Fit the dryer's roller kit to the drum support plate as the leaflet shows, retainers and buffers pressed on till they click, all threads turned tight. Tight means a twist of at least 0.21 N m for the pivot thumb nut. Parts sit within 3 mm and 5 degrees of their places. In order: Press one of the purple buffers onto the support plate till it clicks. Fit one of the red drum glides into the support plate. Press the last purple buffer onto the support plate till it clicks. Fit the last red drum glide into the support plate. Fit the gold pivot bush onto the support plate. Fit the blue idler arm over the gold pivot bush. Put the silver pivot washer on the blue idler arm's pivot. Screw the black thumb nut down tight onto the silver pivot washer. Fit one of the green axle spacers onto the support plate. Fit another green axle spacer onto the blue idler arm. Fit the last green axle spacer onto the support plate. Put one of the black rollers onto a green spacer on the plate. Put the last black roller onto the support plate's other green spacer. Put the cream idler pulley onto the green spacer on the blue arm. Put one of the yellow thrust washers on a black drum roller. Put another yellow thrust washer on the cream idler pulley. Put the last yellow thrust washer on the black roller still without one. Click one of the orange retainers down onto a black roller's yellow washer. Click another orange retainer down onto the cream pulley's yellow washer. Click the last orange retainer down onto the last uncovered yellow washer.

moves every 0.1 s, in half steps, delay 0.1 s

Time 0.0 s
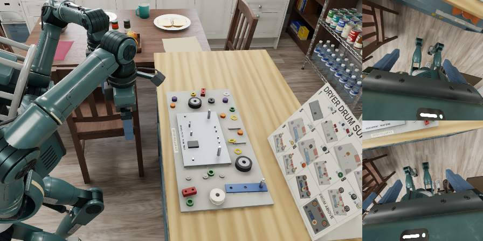C543 R472634392500600499519499402110e426605339 L443650459500600500520500402110e394613513

hold
R500496500 L500496500
R500484500e500484500 L500484500e500484500
R500470500e500468500 L500468500e500468500
R500456500e500458500 L500456500e500458500
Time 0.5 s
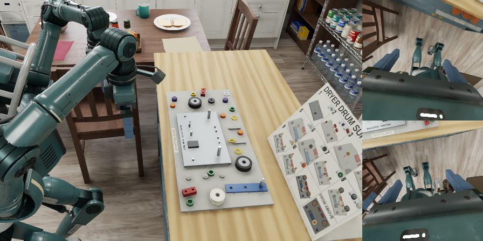C543 R472630392500600499519499402110e426602339 L443646459500600500520500402110e394609513

R500448500e500458504 L500448500e501456498
R500452500e501458503 L500452500e501456498
R500456500e500458500 L500456500e500458500
R500460500e500458500 L500460500e500458500
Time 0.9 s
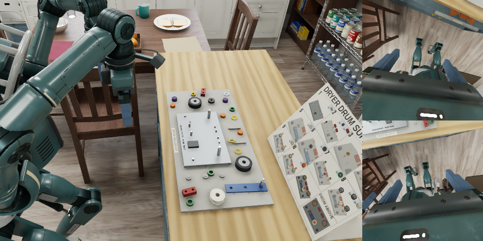C543 R472620392500600499519499402110e426592340 L443636459500600500520500402110e394600513

R500458500e500458500 L500458500e500458500
R500460500e500458500 L500460500e500458500
R500458500e500458500 L500460500e500458500
R500460500e501458498 L500460500e500458500
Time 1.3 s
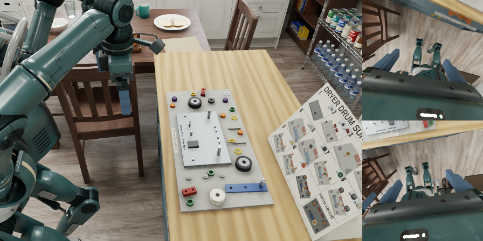C543 R472611392500600499519499402110e426583340 L443627459500600500520500402110e394591513

R500468500e500460496 L500468500e499460502
R500484500e500472496 L500482500e500472504
R500496500 L500496500
hold
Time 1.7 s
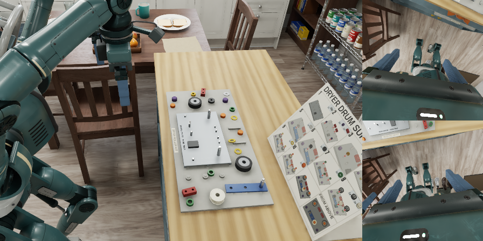C543 R472606392500600499519499402110e426577339 L443622459500600500520500402110e394585513

hold
hold
B500500499
B502500493
B505501482
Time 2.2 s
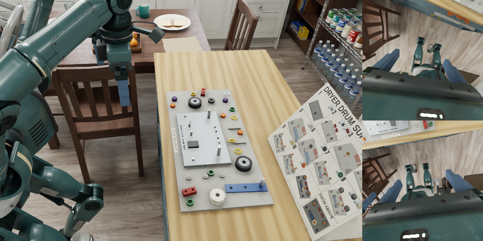C543 R472606392500600499519499402110e426577339 L443622459500600500520500402110e394585513

B508502469
B510503457
B513503447
B515503439
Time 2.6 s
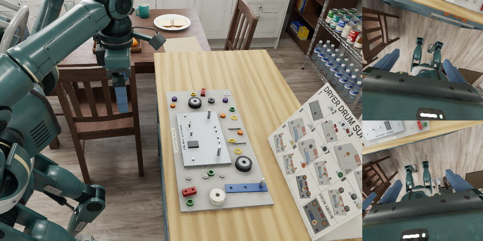C543 R473606385500600499511499401110e423577336 L450622454500600500511500401110e405585512

B517503431
B518503427
B519503424
B518504424
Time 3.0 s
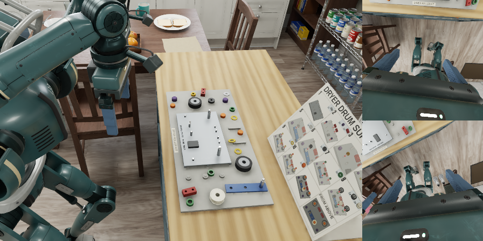C543 R472606367500600500491499400110e413577329 L464622440500600500491500400110e432585505

B518504424
B518503428
B517503433
B514503440
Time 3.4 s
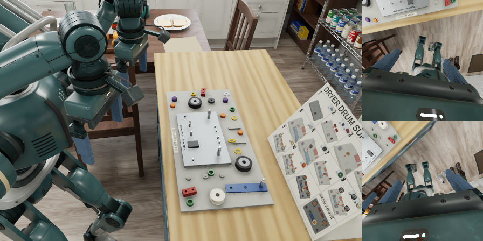C543 R467606348500600500468499405110e401577324 L475622421500600500469500405110e459585492

B512503449
B510502460
B507501472
B504501485
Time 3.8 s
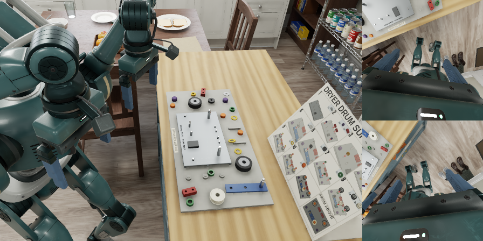C543 R462606335499600500454500411110e393577322 L481622406500600500454500411110e476585479

hold
hold
hold
hold
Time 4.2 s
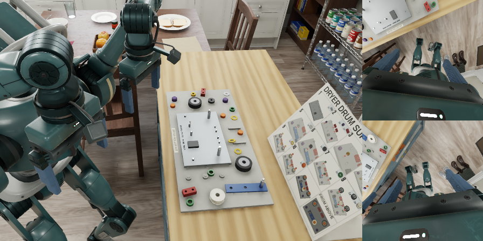C543 R461606334499600500452499412110e391577322 L482622403500600500452500412110e478585476

hold
L502500501
L507504505499502502500
L511508509497506503500
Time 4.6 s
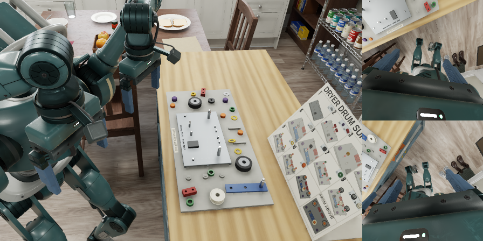C543 R461606333499600500452499412110e391577322 L482622403500600500452500412110e478585476

L519512517496510505500e524526521
L525518522493512506500e530536526
L532524527493512506500e533546534
L536528533491514507500e533554540
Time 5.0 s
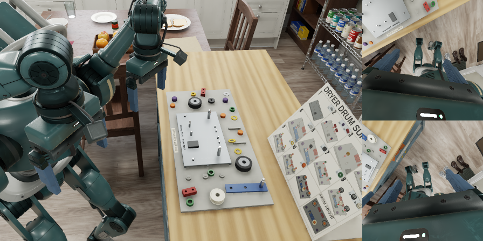C543 R461606333499600500452499412110e391577322 L485625406496600497447495416110e483590481

L539534541489516506500e531562548
L543540547489516506500e527572553
L545546552487514505500e521578557
L546554559488512503500e514586563
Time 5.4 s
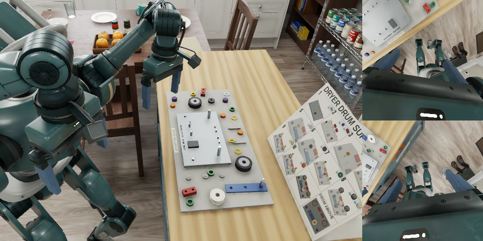C543 R461606333499600500452499412110e391578322 L495633416490599488437485424110e490608494

L543560567488512502500e502588566
L540564574489508500500e488588569
L537568581490506498500e473588571
L532570588493504497500e462584567
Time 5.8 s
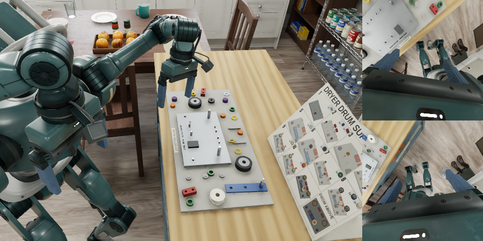C543 R461606333499600500452499412110e391577322 L503645429488597481432478430110e490623505

L523570593495500496500
L515568596501498494500
L505564598505498493500
L498560600509496495500
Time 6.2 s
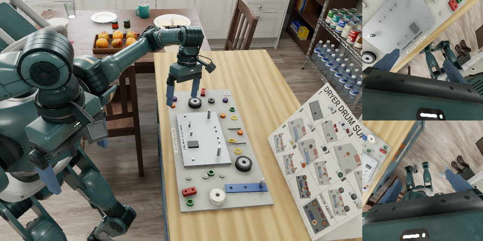C543 R461606333499600500452499412110e391578322 L509662451492597477430478432110e475642523

Re501500498 L490552598511496494500e419532546
L483544595514496493500e418518538
L478536591516496494500e421510531
L478528582515496496500e429504524
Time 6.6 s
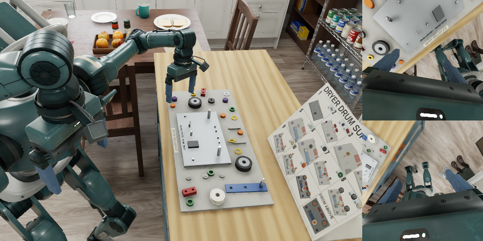C543 R461606333499600500452499412110e391578322 L507672470496599484431486429110e462647530

L474522574516496498500e436496518
L476514561514496497500e444496513
L480510550512498498500e455496509
L484506537511498500500e469496506
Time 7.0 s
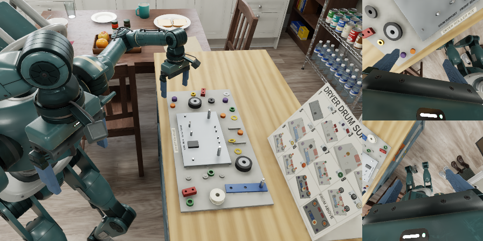C543 R461606333499600500452499412110e391578322 L502677486500600495433496426110e447647534

L490504524e479494504
L495502511504500500500
L498500504
L500500500500500500500
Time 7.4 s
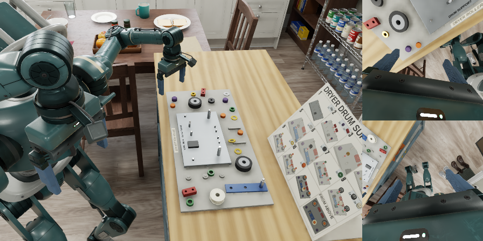C543 R461606333499600500452499412110e391578322 L499678492500600500434500425110e442646535

hold
hold
R492500488 L502512512500500500480e488492502
R485500474e492514473 L505526524500500500460e473482501
R479500463 L507540540500500500460e462472503
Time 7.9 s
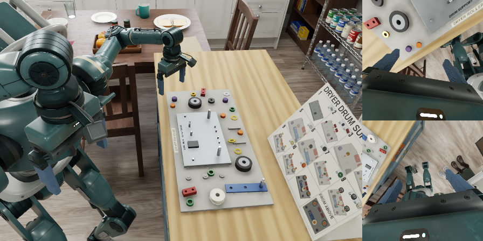C543 R460606333499600500452499412110e391578321 L499679493500600500433500425109e441646535

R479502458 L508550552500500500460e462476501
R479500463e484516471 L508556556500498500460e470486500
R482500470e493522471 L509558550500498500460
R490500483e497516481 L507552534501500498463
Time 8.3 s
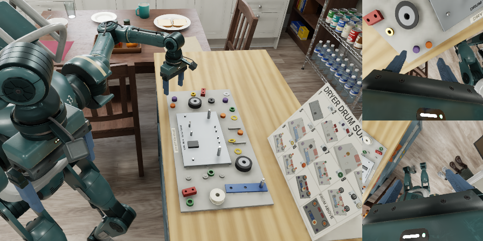C543 R456606325499600500452499412110e387581314 L501689503500600500434499425072e434641535

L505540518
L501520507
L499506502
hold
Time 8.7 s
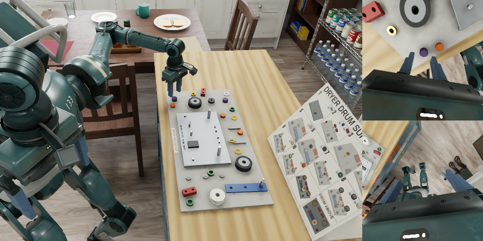C543 R454606322499600500452499412110e387583312 L502697508500600500434500425036e432642535

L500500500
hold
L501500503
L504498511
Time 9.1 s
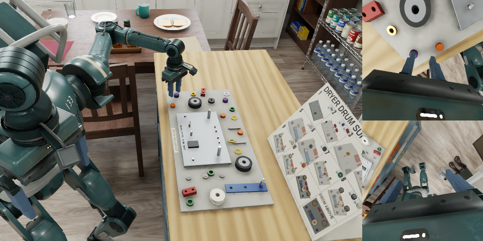C543 R454606322499600500452499412110e387583312 L502697508500600500434500425035e432641535

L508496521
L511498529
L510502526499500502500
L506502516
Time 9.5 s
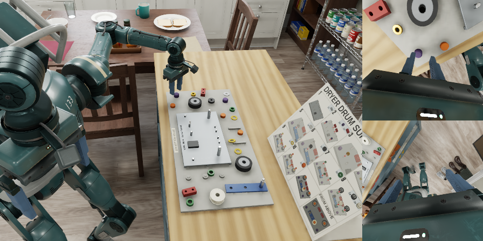C543 R454606322499600500452499412110e387583312 L504697513500600500434500425035e432641535

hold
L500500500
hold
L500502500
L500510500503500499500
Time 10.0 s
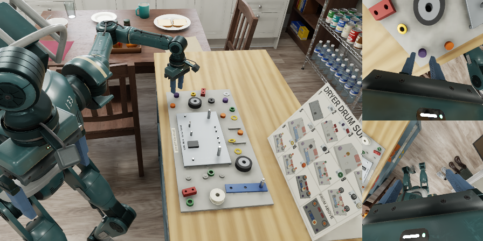C543 R454606322499600500452499412110e387583312 L504697514500600500434499425035e432641535

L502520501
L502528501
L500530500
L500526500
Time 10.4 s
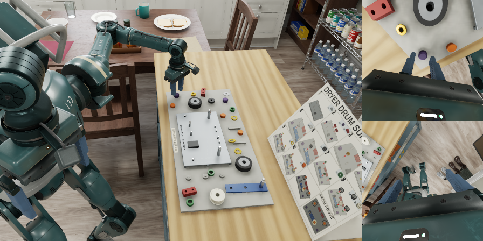C543 R454606322499600500452499412110e387583312 L505701514500600501434500425035e433641535

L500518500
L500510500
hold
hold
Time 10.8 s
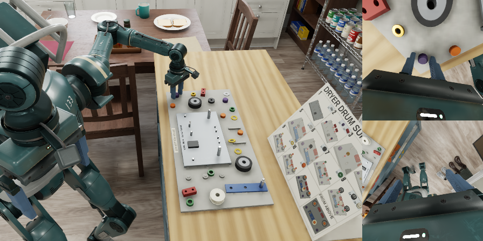C543 R454606322499600500452499412110e387583312 L504705514500600501434500425035e433641535

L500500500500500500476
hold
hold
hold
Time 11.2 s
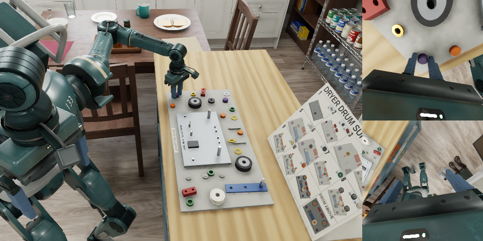C543 R454606322499600500452499412110e387583312 L504705514500600501434500425024e433641535

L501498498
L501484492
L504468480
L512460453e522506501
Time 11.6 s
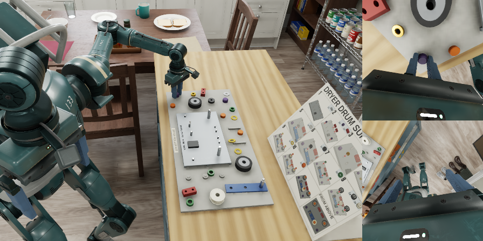C543 R454606322499600500452499412110e387583312 L505704513500600501434500425023e433641535

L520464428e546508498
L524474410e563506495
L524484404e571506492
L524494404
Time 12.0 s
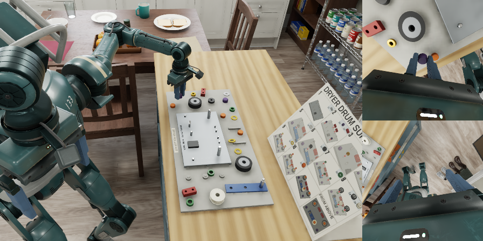C543 R454606322499600500452499412110e387583312 L508697499500600501434501425023e442642534

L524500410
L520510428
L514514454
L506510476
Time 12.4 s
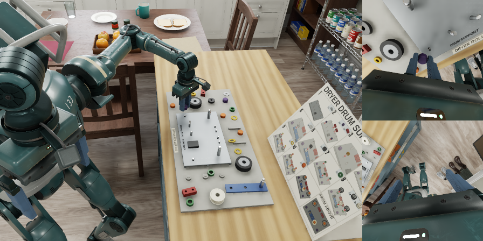C543 R454606322499600500452499412110e387583312 L513697481500600501434501425023e458643531

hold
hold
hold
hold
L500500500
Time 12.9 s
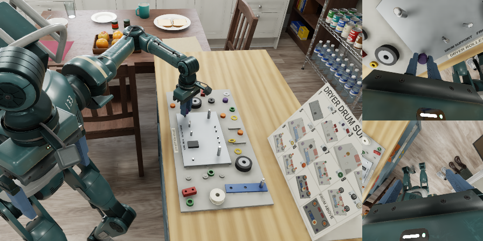C543 R454606322499600500452499412110e387583312 L514698478500600500434500425023e460643530

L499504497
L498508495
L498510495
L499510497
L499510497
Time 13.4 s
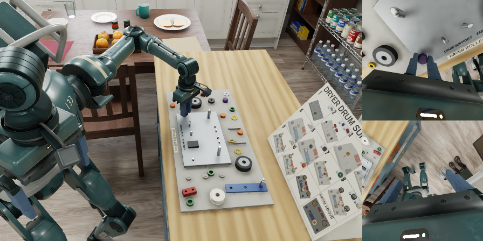C543 R454606322499600500452499412110e387583312 L513699477500600501434500425023e461643530

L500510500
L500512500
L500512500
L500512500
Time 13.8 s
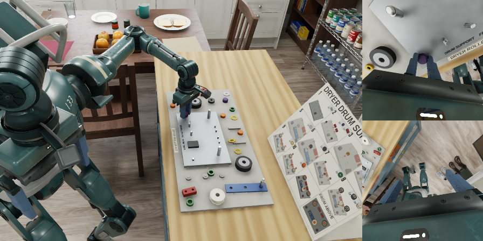C543 R454606322499600500452499412110e387583312 L513702477500600500434500425023e461643530

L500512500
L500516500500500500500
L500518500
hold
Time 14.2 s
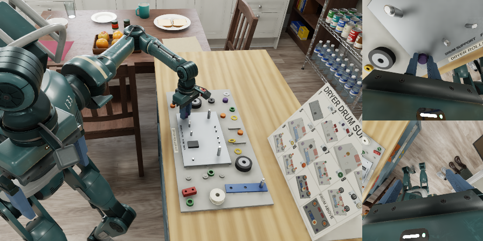C543 R454606322499600500452500412110e387583312 L513702476500600501434501425023e461643530

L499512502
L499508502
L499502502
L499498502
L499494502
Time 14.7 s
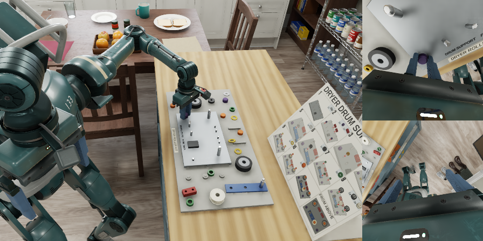C543 R454606322499600500452499412110e387583312 L513702476500600500434500425023e461643530

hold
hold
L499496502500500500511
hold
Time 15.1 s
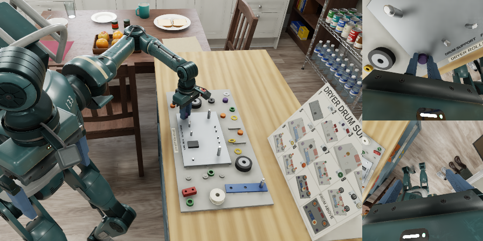C543 R454606322499600500452499412110e387583312 L513702476500600500434500425023e460643530

L500480500
L502464501
L503464508500496500500
L509474519500490500503
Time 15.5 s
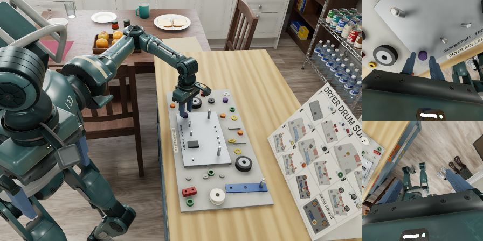C543 R454606322499600500452499412110e387583312 L513697477500600500434501425034e460643530

L521482546500480500500
L536486572500472500508e484504506
L542492590499468502500e487508505
L545498596500468500507e490502502
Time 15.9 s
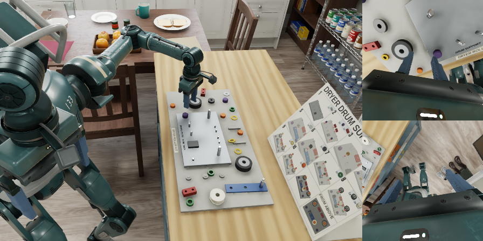C543 R454606322499600500452499412110e387583312 L520693491500600500450500413045e457643531

L546502599500470500500
L545506596500470500504
L544512593501468498500
L541520586501468498500
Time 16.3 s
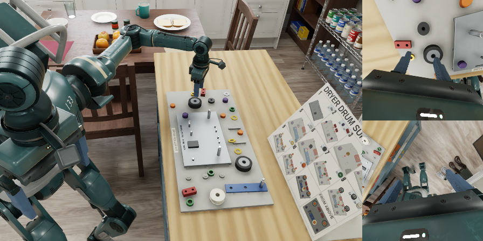C543 R454606322499600500452499412110e387583312 L529694510500600499469499405056e457643531

L528522560502472501500
L518522534503478499500
L509514510
hold
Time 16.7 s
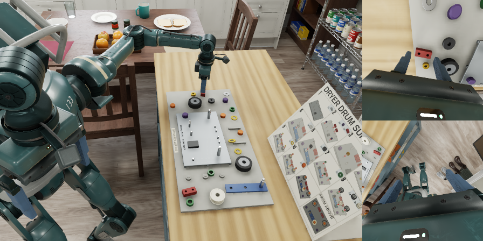C543 R454606322499600500452499412110e387583312 L535699521500600500487500401056e460643530

L500500500500500500500
hold
hold
L502514496
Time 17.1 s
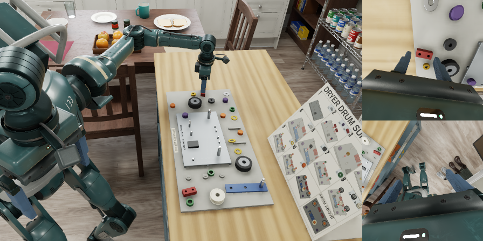C543 R454606322499600500452499412110e387583312 L535699521500600500487500401056e460643530

L503530493498498499500
L502534494
L500528500
L500516500
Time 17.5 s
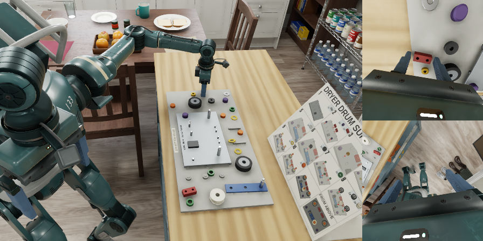C543 R454606322499600500452499412110e387583312 L535704520500600499488499401056e460643530

hold
L500500500
L500500500500500500476
hold
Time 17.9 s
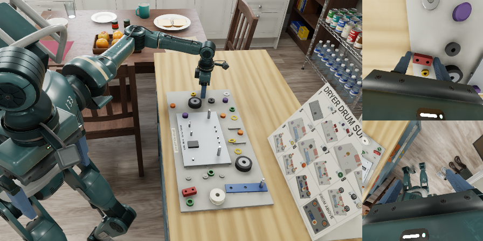C543 R454606322499600500452499412110e387583312 L535706520500600499488499401056e461643530

L500500500
hold
L500496500
L499480497
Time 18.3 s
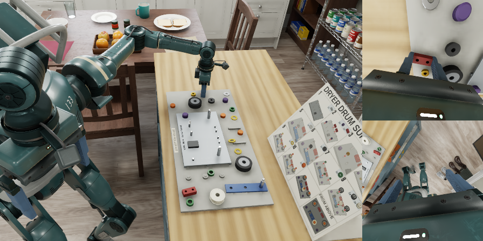C543 R454606322499600500452499412110e387583312 L535706520500600499488499401043e461643530

L500458489
L505440469500498500500
L508432447502496501500
L510440426502494501500
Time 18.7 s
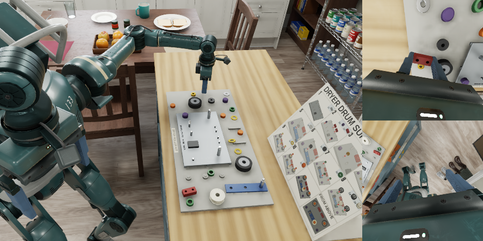C543 R454606322499600500452499412110e387583312 L536696516501600500489500401043e461643530

L512452412500490500500
L514466403500490500500
L513476401500490500500
L514488397500490500500
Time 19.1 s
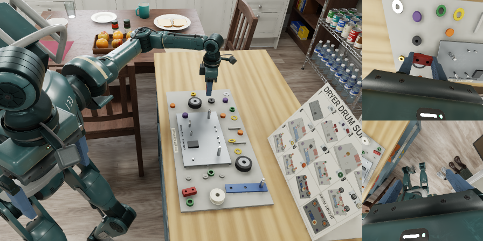C543 R454606322499600500452499412110e387583312 L538686496501600500496500400043e468644526

L514496397497490501500
L514506397497488501500
Re500498500 L513516399500488500500e552500460
L514532403500488500500
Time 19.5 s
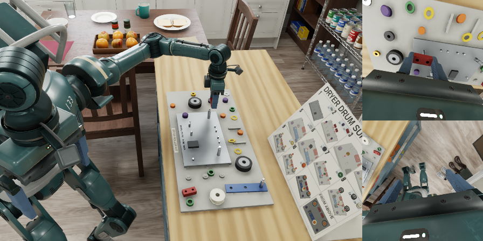C543 R454606322499600500452499412110e387583312 L541686474500600500504500400043e480645519

L513540414498490499500
L508548447500492500500
L506544472
L502526490
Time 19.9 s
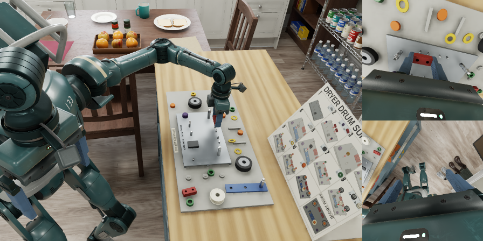C543 R454606322499600500452499412110e387583312 L543696459500600500511500401043e489647511

L500508496
hold
hold
L499500502
L499504502
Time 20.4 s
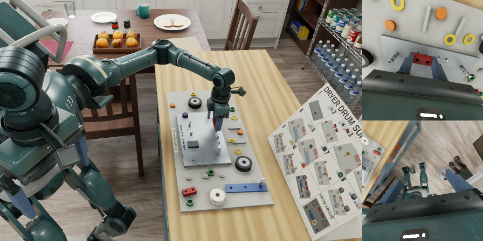C543 R454606322499600500452499412110e387583312 L543697458500600500511500401043e489647510

L500510500
L500512500
L500512500
L500510500
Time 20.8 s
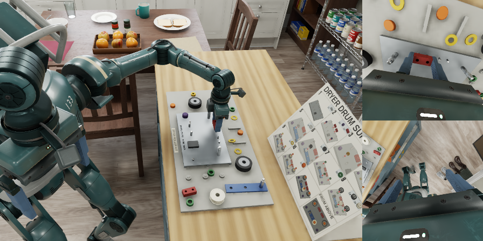C543 R454606322499600500452499412110e387583312 L543699458500600500511500401043e489648511

L500510500
L500512500
L500512500
L500510500
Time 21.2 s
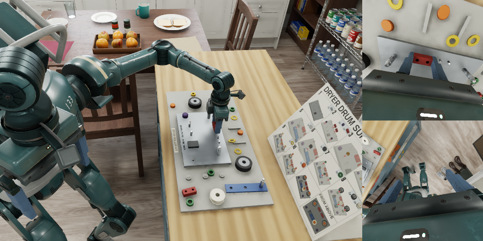C543 R454606322499600500452499412110e387583312 L543701458500600500511500401043e489648511

L500508500
hold
hold
L500500500500500500511
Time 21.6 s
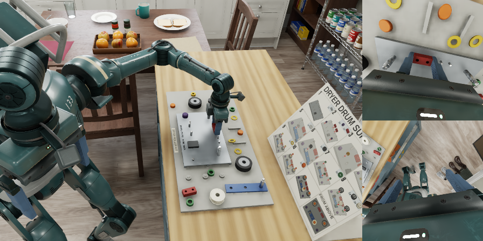C543 R454606322499600500452499412110e387583312 L543703458500600500511500401043e489648511

hold
hold
hold
L500496500
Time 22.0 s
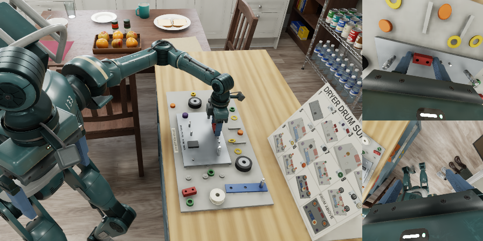C543 R454606322499600500452499412110e387583312 L543703458500600500511500401054e489648511

L500482500
L500466500
L502462510
L507470525500500500497
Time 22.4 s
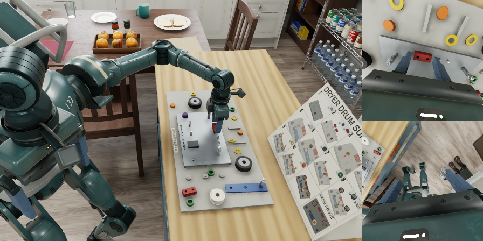C543 R454606322499600500452499412110e387583312 L543697459500600500511500401054e489647511

L515480550
L524488576500502500495
L529492593500504500500
L530496600500504500494
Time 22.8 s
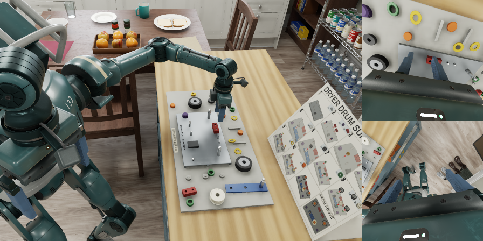C543 R454606322499600500452499412110e387583312 L547694471500600500510500401046e486647513

L530502600
L532506601500502500496
L531510599500504500500
L529516593
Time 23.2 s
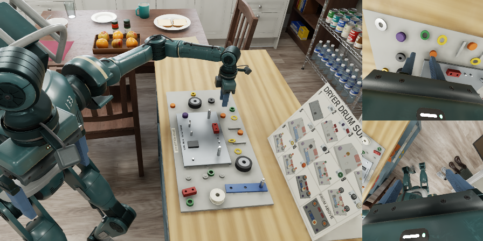C543 R454606322499600500452499412110e387583312 L554694493500600499508499400036e483646516

L523522573
L516524548500502500500
L507516523
L504506506
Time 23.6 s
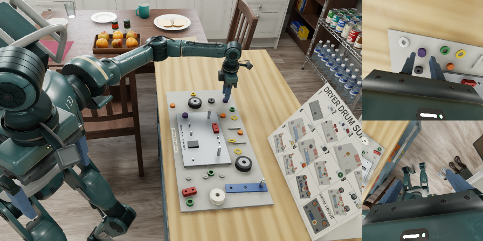C543 R454606322499600500452499412110e387583312 L558699507499600499506499400036e484647516

hold
hold
L501514498503500499500
L503528499
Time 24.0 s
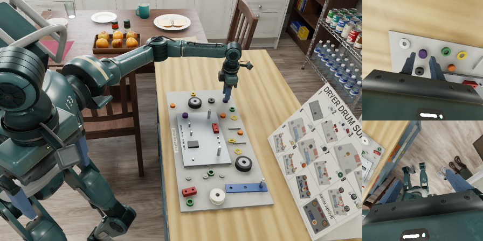C543 R454606322499600500452499412110e387583312 L559699507500600499506499400036e484647516

L501532498
L500526500
L500514500
hold
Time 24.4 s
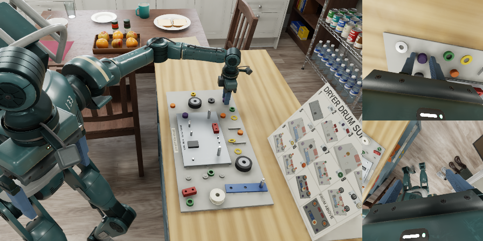C543 R454606322499600500452499412110e387583312 L559705507500600500506500400036e484648515

hold
L500500500500500500476
hold
hold
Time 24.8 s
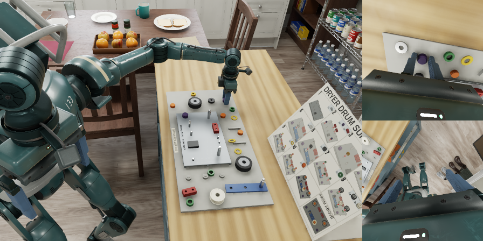C543 R454606322499600500452499412110e387583312 L559705507500600500506500400026e484648515

hold
L498498499
L497480492
L493460482
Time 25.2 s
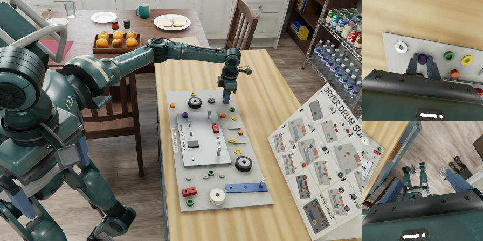C543 R454606322499600500452499412110e387583312 L559704506500600500506500400023e484648516

L480450456
L469450430
L461458413500500500500
L458466406
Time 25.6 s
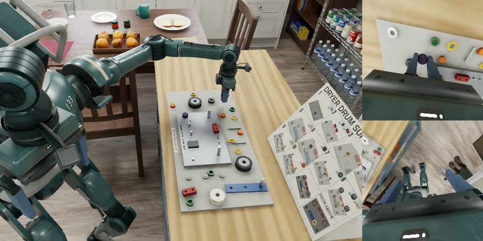C543 R454606322499600500452499412110e387583312 L553694493501600501506501400023e482646518

Re500500500 L457476403e503490497
L458482401
L456486400
L455492398
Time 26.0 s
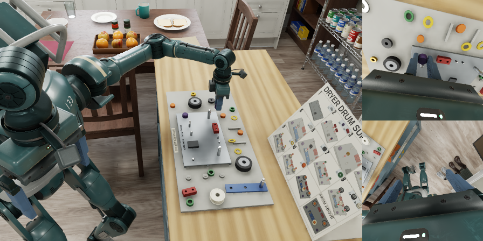C543 R454606322499600500452499412110e387583312 L544690474501600500506500400023e482645517

L457496398500500500500
L458498401
L456502400
L456506400
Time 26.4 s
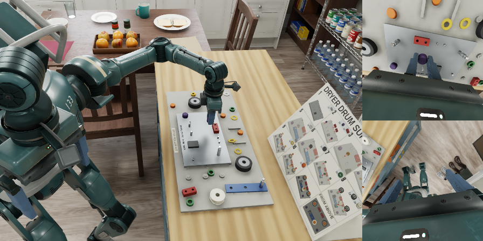C543 R454606322499600500452499412110e387583312 L535689453501600501506501400023e488646512

L457510398
L456512400e540502448
L459520404e540500443
L462528412
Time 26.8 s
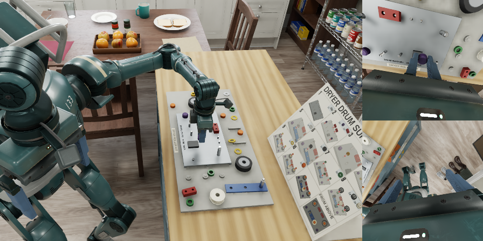C543 R454606322499600500452499412110e387583312 L525691431500600501506501400023e496647502

L471534435
L483532460
L493522482
L498508495
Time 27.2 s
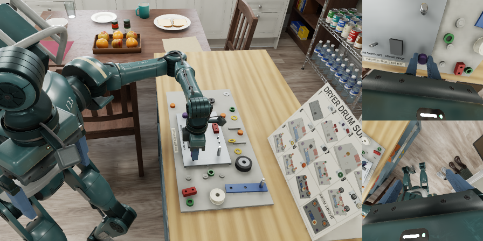C543 R454606322499600500452499412110e387583313 L520698419500600500506500400023e502649491

hold
hold
L499502502
L499508502
L499510502
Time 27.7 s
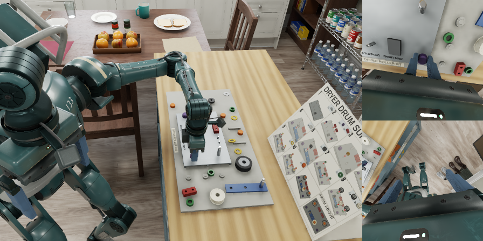C543 R454606322499600500452499412110e387583313 L520698419500600500506500400023e502649492

L499510502
L499512502
L500512500
L500512500
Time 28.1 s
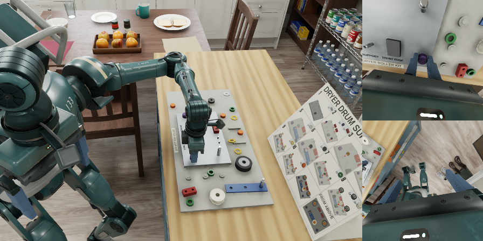C543 R454606322499600500452499412110e387583313 L519701419500600500506500400023e502650492

L500512500
L500512500
L500516500
L500518500
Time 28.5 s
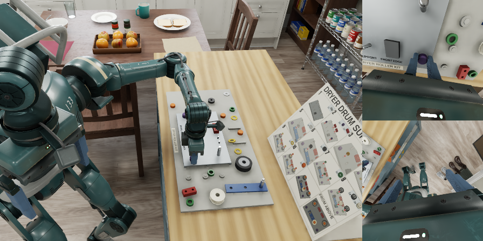C543 R454606322499600500452499412110e387583313 L519702419501600500506500400023e502651492

L500520500
hold
L500512500
L500508500
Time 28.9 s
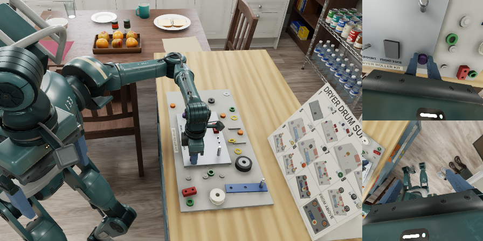C543 R454606322499600500452499412110e387583313 L519703419501600500506500400023e502651492

L500502500
L499498502
L499496502
hold
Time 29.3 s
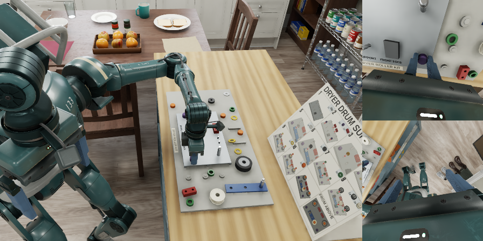C543 R454606322499600500452499412110e387584313 L519703419500600500506500400023e502651492

hold
L500496500502500501511
hold
L500484500
L498472499
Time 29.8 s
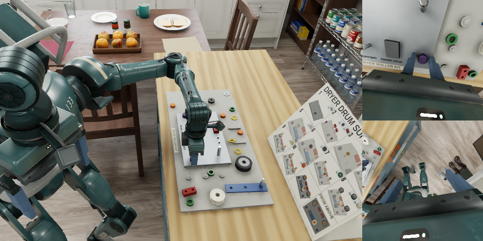C543 R454606322499600500452499412110e387583313 L519702419500600501506501400034e502651492

L500474496500506500500
L500486491500516500500
L498494484500524500500
L496494479500532500503
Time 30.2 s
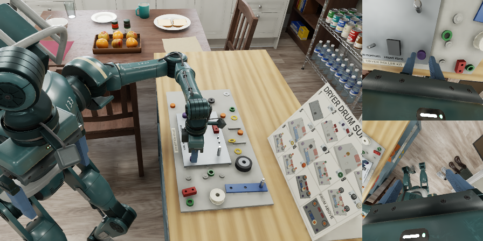C543 R454606322499600500452499412110e387583313 L519697418500600500498500400034e503650491

L495494472500536500500
L496496468500536500504
L495498465500534500500
L494498463499536502503
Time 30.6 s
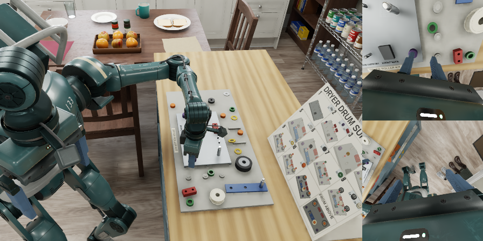C543 R454606322499600500452499412110e387583313 L518696412501600500473500404041e505650486

L494498463499536502500
L494500463500536500504e510496467
L496500463500534500500e510494463
L495502461500536500504e510494463
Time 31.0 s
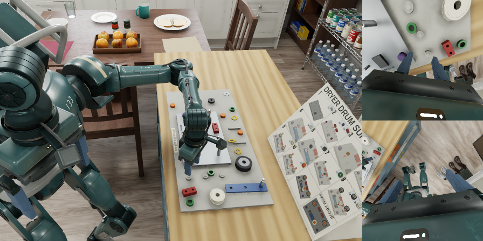C543 R454606322499600500452499412110e387583312 L517696404500600500448500415048e507650479

L495504461500536500500e508500466
L496500463500536500504
L495500465500536500500
L495504465500534500500
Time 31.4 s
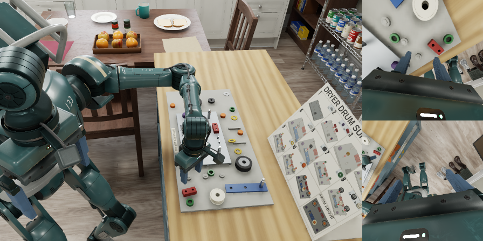C543 R454606322499600500452499412110e387583312 L516696395500600500427500432056e509649471

L495506467500534500500
L496506470500536500500
L497506477500536500500
L497508481500532500500
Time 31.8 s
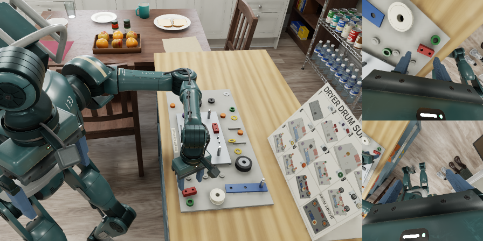C543 R454606322499600500452499412110e387583312 L515698388500600501410500457056e510650462

L498508488500526500500
L501506494500518500500
L501504498500510500500
hold
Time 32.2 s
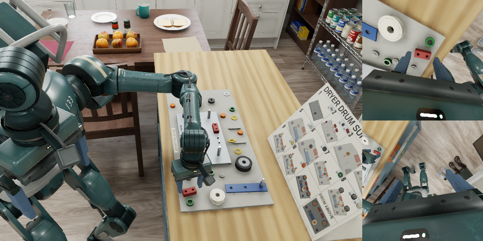C543 R454606322499600500452499412110e387583312 L515699386500600501405500470056e510650461

hold
hold
L500514500
L499526502497498501500
L499532502
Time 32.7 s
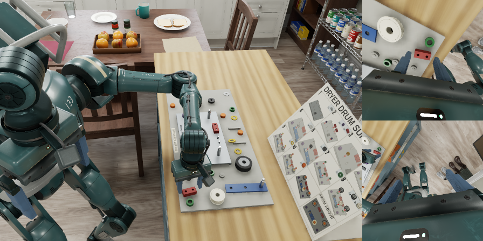C543 R454606322499600500452499412110e387583312 L515700386500600501405500470056e510651461

L500526500
L500516500
hold
hold
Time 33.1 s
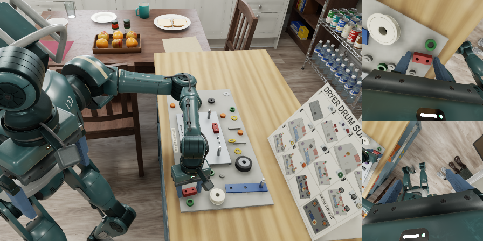C543 R454606322499600500452499412110e387583312 L515705387499600500405499470056e510654462

L500500500500500500476
hold
hold
hold
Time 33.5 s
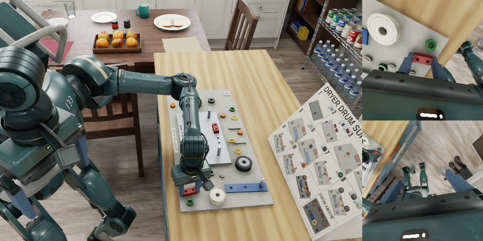C543 R454606322499600500452499412110e387583312 L515705387500600500405499469044e510654462

L500496500
L501480503500496500500
L505460509500490500500
L510446522500480500500e501470518
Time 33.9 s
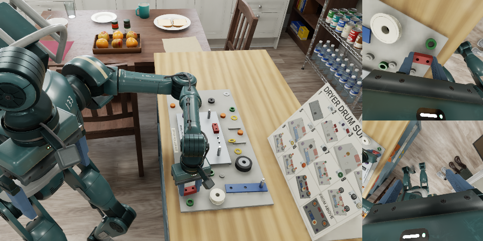C543 R454606322499600500452499412110e387583312 L515703387500600500405499468043e510653462

L517442536500470500500
L523448547500464500500
L527458553502462501500
L531466559502462501500
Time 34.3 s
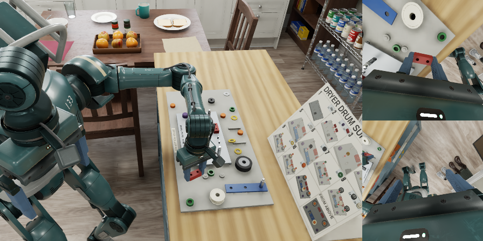C543 R454606322499600500452499412110e387583312 L519691395500600499415499447043e510648468

L532474562500462500500
L532480566500462500500
L534484567500462500500
L536490568500462500500
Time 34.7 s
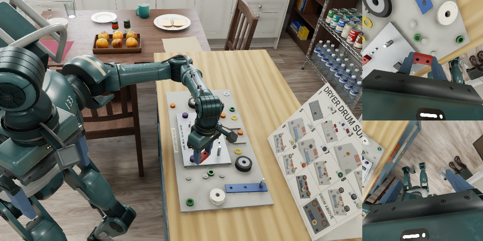C543 R454606322499600500452499412110e387583312 L526686409500600499434499425043e507646479

L534496567500464500500e483494549
L533502569502462501500e482496547
L534504567503462499500e482500542
L533510565501464498500e481504540
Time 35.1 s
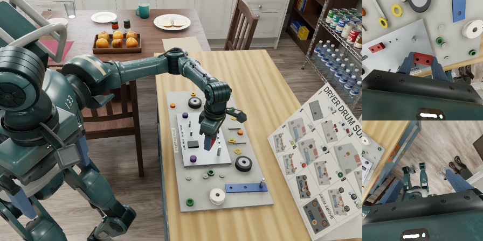C543 R454606322499600500452499412110e387582312 L534685423499600500458499409043e503645489

L532514562500464500500e481502538
L529520558500462500500
L526524551500462500500
L522530544500462500500
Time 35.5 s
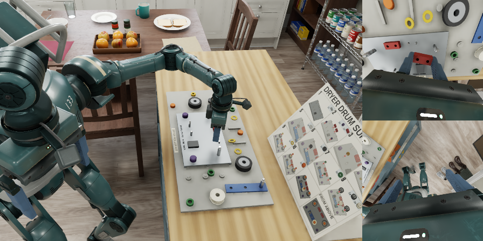C543 R454606322499600500452499412110e387583312 L541689437500600500484500401043e499645497

L519534537500466500500
L512534523501472498500
L506530511501480498500
L501518503500488500500
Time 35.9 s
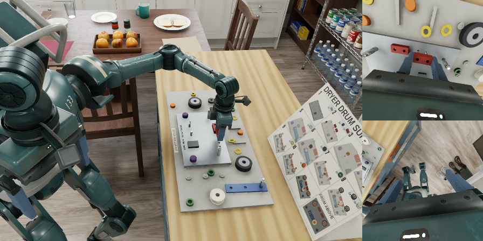C543 R454606322499600500452499412110e387583312 L544696443500600500508500400043e497647501

hold
hold
L500500500
L500504500
L503510499
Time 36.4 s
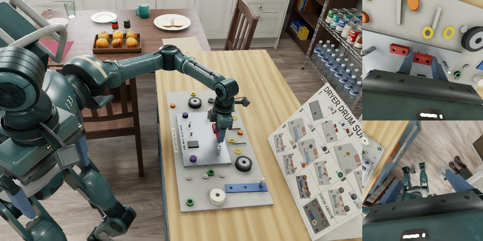C543 R454606322499600500452499412110e387583312 L544697443500600500511500401043e497648501

L503512499
L501512498
L500510500
L500510500
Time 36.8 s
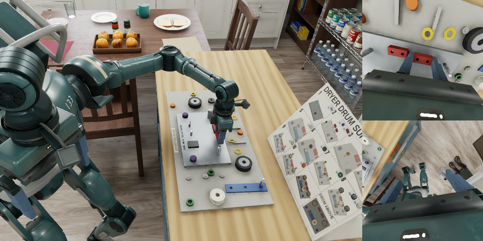C543 R454606322499600500452499412110e387583312 L544700443500600500511500401043e497649501

L500512500
L500512500
L500508500
L500504500
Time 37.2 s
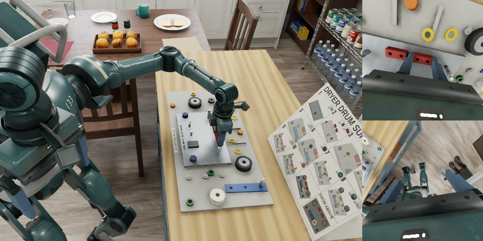C543 R454606322499600500452499412110e387583312 L544702443500600500511500401043e497650501

hold
hold
hold
L500500500500502500510
L500500500500502500507
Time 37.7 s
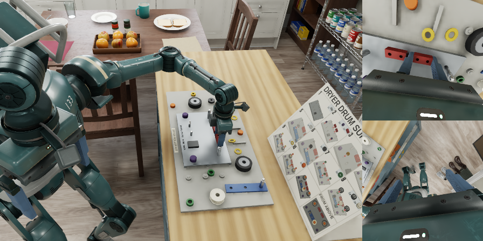C543 R454606322499600500452499412110e387583312 L544702443500600500511500401043e497650501

hold
hold
L500490500
L500472500
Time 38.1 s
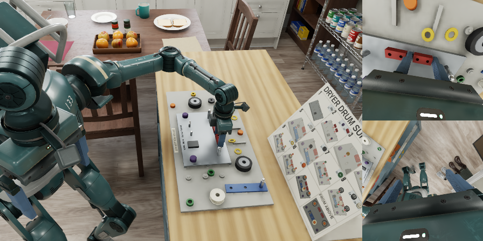C543 R454606322499600500452499412110e387583312 L544702443500600500510500401050e497650501

L499456502
L497450507
L493452525
L485462555
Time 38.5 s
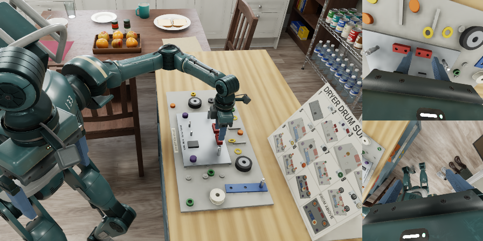C543 R454606322499600500452499412110e387583312 L544693444500600500510500401050e497648502

L478472580500500500497
L474482591
L471490596501502503497
L472494599
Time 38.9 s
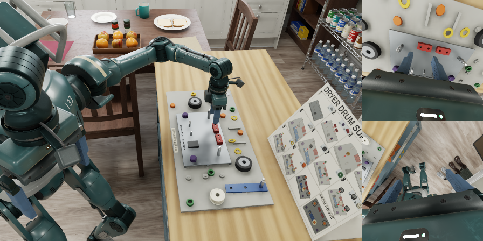C543 R454606322499600500452499412110e387583312 L539688462500600500510500401044e488646512

L473498597500502500497
L472500599500502500500
L470504598502502501497
L473508597502502501500
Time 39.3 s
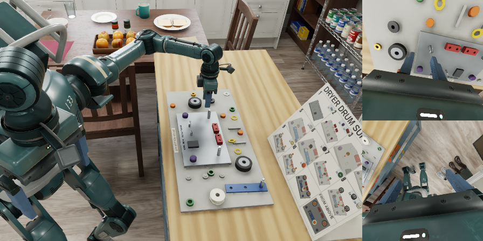C543 R454606322499600500452499412110e387583312 L533687483500600500508500400038e473644523

L473514597500502500496e436500531
L474518595500502500500e438504528
L475524594500502500500
L475532587
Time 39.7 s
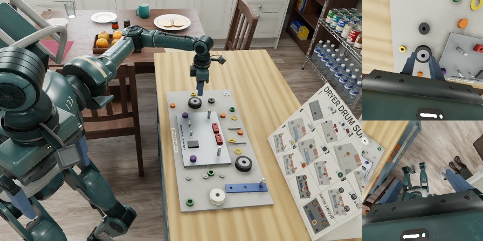C543 R454606322499600500452499412110e387583312 L528690504500600500507500400034e459644530

L478540571502502501500
L487542545
L494534524
L499516508
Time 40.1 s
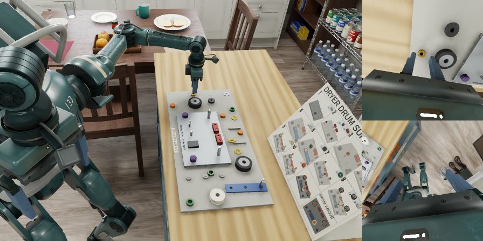C543 R454606322499600500452499412110e387583312 L524699517500600500506500400034e450642533

hold
hold
L499510497
L497522497498500499500
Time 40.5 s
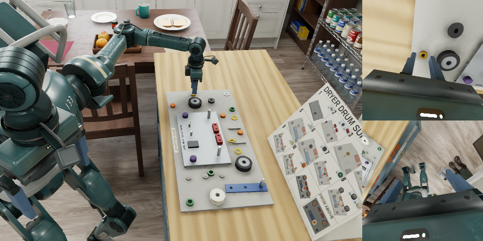C543 R454606322499600500452499412110e387583312 L524700518500600500506500400034e450642533

L499526497
L501522498
L501512498
L500504500
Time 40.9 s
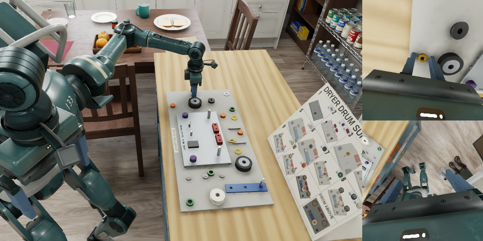C543 R454606322499600500452499412110e387583312 L524705517500600500506500400034e450642533

hold
L499500502500500500476
L500500500
hold
hold
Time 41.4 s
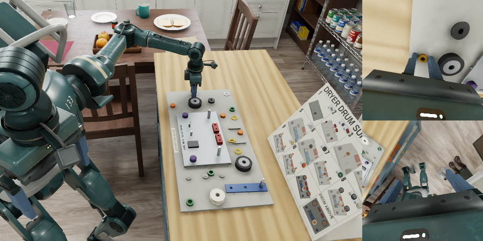C543 R454606322499600500452499412110e387583312 L523705517500600500506500400024e450642533

hold
hold
L500496500
L500480500
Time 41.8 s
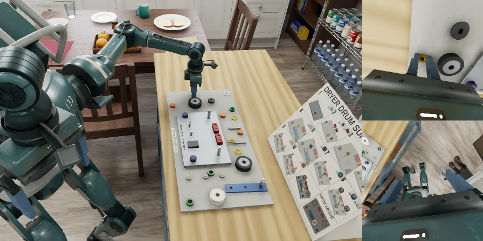C543 R454606322499600500452499412110e387583312 L523705517500600500506500400019e450642533

L500460496
L497448472
L493446445e507506499
L491456420e519508495
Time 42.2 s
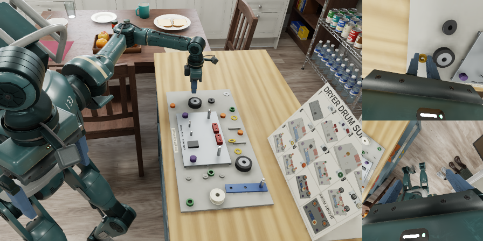C543 R454606322499600500452499412110e387583312 L523696513500600500506500400019e450642533

L491468406e529508493
L491478400
L491486400
L490492398
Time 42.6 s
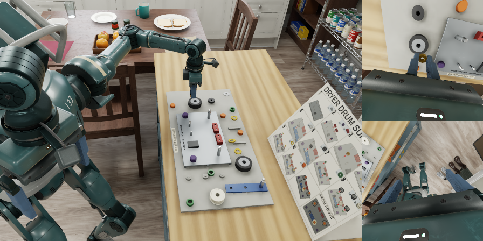C543 R454606322499600500452499412110e387583312 L521690493500600500506500400019e455643532

L488496397500500500500
L489500399
L491506405
L491512424
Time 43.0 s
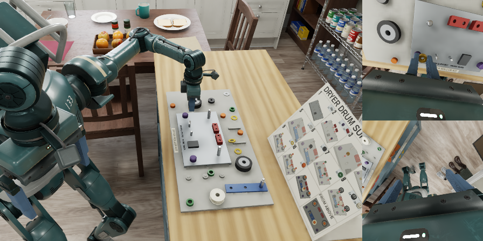C543 R454606322499600500452499412110e387583312 L518689471500600500506500400019e467644527

L494514447
L498510475
hold
L500500500
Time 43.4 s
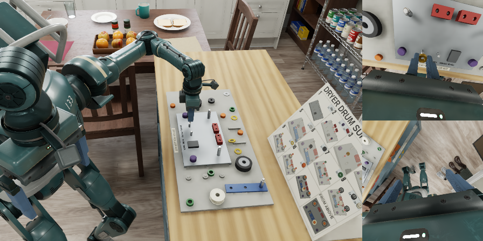C543 R454606322499600500452499412110e387583312 L517692462500600500506500400019e474644523

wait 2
L500504500
L500510500
L500512500
L502512501
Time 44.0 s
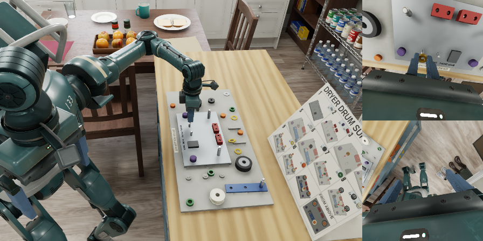C543 R454606322499600500452499412110e387583312 L517693462500600500506500400019e474645523

L501512503
L499510502
L500510500
L500512500
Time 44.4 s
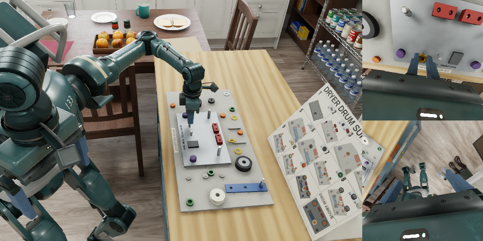C543 R454606322499600500452499412110e387583312 L517695462500600500506500400019e474645523

L500512500
L500510500
L500510500
L500512500
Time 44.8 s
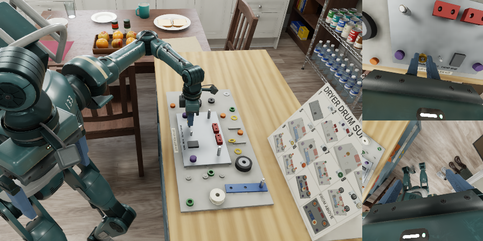C543 R454606322499600500452499412110e387583312 L517698462500600500506500400019e474645523

L500512500
L500512500
L500512500
L500512500
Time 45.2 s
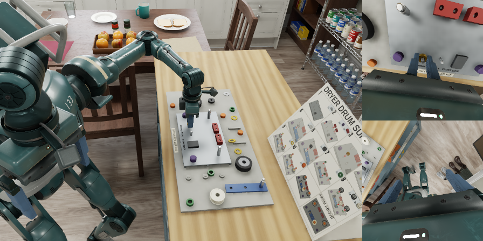C543 R454606322499600500452499412110e387583312 L517700462500600500506500400019e474645523

L500508500
L500506500
L500506500
hold
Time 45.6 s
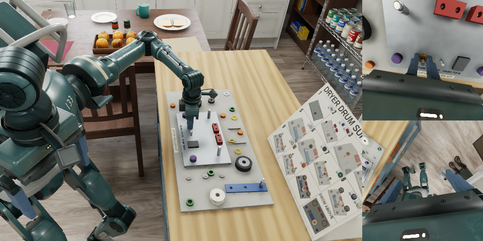C543 R454606322499600500452499412110e387583312 L517702462500600500506500400019e474645523

hold
L500500500500500500513
L500496500
L500476500
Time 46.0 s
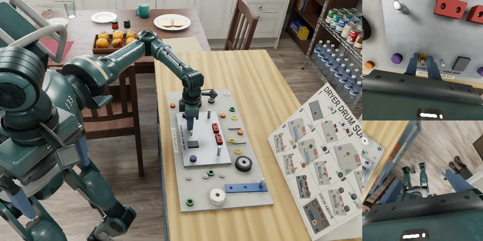C543 R454606322499600500452499412110e387583312 L517702462500600500506500400028e474645523

L501456498
L506448492
L512452481
L530462456
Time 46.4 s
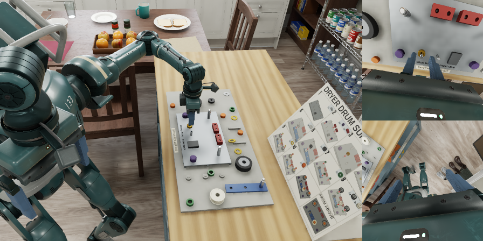C543 R454606322499600500452499412110e387583312 L518693461500600500506500400032e475645523

L547470431500500500503
L558480416e581500428
L560488413e576498422
L561494411e570498415
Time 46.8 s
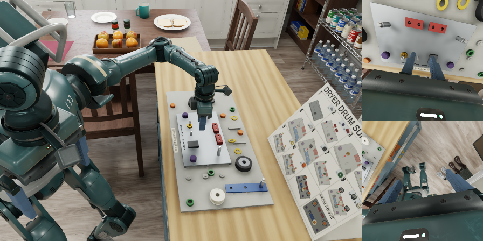C543 R454606322499600500452499412110e387582312 L529687446500600500506500400035e488645512

L561498409500500500504e562500412
L563500410e555498408
L563504410e548500405
L563508410e541500400
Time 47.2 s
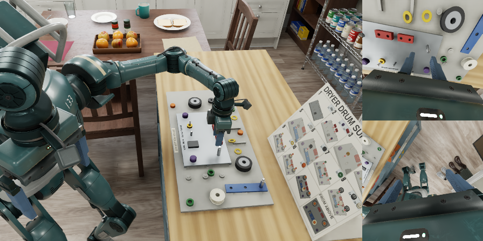C543 R454606322499600500452499412110e387582312 L542687426499600500506500400039e502645492

L561512411501500498504e534500397
L560516413e525500393
L562522413e516500387
L557530418e508502386
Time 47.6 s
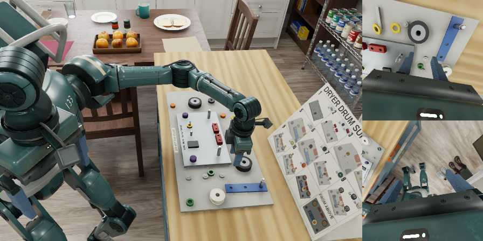C543 R454606322499600500452499412110e387582312 L556690405499600501506501400043e510645462

L552538426e499504386
L538542447
L524542469
L514530489
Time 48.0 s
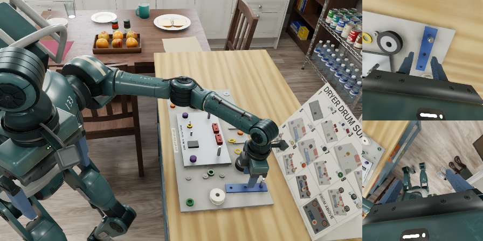C543 R454606322499600500452499412110e387583312 L564697393499600501506501400043e509646445

hold
hold
hold
hold
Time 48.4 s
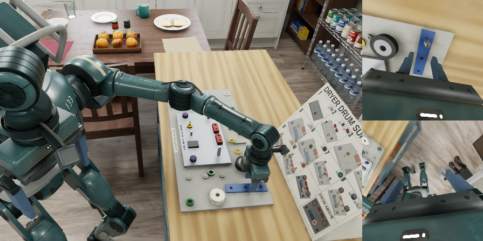C543 R454606322499600500452499412110e387583312 L565700392500600501506501400043e509647442

hold
L502500501
hold
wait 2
L500512500499500502500
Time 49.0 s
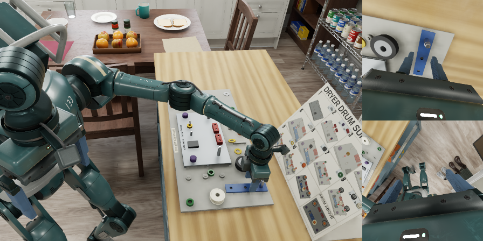C543 R454606322499600500452499412110e387583312 L565700392500600501506501400043e509647442

L501524498497500501500
L501528498
L500522500
L500512500
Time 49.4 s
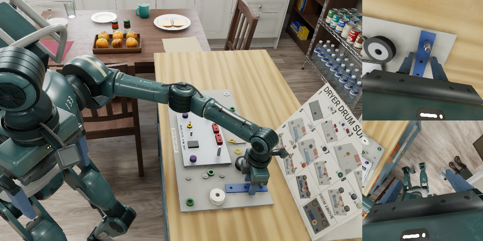C543 R454606322499600500452499412110e387583312 L565705392500600499506499400043e509650441

L500504500
hold
L500500500500500500477
hold
hold
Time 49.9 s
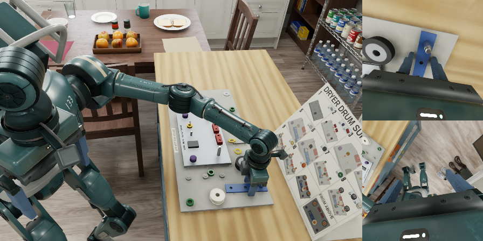C543 R454606322499600500452499412110e387583312 L566706392500600499506499400043e509650442

hold
hold
hold
L499496502
L496480505
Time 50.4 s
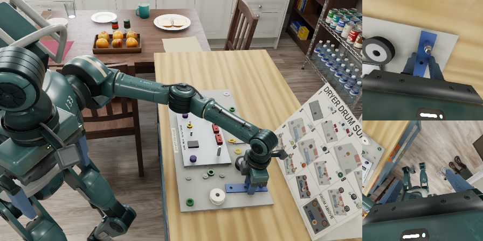C543 R454606322499600500452499412110e387583312 L566706392500600499506499400032e509650441

L491460511500502500500
L480450526500510500500
L468450538500520500500
L464460543500530500500
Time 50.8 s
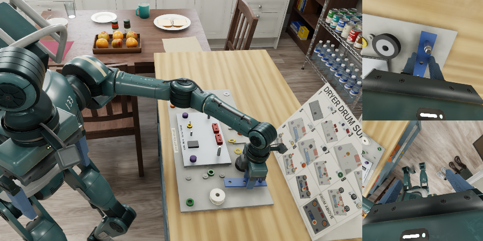C543 R454606322499600500452499412110e387583312 L563699395500600500502500400032e510648448

L464470543499536502500
L463478545499536502500e498488569
L460482546500536500500
L460484548502538501500
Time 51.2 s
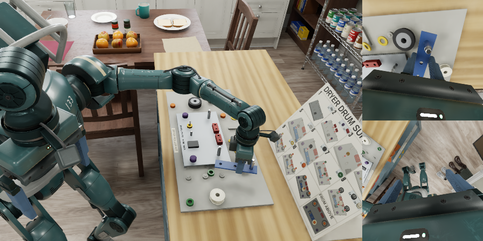C543 R454606322499600500452499412110e387583312 L555692404500600499478499402032e510646464

L460486546502538501500
L460488546499536502500
L460490548499536502500
L460492546500538500500
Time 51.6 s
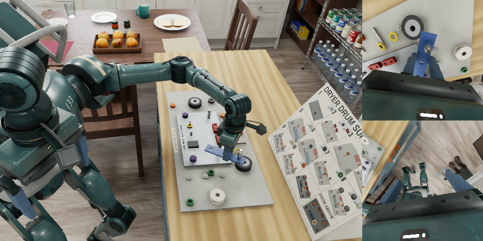C543 R454606322499600500452499412110e387583312 L547689414500600499452500412032e508645478

L460494546500538500500
L460496546502536501500
L460496546502536501500
L461496544500536500500
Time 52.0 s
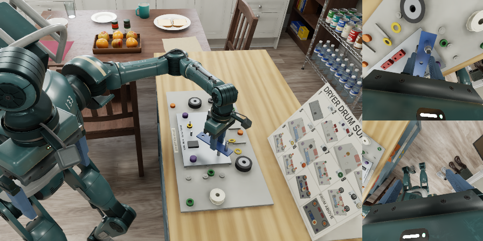C543 R454606322499600500452499412110e387583312 L538688425500600499430500429032e503646490

L461498544499536502500
L464502543499536502500
L465502541502536501500
L465502539502536501500
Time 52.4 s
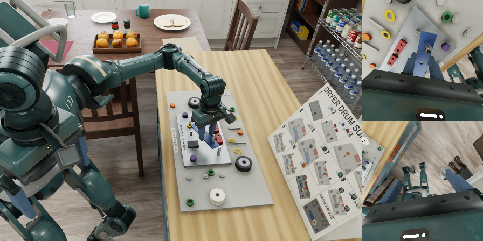C543 R454606322499600500452499412110e387583312 L529688435500600499412499453032e495646503

L466504538500538500500
L469508537500536500500
L473510532500532500500
L481512524500524500500
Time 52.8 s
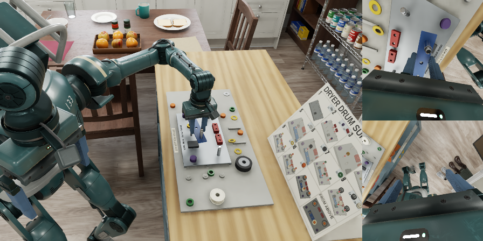C543 R454606322499600500452499412110e387583312 L522689442500600500403500476032e490646510

L486514518500516500500
L492510509
hold
hold
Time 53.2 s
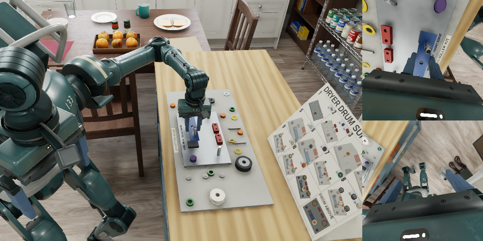C543 R454606322499600500452499412110e387583312 L519692447500600499401500489032e486646514

hold
hold
hold
L498498499
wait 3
L500502500
L500506500
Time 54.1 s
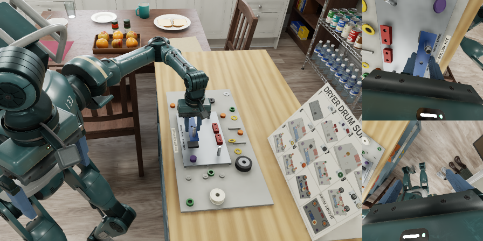C543 R454606322499600500452499412110e387583312 L519692446500600499401500489032e486646514

L499510502502502501500
L499510502
L500510500
L500510500
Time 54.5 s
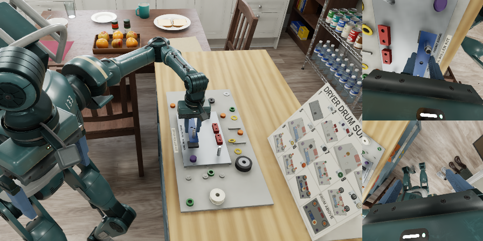C543 R454606322499600500452499412110e387583312 L519694447500600500401500490032e486647514

L500510500
L500510500
L500510500
L500510500
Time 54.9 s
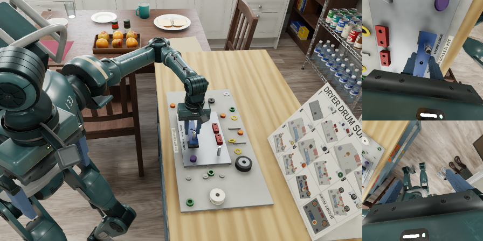C543 R454606322499600500452499412110e387583312 L519697447500600500401500490032e486647514

L500510500
L500510500
L500510500
L500508500
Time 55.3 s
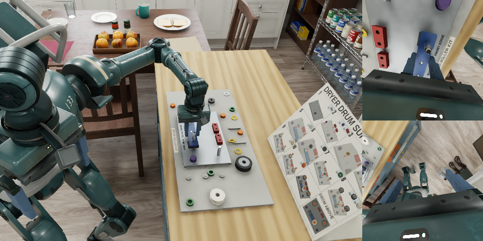C543 R454606322499600500452499412110e387583312 L519699447500600500401500490032e486648514

L500506500
hold
L500500500
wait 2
L500500500500500500510
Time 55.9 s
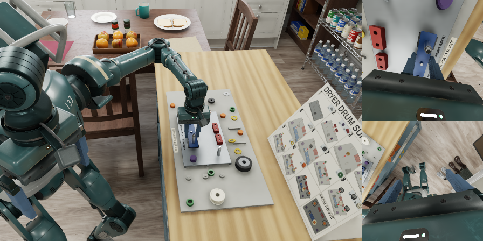C543 R454606322499600500452499412110e387583312 L519701447500600500401500490032e486648514

L500496500
L503480503
L507462514
L522456540
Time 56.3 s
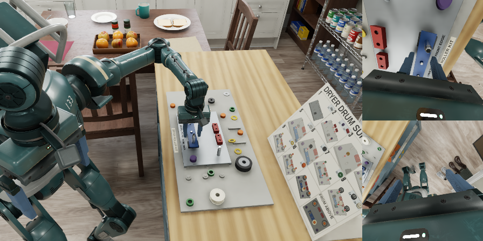C543 R454606322499600500452499412110e387583312 L519698447500600500401500490042e485647514

L539458567
L549470587499502502500
L553480595
L554488596500502500500
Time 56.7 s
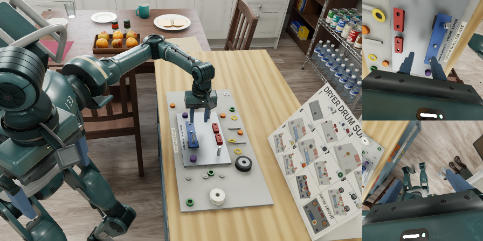C543 R454606322499600500452499412110e387583312 L527690460499600500400499490042e481646518

L556492596
L554498596
L555500598501502498500
L556504596
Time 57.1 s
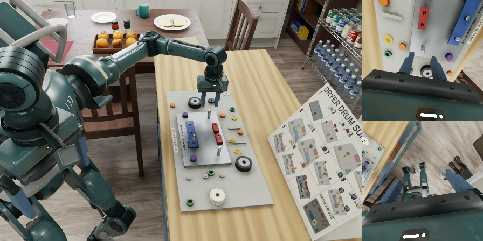C543 R454606322499600500452499412110e387583312 L539688480499600499400499491042e477645521

L555508594
L555514594500502500500
L555520594
Re500500500 L553530589e531500474
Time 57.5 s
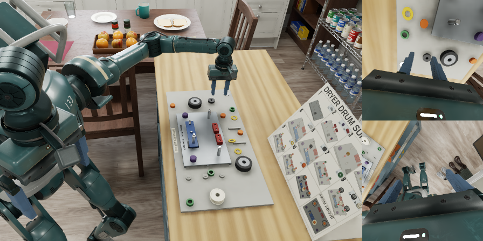C543 R454606322499600500452499412110e387583312 L551690501499600499400499493042e479645520

L550536581501502498500
L537540560
L522542536
L511526514
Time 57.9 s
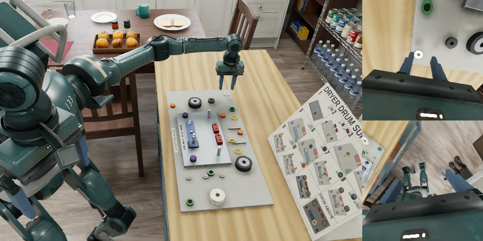C543 R454606322499600500452499412110e387583312 L560697518499600499400499494042e486646514

hold
hold
hold
L503510499501500498500
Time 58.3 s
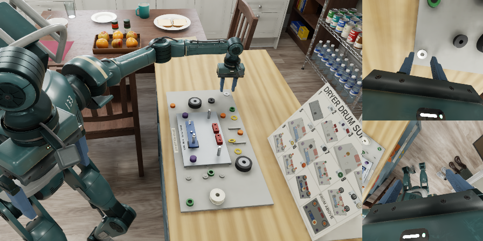C543 R454606322499600500452499412110e387583312 L562700520500600499400500494042e487647513

L503522499
L502526501
L500522500
hold
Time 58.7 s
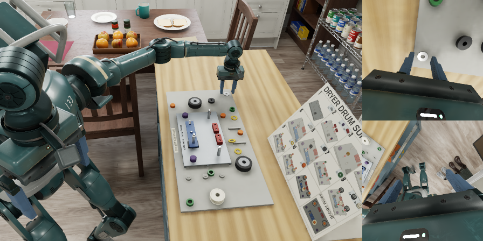C543 R454606322499600500452499412110e387583312 L562704520500600500400500494042e487648513

L500504500
hold
L501500498502500501474
hold
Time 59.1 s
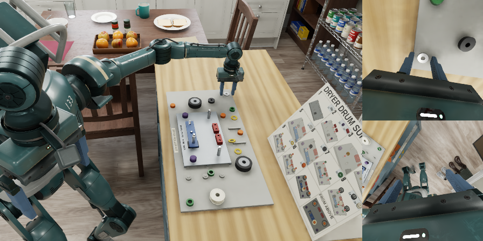C543 R454606322499600500452499412110e387583312 L562706520500600500400500494042e487648513

L500500500500500500500
hold
hold
L500500500
L497490497
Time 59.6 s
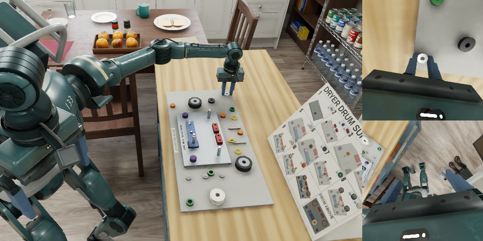C543 R454606322499600500452499412110e387583312 L562706520500600500400500494025e487648513

L492470492
L480452476
L463444454
L451448433
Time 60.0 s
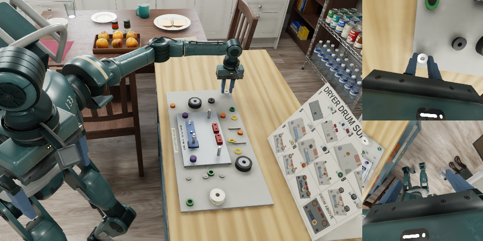C543 R454606322499600500452499412110e387583312 L560700518500600500400500494025e485647515

L440458422
L437470418
L435478415
L435486413499500502500
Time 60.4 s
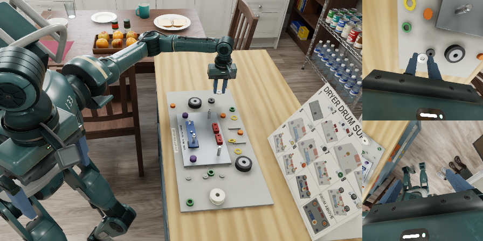C543 R454606322499600500452499412110e387583312 L548691502501600501400501494025e476645522

L433490412
L433494412
L433498412
L433504412500500500500
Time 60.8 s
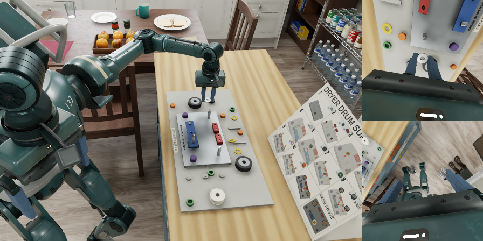C543 R454606322499600500452499412110e387583312 L534688483501600500400501494025e472644525

L436510416
L445516426
L460522446
L477520468
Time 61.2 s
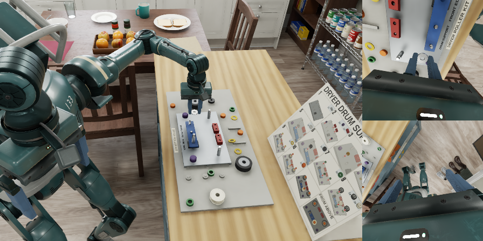C543 R454606322499600500452499412110e387583312 L520690466501600501400501494025e473644524

L491510485
hold
hold
hold
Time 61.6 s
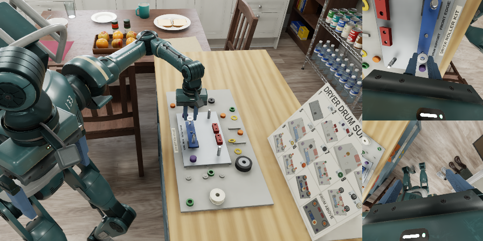C543 R454606322499600500452499412110e387583312 L517692462500600500400500494025e474645523

L500502500
L500508500
L500512500
L501512498
L499510497
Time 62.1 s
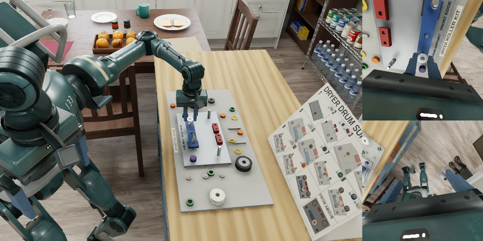C543 R454606322499600500452499412110e387583312 L517694462500600500400500494025e474645523

L500510500
L500512500
L500512500
L500512500
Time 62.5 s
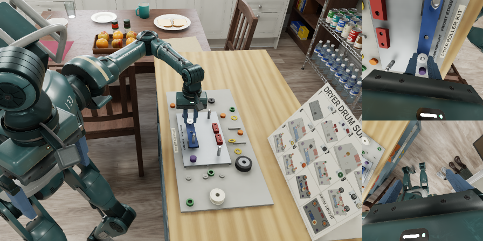C543 R454606322499600500452499412110e387583312 L517696461500600500400500494025e474645523

L500510500
L500510500
L500508500
L500506500
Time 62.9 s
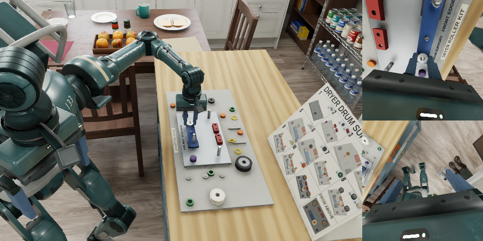C543 R454606322499600500452499412110e387583312 L517699461500600500400500494025e474645523

hold
L500502500
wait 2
L500502500500500500513
hold
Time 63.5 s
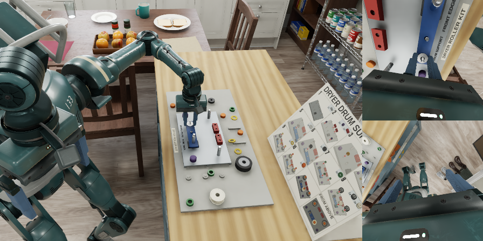C543 R454606322499600500452499412110e387583312 L517699461500600500400500494025e474645523

L500500500
hold
L500492500
L500476500
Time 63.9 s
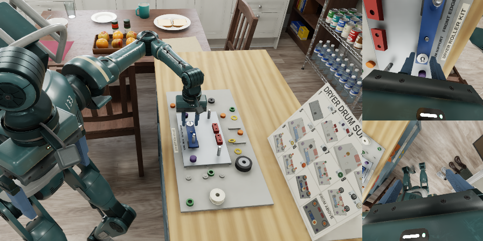C543 R454606322499600500452499412110e387583312 L517699461500600500400500494038e474645523

L501464503
L504468506500494500500
L508478512500488500500
L516484529500478500500
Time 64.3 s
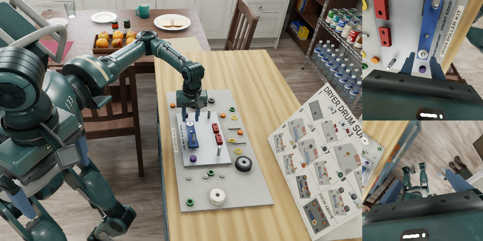C543 R454606322499600500452499412110e387583312 L518693462500600500400500492038e474645523

L526488546500470500500
L533492560500466500500
L540496568500464500503
L542500573500464500500
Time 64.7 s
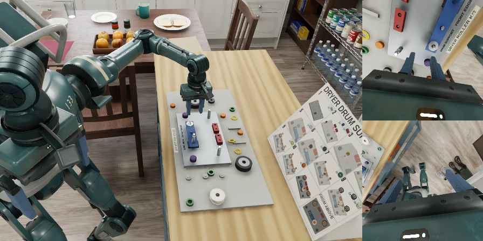C543 R454606322499600500452499412110e387583312 L523691471500600500404500472038e471644525

L542502573500464500500
L543506576500462500500
L543510576500462500504
L542514573500464500500
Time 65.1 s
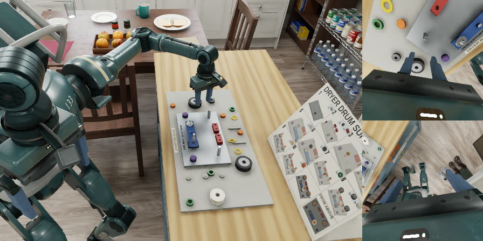C543 R454606322499600500452499412110e387583312 L532691487500600500415500447041e469643526

L539518565501464498500
L533524556503464499500
L526526546502466501500
L516526529500474500500
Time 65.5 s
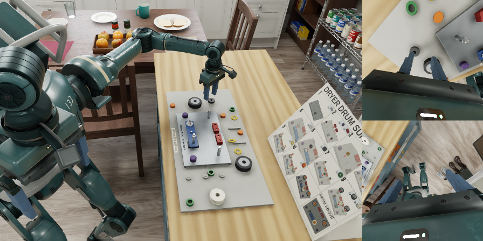C543 R454606322499600500452499412110e387583312 L541695501500600500433500426042e470643526

L508522512501482498500
L503512503
hold
L500500500500500500500
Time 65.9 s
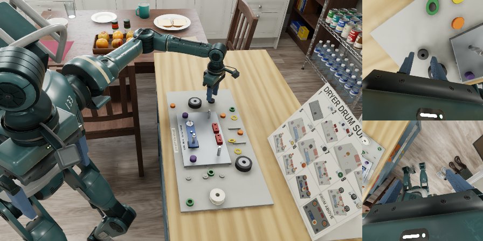C543 R454606322499600500452499412110e387583312 L543699505500600500444500417042e471644525

hold
L500504500
L501514498
L501522498
L500526500
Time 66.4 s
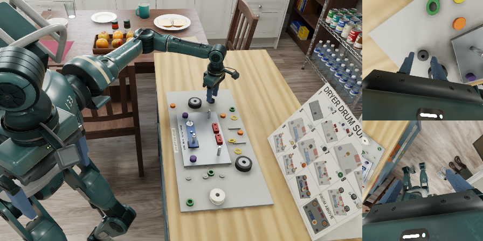C543 R454606322499600500452499412110e387583312 L543701505500600500444500417042e471644525

L500520500
L498510499
hold
L500500500
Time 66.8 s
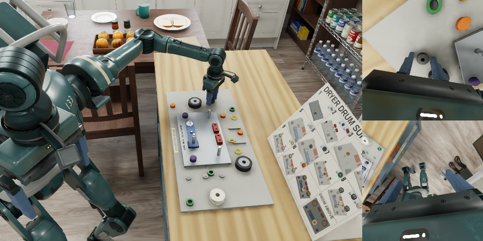C543 R454606322499600500452499412110e387583312 L543705505500600500444500417042e471644525

L500500500500500500476
hold
L500500500
hold
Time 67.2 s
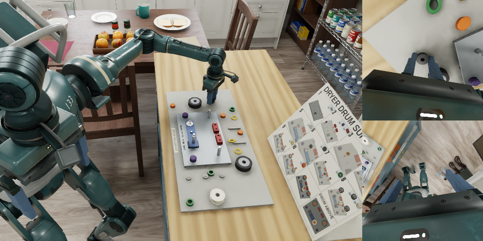C543 R454606322499600500452499412110e387583312 L543705505500600500444500417029e471644525

hold
hold
L500496500
L498480495500496500500
L494464489500488500500
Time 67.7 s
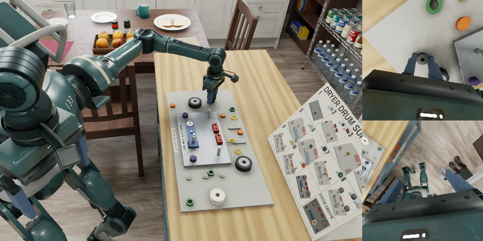C543 R454606322499600500452499412110e387583312 L543704505500600500444500417029e471644525

L484456476500478500500
L477454462500470500500
L471460450500466500500
L467470444499466502500
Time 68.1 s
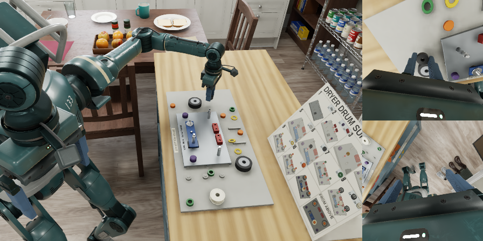C543 R454606322499600500452499412110e387583312 L539695498500600500460500408029e469643526

L464476438499466502500
L463480436500466500500
L461486435500464500500
L463490434498464499500
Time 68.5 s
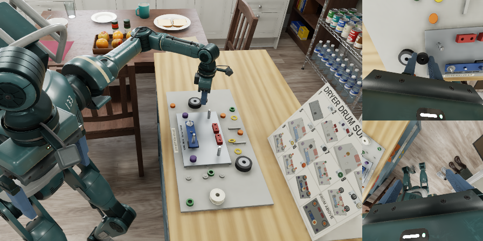C543 R454606322499600500452499412110e387583312 L530689483500600500488501401029e469642526

L463494436497466501500
L464498438499466502500
L467502440500464500500
L470504443500464500500
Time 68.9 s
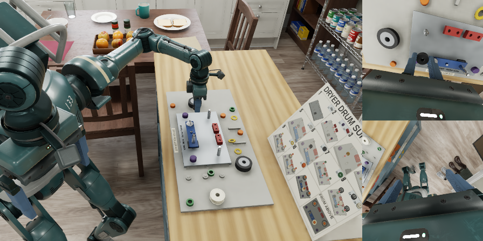C543 R454606322499600500452499412110e387583312 L523689471500600500511500401029e471643525

L474506454500466500500
L478510464500470500500
L487510479500476500500
L493508491497482501500
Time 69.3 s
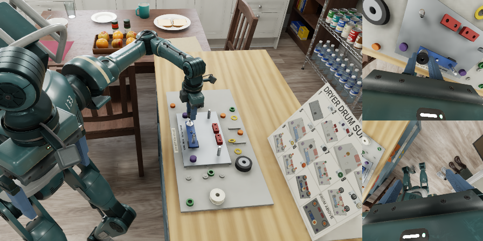C543 R454606322499600500452499412110e387583312 L518690462500600500534500406029e474644523

hold
L500502500
hold
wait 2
L500506500
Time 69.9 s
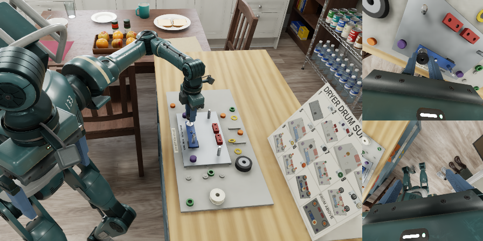C543 R454606322499600500452499412110e387583312 L517691462500600499540499408029e474644523

L500510500
L500512500
L500510500
L500510500
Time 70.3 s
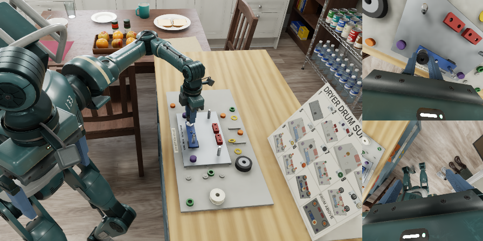C543 R454606322499600500452499412110e387583312 L517693462500600499540500408029e474644523

L500512500
L499512502
L500510500
L500508500
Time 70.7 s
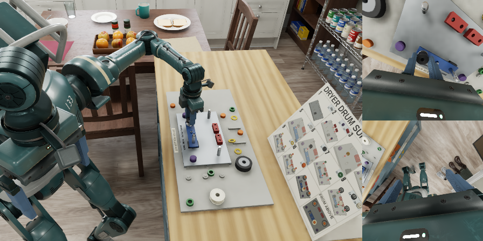C543 R454606322499600500452499412110e387583312 L517696462500600499540499408029e474644523

hold
hold
L500504500502546501500
L500504500500592500500
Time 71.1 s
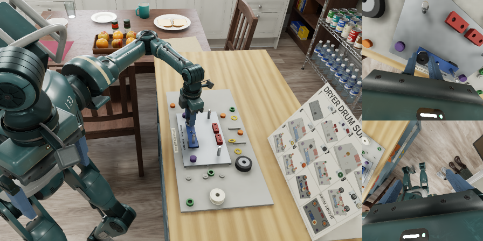C543 R454606322499600500452499412110e387583312 L517696462500600499536499407029e474644523

L500504500500610500500
L500504500500612500500
L500504500500612500500
L500504500500612500500
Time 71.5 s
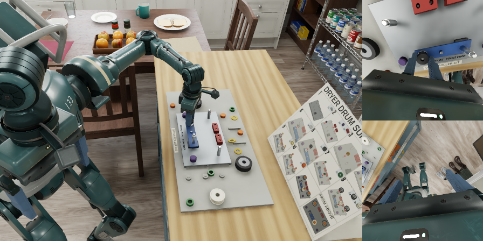C543 R454606322499600500452499412110e387583312 L517696462500600499458499409029e474645523

L500504500500614500500
L500504500500612500500
L500504500500612500500
L502504501500612500500
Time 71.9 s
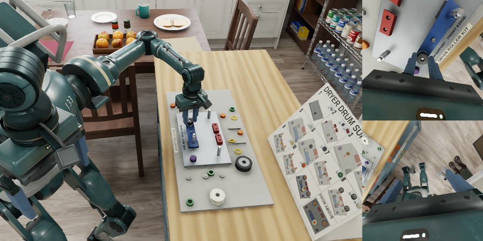C543 R454606322499600500452499412110e387583312 L517696462500600499405500469029e474645523

L502504501500612500500
L502504501500612500500
L502504501500614500500
L502504501500614500500
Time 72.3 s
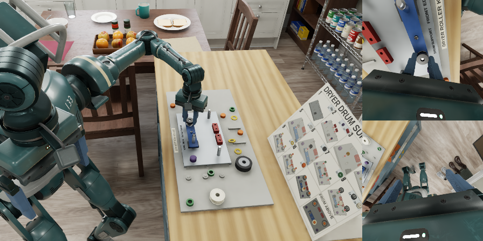C543 R454606322499600500452499412110e387583312 L517696462500600500413500549029e474645523

L502504501500614500500
L502504501500612500500
L502504501500612500500
L502504501500612500500
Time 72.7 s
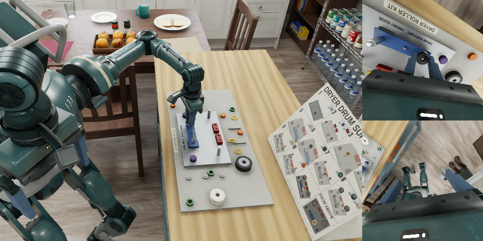C543 R454606322499600500452499412110e387583312 L517696462500600500478500598029e474644523

L502504501500612500500
L502504501500606500500
L502504501500566500500
L502504501500524500500
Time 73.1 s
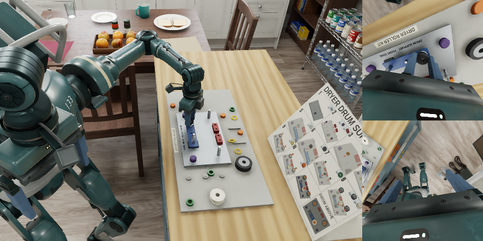C543 R454606322499600500452499412110e387583312 L517696462500600500552500586029e474644523

hold
hold
L500500500
hold
hold
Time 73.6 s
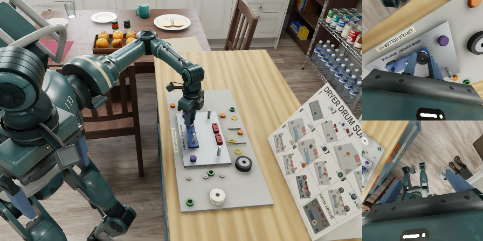C543 R454606322499600500452499412110e387583312 L517696462500600499555500583029e474644523

hold
L500500500500500500510
hold
hold
hold
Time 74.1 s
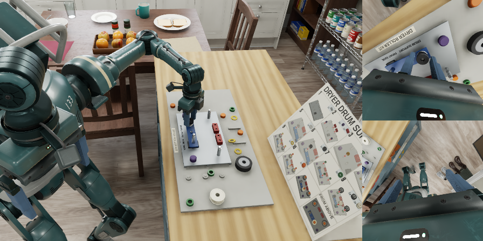C543 R454606322499600500452499412110e387583312 L517696462500600499555500583039e474644523

L502500501500498500500
L502502501500462500500
L500504500500418500500
L500502500500394500500
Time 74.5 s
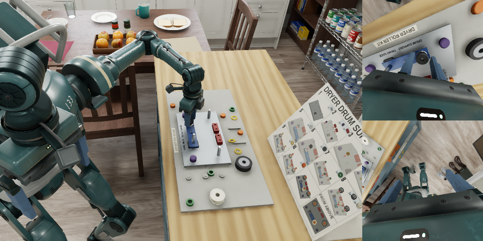C543 R454606322499600500452499412110e387583312 L517697462500600499528501596039e474644523

L500500500500390500500
L500500500500388500500
L500500500500390500500
L500500500500388500500
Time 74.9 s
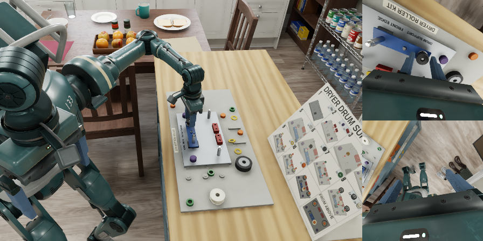C543 R454606322499600500452499412110e387583312 L517697462500600499449500586039e474644523

L500500500500386500500
L500500500500388500500
L500500500500388500500
L500500500500388500500
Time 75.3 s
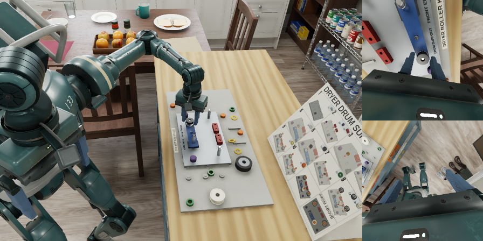C543 R454606322499600500452499412110e387583312 L517697462500600499405500530039e474644523

L500500500500388500500
L500500500500388500500
L500500500500388500500
L500500500500390500500
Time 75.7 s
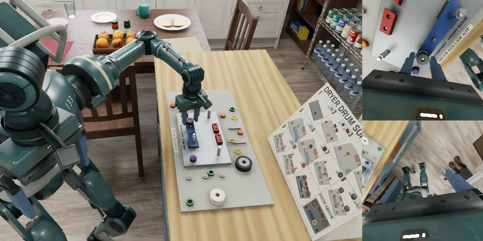C543 R454606322499600500452499412110e387583312 L517697462500600500414500450039e474644523

L500500500500386500500
L500500500500388500500
L500500500500388500500
L500500500500388500500
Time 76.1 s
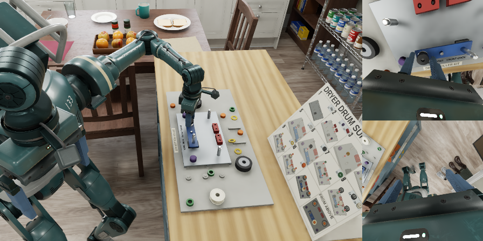C543 R454606322499600500452499412110e387583312 L517697462500600500479500402039e474644523

L500500500500388500500
L500500500500388500500
L500500500500388500500
L500500500500388500500
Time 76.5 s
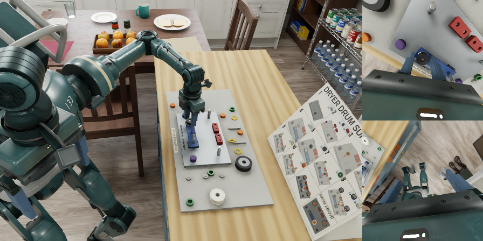C543 R454606322499600500452499412110e387583312 L517697462500600500559500419039e474644523

L500500500500388500500
L500500500501388498500
L498500499501390498500
L498500499498426499500
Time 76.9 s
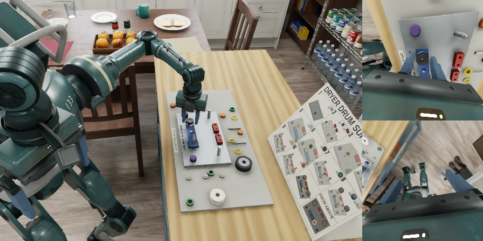C543 R454606322499600500452499412110e387583312 L517697462500600500599500489039e474644523

L500500500498470499500
L502500501500494500500
L500500500500500500479
L500500500
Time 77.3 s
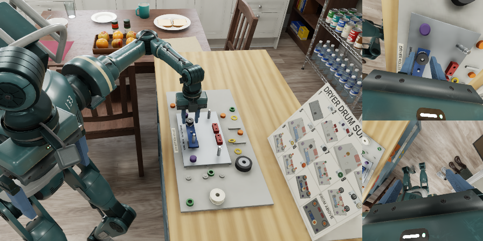C543 R454606322499600500452499412110e387583312 L517697462500600500599500513039e474644523

hold
hold
L500500500500504500500
L500500500500538500500
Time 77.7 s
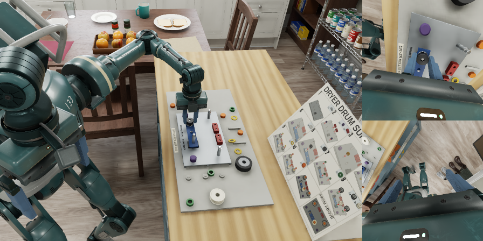C543 R454606322499600500452499412110e387583312 L517697462500600499599500512029e474644523

L500502500500582500500
L500502500500606500500
L500502500500612500500
L500502500500610500500
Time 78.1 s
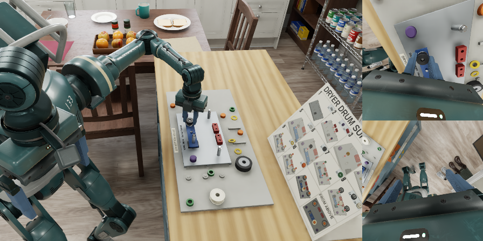C543 R454606322499600500452499412110e387583312 L517697462500600499588500453029e474644523

L500502500502612501500
L500502500502612501500
L500502500500612500500
L500502500500614500500
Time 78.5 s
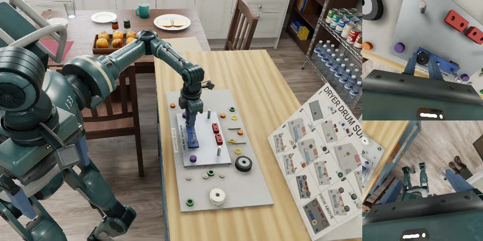C543 R454606322499600500452499412110e387583312 L517697462500600500526500403029e474644523

L500502500502614501500
L500502500502612501500
L500502500500612500500
L499502502500612500500
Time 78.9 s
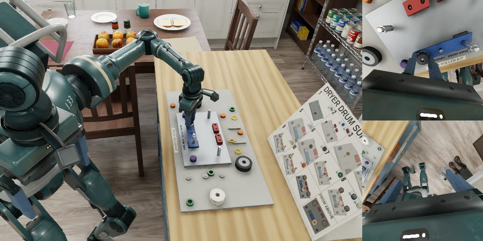C543 R454606322499600500452499412110e387583312 L517697462500600499445500416029e474644523

L499502502502612501500
L499502502502612501500
L499502502500612500500
L501502503500612500500
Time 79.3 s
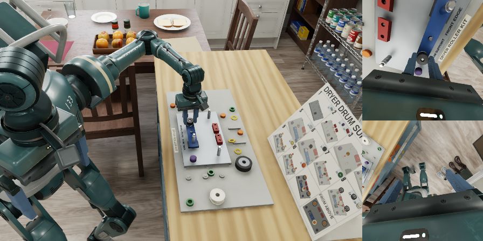C543 R454606322499600500452499412110e387583312 L517697462500600499400500495029e474644523

L501502503500612500500
L502502501500610500500
L502502501500612500500
L502502501500612500500
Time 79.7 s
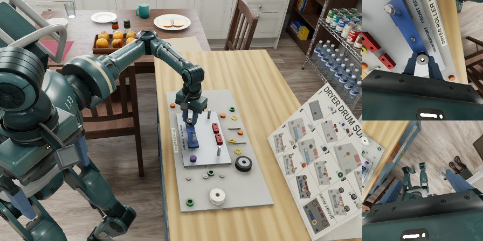C543 R454606322499600500452499412110e387583312 L517697462500600499422500562029e474644523

L502502501500614500500
L502502501500612500500
L502502501500614500500
L502502501500614500500
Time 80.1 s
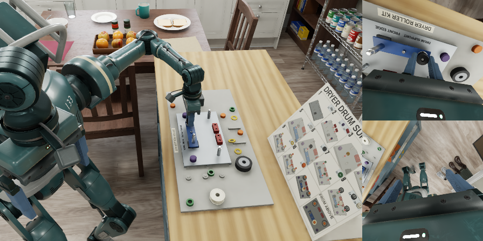C543 R454606322499600500452499412110e387583312 L517697462500600500494500600029e474644523

L502502501500608500500
L502502501500574500500
L502502501500532500500
hold
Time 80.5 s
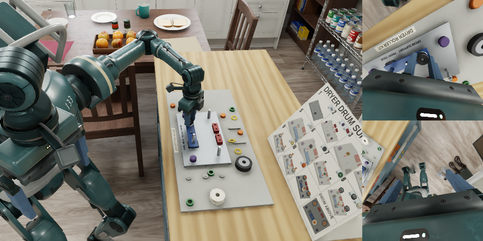C543 R454606322499600500452499412110e387583312 L517697462500600500556500583029e474644523

hold
L502502501500498500510
hold
hold
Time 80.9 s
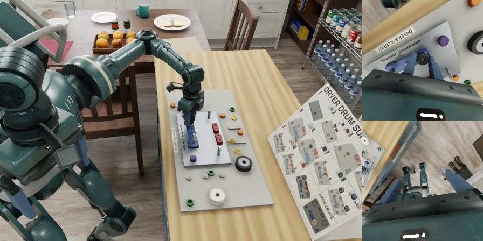C543 R454606322499600500452499412110e387583312 L517697462500600500556500583035e474644523

hold
L499498497500496500500
L500498500500462500500
L500500500500418500500
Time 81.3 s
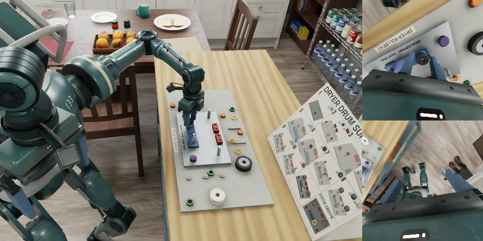C543 R454606322499600500452499412110e387583312 L517697462500600500553500585039e474644523

L500500500501394498500
L500500500501390498500
L500500500500388500500
L500500500500388500500
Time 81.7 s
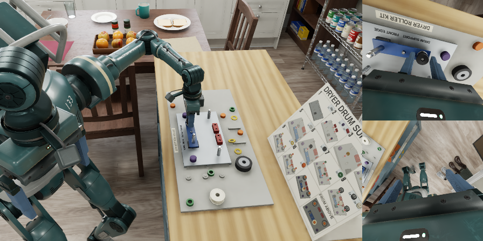C543 R454606322499600500452499412110e387583312 L517697462500600500468500595039e474644523

L500500500500388500500
L500500500500388500500
L500500500500388500500
L500500500500388500500
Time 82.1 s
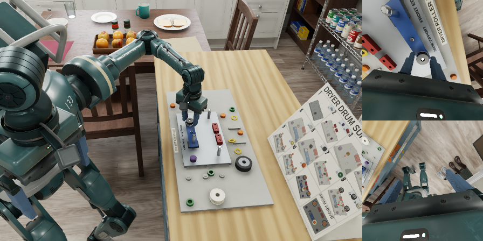C543 R454606322499600500452499412110e387583312 L517697462500600500413500549039e474644523

L500500500500388500500
L500500500500388500500
L500500500500386500500
L500500500500388500500
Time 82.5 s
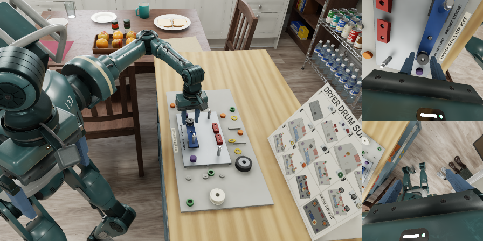C543 R454606322499600500452499412110e387583312 L517697462500600500405500469039e474644523

L500500500500388500500
L500500500500388500500
L500500500500388500500
L500498500500388500500
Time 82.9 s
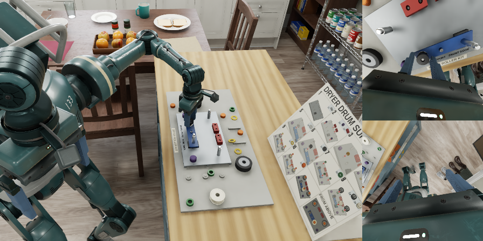C543 R454606322499600500452499412110e387583312 L517697462500600500459500409039e474644523

L500498500500386500500
L500500500500388500500
L500500500500388500500
L500500500500388500500
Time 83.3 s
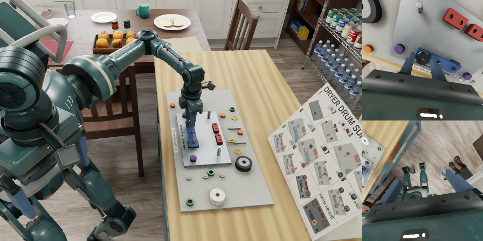C543 R454606322499600500452499412110e387583312 L517697462500600500541500409039e474644523

L500500500500388500500
L500500500501388498500
L500500500501388498500
L500500500500390500500
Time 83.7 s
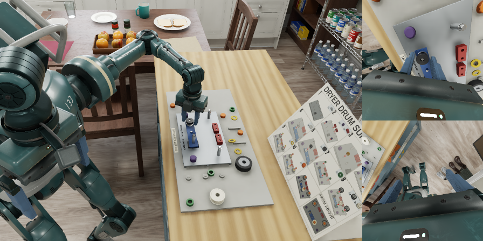C543 R454606322499600500452499412110e387583312 L517697462500600500595500469039e474644523

L500500500500424500500
L500500500500470500500
hold
L500500500500500500479
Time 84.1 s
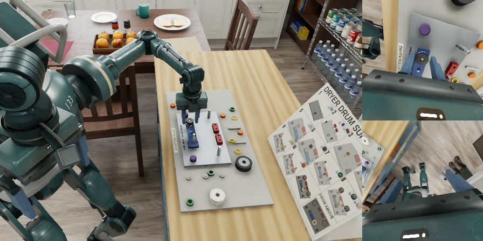C543 R454606322499600500452499412110e387583312 L517697462500600500599500513039e474644523

hold
hold
hold
L502500501500504500500
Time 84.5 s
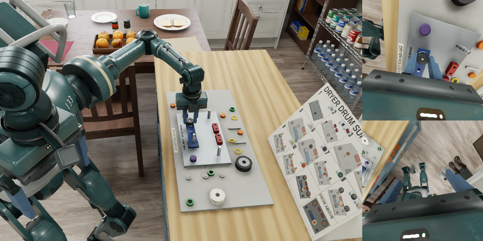C543 R454606322499600500452499412110e387583312 L517697462500600500599500513029e474644523

L502500501500538500500
L502500501500582500500
L502500501500604500500
L500500500500610500500
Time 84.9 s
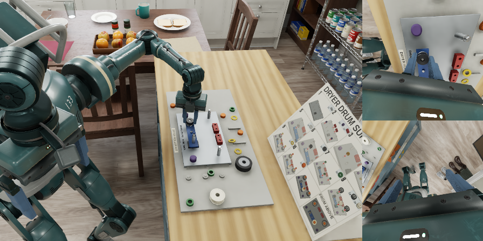C543 R454606322499600500452499412110e387583312 L517697462500600500596500474028e474644523

L500500500500612500500
L500500500500612500500
L500500500500612500500
L500500500499614502500
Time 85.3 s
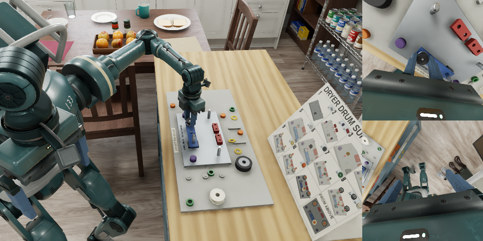C543 R454606322499600500452499412110e387583312 L517697462500600500545500411028e474644523

L500500500501612503500
L500500500500612500500
L500500500500612500500
L500500500500612500500
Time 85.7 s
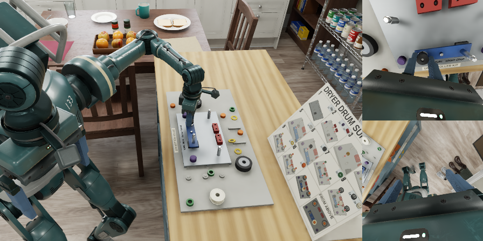C543 R454606322499600500452499412110e387583312 L517697462500600499465499406028e474644523

L502500501500612500500
L501500503500614500500
L501500503500612500500
L501500503500612500500
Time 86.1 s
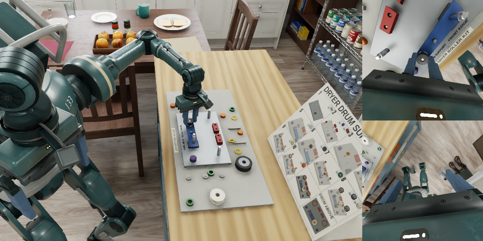C543 R454606322499600500452499412110e387583312 L517697462500600499407499464028e474644523

L502500501500612500500
L502500501500612500500
L502500501500612500500
L501500503500612500500
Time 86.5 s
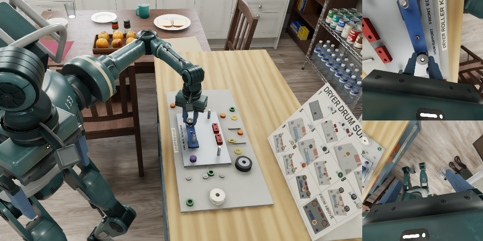C543 R454606322499600500452499412110e387583312 L517697462500600499410500544028e474644523

L502500501500612500500
L502500501500612500500
L502500501500612500500
L502500501500612500500
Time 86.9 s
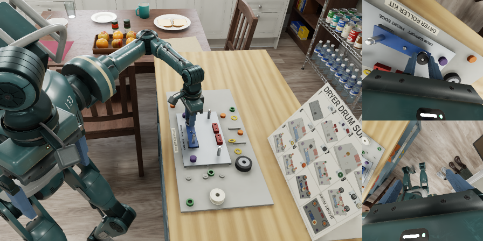C543 R454606322499600500452499412110e387583312 L517697462500600500473500596028e474644523

L502500501500612500500
L502500501500610500500
L502500501500574500500
L502500501500530500500
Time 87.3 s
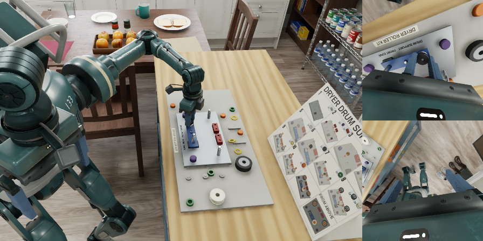C543 R454606322499600500452499412110e387583312 L517697462499600500550500586028e474644523

hold
hold
L502500501500500500511
hold
hold
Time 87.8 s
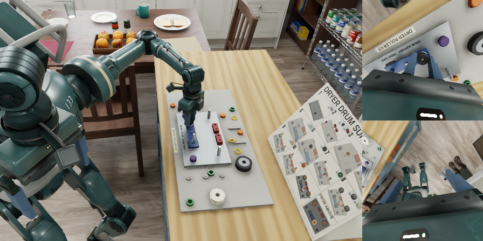C543 R454606322499600500452499412110e387583312 L517697462499600500556500583033e474644523

hold
L501500498500482500500
L500500500500440500500
L500500500501404498500
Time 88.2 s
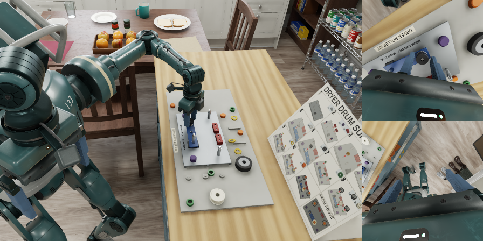C543 R454606322499600500452499412110e387583312 L517697462499600500551500586039e474644523

L500500500501390498500
L500500500500388500500
L500500500500388500500
L500500500500388500500
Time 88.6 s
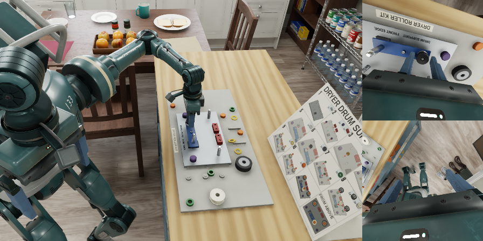C543 R454606322499600500452499412110e387583312 L517697462500600500478500597039e474644523

L498500499500388500500
L500500500500390500500
L500502500500388500500
L500502500500388500500
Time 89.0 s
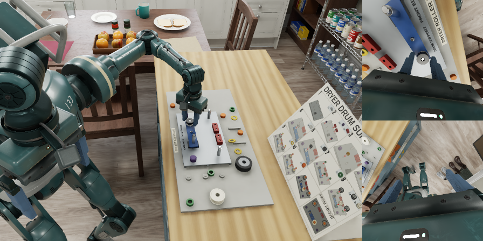C543 R454606322499600500452499412110e387583312 L517697462500600500413500549039e474644523

L500500500500388500500
L500498500500390500500
L500500500500388500500
L500500500500388500500
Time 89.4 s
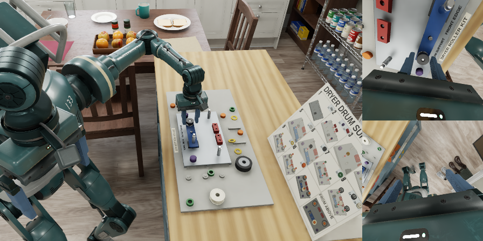C543 R454606322499600500452499412110e387583312 L517697462500600500405500468039e474644523

L500500500500390500500
L500500500500390500500
L500500500500388500500
L500500500500388500500
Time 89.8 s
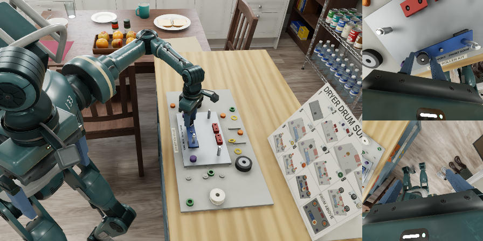C543 R454606322499600500452499412110e387583312 L517697462500600499470499405039e474644523

L500500500500390500500
L500500500500388500500
L500500500500386500500
L500500500500388500500
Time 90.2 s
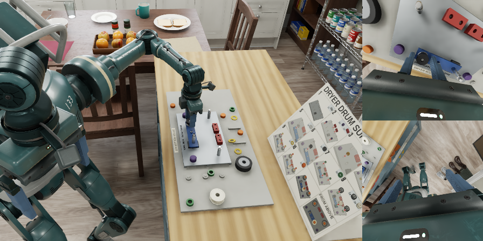C543 R454606322499600500452499412110e387583312 L517697462500600500541500409039e474644523

L500500500500388500500
L500500500500386500500
L500500500500388500500
L500500500500406500500
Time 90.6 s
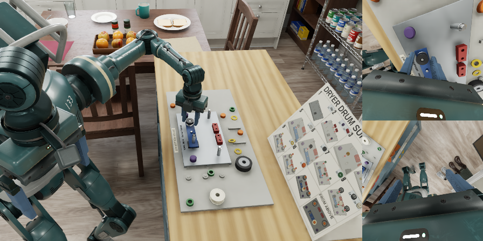C543 R454606322499600500452499412110e387583312 L517697462500600500595500469039e474644523

L500500500500448500500
L500500500500484500500
hold
L500500500500500500479
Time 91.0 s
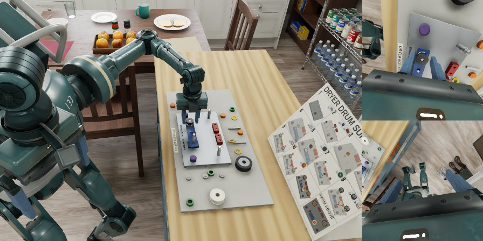C543 R454606322499600500452499412110e387583312 L517697462500600500599501513039e474644523

hold
hold
hold
L502500501501518498500
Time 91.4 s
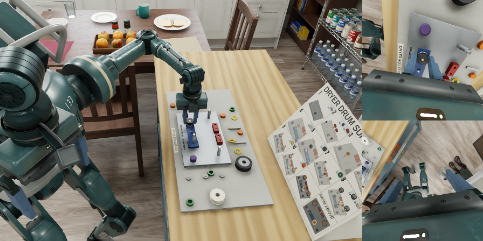C543 R454606322499600500452499412110e387583312 L517697462499600500599501513028e474644523

L502500501501560498500
L502500501500596500500
L502500501500610500500
L500500500500612500500
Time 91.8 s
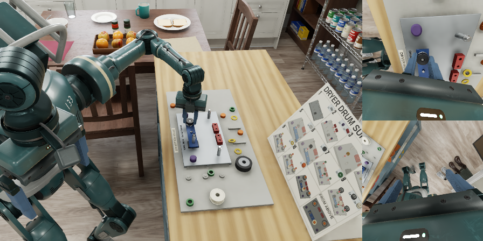C543 R454606322499600500452499412110e387583312 L517697462500600500596500473028e474644523

L500500500500612500500
L500500500500614500500
L500500500500612500500
L500500500500612500500
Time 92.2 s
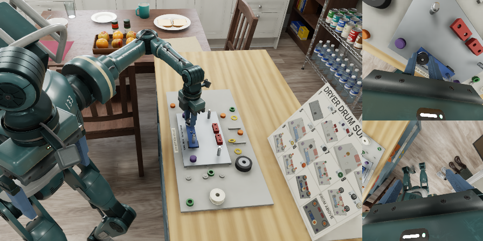C543 R454606322499600500452499412110e387583312 L517697462500600500535500406028e474644523

L500500500500612500500
L500500500500612500500
L500500500500612500500
L500500500500612500500
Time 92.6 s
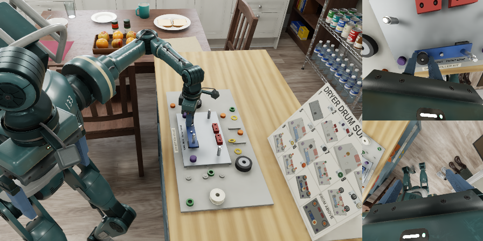C543 R454606322499600500452499412110e387583312 L517697462500600500464500407028e474644523

L500500500500614500500
L501500503502614501500
L501500503502612501500
L501500503500612500500
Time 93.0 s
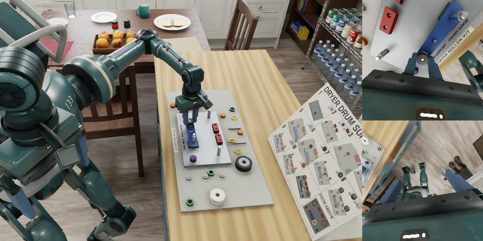C543 R454606322499600500452499412110e387583312 L517697462500600500407500464028e474644523

L502500501500610500500
L502500501500612500500
L502500501500614500500
L500500500500612500500
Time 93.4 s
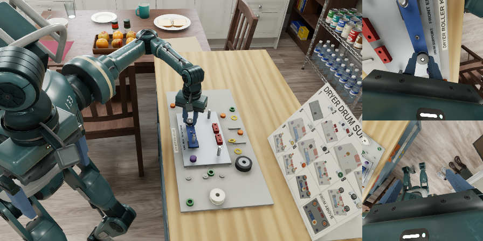C543 R454606322499600500452499412110e387583312 L517697462500600500411500546027e474644523

L500500500500610500500
L500500500500610500500
L500500500500612500500
L500500500500614500500
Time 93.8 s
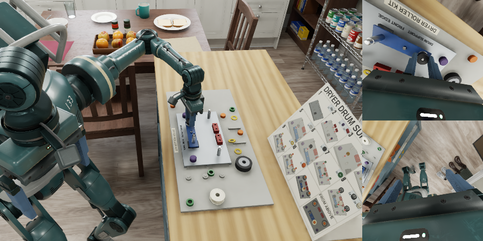C543 R454606322499600500452499412110e387583312 L517697462500600500473500596027e474643523

L500500500500612500500
L500500500500594500500
L500500500500554500500
hold
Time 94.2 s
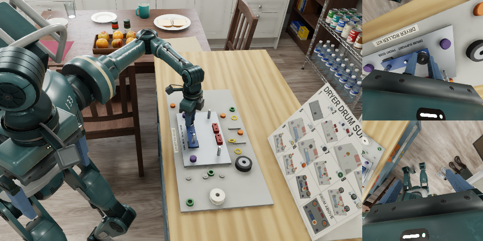C543 R454606322499600500452499412110e387583312 L517697462500600499550501587027e474643523

hold
L499500502500500500512
hold
L500500500
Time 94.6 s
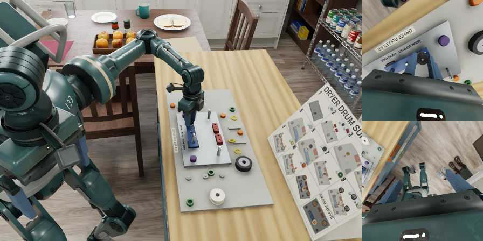C543 R454606322499600500452499412110e387583312 L517697462500600499556500583031e474643523

hold
L501500498500496500500
L500500500500462500500
L500500500500418500500
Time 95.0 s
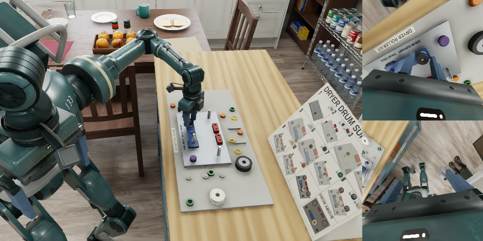C543 R454606322499600500452499412110e387583312 L517697462500600499553500585039e474643523

L500500500500394500500
L500500500500388500500
L500500500500388500500
L500500500500388500500
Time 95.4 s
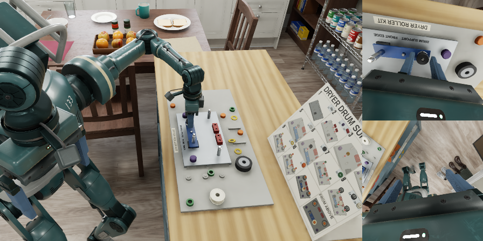C543 R454606322499600500452499412110e387583312 L517697462500600499488501599039e474643523

L500500500500388500500
L500500500500388500500
L500500500500388500500
L500500500500388500500
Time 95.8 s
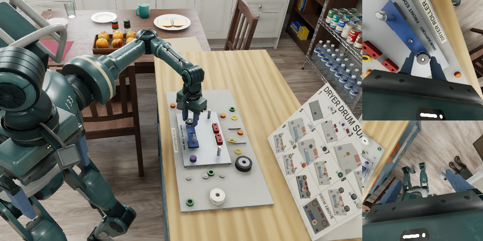C543 R454606322499600500452499412110e387583312 L517697462500600499419500558039e474643523

L500500500500388500500
L500500500500388500500
L500500500500388500500
L500500500500388500500
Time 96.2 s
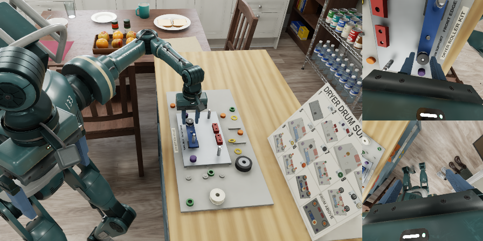C543 R454606322499600500452499412110e387583312 L517697462500600500402500479039e474644523

L500500500500386500500
L500500500500388500500
L500498500500388500500
L500498500500388500500
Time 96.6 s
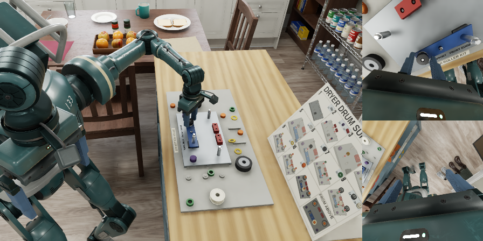C543 R454606322499600500452499412110e387583312 L517697462500600500450500413039e474644523

L500500500500388500500
L500500500500386500500
L500500500498388499500
L500500500499388497500
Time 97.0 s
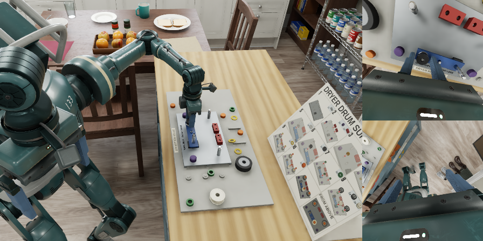C543 R454606322499600500452499412110e387583312 L517697462499600500531500405039e474644523

L500500500500388500500
L500500500500388500500
L500500500500390500500
L500500500500392500500
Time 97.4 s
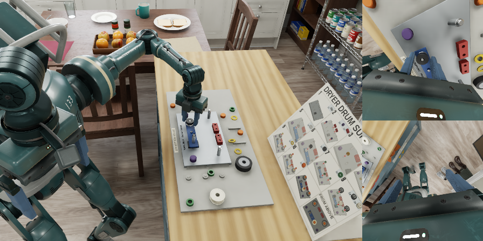C543 R454606322499600500452499412110e387583312 L517697462500600500592500460039e474643523

L500500500500426500500
L500500500500470500500
hold
L500500500500500500479
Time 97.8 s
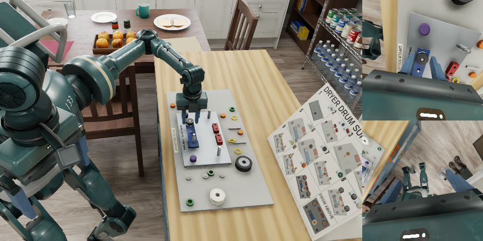C543 R454606322499600500452499412110e387583312 L517697462500600500599500513039e474644523

hold
hold
hold
L502500501500504500500
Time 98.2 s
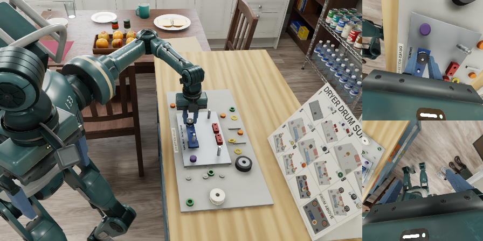C543 R454606322499600500452499412110e387583312 L517697462500600500599500513027e474644523

L502500501500536500500
L502500501500578500500
L502500501500602500500
L502500501500608500500
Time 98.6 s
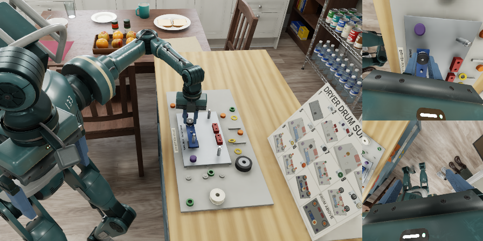C543 R454606322499600500452499412110e387583312 L517697462500600500599500485027e474644523

L502500501500606500500
L502500501500608500500
L502500501500606500500
L500500500500606500500
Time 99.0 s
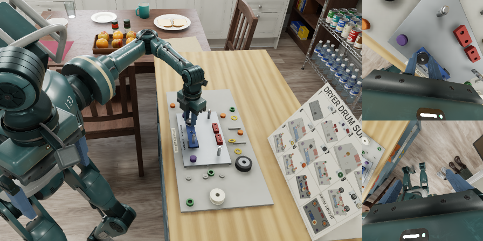C543 R454606322499600500452499412110e387583312 L517697462500600500550500413027e474644523

L500500500500606500500
L500500500500608500500
L502500501500608500500
L502500501500606500500
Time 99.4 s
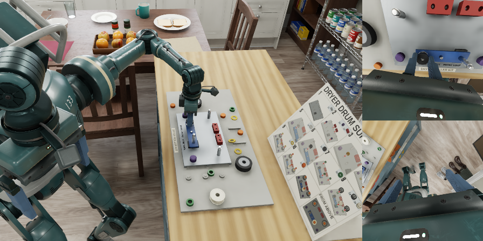C543 R454606322499600500452499412110e387583312 L517697462500600500483500401027e474643523

L502500501500606500500
L502500501500608500500
L502500501500606500500
L502500501502606501500
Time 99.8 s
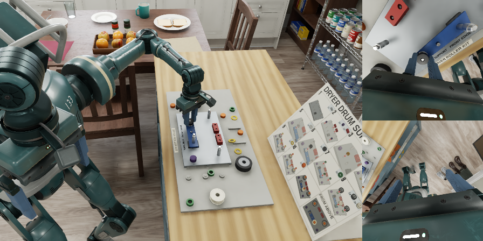C543 R454606322499600500452499412110e387583312 L517697462500600499418500443027e474643523

L502500501502608501500
L502500501500608500500
L502500501500606500500
L502500501500608500500
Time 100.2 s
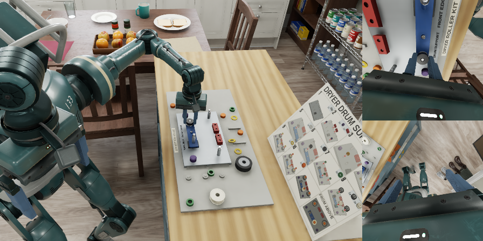C543 R454606322499600500452499412110e387583312 L517697462500600500402500518027e474643523

L502500501500606500500
L502500501500606500500
L502500501500608500500
L502500501500606500500
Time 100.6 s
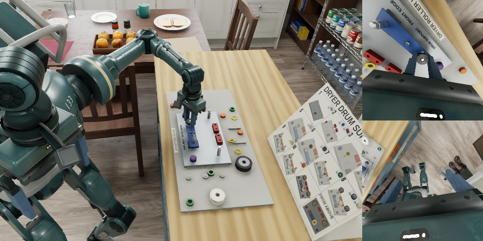C543 R454606322499600500452499412110e387583312 L517697462500600499445500583027e474643523

L502500501500606500500
L502500501500604500500
L502500501500570500500
L502500501500530500500
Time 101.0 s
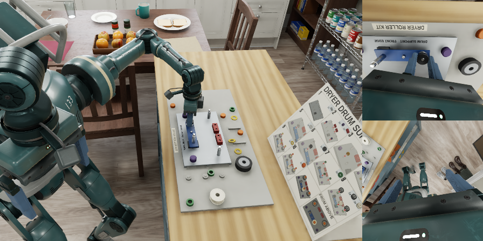C543 R454606322499600500452499412110e387583312 L517697462500600499519501598027e474643523

hold
hold
L502500501500502500513
hold
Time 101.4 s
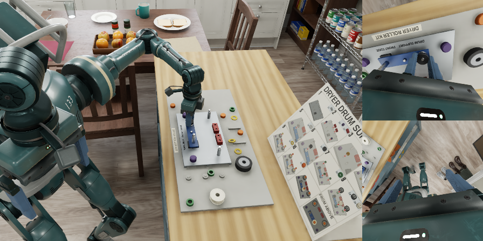C543 R454606322499600500452499412110e387583312 L517697462500600499531501595027e474643523

hold
hold
hold
L500484500
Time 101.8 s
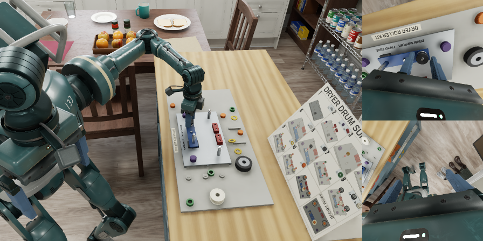C543 R454606322499600500452499412110e387583312 L517697462500600499532501595040e474643523

L498464499
L499454497500498500500
L499458493502496501500
L500468474500488500500
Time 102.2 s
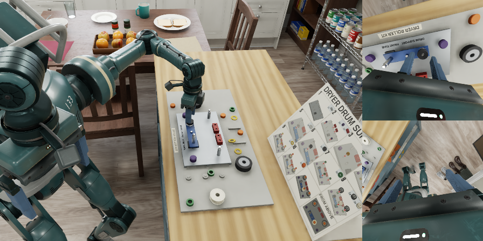C543 R454606322499600500452499412110e387583312 L517690461500600499531500595040e474644523

L499478452500478500500e553578453
L499488428500470500500e565572435
L498490405500466500500e574550419
L497494396502466501500e573528412
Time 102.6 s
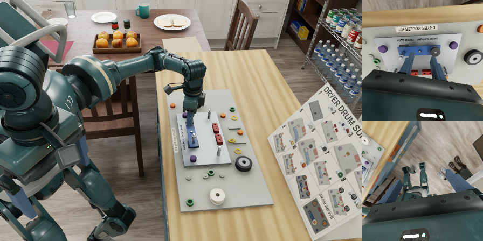C543 R454606322499600500452499412110e387583312 L517685449500600499514501599040e484658514

L497496396502468501497e566508413
L498500394500470500497e556498415
L498504394499470497500e548488419
L498506394498470499500e542476418
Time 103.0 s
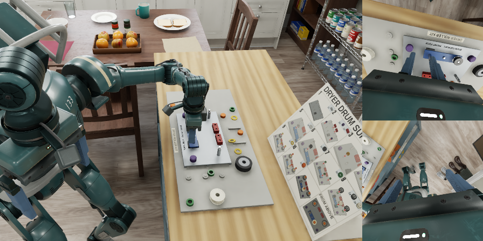C543 R454606322499600500452499412110e387583312 L516685426500600500491499600037e499661495

L497508396498470499500e536468422
L498512394498470499500e532460422
L497516396498470499500e525458422
L497522396498468499500e520458419
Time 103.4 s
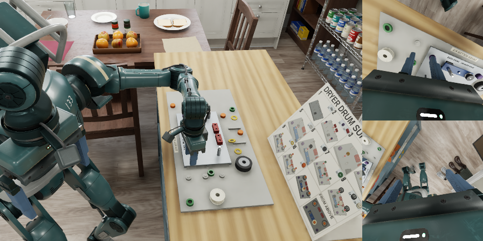C543 R454606322499600500452499412110e387583312 L516687404500600501469499595037e507655477

L496528398498466499500e513474414
L499536406498466499500
L499544421497466501500
L498546445497470501500
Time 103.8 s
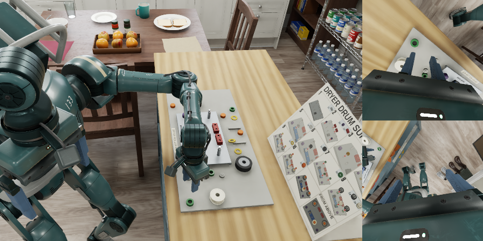C543 R454606322499600500452499412110e387583312 L515694383501600501446499584037e510649459

L499540471498478499500
L500526489498488499500
hold
L500502500
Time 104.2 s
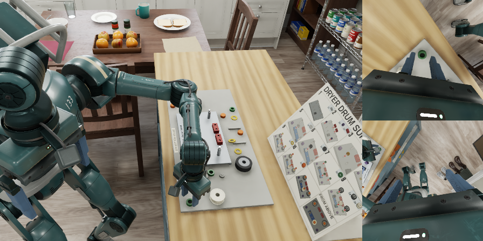C543 R454606322499600500452499412110e387583312 L515701377500600500435500576037e510653452

hold
hold
L500508500
L502520501
L502524501
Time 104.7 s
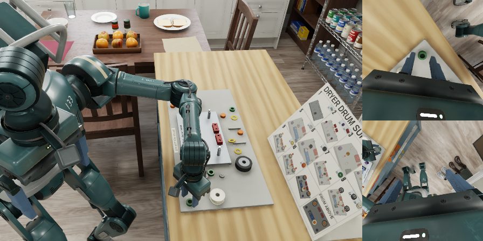C543 R454606322499600500452499412110e387583312 L515702377500600500435500576037e510654452

L502522501
L500514500
hold
hold
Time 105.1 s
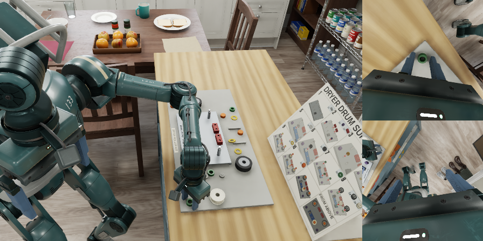C543 R454606322499600500452499412110e387583312 L515706377500600500435500576037e509656452

L500500500499500502475
hold
L500500500500500500500
hold
hold
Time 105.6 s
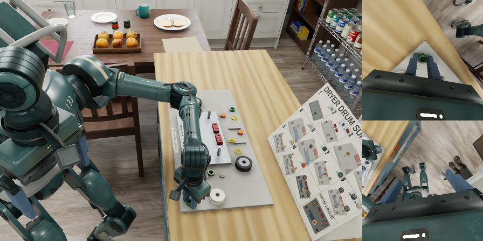C543 R454606322499600500452499412110e387583312 L515706377500600500435500576023e509656452

hold
L502492501
L503472503
L509452515
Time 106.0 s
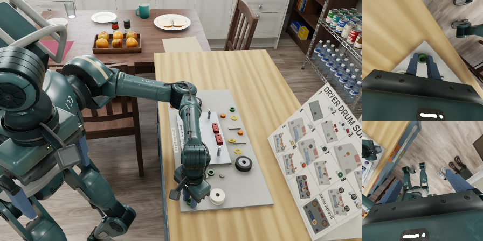C543 R454606322499600500452499412110e387583312 L516703378500600500435500576022e510655452

L520438535
L531436555
L539446571e501468557
L544458580
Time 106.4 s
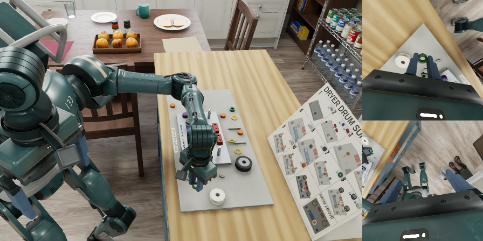C543 R454606322499600500452499412110e387583312 L521692386500600500435500576022e510651458

L548470586
L550478590
L550488590
L549496589
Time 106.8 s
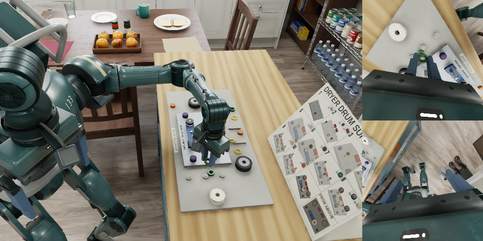C543 R454606322499600500452499412110e387583312 L531685405500600500435500576022e509647473

L549504589
L543512577
L532520557
L520520535
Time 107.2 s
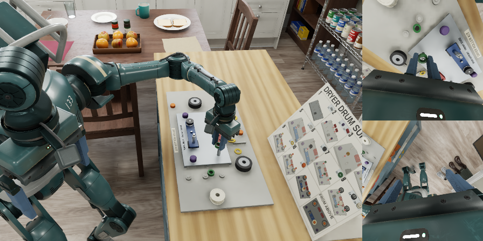C543 R454606322499600500452499412110e387583312 L541687422500600500435500576022e505647485

L509512515
L503504503
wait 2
L500502500
L500506500
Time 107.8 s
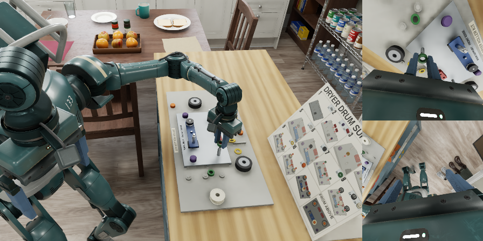C543 R454606322499600500452499412110e387583312 L543689426500600500435500576022e504648488

L500510500e498498504
L500512500e498498504
L500510500e499500502
L500512500
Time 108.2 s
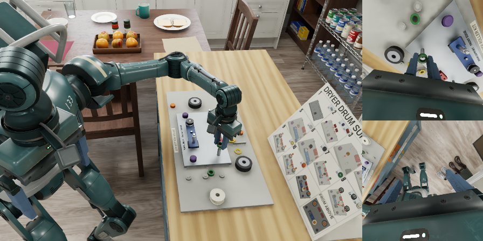C543 R454606322499600500452499412110e387583312 L543691426500600500435500576022e504648489

L500512500
L500512500
L500512500
L500512500
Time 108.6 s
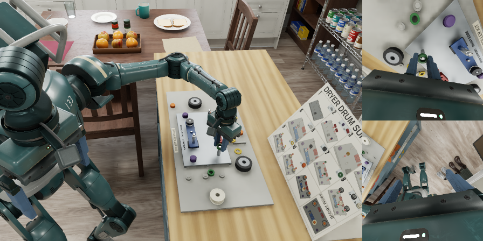C543 R454606322499600500452499412110e387583312 L543693426500600500435500576022e504649489

L500512500
L500512500
L500510500
L500510500
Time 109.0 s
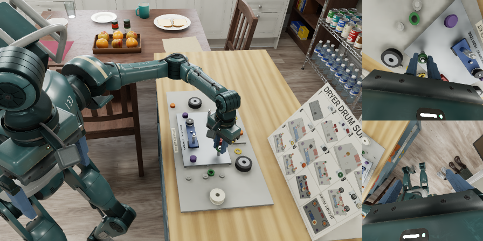C543 R454606322499600500452499412110e387583312 L543696425500600500435500576022e503650489

L500512500
L500512500
L500512500
L500512500
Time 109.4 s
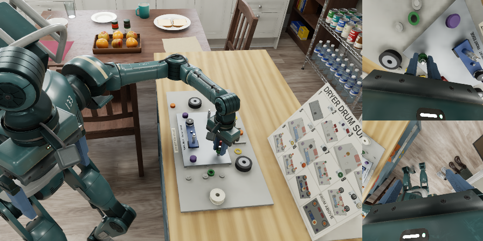C543 R454606322499600500452499412110e387583312 L543699425500600500435500576022e503651489

L500512500
L500510500
L500510500
L500510500
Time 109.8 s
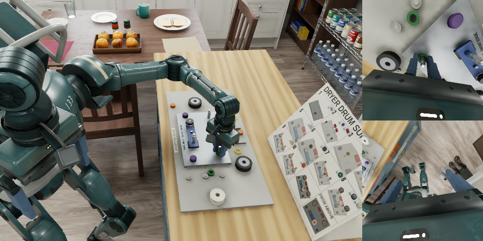C543 R454606322499600500452499412110e387583312 L543701425500600500435500576022e503652489

L500508500
L500506500
L500504500
hold
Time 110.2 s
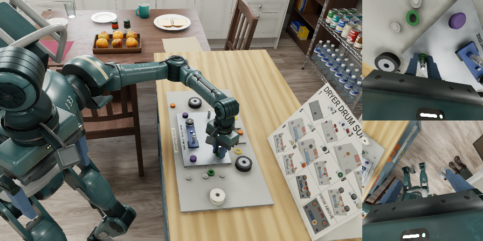C543 R454606322499600500452499412110e387583312 L543703425500600500435500576022e503653489

hold
L500500500500500500511
hold
hold
hold
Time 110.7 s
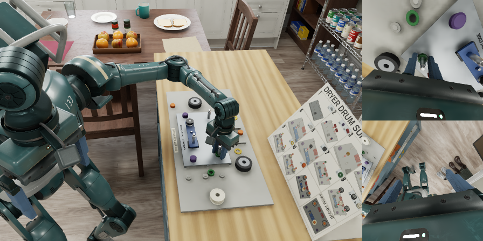C543 R454606322499600500452499412110e387583312 L543703425500600500435500576032e503653489

L500494500
L500476500
L499460497
L498452495
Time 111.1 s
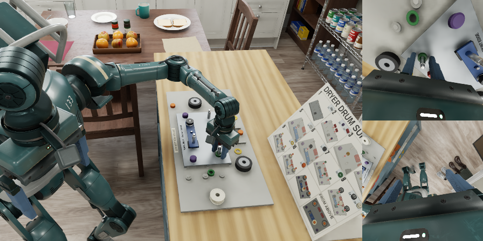C543 R454606322499600500452499412110e387583312 L543701426500600500435500576033e503652489

L494456484500502500500
L483472460499508502500
L472490433499512502500e517494457
L468514423502514501500e518498449
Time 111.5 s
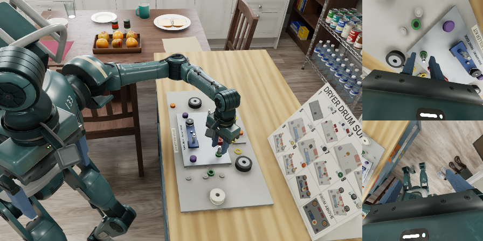C543 R454606323499600500452499412110e387583312 L541692421500600499437500577033e505649486

L470532428500514500500e515512450
L479542454500510500500e508522466
L490536478e503516484
L497522492500502500500e500508496
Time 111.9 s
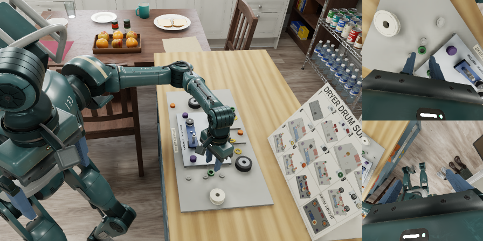C543 R454606322499600500452499412110e387582312 L535697407500600500444499583033e508651477

hold
hold
hold
L499510502
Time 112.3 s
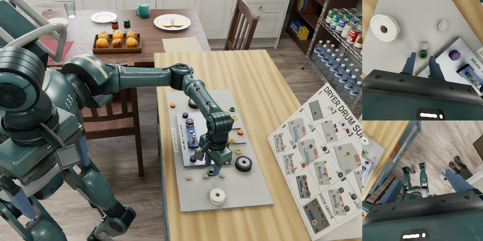C543 R454606322499600500452499412110e387582312 L534700406500600500445499583033e508652476

L499520502498500499500
L501526503
L501522503
L500514500
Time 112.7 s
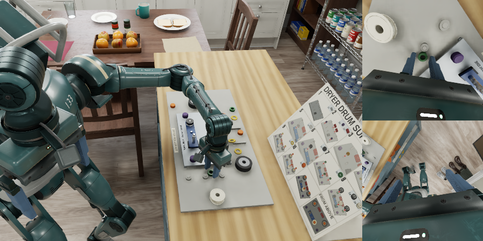C543 R454606322499600500452499412110e387582312 L534704407500600499445500583033e507654477

hold
hold
L500500500500500500478
hold
hold
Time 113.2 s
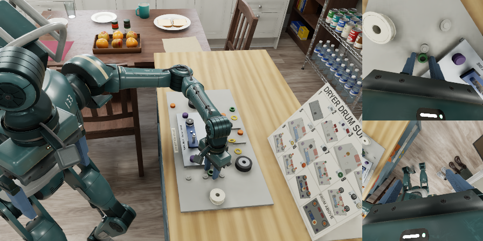C543 R454606322499600500452499412110e387582312 L534705407500600499445500583033e507655477

hold
hold
hold
L500496500
L499482502
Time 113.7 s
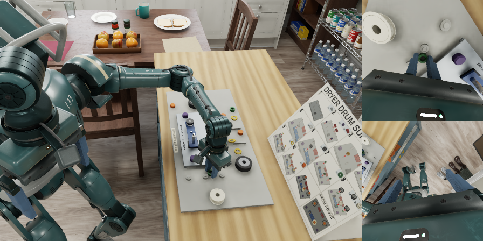C543 R454606322499600500452499412110e387582312 L534705407500600499445500583022e507655477

L498462506
L494442515
L487430525
L479428543
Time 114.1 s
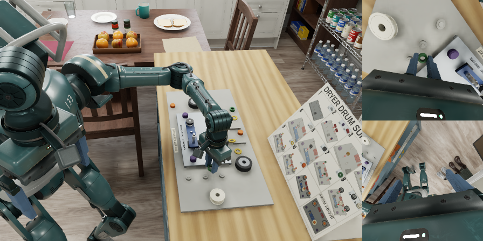C543 R454606322499600500452499412110e387582312 L534698408500600499445500584022e507652478

L473436558
L467454571
L462468577
L461484579
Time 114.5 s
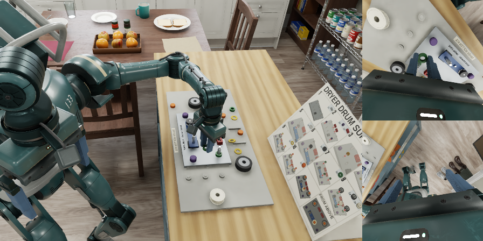C543 R454606322499600500452499412110e387582312 L528685420500600499445501583022e504647489

L465498574
L473512558
L481520538
L493514517
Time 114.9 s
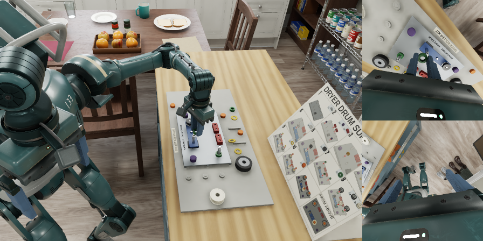C543 R454606322499600500452499412110e387582312 L521683435500600499445501583022e495647504

hold
hold
hold
L500504500
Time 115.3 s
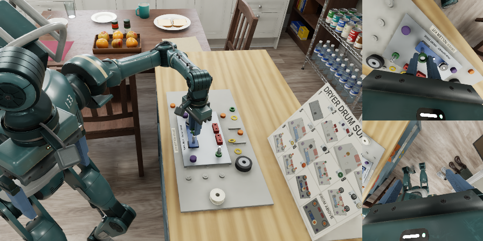C543 R454606322499600500452499412110e387582312 L520685437500600500445500583022e493647506

L500508500
L500512500
L501512498
L501510498
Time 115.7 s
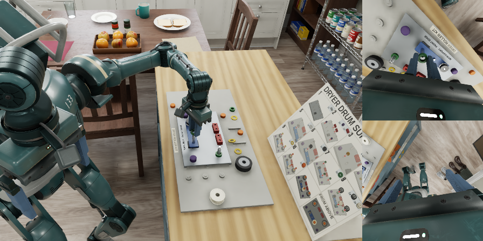C543 R454606322499600500452499412110e387582312 L520687437500600500445500583022e493647506

L500510500
L500512500
L500512500
L500512500
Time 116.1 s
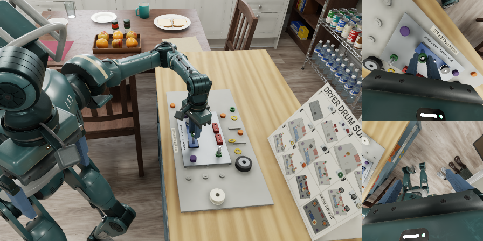C543 R454606322499600500452499412110e387582312 L520689437500600500445500583022e493648506

L500512500
L500512500
L500510500
L500510500
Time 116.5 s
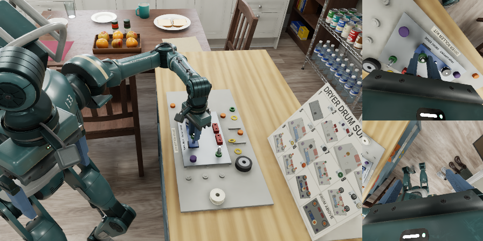C543 R454606322499600500452499412110e387582312 L520692437500600500445500583022e493649506

L500512500
L499512502
L499512502
L500512500
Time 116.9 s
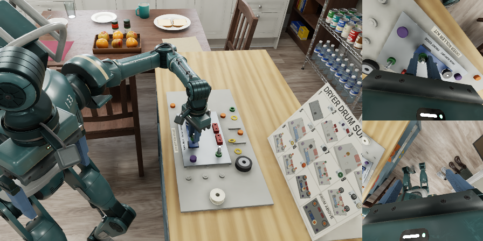C543 R454606322499600500452499412110e387582312 L520694437500600499445500583022e493649507

L501512498
L501510498
L500510500e498496504
L500512500e498496504
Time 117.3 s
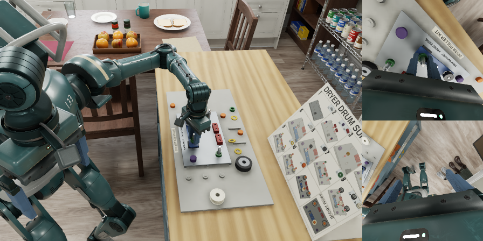C543 R454606322499600500452499412110e387582312 L520697437500600499445500583022e493650507

L500510500
L500508500
L500506500
L500504500
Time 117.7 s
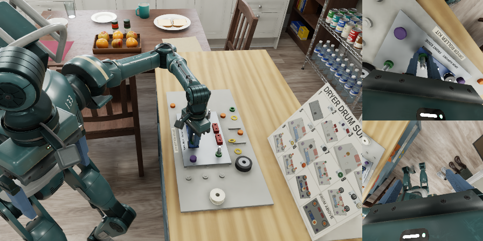C543 R454606322499600500452499412110e387582312 L520699437500600499445500583022e492649507

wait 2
L500502500500500500512
L502498501
L503484503
L509466510500496500500
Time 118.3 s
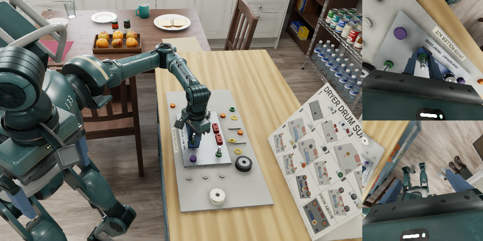C543 R454606322499600500452499412110e387583312 L520699437500600499445500583033e492649507

L525462533500490500500
L544466559502486501500
L559476576500484500500
L565484581500484500500
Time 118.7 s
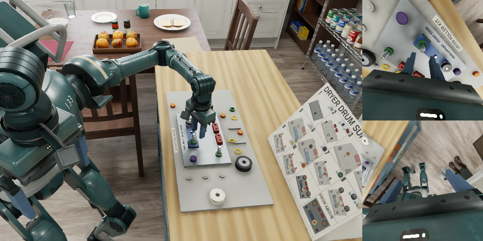C543 R454606322499600500452499412110e387582312 L526692444500600500440500580034e490648509

L566492583501486498500
L568496584501486498500
L566500583500486500500
L565506585502486501500
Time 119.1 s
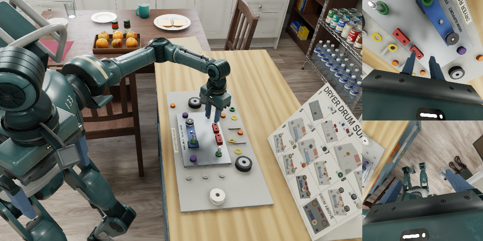C543 R454606322499600500452499412110e387582312 L540689462500600499431500573034e487647513

L565512585503486499500
L566516583501486498500
L564524578501484498500
L560532572501484498500e521500481
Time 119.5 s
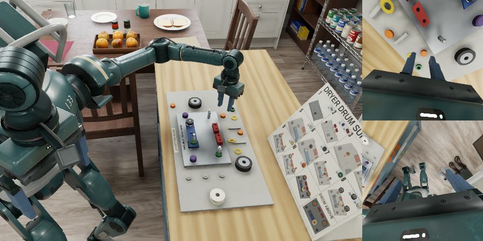C543 R454606322499600500452499412110e387582312 L554691480500600500424500565034e488647512

L543538551501486498500
L527536529501488498500
L512526512
hold
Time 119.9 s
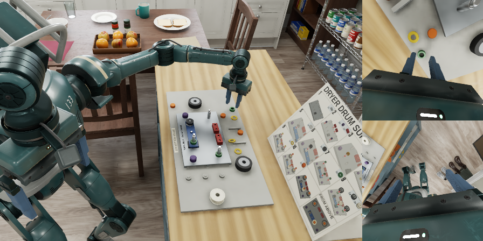C543 R454606322499600500452499412110e387583312 L564699492500600500417500556034e491648509

hold
hold
L500512500
L501524498
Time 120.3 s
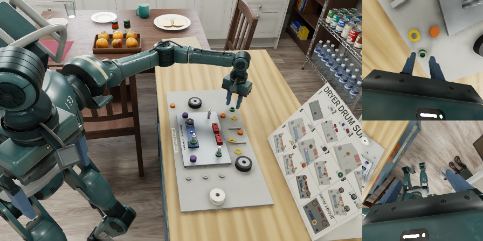C543 R454606322499600500452499412110e387583312 L565700492500600500417500556034e491648508

L501526498501500503500
L501522498
L500514500500500500500
hold
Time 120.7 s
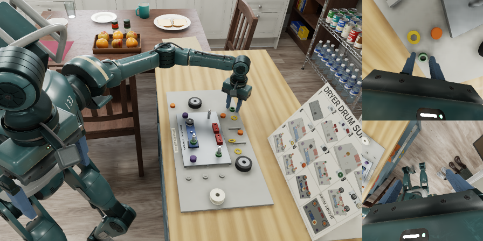C543 R454606322499600500452499412110e387583312 L565705492499600501417499556034e492650508

hold
L500498500500500500478
hold
hold
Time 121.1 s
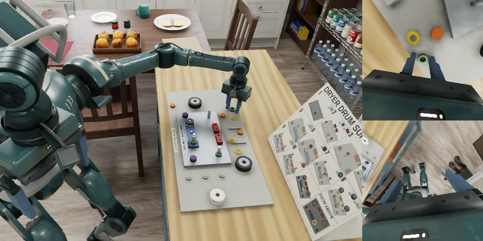C543 R454606322499600500452499412110e387583312 L565705492500600500417499556031e491650508

hold
L500498500
L496480498
L491458496
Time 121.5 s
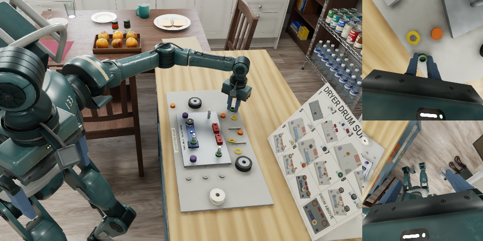C543 R454606322499600500452499412110e387583312 L565705492500600500417499556022e491650508

L478436486
L461426474
L440436463
L426452455
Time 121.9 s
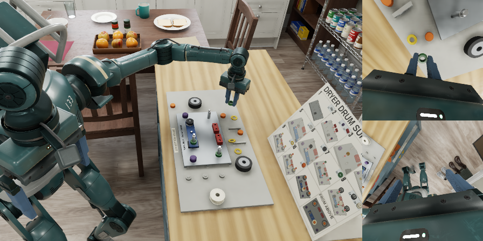C543 R454606322499600500452499412110e387583312 L560693489500600501417500556022e489647511

L418472449
L418490449
L434510461
L457522473499500502500
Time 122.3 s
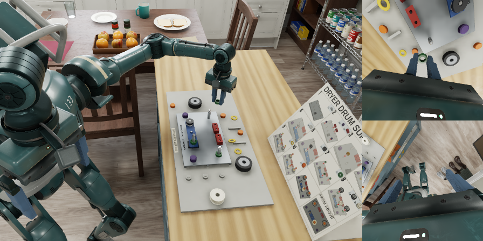C543 R454606322499600500452499412110e387583312 L543686479500600501417500556022e481645518

L480518487
hold
hold
hold
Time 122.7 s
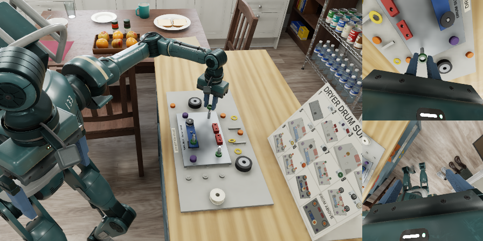C543 R454606322499600500452499412110e387583312 L537689475500600500417500556022e478645520

L501504498
L501508498
L501510498
L501510498
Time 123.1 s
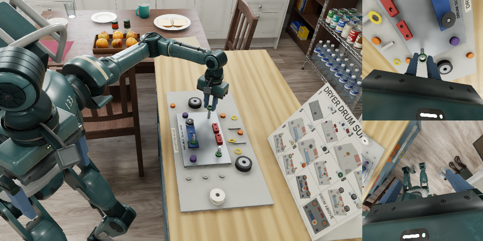C543 R454606322499600500452499412110e387583312 L537690475500600500417499556022e478645520

L500512500
L500512500
L500512500
L500512500
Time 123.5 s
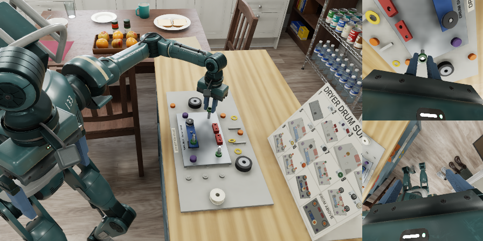C543 R454606322499600500452499412110e387583312 L537692475500600500417499556022e478645520

L500512500
L500510500
L500510500
L500512500
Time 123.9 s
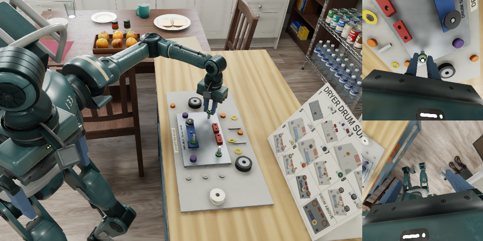C543 R454606322499600500452499412110e387583312 L537695475500600500417499556022e478646520

L500512500
L500512500
L500512500
L500512500
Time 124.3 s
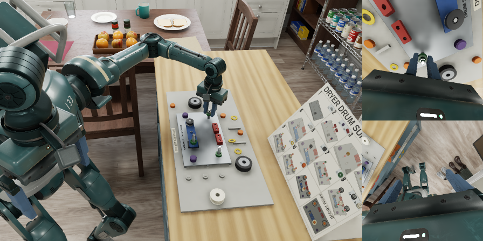C543 R454606322499600500452499412110e387583312 L537698475499600500417499556022e478646520

L500510500
L500510500
L500512500
L500512500
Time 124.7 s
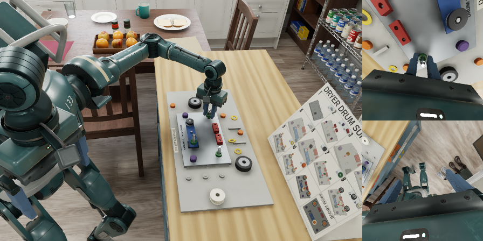C543 R454606322499600500452499412110e387583312 L537700475499600500417499556022e478646521

L500512500
L500510500
L500508500
L500506500
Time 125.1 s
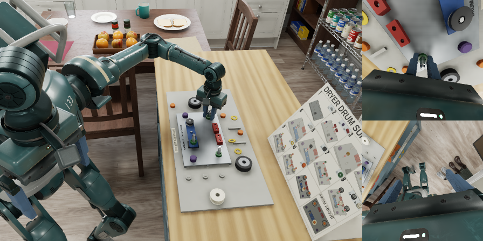C543 R454606322499600500452499412110e387583312 L537702475499600500417499556022e478646521

hold
hold
L500502500500500500512
L500498500
L500480500
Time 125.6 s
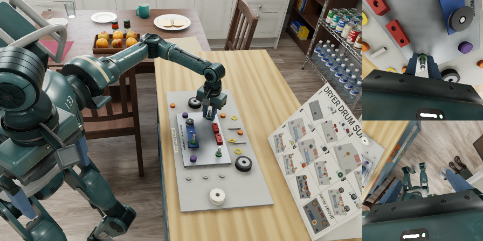C543 R454606322499600500452499412110e387583312 L537703475500600500417499556030e478646521

L500460500
L500446500
L498442504500500500503
L489454521500498500500
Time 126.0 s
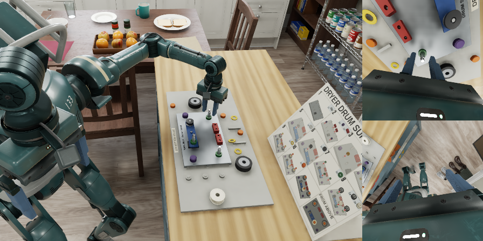C543 R454606322499600500452499412110e387583312 L537692475500600500417500556037e478645521

L477470542500494500520
L465486565500490500500
L458500582500488500524e432490540
L458520582500488500500e428494536
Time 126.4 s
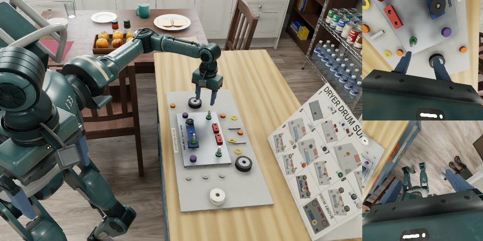C543 R454606322499600500452499412110e387583312 L532688486500600500414500551059e471643525

L464534574500488500500
L474542550
L485540529502496501500
L495524511
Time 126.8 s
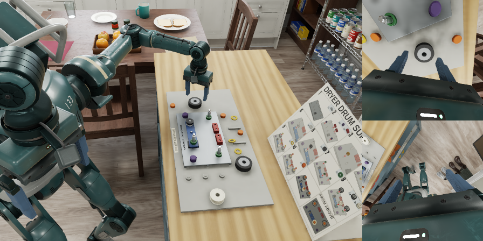C543 R454606322499600500452499412110e387583312 L525695499500600500411500545070e457642531

L499508502
hold
L500500500
L500504500
L499516497498500499500
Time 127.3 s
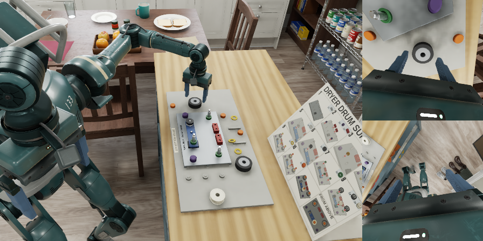C543 R454606322499600500452499412110e387583312 L525697500500600501411500545070e456641531

L499530497
L498534499
L500530500
L500516500
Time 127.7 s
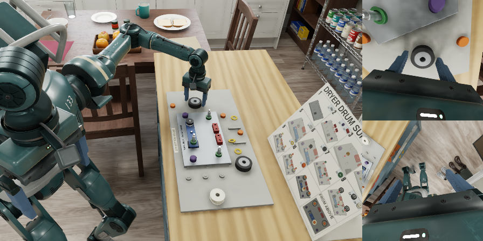C543 R454606322499600500452499412110e387583312 L524704500500600500411500545070e456641531

L500506500
hold
L500500500499500502476
hold
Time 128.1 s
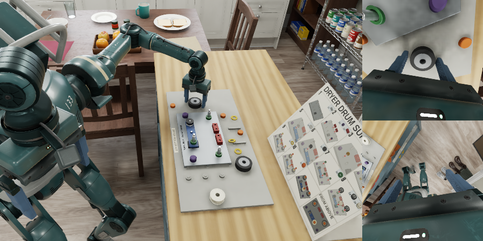C543 R454606322499600500452499412110e387583312 L524705500500600500411500545069e456641531

L500500500500500500500
hold
L501496498
L501480498
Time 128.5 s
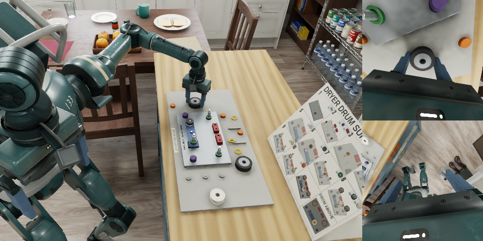C543 R454606322499600500452499412110e387583312 L524705500500600500411500545057e457641531

L502462494
L510442482
L517428466
L528434447
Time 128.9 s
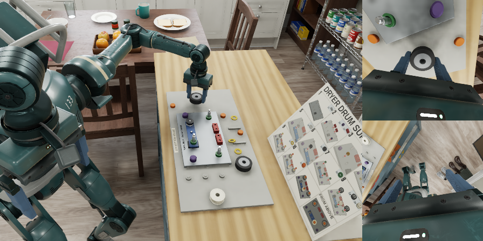C543 R454606322499600500452499412110e387583312 L526695497500600500411500545057e458641531

L536448433
L542470424
L542488424
L533506440
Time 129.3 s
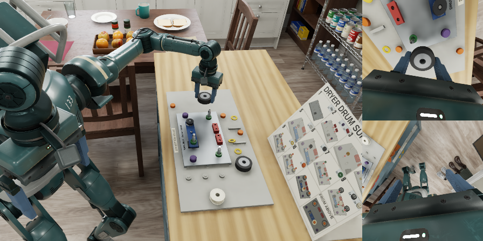C543 R454606322499600500452499412110e387583312 L534686482500600500411500545057e471643525

L521516461
L510514482
hold
hold
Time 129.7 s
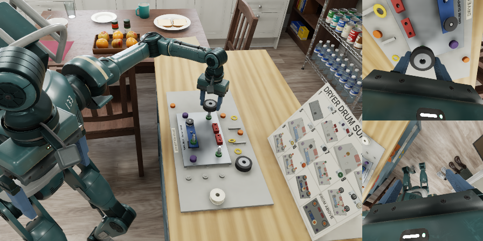C543 R454606322499600500452499412110e387583312 L538688475500600500411500545057e479645520

hold
L499502502
L499508502
L499510502
L500510500
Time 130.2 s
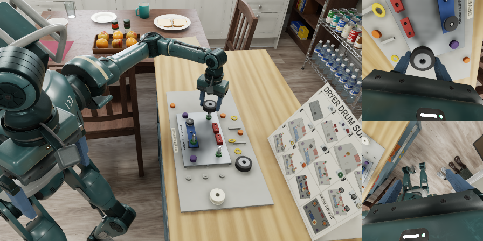C543 R454606322499600500452499412110e387583312 L537689475500600500411500545057e478645520

L500510500
L500512500
L500512500
L500510500
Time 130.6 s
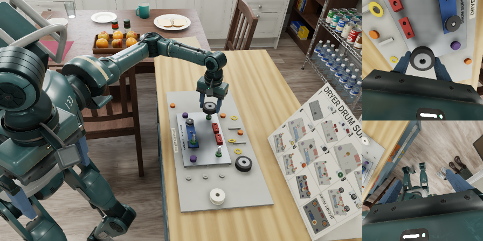C543 R454606322499600500452499412110e387583312 L537692475500600500411500545057e478645521

L500510500
L500512500
L500512500
L500510500
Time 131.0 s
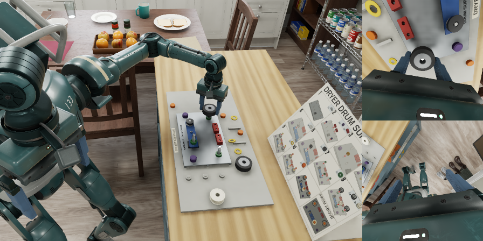C543 R454606322499600500452499412110e387583312 L537694475500600500411500545057e478646521

L500510500
L500512500
L500512500
L500510500
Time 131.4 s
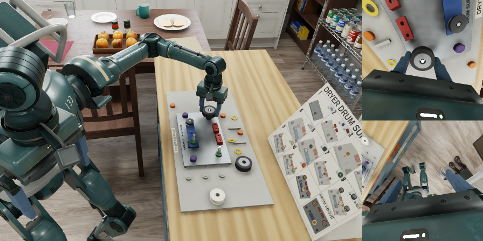C543 R454606322499600500452499412110e387583312 L537697475500600500411500545057e478646521

L500510500
L500510500
L500508500
L500506500
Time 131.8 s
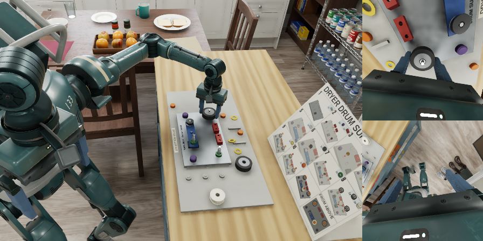C543 R454606322499600500452499412110e387583312 L537699475500600500411500545057e478646521

hold
hold
L500500500500500500511
hold
hold
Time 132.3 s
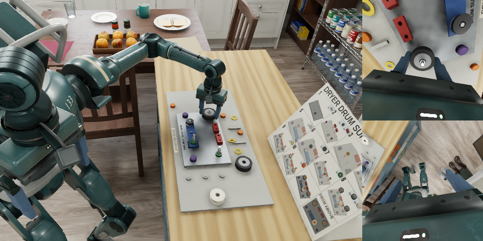C543 R454606322499600500452499412110e387583312 L537699475500600500411500545059e478646521

hold
hold
L500486500
L500468500
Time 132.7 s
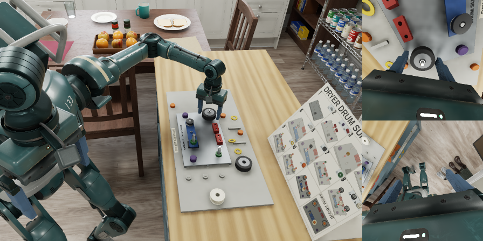C543 R454606322499600500452499412110e387583312 L537699475500600500411500545068e478646521

L502464496500496500500
L506472487500492500500
L515482465500484500500
L525486443500476500500
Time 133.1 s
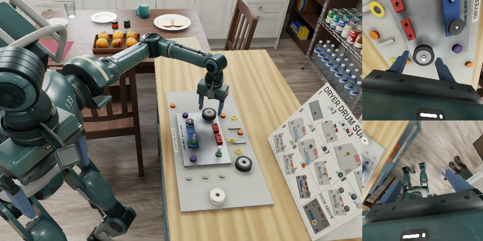C543 R454606322499600500452499412110e387583312 L538692473500600500409500541068e479646520

L535490424500472500500e559504449
L541494411500470500500e565502437
L543496405500470500500
L541500406500470500500
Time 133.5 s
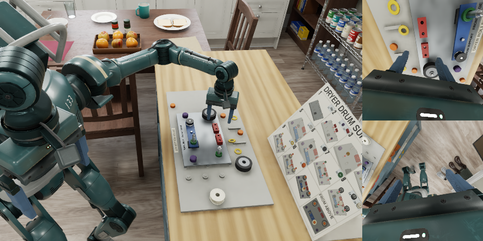C543 R454606322499600500452499412110e387583312 L547691454500600500402500518068e494647505

L541502406501470498500
L542506407501472498503
L543508405500472500500
L541512406500470500500
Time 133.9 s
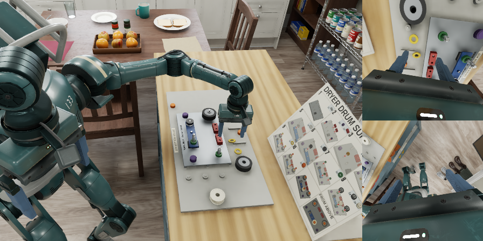C543 R454606322499600500452499412110e387583312 L555691436500600500400500499071e502648492

L538516412501468498500e528498410
L536520422499468497500e521498417
L526522446499472497500
L515524471500480500500
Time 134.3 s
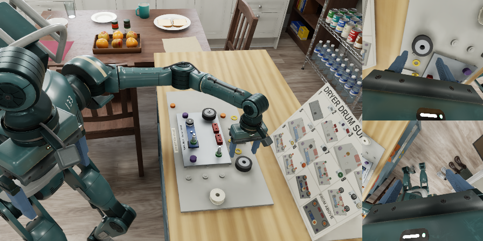C543 R454606322499600500452499412110e387583312 L563695418500600500403500475071e509649472

L507516490500488500500
hold
hold
hold
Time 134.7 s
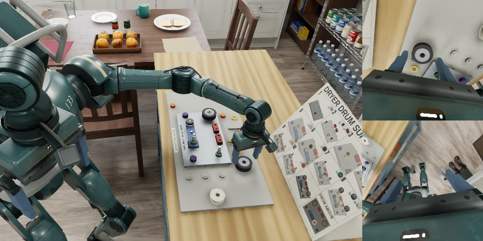C543 R454606322499600500452499412110e387583312 L564697416500600500405500468071e510650467

L500516500
L502532501
L502536501
L500528500
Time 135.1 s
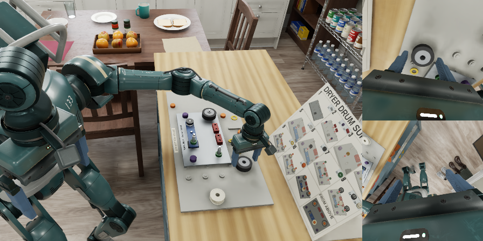C543 R454606322499600500452499412110e387583312 L564702416500600500405500468071e509651467

L500516500
hold
hold
L500500500498500499475
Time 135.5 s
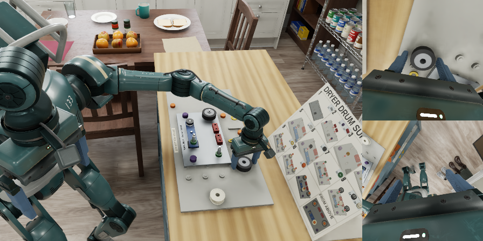C543 R454606322499600500452499412110e387583312 L564705416500600500405500468071e509653467

hold
L500500500500500500500
hold
L500498500
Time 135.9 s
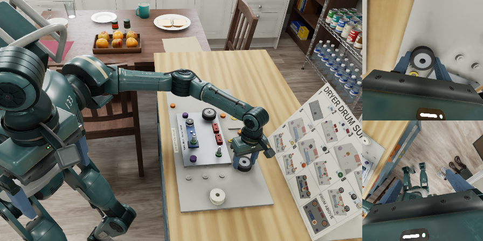C543 R454606322499600500452499412110e387583312 L564705416500600500405500468056e509653467

L498484499
L495466502
L486444507
L475432513
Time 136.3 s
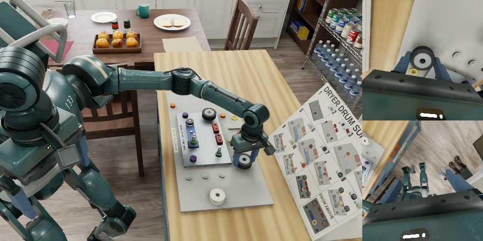C543 R454606322499600500452499412110e387583312 L563700416500600500405500468056e509652468

L456434520
L441446526e487480560
L430466531
L429484532
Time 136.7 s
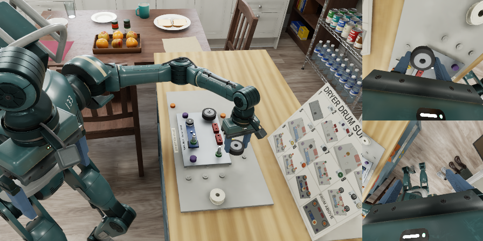C543 R454606322499600500452499412110e387583312 L551686422501600500405501468056e507647481

L446504524
L465516515
L483514508
hold
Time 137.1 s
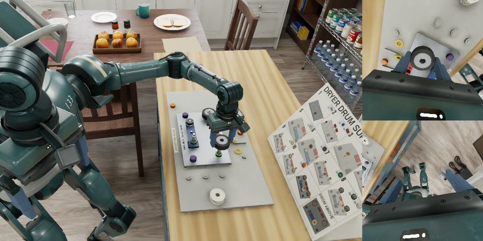C543 R454606322499600500452499412110e387583312 L543688425500600500405500468056e504648488

hold
hold
L499504497
L498508499
L500510500
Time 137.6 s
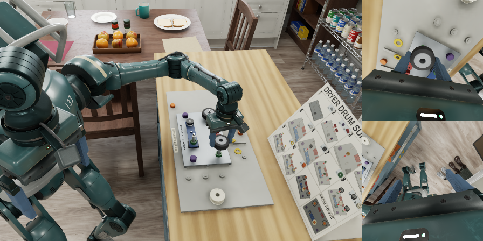C543 R454606322499600500452499412110e387583312 L543688426500600500405500468056e504648488

L500510500
L500512500
L500512500
L500512500
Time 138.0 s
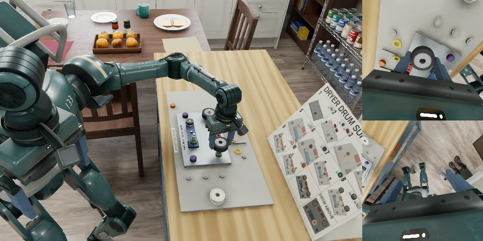C543 R454606322499600500452499412110e387583312 L543691425500600500405500468056e504649488

L500510500
L500510500
L500512500
L500512500
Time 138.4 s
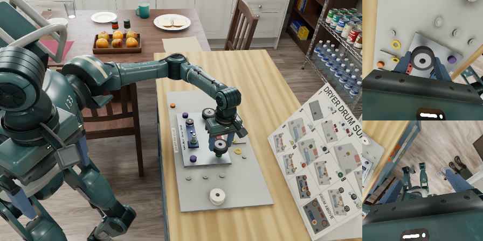C543 R454606322499600500452499412110e387583312 L543693425500600500405500468056e504650489

L500510500
L500510500
L500512500
L500512500
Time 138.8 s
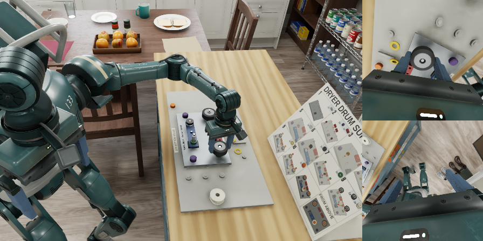C543 R454606322499600500452499412110e387583312 L543696425500600500405500468056e503651489

L500510500
L500510500
L500510500
L500508500
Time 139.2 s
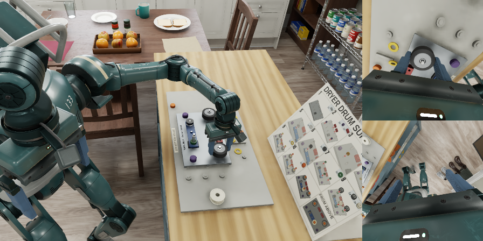C543 R454606322499600500452499412110e387583312 L543698425500600500405500468056e503652489

L500504500
L500502500
hold
hold
L500502500500500500512
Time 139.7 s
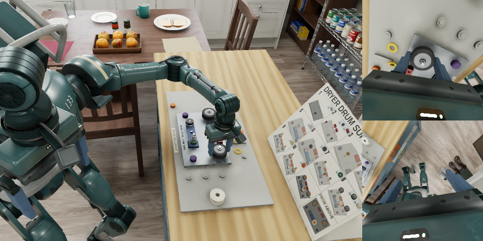C543 R454606322499600500452499412110e387583312 L543699425500600500405500468056e503652489

hold
hold
hold
L500494500
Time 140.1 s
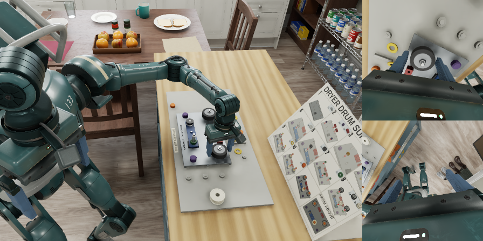C543 R454606322499600500452499412110e387583312 L543699425500600500405500468068e503653489

L500480500
L501466498
L500464491
L496470479
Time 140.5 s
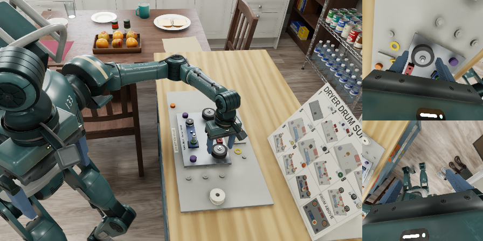C543 R454606322499600500452499412110e387583312 L543695425500600500405500468068e503651489

L494480454e516486463
L493488431500500500496
L490494413
L489500406501500498497
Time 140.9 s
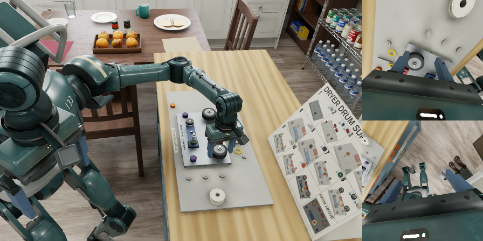C543 R454606322499600500452499412110e387583312 L541691414500600500405500468064e506649481

L488504403
L489508404500500500500
L490516408
L489524419500500500500
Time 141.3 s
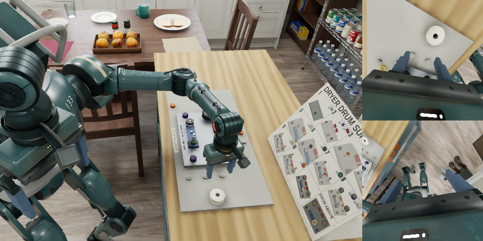C543 R454606322499600500452499412110e387583312 L539692393500600500405500468061e510650463

L492530442
L495528465
L499516487
hold
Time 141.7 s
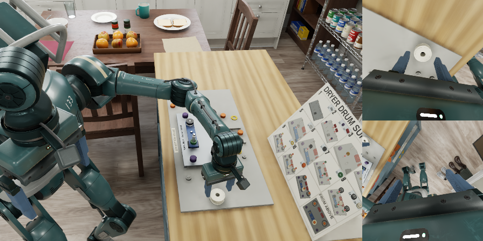C543 R454606322499600500452499412110e387583312 L537697382500600500405500468061e510652451

L500500500
hold
L500502500
L500512500
L503522499e499502502
L503528499
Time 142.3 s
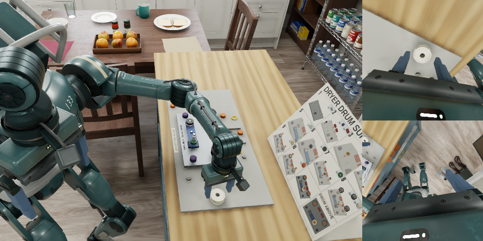C543 R454606322499600500452499412110e387583312 L537699382500600500405500468061e510653451

L502528501
L500528500
L500520500
hold
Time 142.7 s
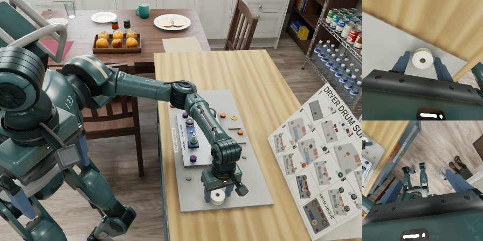C543 R454606322499600500452499412110e387583312 L538705382500600500405500468061e509654451

L500502500
L500500500500500500475
hold
hold
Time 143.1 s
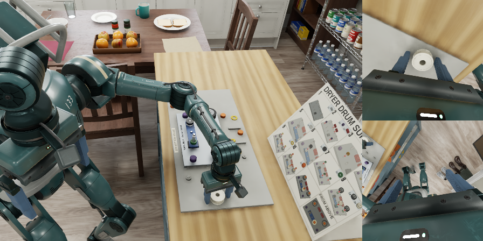C543 R454606322499600500452499412110e387583312 L538706382500600500405500468060e509655451

hold
hold
L499486502
L499464506
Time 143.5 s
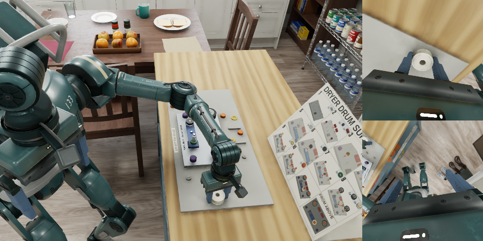C543 R454606322499600500452499412110e387583312 L537706382500600500405500468047e509655451

L495440522
L485426544
L478426565
L473438582
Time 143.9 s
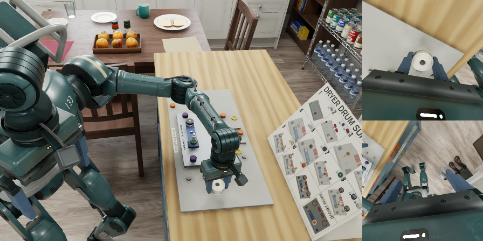C543 R454606322499600500452499412110e387583312 L536695387500600500405500468047e510651456

L470454594
L468468599e483484599
L467478601
L466486603
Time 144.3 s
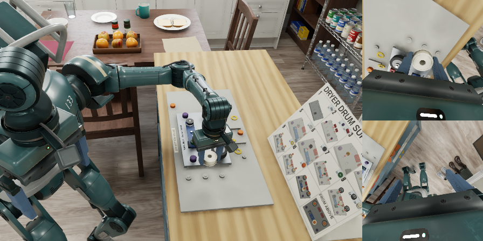C543 R454606322499600500452499412110e387583312 L530684406501600500405501468047e508647476

L468494604
L468504604
L471514586
L480522561
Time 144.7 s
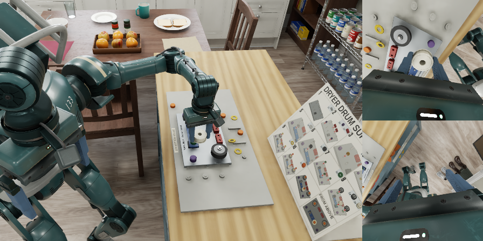C543 R454606322499600500452499412110e387583312 L523682428500600500405500468047e500647497

L489520535
L496510514
hold
hold
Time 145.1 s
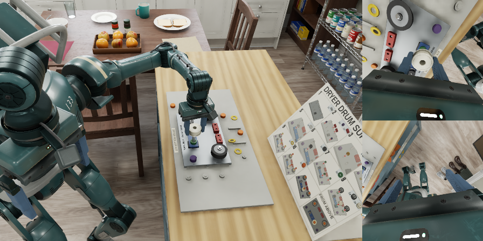C543 R454606322499600500452499412110e387583312 L520686437500600500405500468047e494648505

hold
L500502500
L500508500
L500512500
L500512500
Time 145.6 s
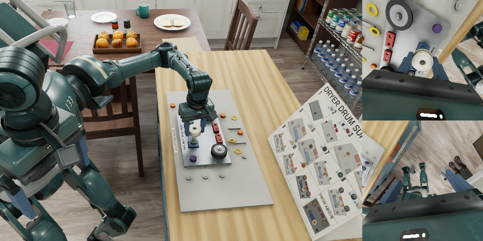C543 R454606322499600500452499412110e387583312 L520687437500600500405500468047e494648505

L500510500
L500510500
L500512500
L500512500
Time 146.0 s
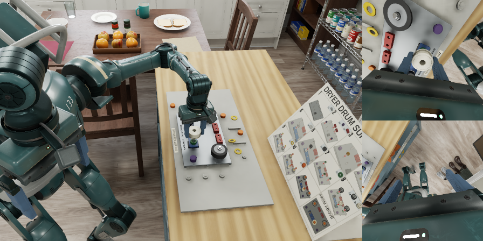C543 R454606322499600500452499412110e387583312 L520689437500600500405500468047e494648506

L500512500
L500510500
L500510500
L500512500
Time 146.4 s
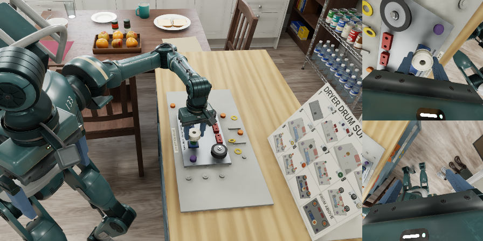C543 R454606322499600500452499412110e387583312 L520692437500600500405500468047e493649506

L500512500
L500512500
L500512500
L500510500
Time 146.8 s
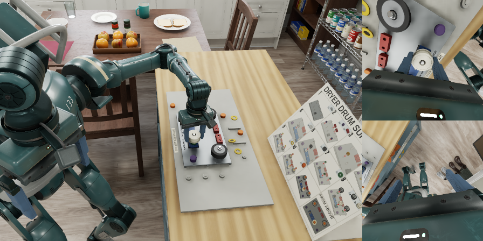C543 R454606322499600500452499412110e387583312 L520694437500600500405500468047e493650506

L500510500
L500510500
L502508501
L502506501
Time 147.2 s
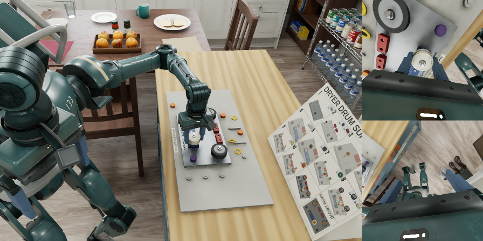C543 R454606322499600500452499412110e387583312 L520697437500600500405500468047e493650506

hold
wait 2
L500502500500500500511
L500498500
L498480499
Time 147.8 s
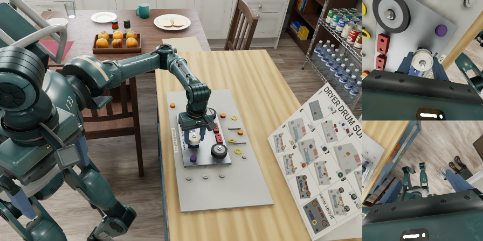C543 R454606322499600500452499412110e387583312 L520697437500600500405500468054e493650506

L498460499
L500450500
L503446499
L514458497
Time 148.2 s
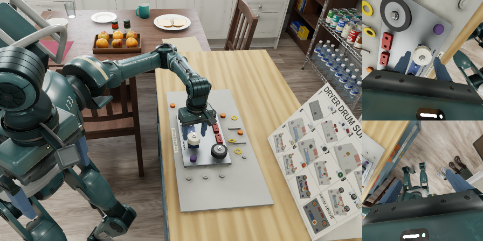C543 R454606322499600500452499412110e387583312 L520690437500600500405500468058e493649506

L532474496500500500495
L557488494e519490476
L580496491500500500494
L592502490
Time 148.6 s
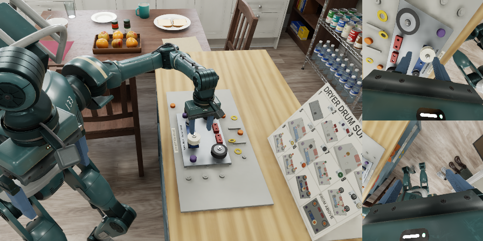C543 R454606322499600500452499412110e387583312 L527683436500600500405500468053e496647502

L595512491500500500494
L594524491
L591534492
L582548492
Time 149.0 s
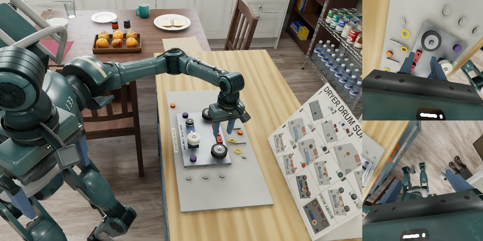C543 R454606322499600500452499412110e387583312 L547686434499600500405499468041e502648492

L566558494
L541558496
L520548498
L507528499
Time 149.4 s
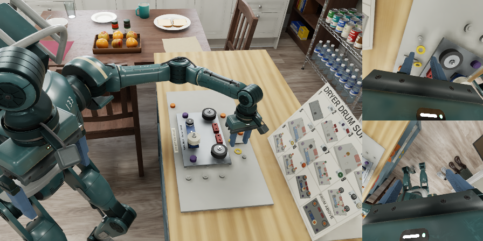C543 R454606322499600500452499412110e387583312 L561697432499600500405499468041e506651482

hold
hold
hold
L499512502
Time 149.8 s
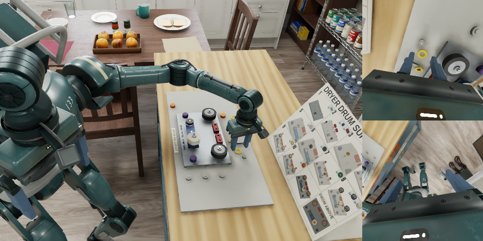C543 R454606322499600500452499412110e387583312 L562700432500600500405500468041e506652482

L499524502
L499528502
L502524501
L500514500
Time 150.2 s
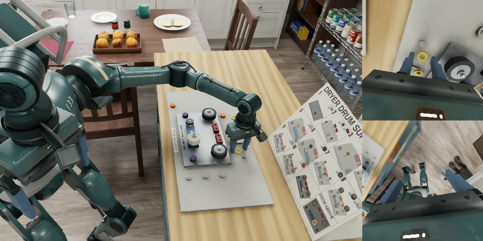C543 R454606322499600500452499412110e387583312 L562705433500600500405500468041e506654482

hold
hold
L500500500500500500475
hold
hold
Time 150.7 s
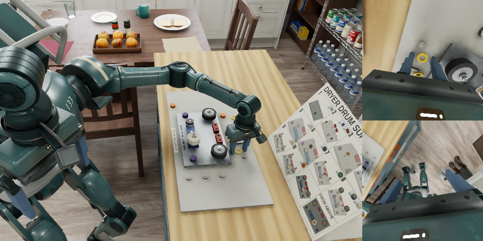C543 R454606322499600500452499412110e387583312 L562706433500600500405500468040e506655482

hold
hold
hold
L500496500
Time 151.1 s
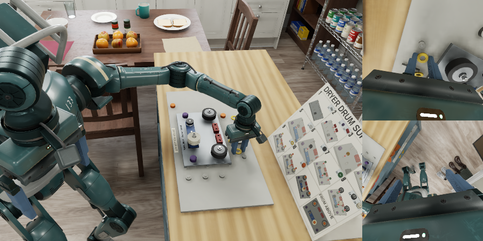C543 R454606322499600500452499412110e387583312 L562706433500600500405500468027e506655482

L498478499
L494454498e501478503
L479432493e498472510
L459422484e495472515
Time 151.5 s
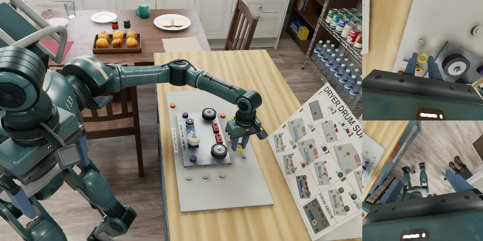C543 R454606322499600500452499412110e387583312 L561699432500600500405500468027e506653483

L438436477e494480519
L424458474
L433488478
L453510482
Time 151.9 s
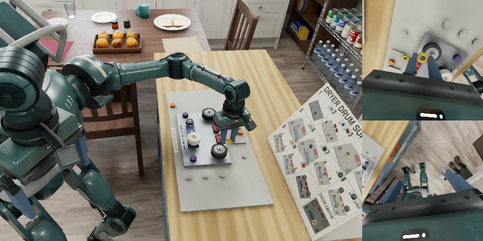C543 R454606322499600500452499412110e387583312 L547687427501600500405501468027e505648487

L476514490
L493506497
hold
hold
L500502500
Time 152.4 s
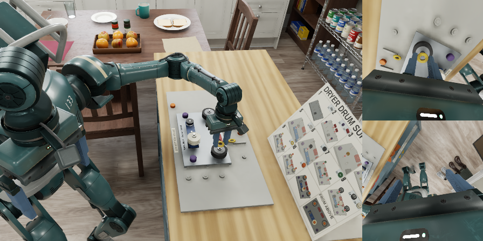C543 R454606322499600500452499412110e387583312 L543689426500600500405500468027e504649488

L500506500
L500510500
L500512500
L500512500
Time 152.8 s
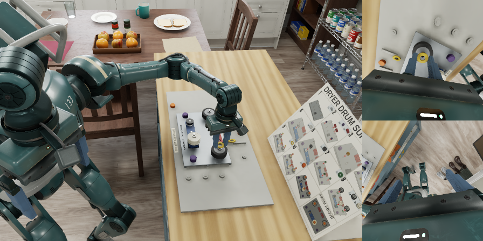C543 R454606322499600500452499412110e387583312 L543691426500600500405500468027e504650488

L500510500
L500510500
L500512500
L500512500
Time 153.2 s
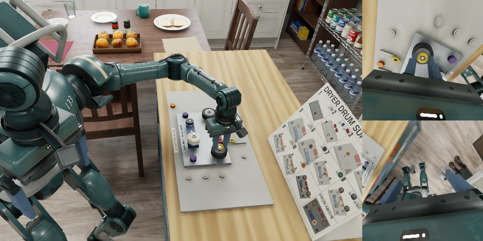C543 R454606322499600500452499412110e387583312 L543693426500600500405500468027e504650488

L500512500
L500508500
L500506500
hold
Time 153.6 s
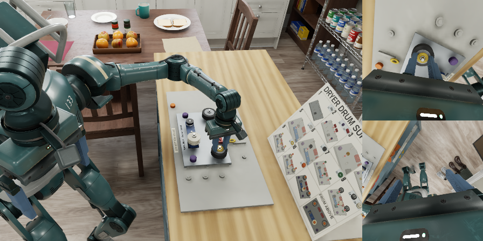C543 R454606322499600500452499412110e387583312 L543695426500600500405500468027e503651489

hold
L500504500500500500511
L500502500
L500498500
L500486500
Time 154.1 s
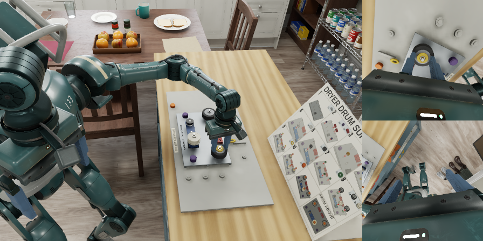C543 R454606322499600500452499412110e387583312 L543695425500600500405500468037e503651489

L502474501
L504474506496496498500
L510484513490490498500
L521492531486486498500
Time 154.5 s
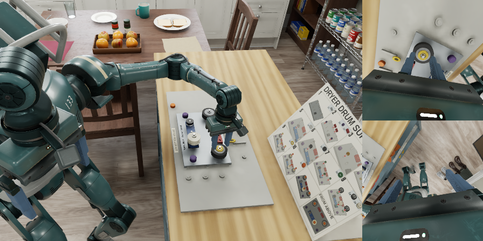C543 R454606322499600500452499412110e387583312 L543691426500600499405500467038e503650489

L534496547481482498496
L541504557477478497500
L544512560476478494495
L541524557476478494500
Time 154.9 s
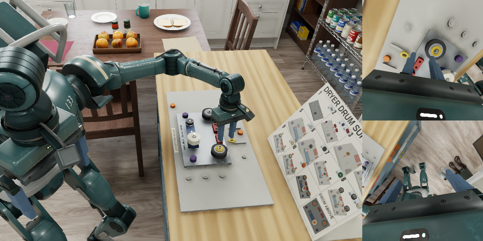C543 R454606322499600500452499412110e387583312 L549690435503599486411496455034e499651498

L537532551479480493500
L525536533483484495500
L513532515489488495500
L505520504
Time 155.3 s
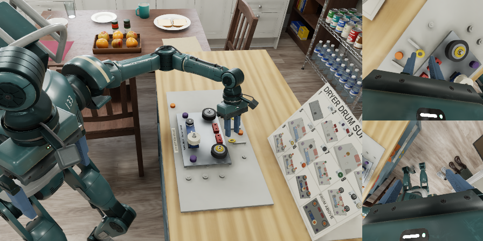C543 R454606322499600500452499412110e387583312 L557696445510595471418492444032e492652507

L502508501498498499500
L500502500
hold
hold
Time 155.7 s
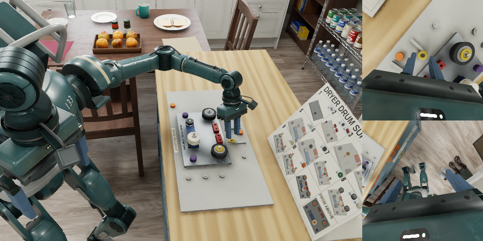C543 R454606322499600500452499412110e387583312 L558699446512594469419491441032e491653508

L502510496
L501522492500502500500e504500495
L502526490e504500495
L504520491
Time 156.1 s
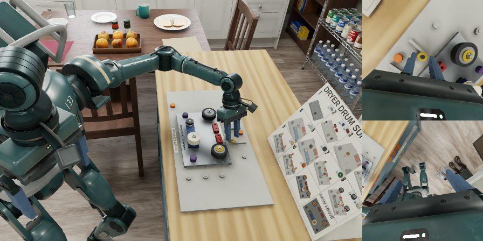C543 R454606322499600500452499412110e387583312 L558702445512594469419491442032e492653507

L502512494
hold
L499502502
L499500502500500500484
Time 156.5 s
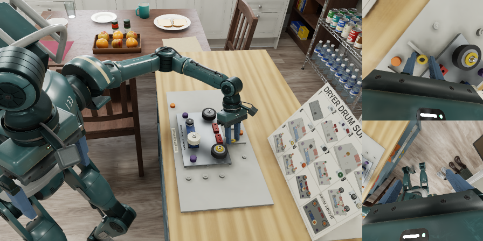C543 R454606322499600500452499412110e387583312 L558704444512594469419491442032e492653507

L500500500
hold
hold
L500496500
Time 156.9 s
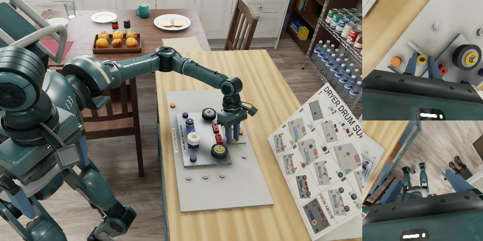C543 R454606322499600500452499412110e387583312 L558704444512594469419491442026e492653507

L498480499
L494460499
L478440495504500502500
L460428491509500504500
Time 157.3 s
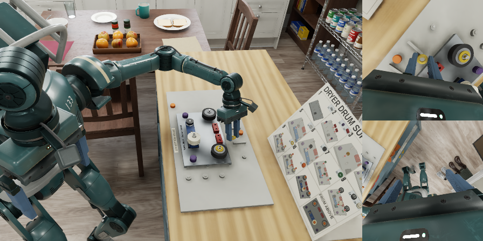C543 R454606322499600500452499412110e387583312 L557698444512594469419491442026e492652507

L440430487517500507500
L425442483522500510500
L413460480526500511500
L405474478529500515500
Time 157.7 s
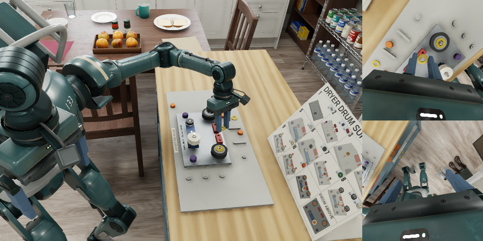C543 R454606322499600500452499412110e387583312 L543685441507598482419495441026e492649507

L406490481529502515500
L412504481529502515500
L432516486521500511500
L458520491514500508500
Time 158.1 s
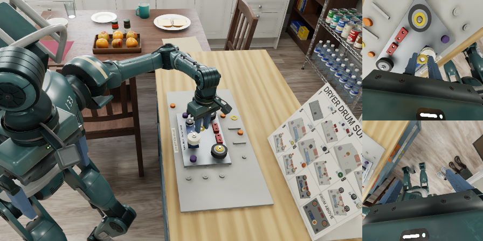C543 R454606322499600500452499412110e387583312 L524683437498600502419500441026e496648503

L480516496507500505500
Le501496498
hold
hold
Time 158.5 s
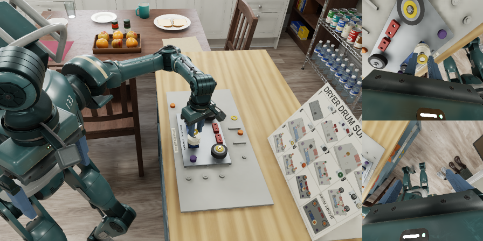C543 R454606322499600500452499412110e387582312 L521685436496600506419500441026e497648501

hold
hold
L500502500
L499506502497500501500
L501510503496500500500
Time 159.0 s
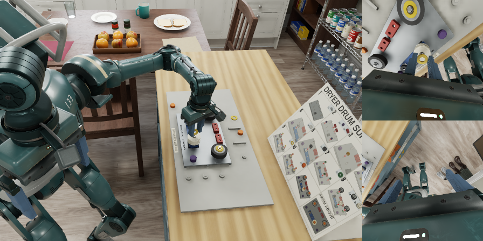C543 R454606322499600500452499412110e387582312 L521686436496600506419500441026e497648501

L502512501496500500500
L500512500497500501500
L500512500
L500512500
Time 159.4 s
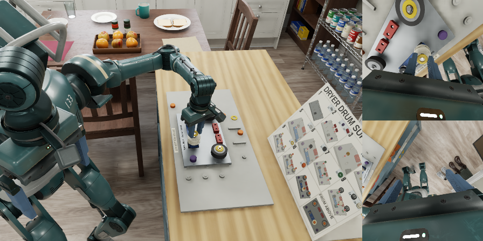C543 R454606322499600500452499412110e387582312 L521688436495600504419498441026e496649502

L500512500
L500510500
L500510500
L500508500
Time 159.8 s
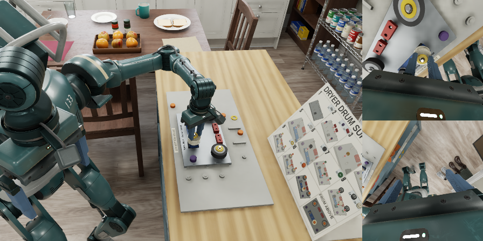C543 R454606322499600500452499412110e387582312 L521691436495600504419498441026e496649503

hold
hold
L499502502499500502512
L499498502
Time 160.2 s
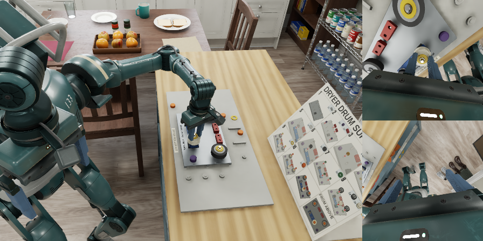C543 R454606322499600500452499412110e387582312 L521691436495600503419498441026e495650503

L500484500
L504470502
L515470515
L532478531
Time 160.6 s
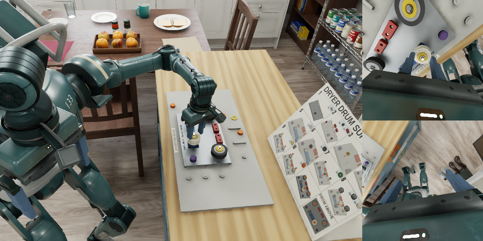C543 R454606322499600500452499412110e387582312 L521688436494600503419497441038e496649503

L552488551499502497500
L566494564
L573500573499502497500
L573504573499502497500
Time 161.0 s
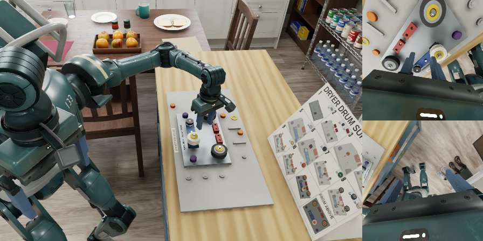C543 R454606322499600500452499412110e387582312 L533685448495600502419498442038e493648507

L575510574499502497500
L576514572499502497500
L574520571497502497500
L573526569497504497500
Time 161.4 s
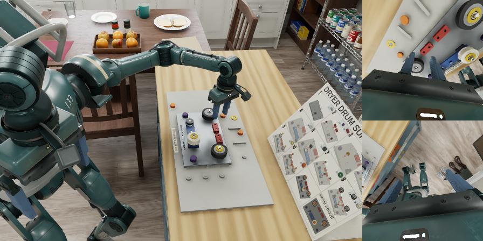C543 R454606322499600500452499412110e387582312 L548687462497600502418498443038e492648507

L568538564
L560548557500502496500e513506486
L542550540e505502493
L522542520e504504495
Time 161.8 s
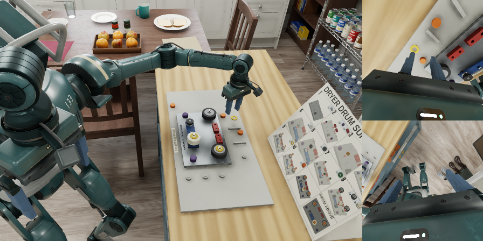C543 R454606322499600500452499412110e387582312 L562695477498600500417498444038e494649505

L510526507e502508496
hold
hold
hold
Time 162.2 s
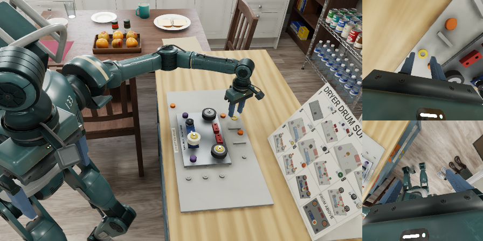C543 R454606322499600500452499412110e387583312 L565700479499600500417499445038e495650504

L501512498
L501524498
L501526498499500497500
L501522498
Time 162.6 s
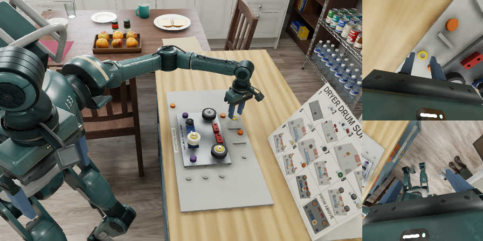C543 R454606322499600500452499412110e387583312 L565704479500600500417500445038e494651504

L500512500500500500500
L500504500
hold
L500500500500500500478
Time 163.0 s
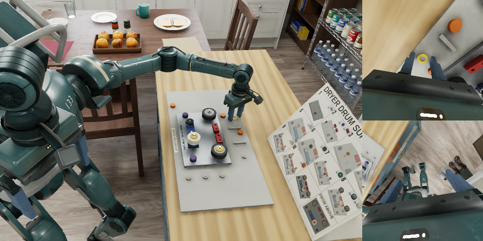C543 R454606322499600500452499412110e387583312 L565706479500600500417500445038e494652504

hold
hold
hold
hold
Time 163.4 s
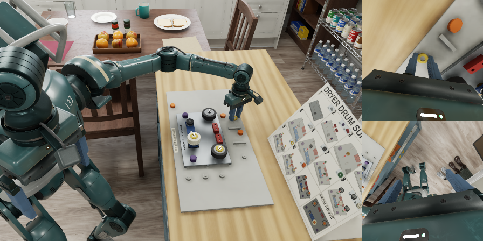C543 R454606322499600500452499412110e387583312 L565706479500600500417500445025e494652504

hold
L500496500
L497482501
L494462499
L479440498
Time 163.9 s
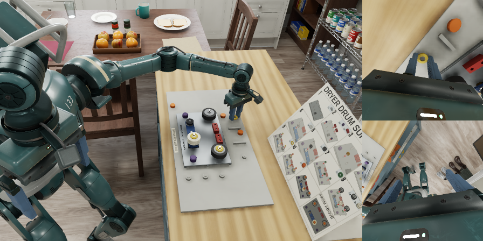C543 R454606322499600500452499412110e387583312 L565704479500600500417500445025e494651504

L461428494
L440434492
L424450489
L413470489
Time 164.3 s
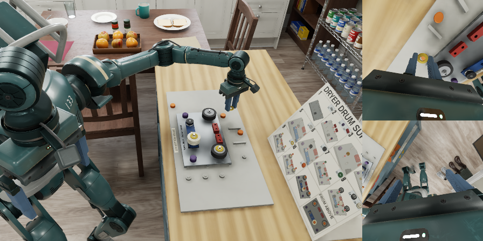C543 R454606322499600500452499412110e387583312 L557691478501600500417501445025e490648510

L414490487
L432508490
L457518494
L478516495
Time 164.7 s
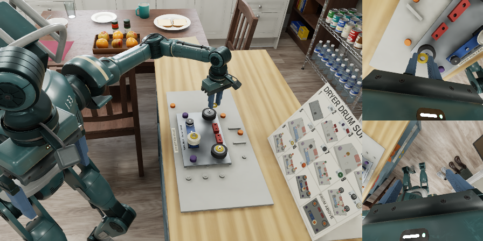C543 R454606322499600500452499412110e387583312 L539688475501600500417500445025e479645520

hold
L500502500
hold
hold
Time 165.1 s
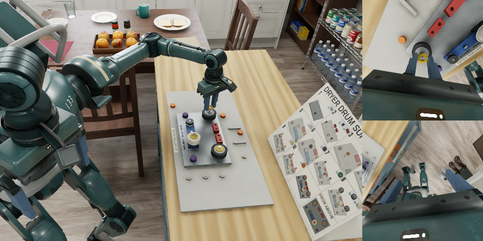C543 R454606322499600500452499412110e387583312 L537689475500600500417500445025e478645520

hold
L500502500
L500508500
L500512500
L502512501
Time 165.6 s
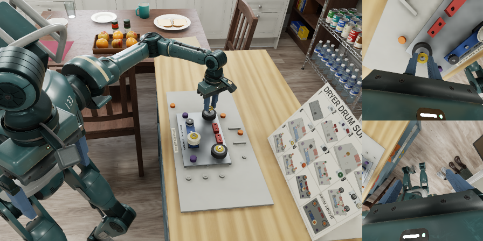C543 R454606322499600500452499412110e387583312 L537690475500600500417500445025e478645520

L502510501
L500510500
L500512500
L500512500
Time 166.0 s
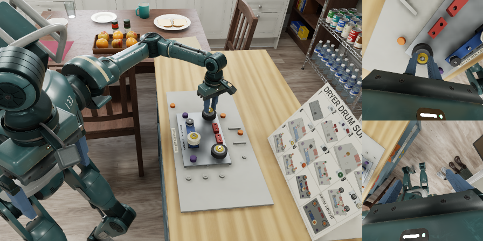C543 R454606322499600500452499412110e387583312 L538693475500600500417500445025e478646520

L500512500
L500508500
L500506500
L500504500
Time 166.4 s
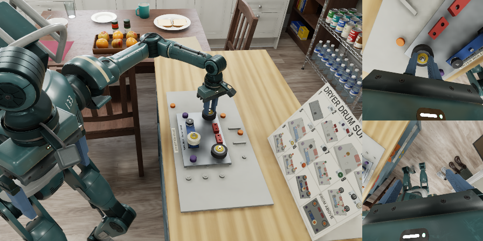C543 R454606322499600500452499412110e387583312 L538695475500600499417500445025e478646521

hold
hold
L500500500500500500513
L500498500
L502482501
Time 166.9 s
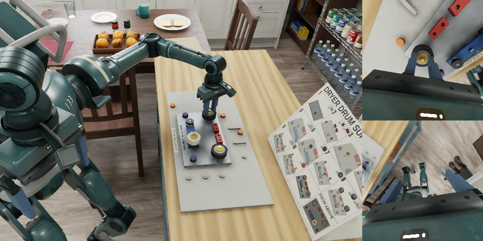C543 R454606322499600500452499412110e387583312 L538695475500600500417500445032e478646521

L506466502500498500500
L512466503500488500500
L517478505500478500500
L523488508500470500500
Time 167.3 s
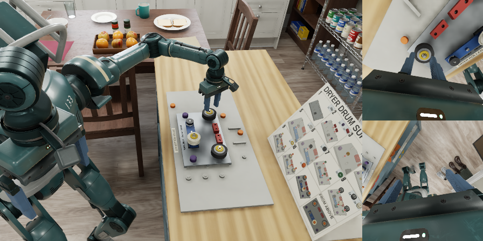C543 R454606322499600500452499412110e387583312 L539689476500600500420500440038e479646520

L525494509500466500500
L524498510502464501497
L524502510503464499500
L525506509501466498500
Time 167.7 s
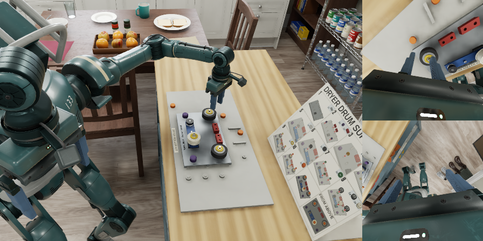C543 R454606322499600500452499412110e387583312 L545688478500600500438500421035e482646517

L525510509500466500500
L524516510500464500500
L522522510500466500500e509500493
L520528509500466500500e506498496
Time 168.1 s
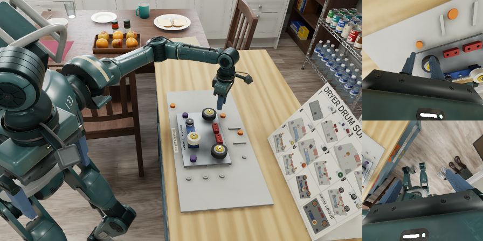C543 R454606322499600500452499412110e387583312 L550691480500600500461500408035e484647515

L519532506500470500500
L514538504500478500500
L507538503501488498500
L501522503
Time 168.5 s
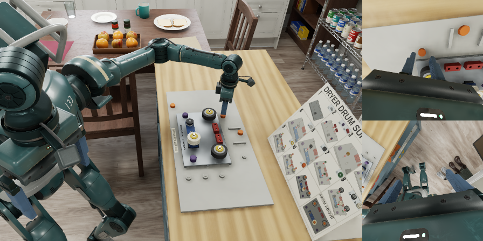C543 R454606322499600500452499412110e387583312 L553698481500600500479500402035e486648514

hold
L500500500
hold
L500502500
L500512500
L502524501497500501500
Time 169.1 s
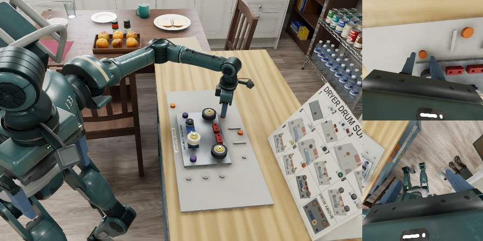C543 R454606322499600500452499412110e387583312 L553700481500600501480501402035e486648514

L502526501
L500522500
L498514499
hold
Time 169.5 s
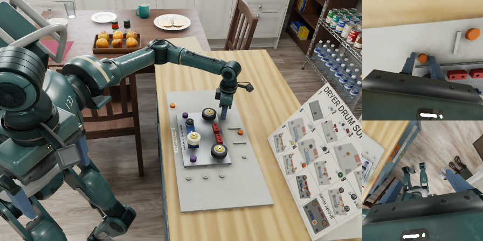C543 R454606322499600500452499412110e387583312 L553705481500600499480499402035e486649514

hold
L502500501500500500475
hold
hold
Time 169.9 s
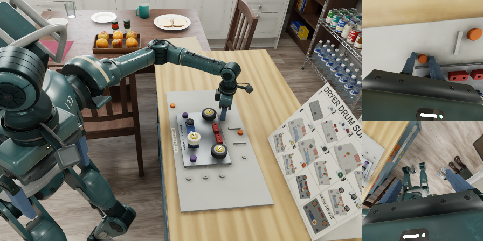C543 R454606322499600500452499412110e387583312 L553706481500600499480499402029e486649514

hold
L500496500
L498480499
L496458498
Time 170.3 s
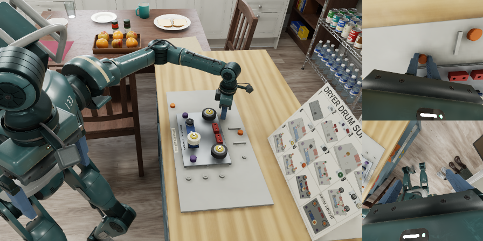C543 R454606322499600500452499412110e387583312 L554705481500600499480499402021e486649514

L485436495
L470424489
L450434480
L434454476
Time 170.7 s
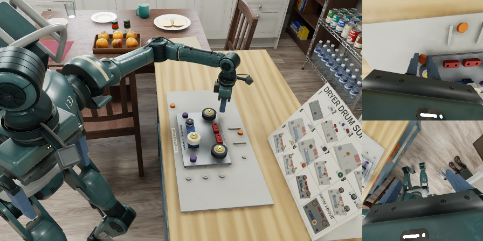C543 R454606322499600500452499412110e387583312 L549691479500600499480499402021e483646517

L442486479
L459508484
L478514490
hold
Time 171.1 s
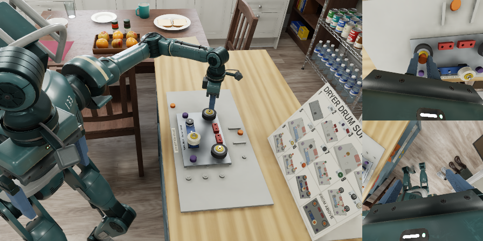C543 R454606322499600500452499412110e387583312 L538689475500600500480500402021e478645520

hold
hold
L501502498
L501506498
L502510501
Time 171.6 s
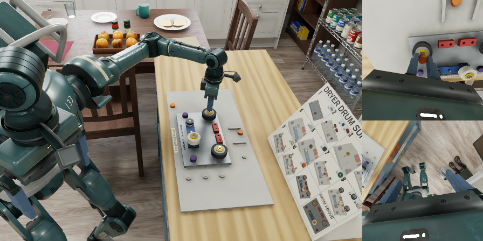C543 R454606322499600500452499412110e387583312 L538689475500600499480499402021e478645520

L502512501
L500512500
L500512500
L500512500
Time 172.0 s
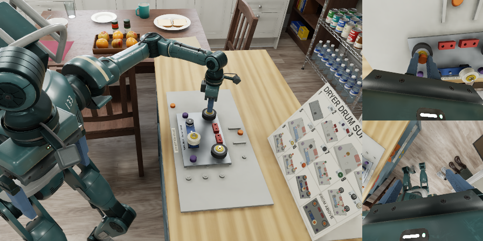C543 R454606322499600500452499412110e387583312 L538691475500600499480499402021e478646520

L500512500
L500512500
L500512500
L500516500
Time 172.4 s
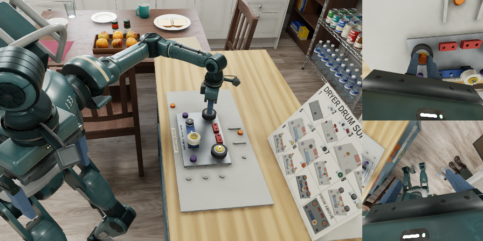C543 R454606322499600500452499412110e387583312 L538693475500600499480499402021e478646520

L500520500502500501500
hold
L500516500
L500512500
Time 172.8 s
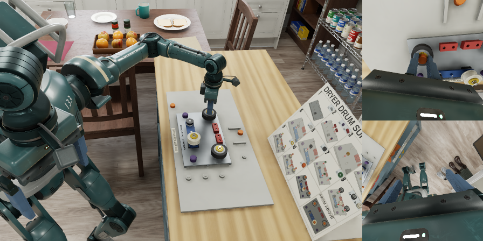C543 R454606322500600500452500412110e387583312 L538694475501600500480500402021e478646520

L500508500
L500502500
L500498500
L500496500
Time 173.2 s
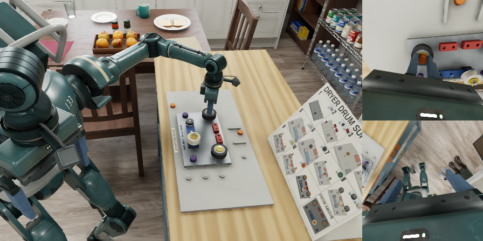C543 R454606322499600500452499412110e387583312 L538694475500600500480500402021e478646520

hold
hold
L500498500500500500511
L500496500
L500484500
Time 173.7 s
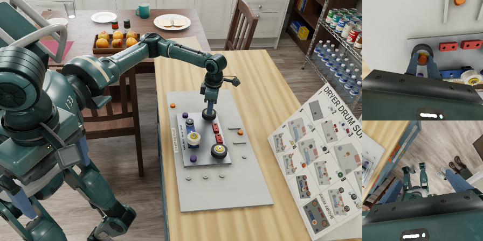C543 R454606322499600500452499412110e387583312 L538693475500600500480500402027e478646520

L496472500
L477472512
L454478526
L430488541
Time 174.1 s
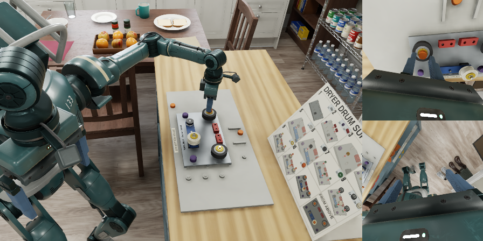C543 R454606322499600500452499412110e387583312 L536689476500600500480500402032e477645521

L413498549e409482548
L407508553
L405518553
L408532552
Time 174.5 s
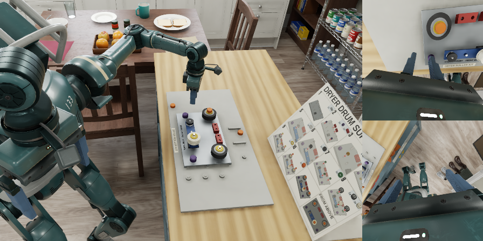C543 R454606322499600500452499412110e387583312 L516688487500600500480500402032e452640532

L419544546500502500500e400484515
L445548531e431494507
L471544516
L488528508
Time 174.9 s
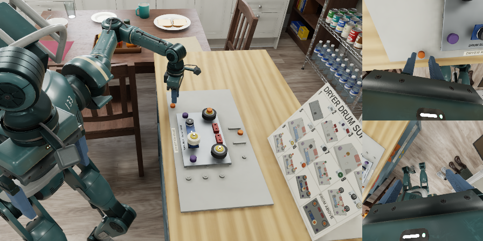C543 R454606322499600500452499412110e387583312 L502696495501600500479500402032e438637535

hold
L500500500
hold
hold
hold
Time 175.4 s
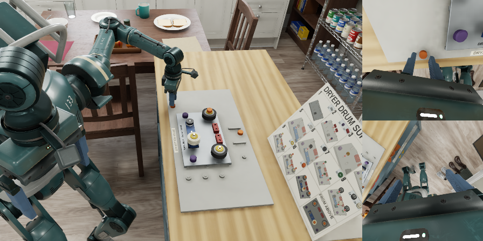C543 R454606322499600500452499412110e387583312 L500700496500600500479500402032e436637535

L501512498502500501500
L501524498
L501528498
L500522500
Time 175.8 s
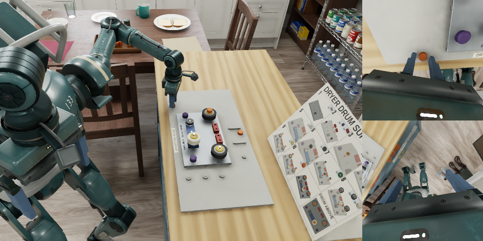C543 R454606322499600500452499412110e387583312 L501703496500600500479500402032e437637535

L499512502
L500504500
hold
L500500500500500500478
hold
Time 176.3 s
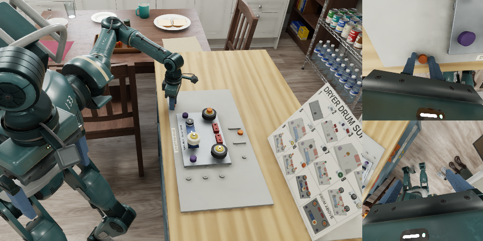C543 R454606322499600500452499412110e387583312 L501705496500600500479500402032e438637534

hold
hold
L500498500
L502480496
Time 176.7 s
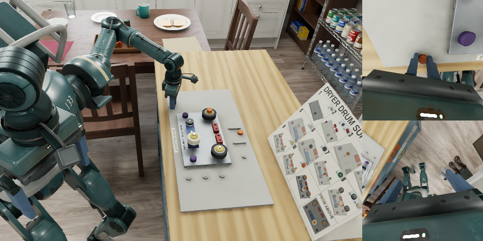C543 R454606322499600500452499412110e387583312 L500705496500600500479500402021e438637534

L502460490
L507442475
L515432456e541514496
L523436436
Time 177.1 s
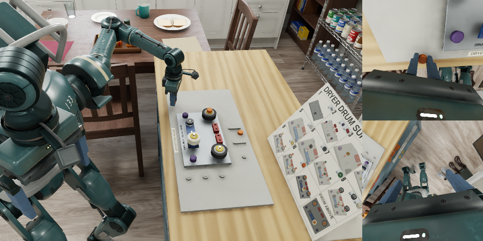C543 R454606322499600500452499412110e387583312 L501698493500600500480500402021e439637534

L527446422
L529458412
L531468409
L532478407
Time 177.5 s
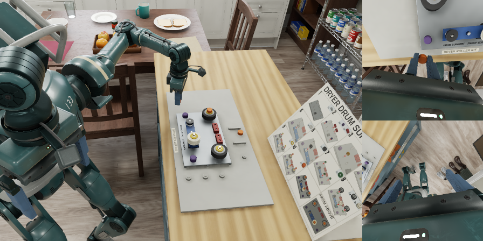C543 R454606322499600500452499412110e387583312 L507686478500600501479501402021e455640532

L533484405
L533492405
L533496405
L532504407
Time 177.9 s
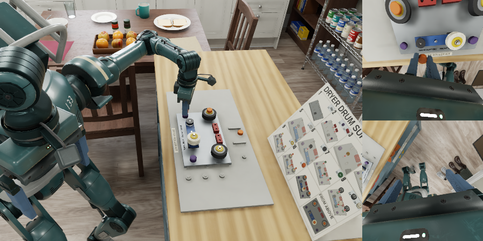C543 R454606322499600500452499412110e387583312 L513682457500600501479501402021e478645521

L529510412e567512435
L522518433e546508450
L515520456e528504466
L506514481e510506487
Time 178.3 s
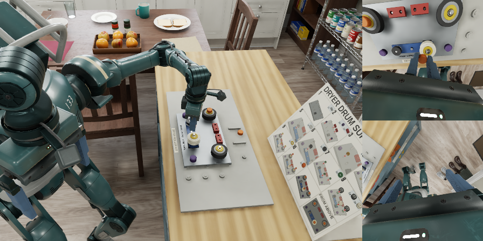C543 R454606322499600500452499412110e387582312 L519684439500600501479501402021e493648507

L502504494e503500497
Le499498502
hold
hold
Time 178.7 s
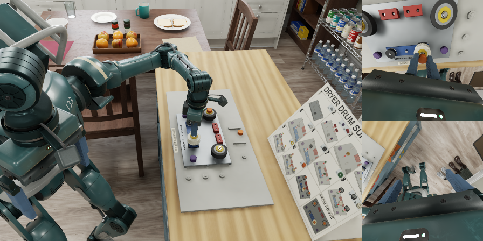C543 R454607322499600500452499412110e387584313 L520686437500600501479501402021e494648505

L500502500
L500506500
L500510500
L499512502
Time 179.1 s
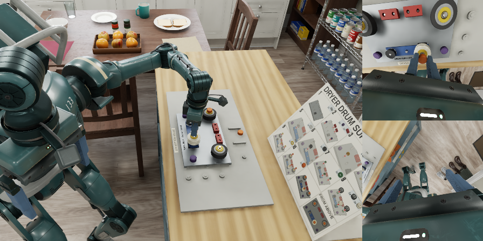C543 R454606322499600500452499412110e387584313 L520686437500600500479500402021e494648505

L499512502
L500510500
L501510498
L500512500
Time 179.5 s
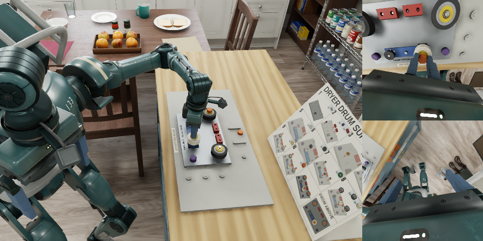C543 R454606322499600500452499412110e387584313 L520689437500600501479500402021e494649505

L500512500
L500512500
L500516500
L500518500
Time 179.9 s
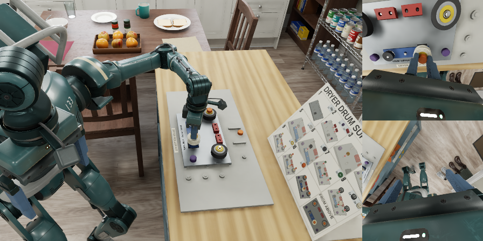C543 R454606322499600500452499412110e387583313 L520690437500600500479500402021e494649506

L500518500
L500514500
L500508500
L500504500
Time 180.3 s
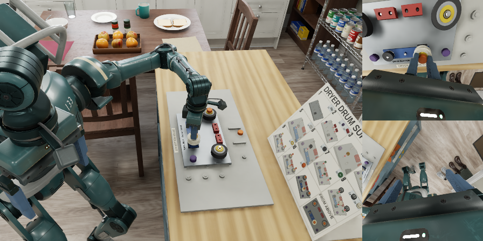C543 R454606322499600500452499412110e387584313 L520690437500600500479500402021e494649506

L500498500
L500494500
hold
hold
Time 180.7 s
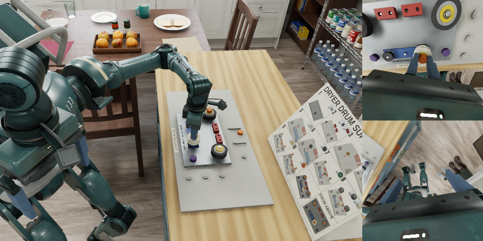C543 R454606322499600500452499412110e387584313 L520690437500600500479500402021e494649505

L500498500500500500511
hold
L500484500
L504472502
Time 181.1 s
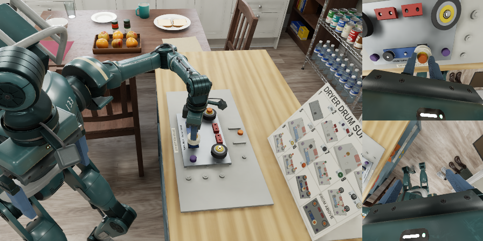C543 R454606322499600500452499412110e387583313 L520689437500600500479500402032e494649506

L517472507500508500500
L535480515500518500500
L564490528500526500500
L588496538500532500500
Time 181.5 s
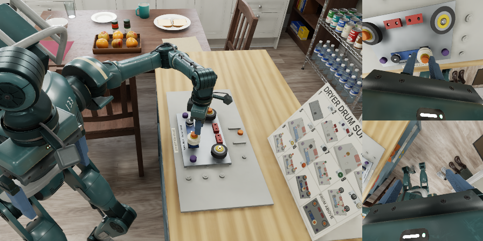C543 R454606322499600500452499412110e387584313 L526684439500600500471500404032e494648505

L600504541499534502500
L600510541500534500503
L600520541501534498500
L599528543501532498500
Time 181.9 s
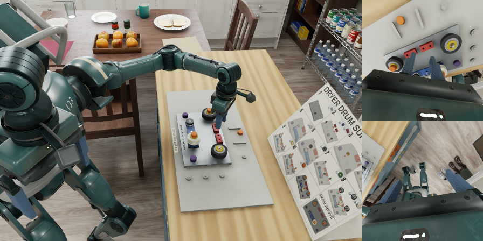C543 R454606322499600500452499412110e387584313 L547685448499600500448499415035e497649501

L594544541500534500500e522504464
L582556533500534500500e517504466
L556558522501526498500
L528552512501518498500
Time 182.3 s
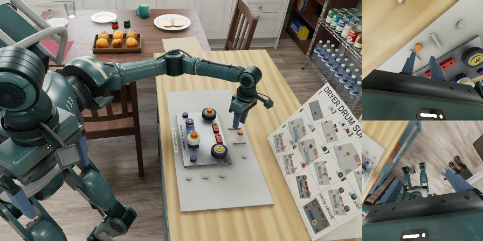C543 R454606322499600500452499412110e387583313 L566695456499600500429499429035e501650494

L511532505499510497500
hold
L500502500501500498500
hold
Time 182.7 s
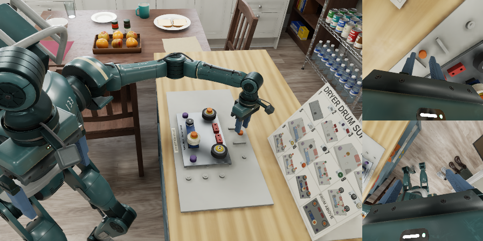C543 R454606322499600500452499412110e387583313 L568700457500600499425499434035e502652492

L500502500
L503512499
L503522499
L501526498
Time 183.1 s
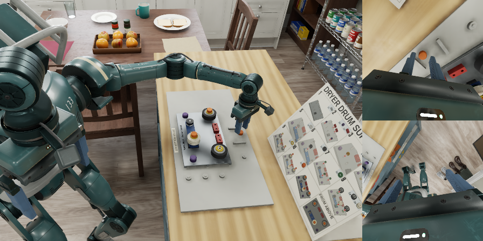C543 R454606322499600500452499412110e387583313 L568702456500600500425500434035e502652492

L500522500501500498500
L500512500
hold
hold
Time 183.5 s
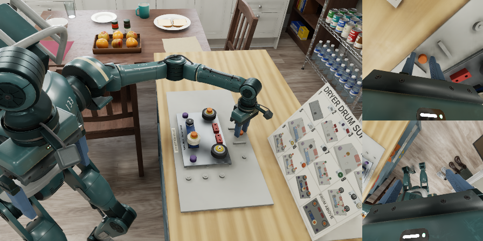C543 R454606322499600500452499412110e387583313 L568706456501600500425501434035e502654492

L500500500500500500475
hold
hold
hold
hold
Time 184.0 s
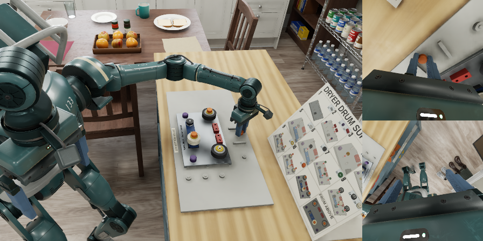C543 R454606322499600500452499412110e387583313 L568706456501600500425501434021e502654492

hold
L499490497
L497472497
L490450487
L479434473
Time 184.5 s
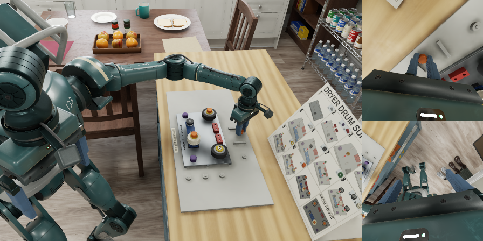C543 R454606322499600500452499412110e387583313 L568703456501600500425501434021e502653492

L465432456
L453442443
L444456432
L442472427e507490488
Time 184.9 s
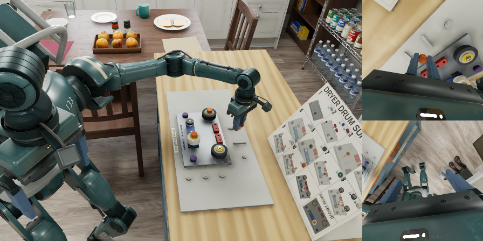C543 R454606322499600500452499412110e387583313 L561689447501600500425501434021e502649492

L441488426e506496487
L441500426e507504483
L449510436e507508483
L466520457e506508487
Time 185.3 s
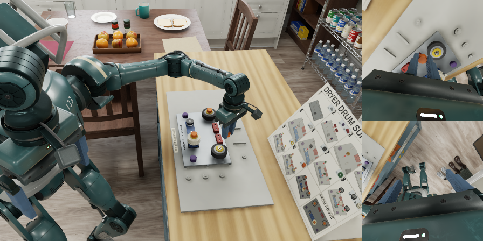C543 R454606322499600500452499412110e387583312 L546686430501600501425501434021e504649489

L483520475
L493510491
R500500500
L500500500
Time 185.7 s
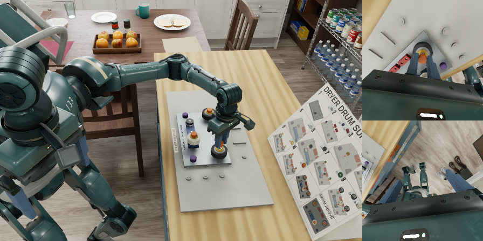C543 R454606322499600500452499412110e387584313 L543689425500600500425500434021e504650488

hold
L500504500
L499508502
L499510502
L502512501
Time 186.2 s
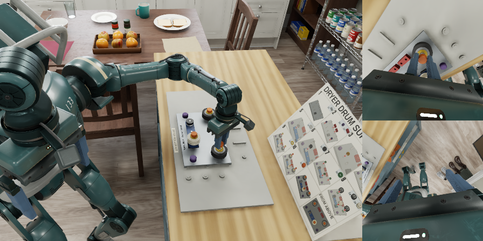C543 R454606322499600500452499412110e387584313 L543690425500600500425500434021e504650488

L500512500
L500512500
L500512500
L500512500
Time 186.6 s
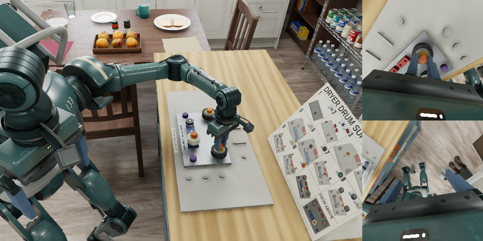C543 R454606322499600500452499412110e387584313 L543692425500600500425500434021e504651488

L500510500
L500514500
L500518500
L500520500
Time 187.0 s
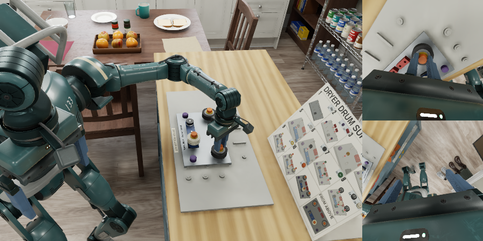C543 R454606322499600500452499412110e387583313 L543693425501600500425500434021e504652488

hold
L499514502
L499510502
L500504500
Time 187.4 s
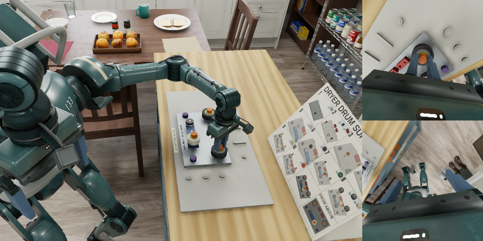C543 R454606322499600500452499412110e387584313 L543694425501600500425500434021e504652488

L500500500
L500496500
hold
hold
L500498500500500500511
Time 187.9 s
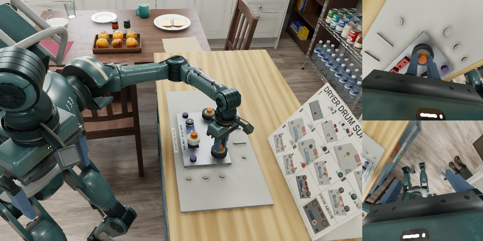C543 R454606322499600500452499412110e387584313 L543694425500600500425500434021e504652488

hold
L497484501
L496466500502500501505
L490442502
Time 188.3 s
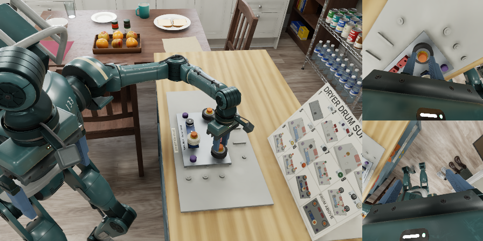C543 R454606322499600500452499412110e387583313 L543691426500600500425500434035e504651488

L482424505500500500516e501468503
Re500500500 L470418509e494452513
L460418511500500500516e490442518
L455422513e488444519
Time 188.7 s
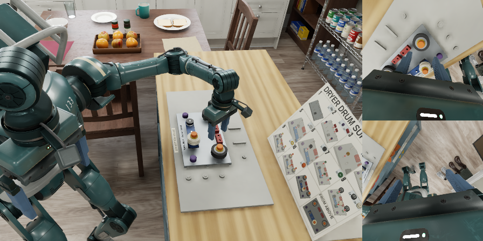C543 R454606322499600500452499412110e387583313 L538675427500600500425501434056e504645489

L455430513e486450518
L466444509e485454515
L478460506e491468507
L489478504e494482504
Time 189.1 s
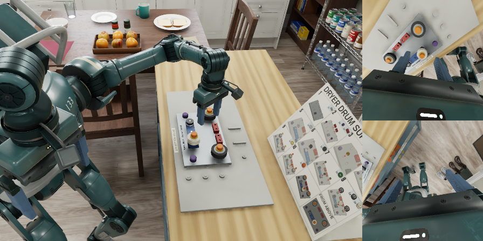C543 R454606322499600500452499412110e387584313 L529661429500600500425501434060e500632493

L497492501
hold
hold
hold
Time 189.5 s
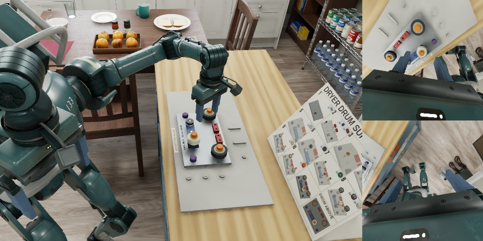C543 R454606322499600500452499412110e387584313 L529659429500600501425500434060e500631493

hold
hold
hold
hold
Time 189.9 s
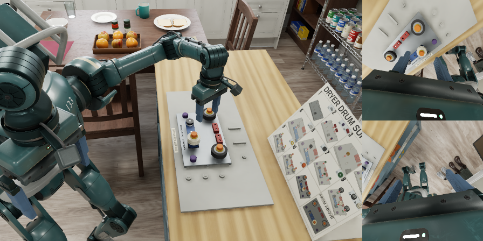C543 R454606322499600500452499412110e387584313 L529659429500600501425500434060e500631493

hold
hold
hold
hold
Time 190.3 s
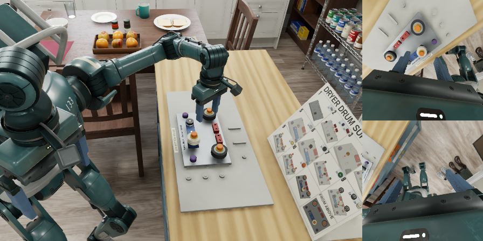C543 R454606322499600500452499412110e387584313 L529660429500600501425500434060e500631493

done
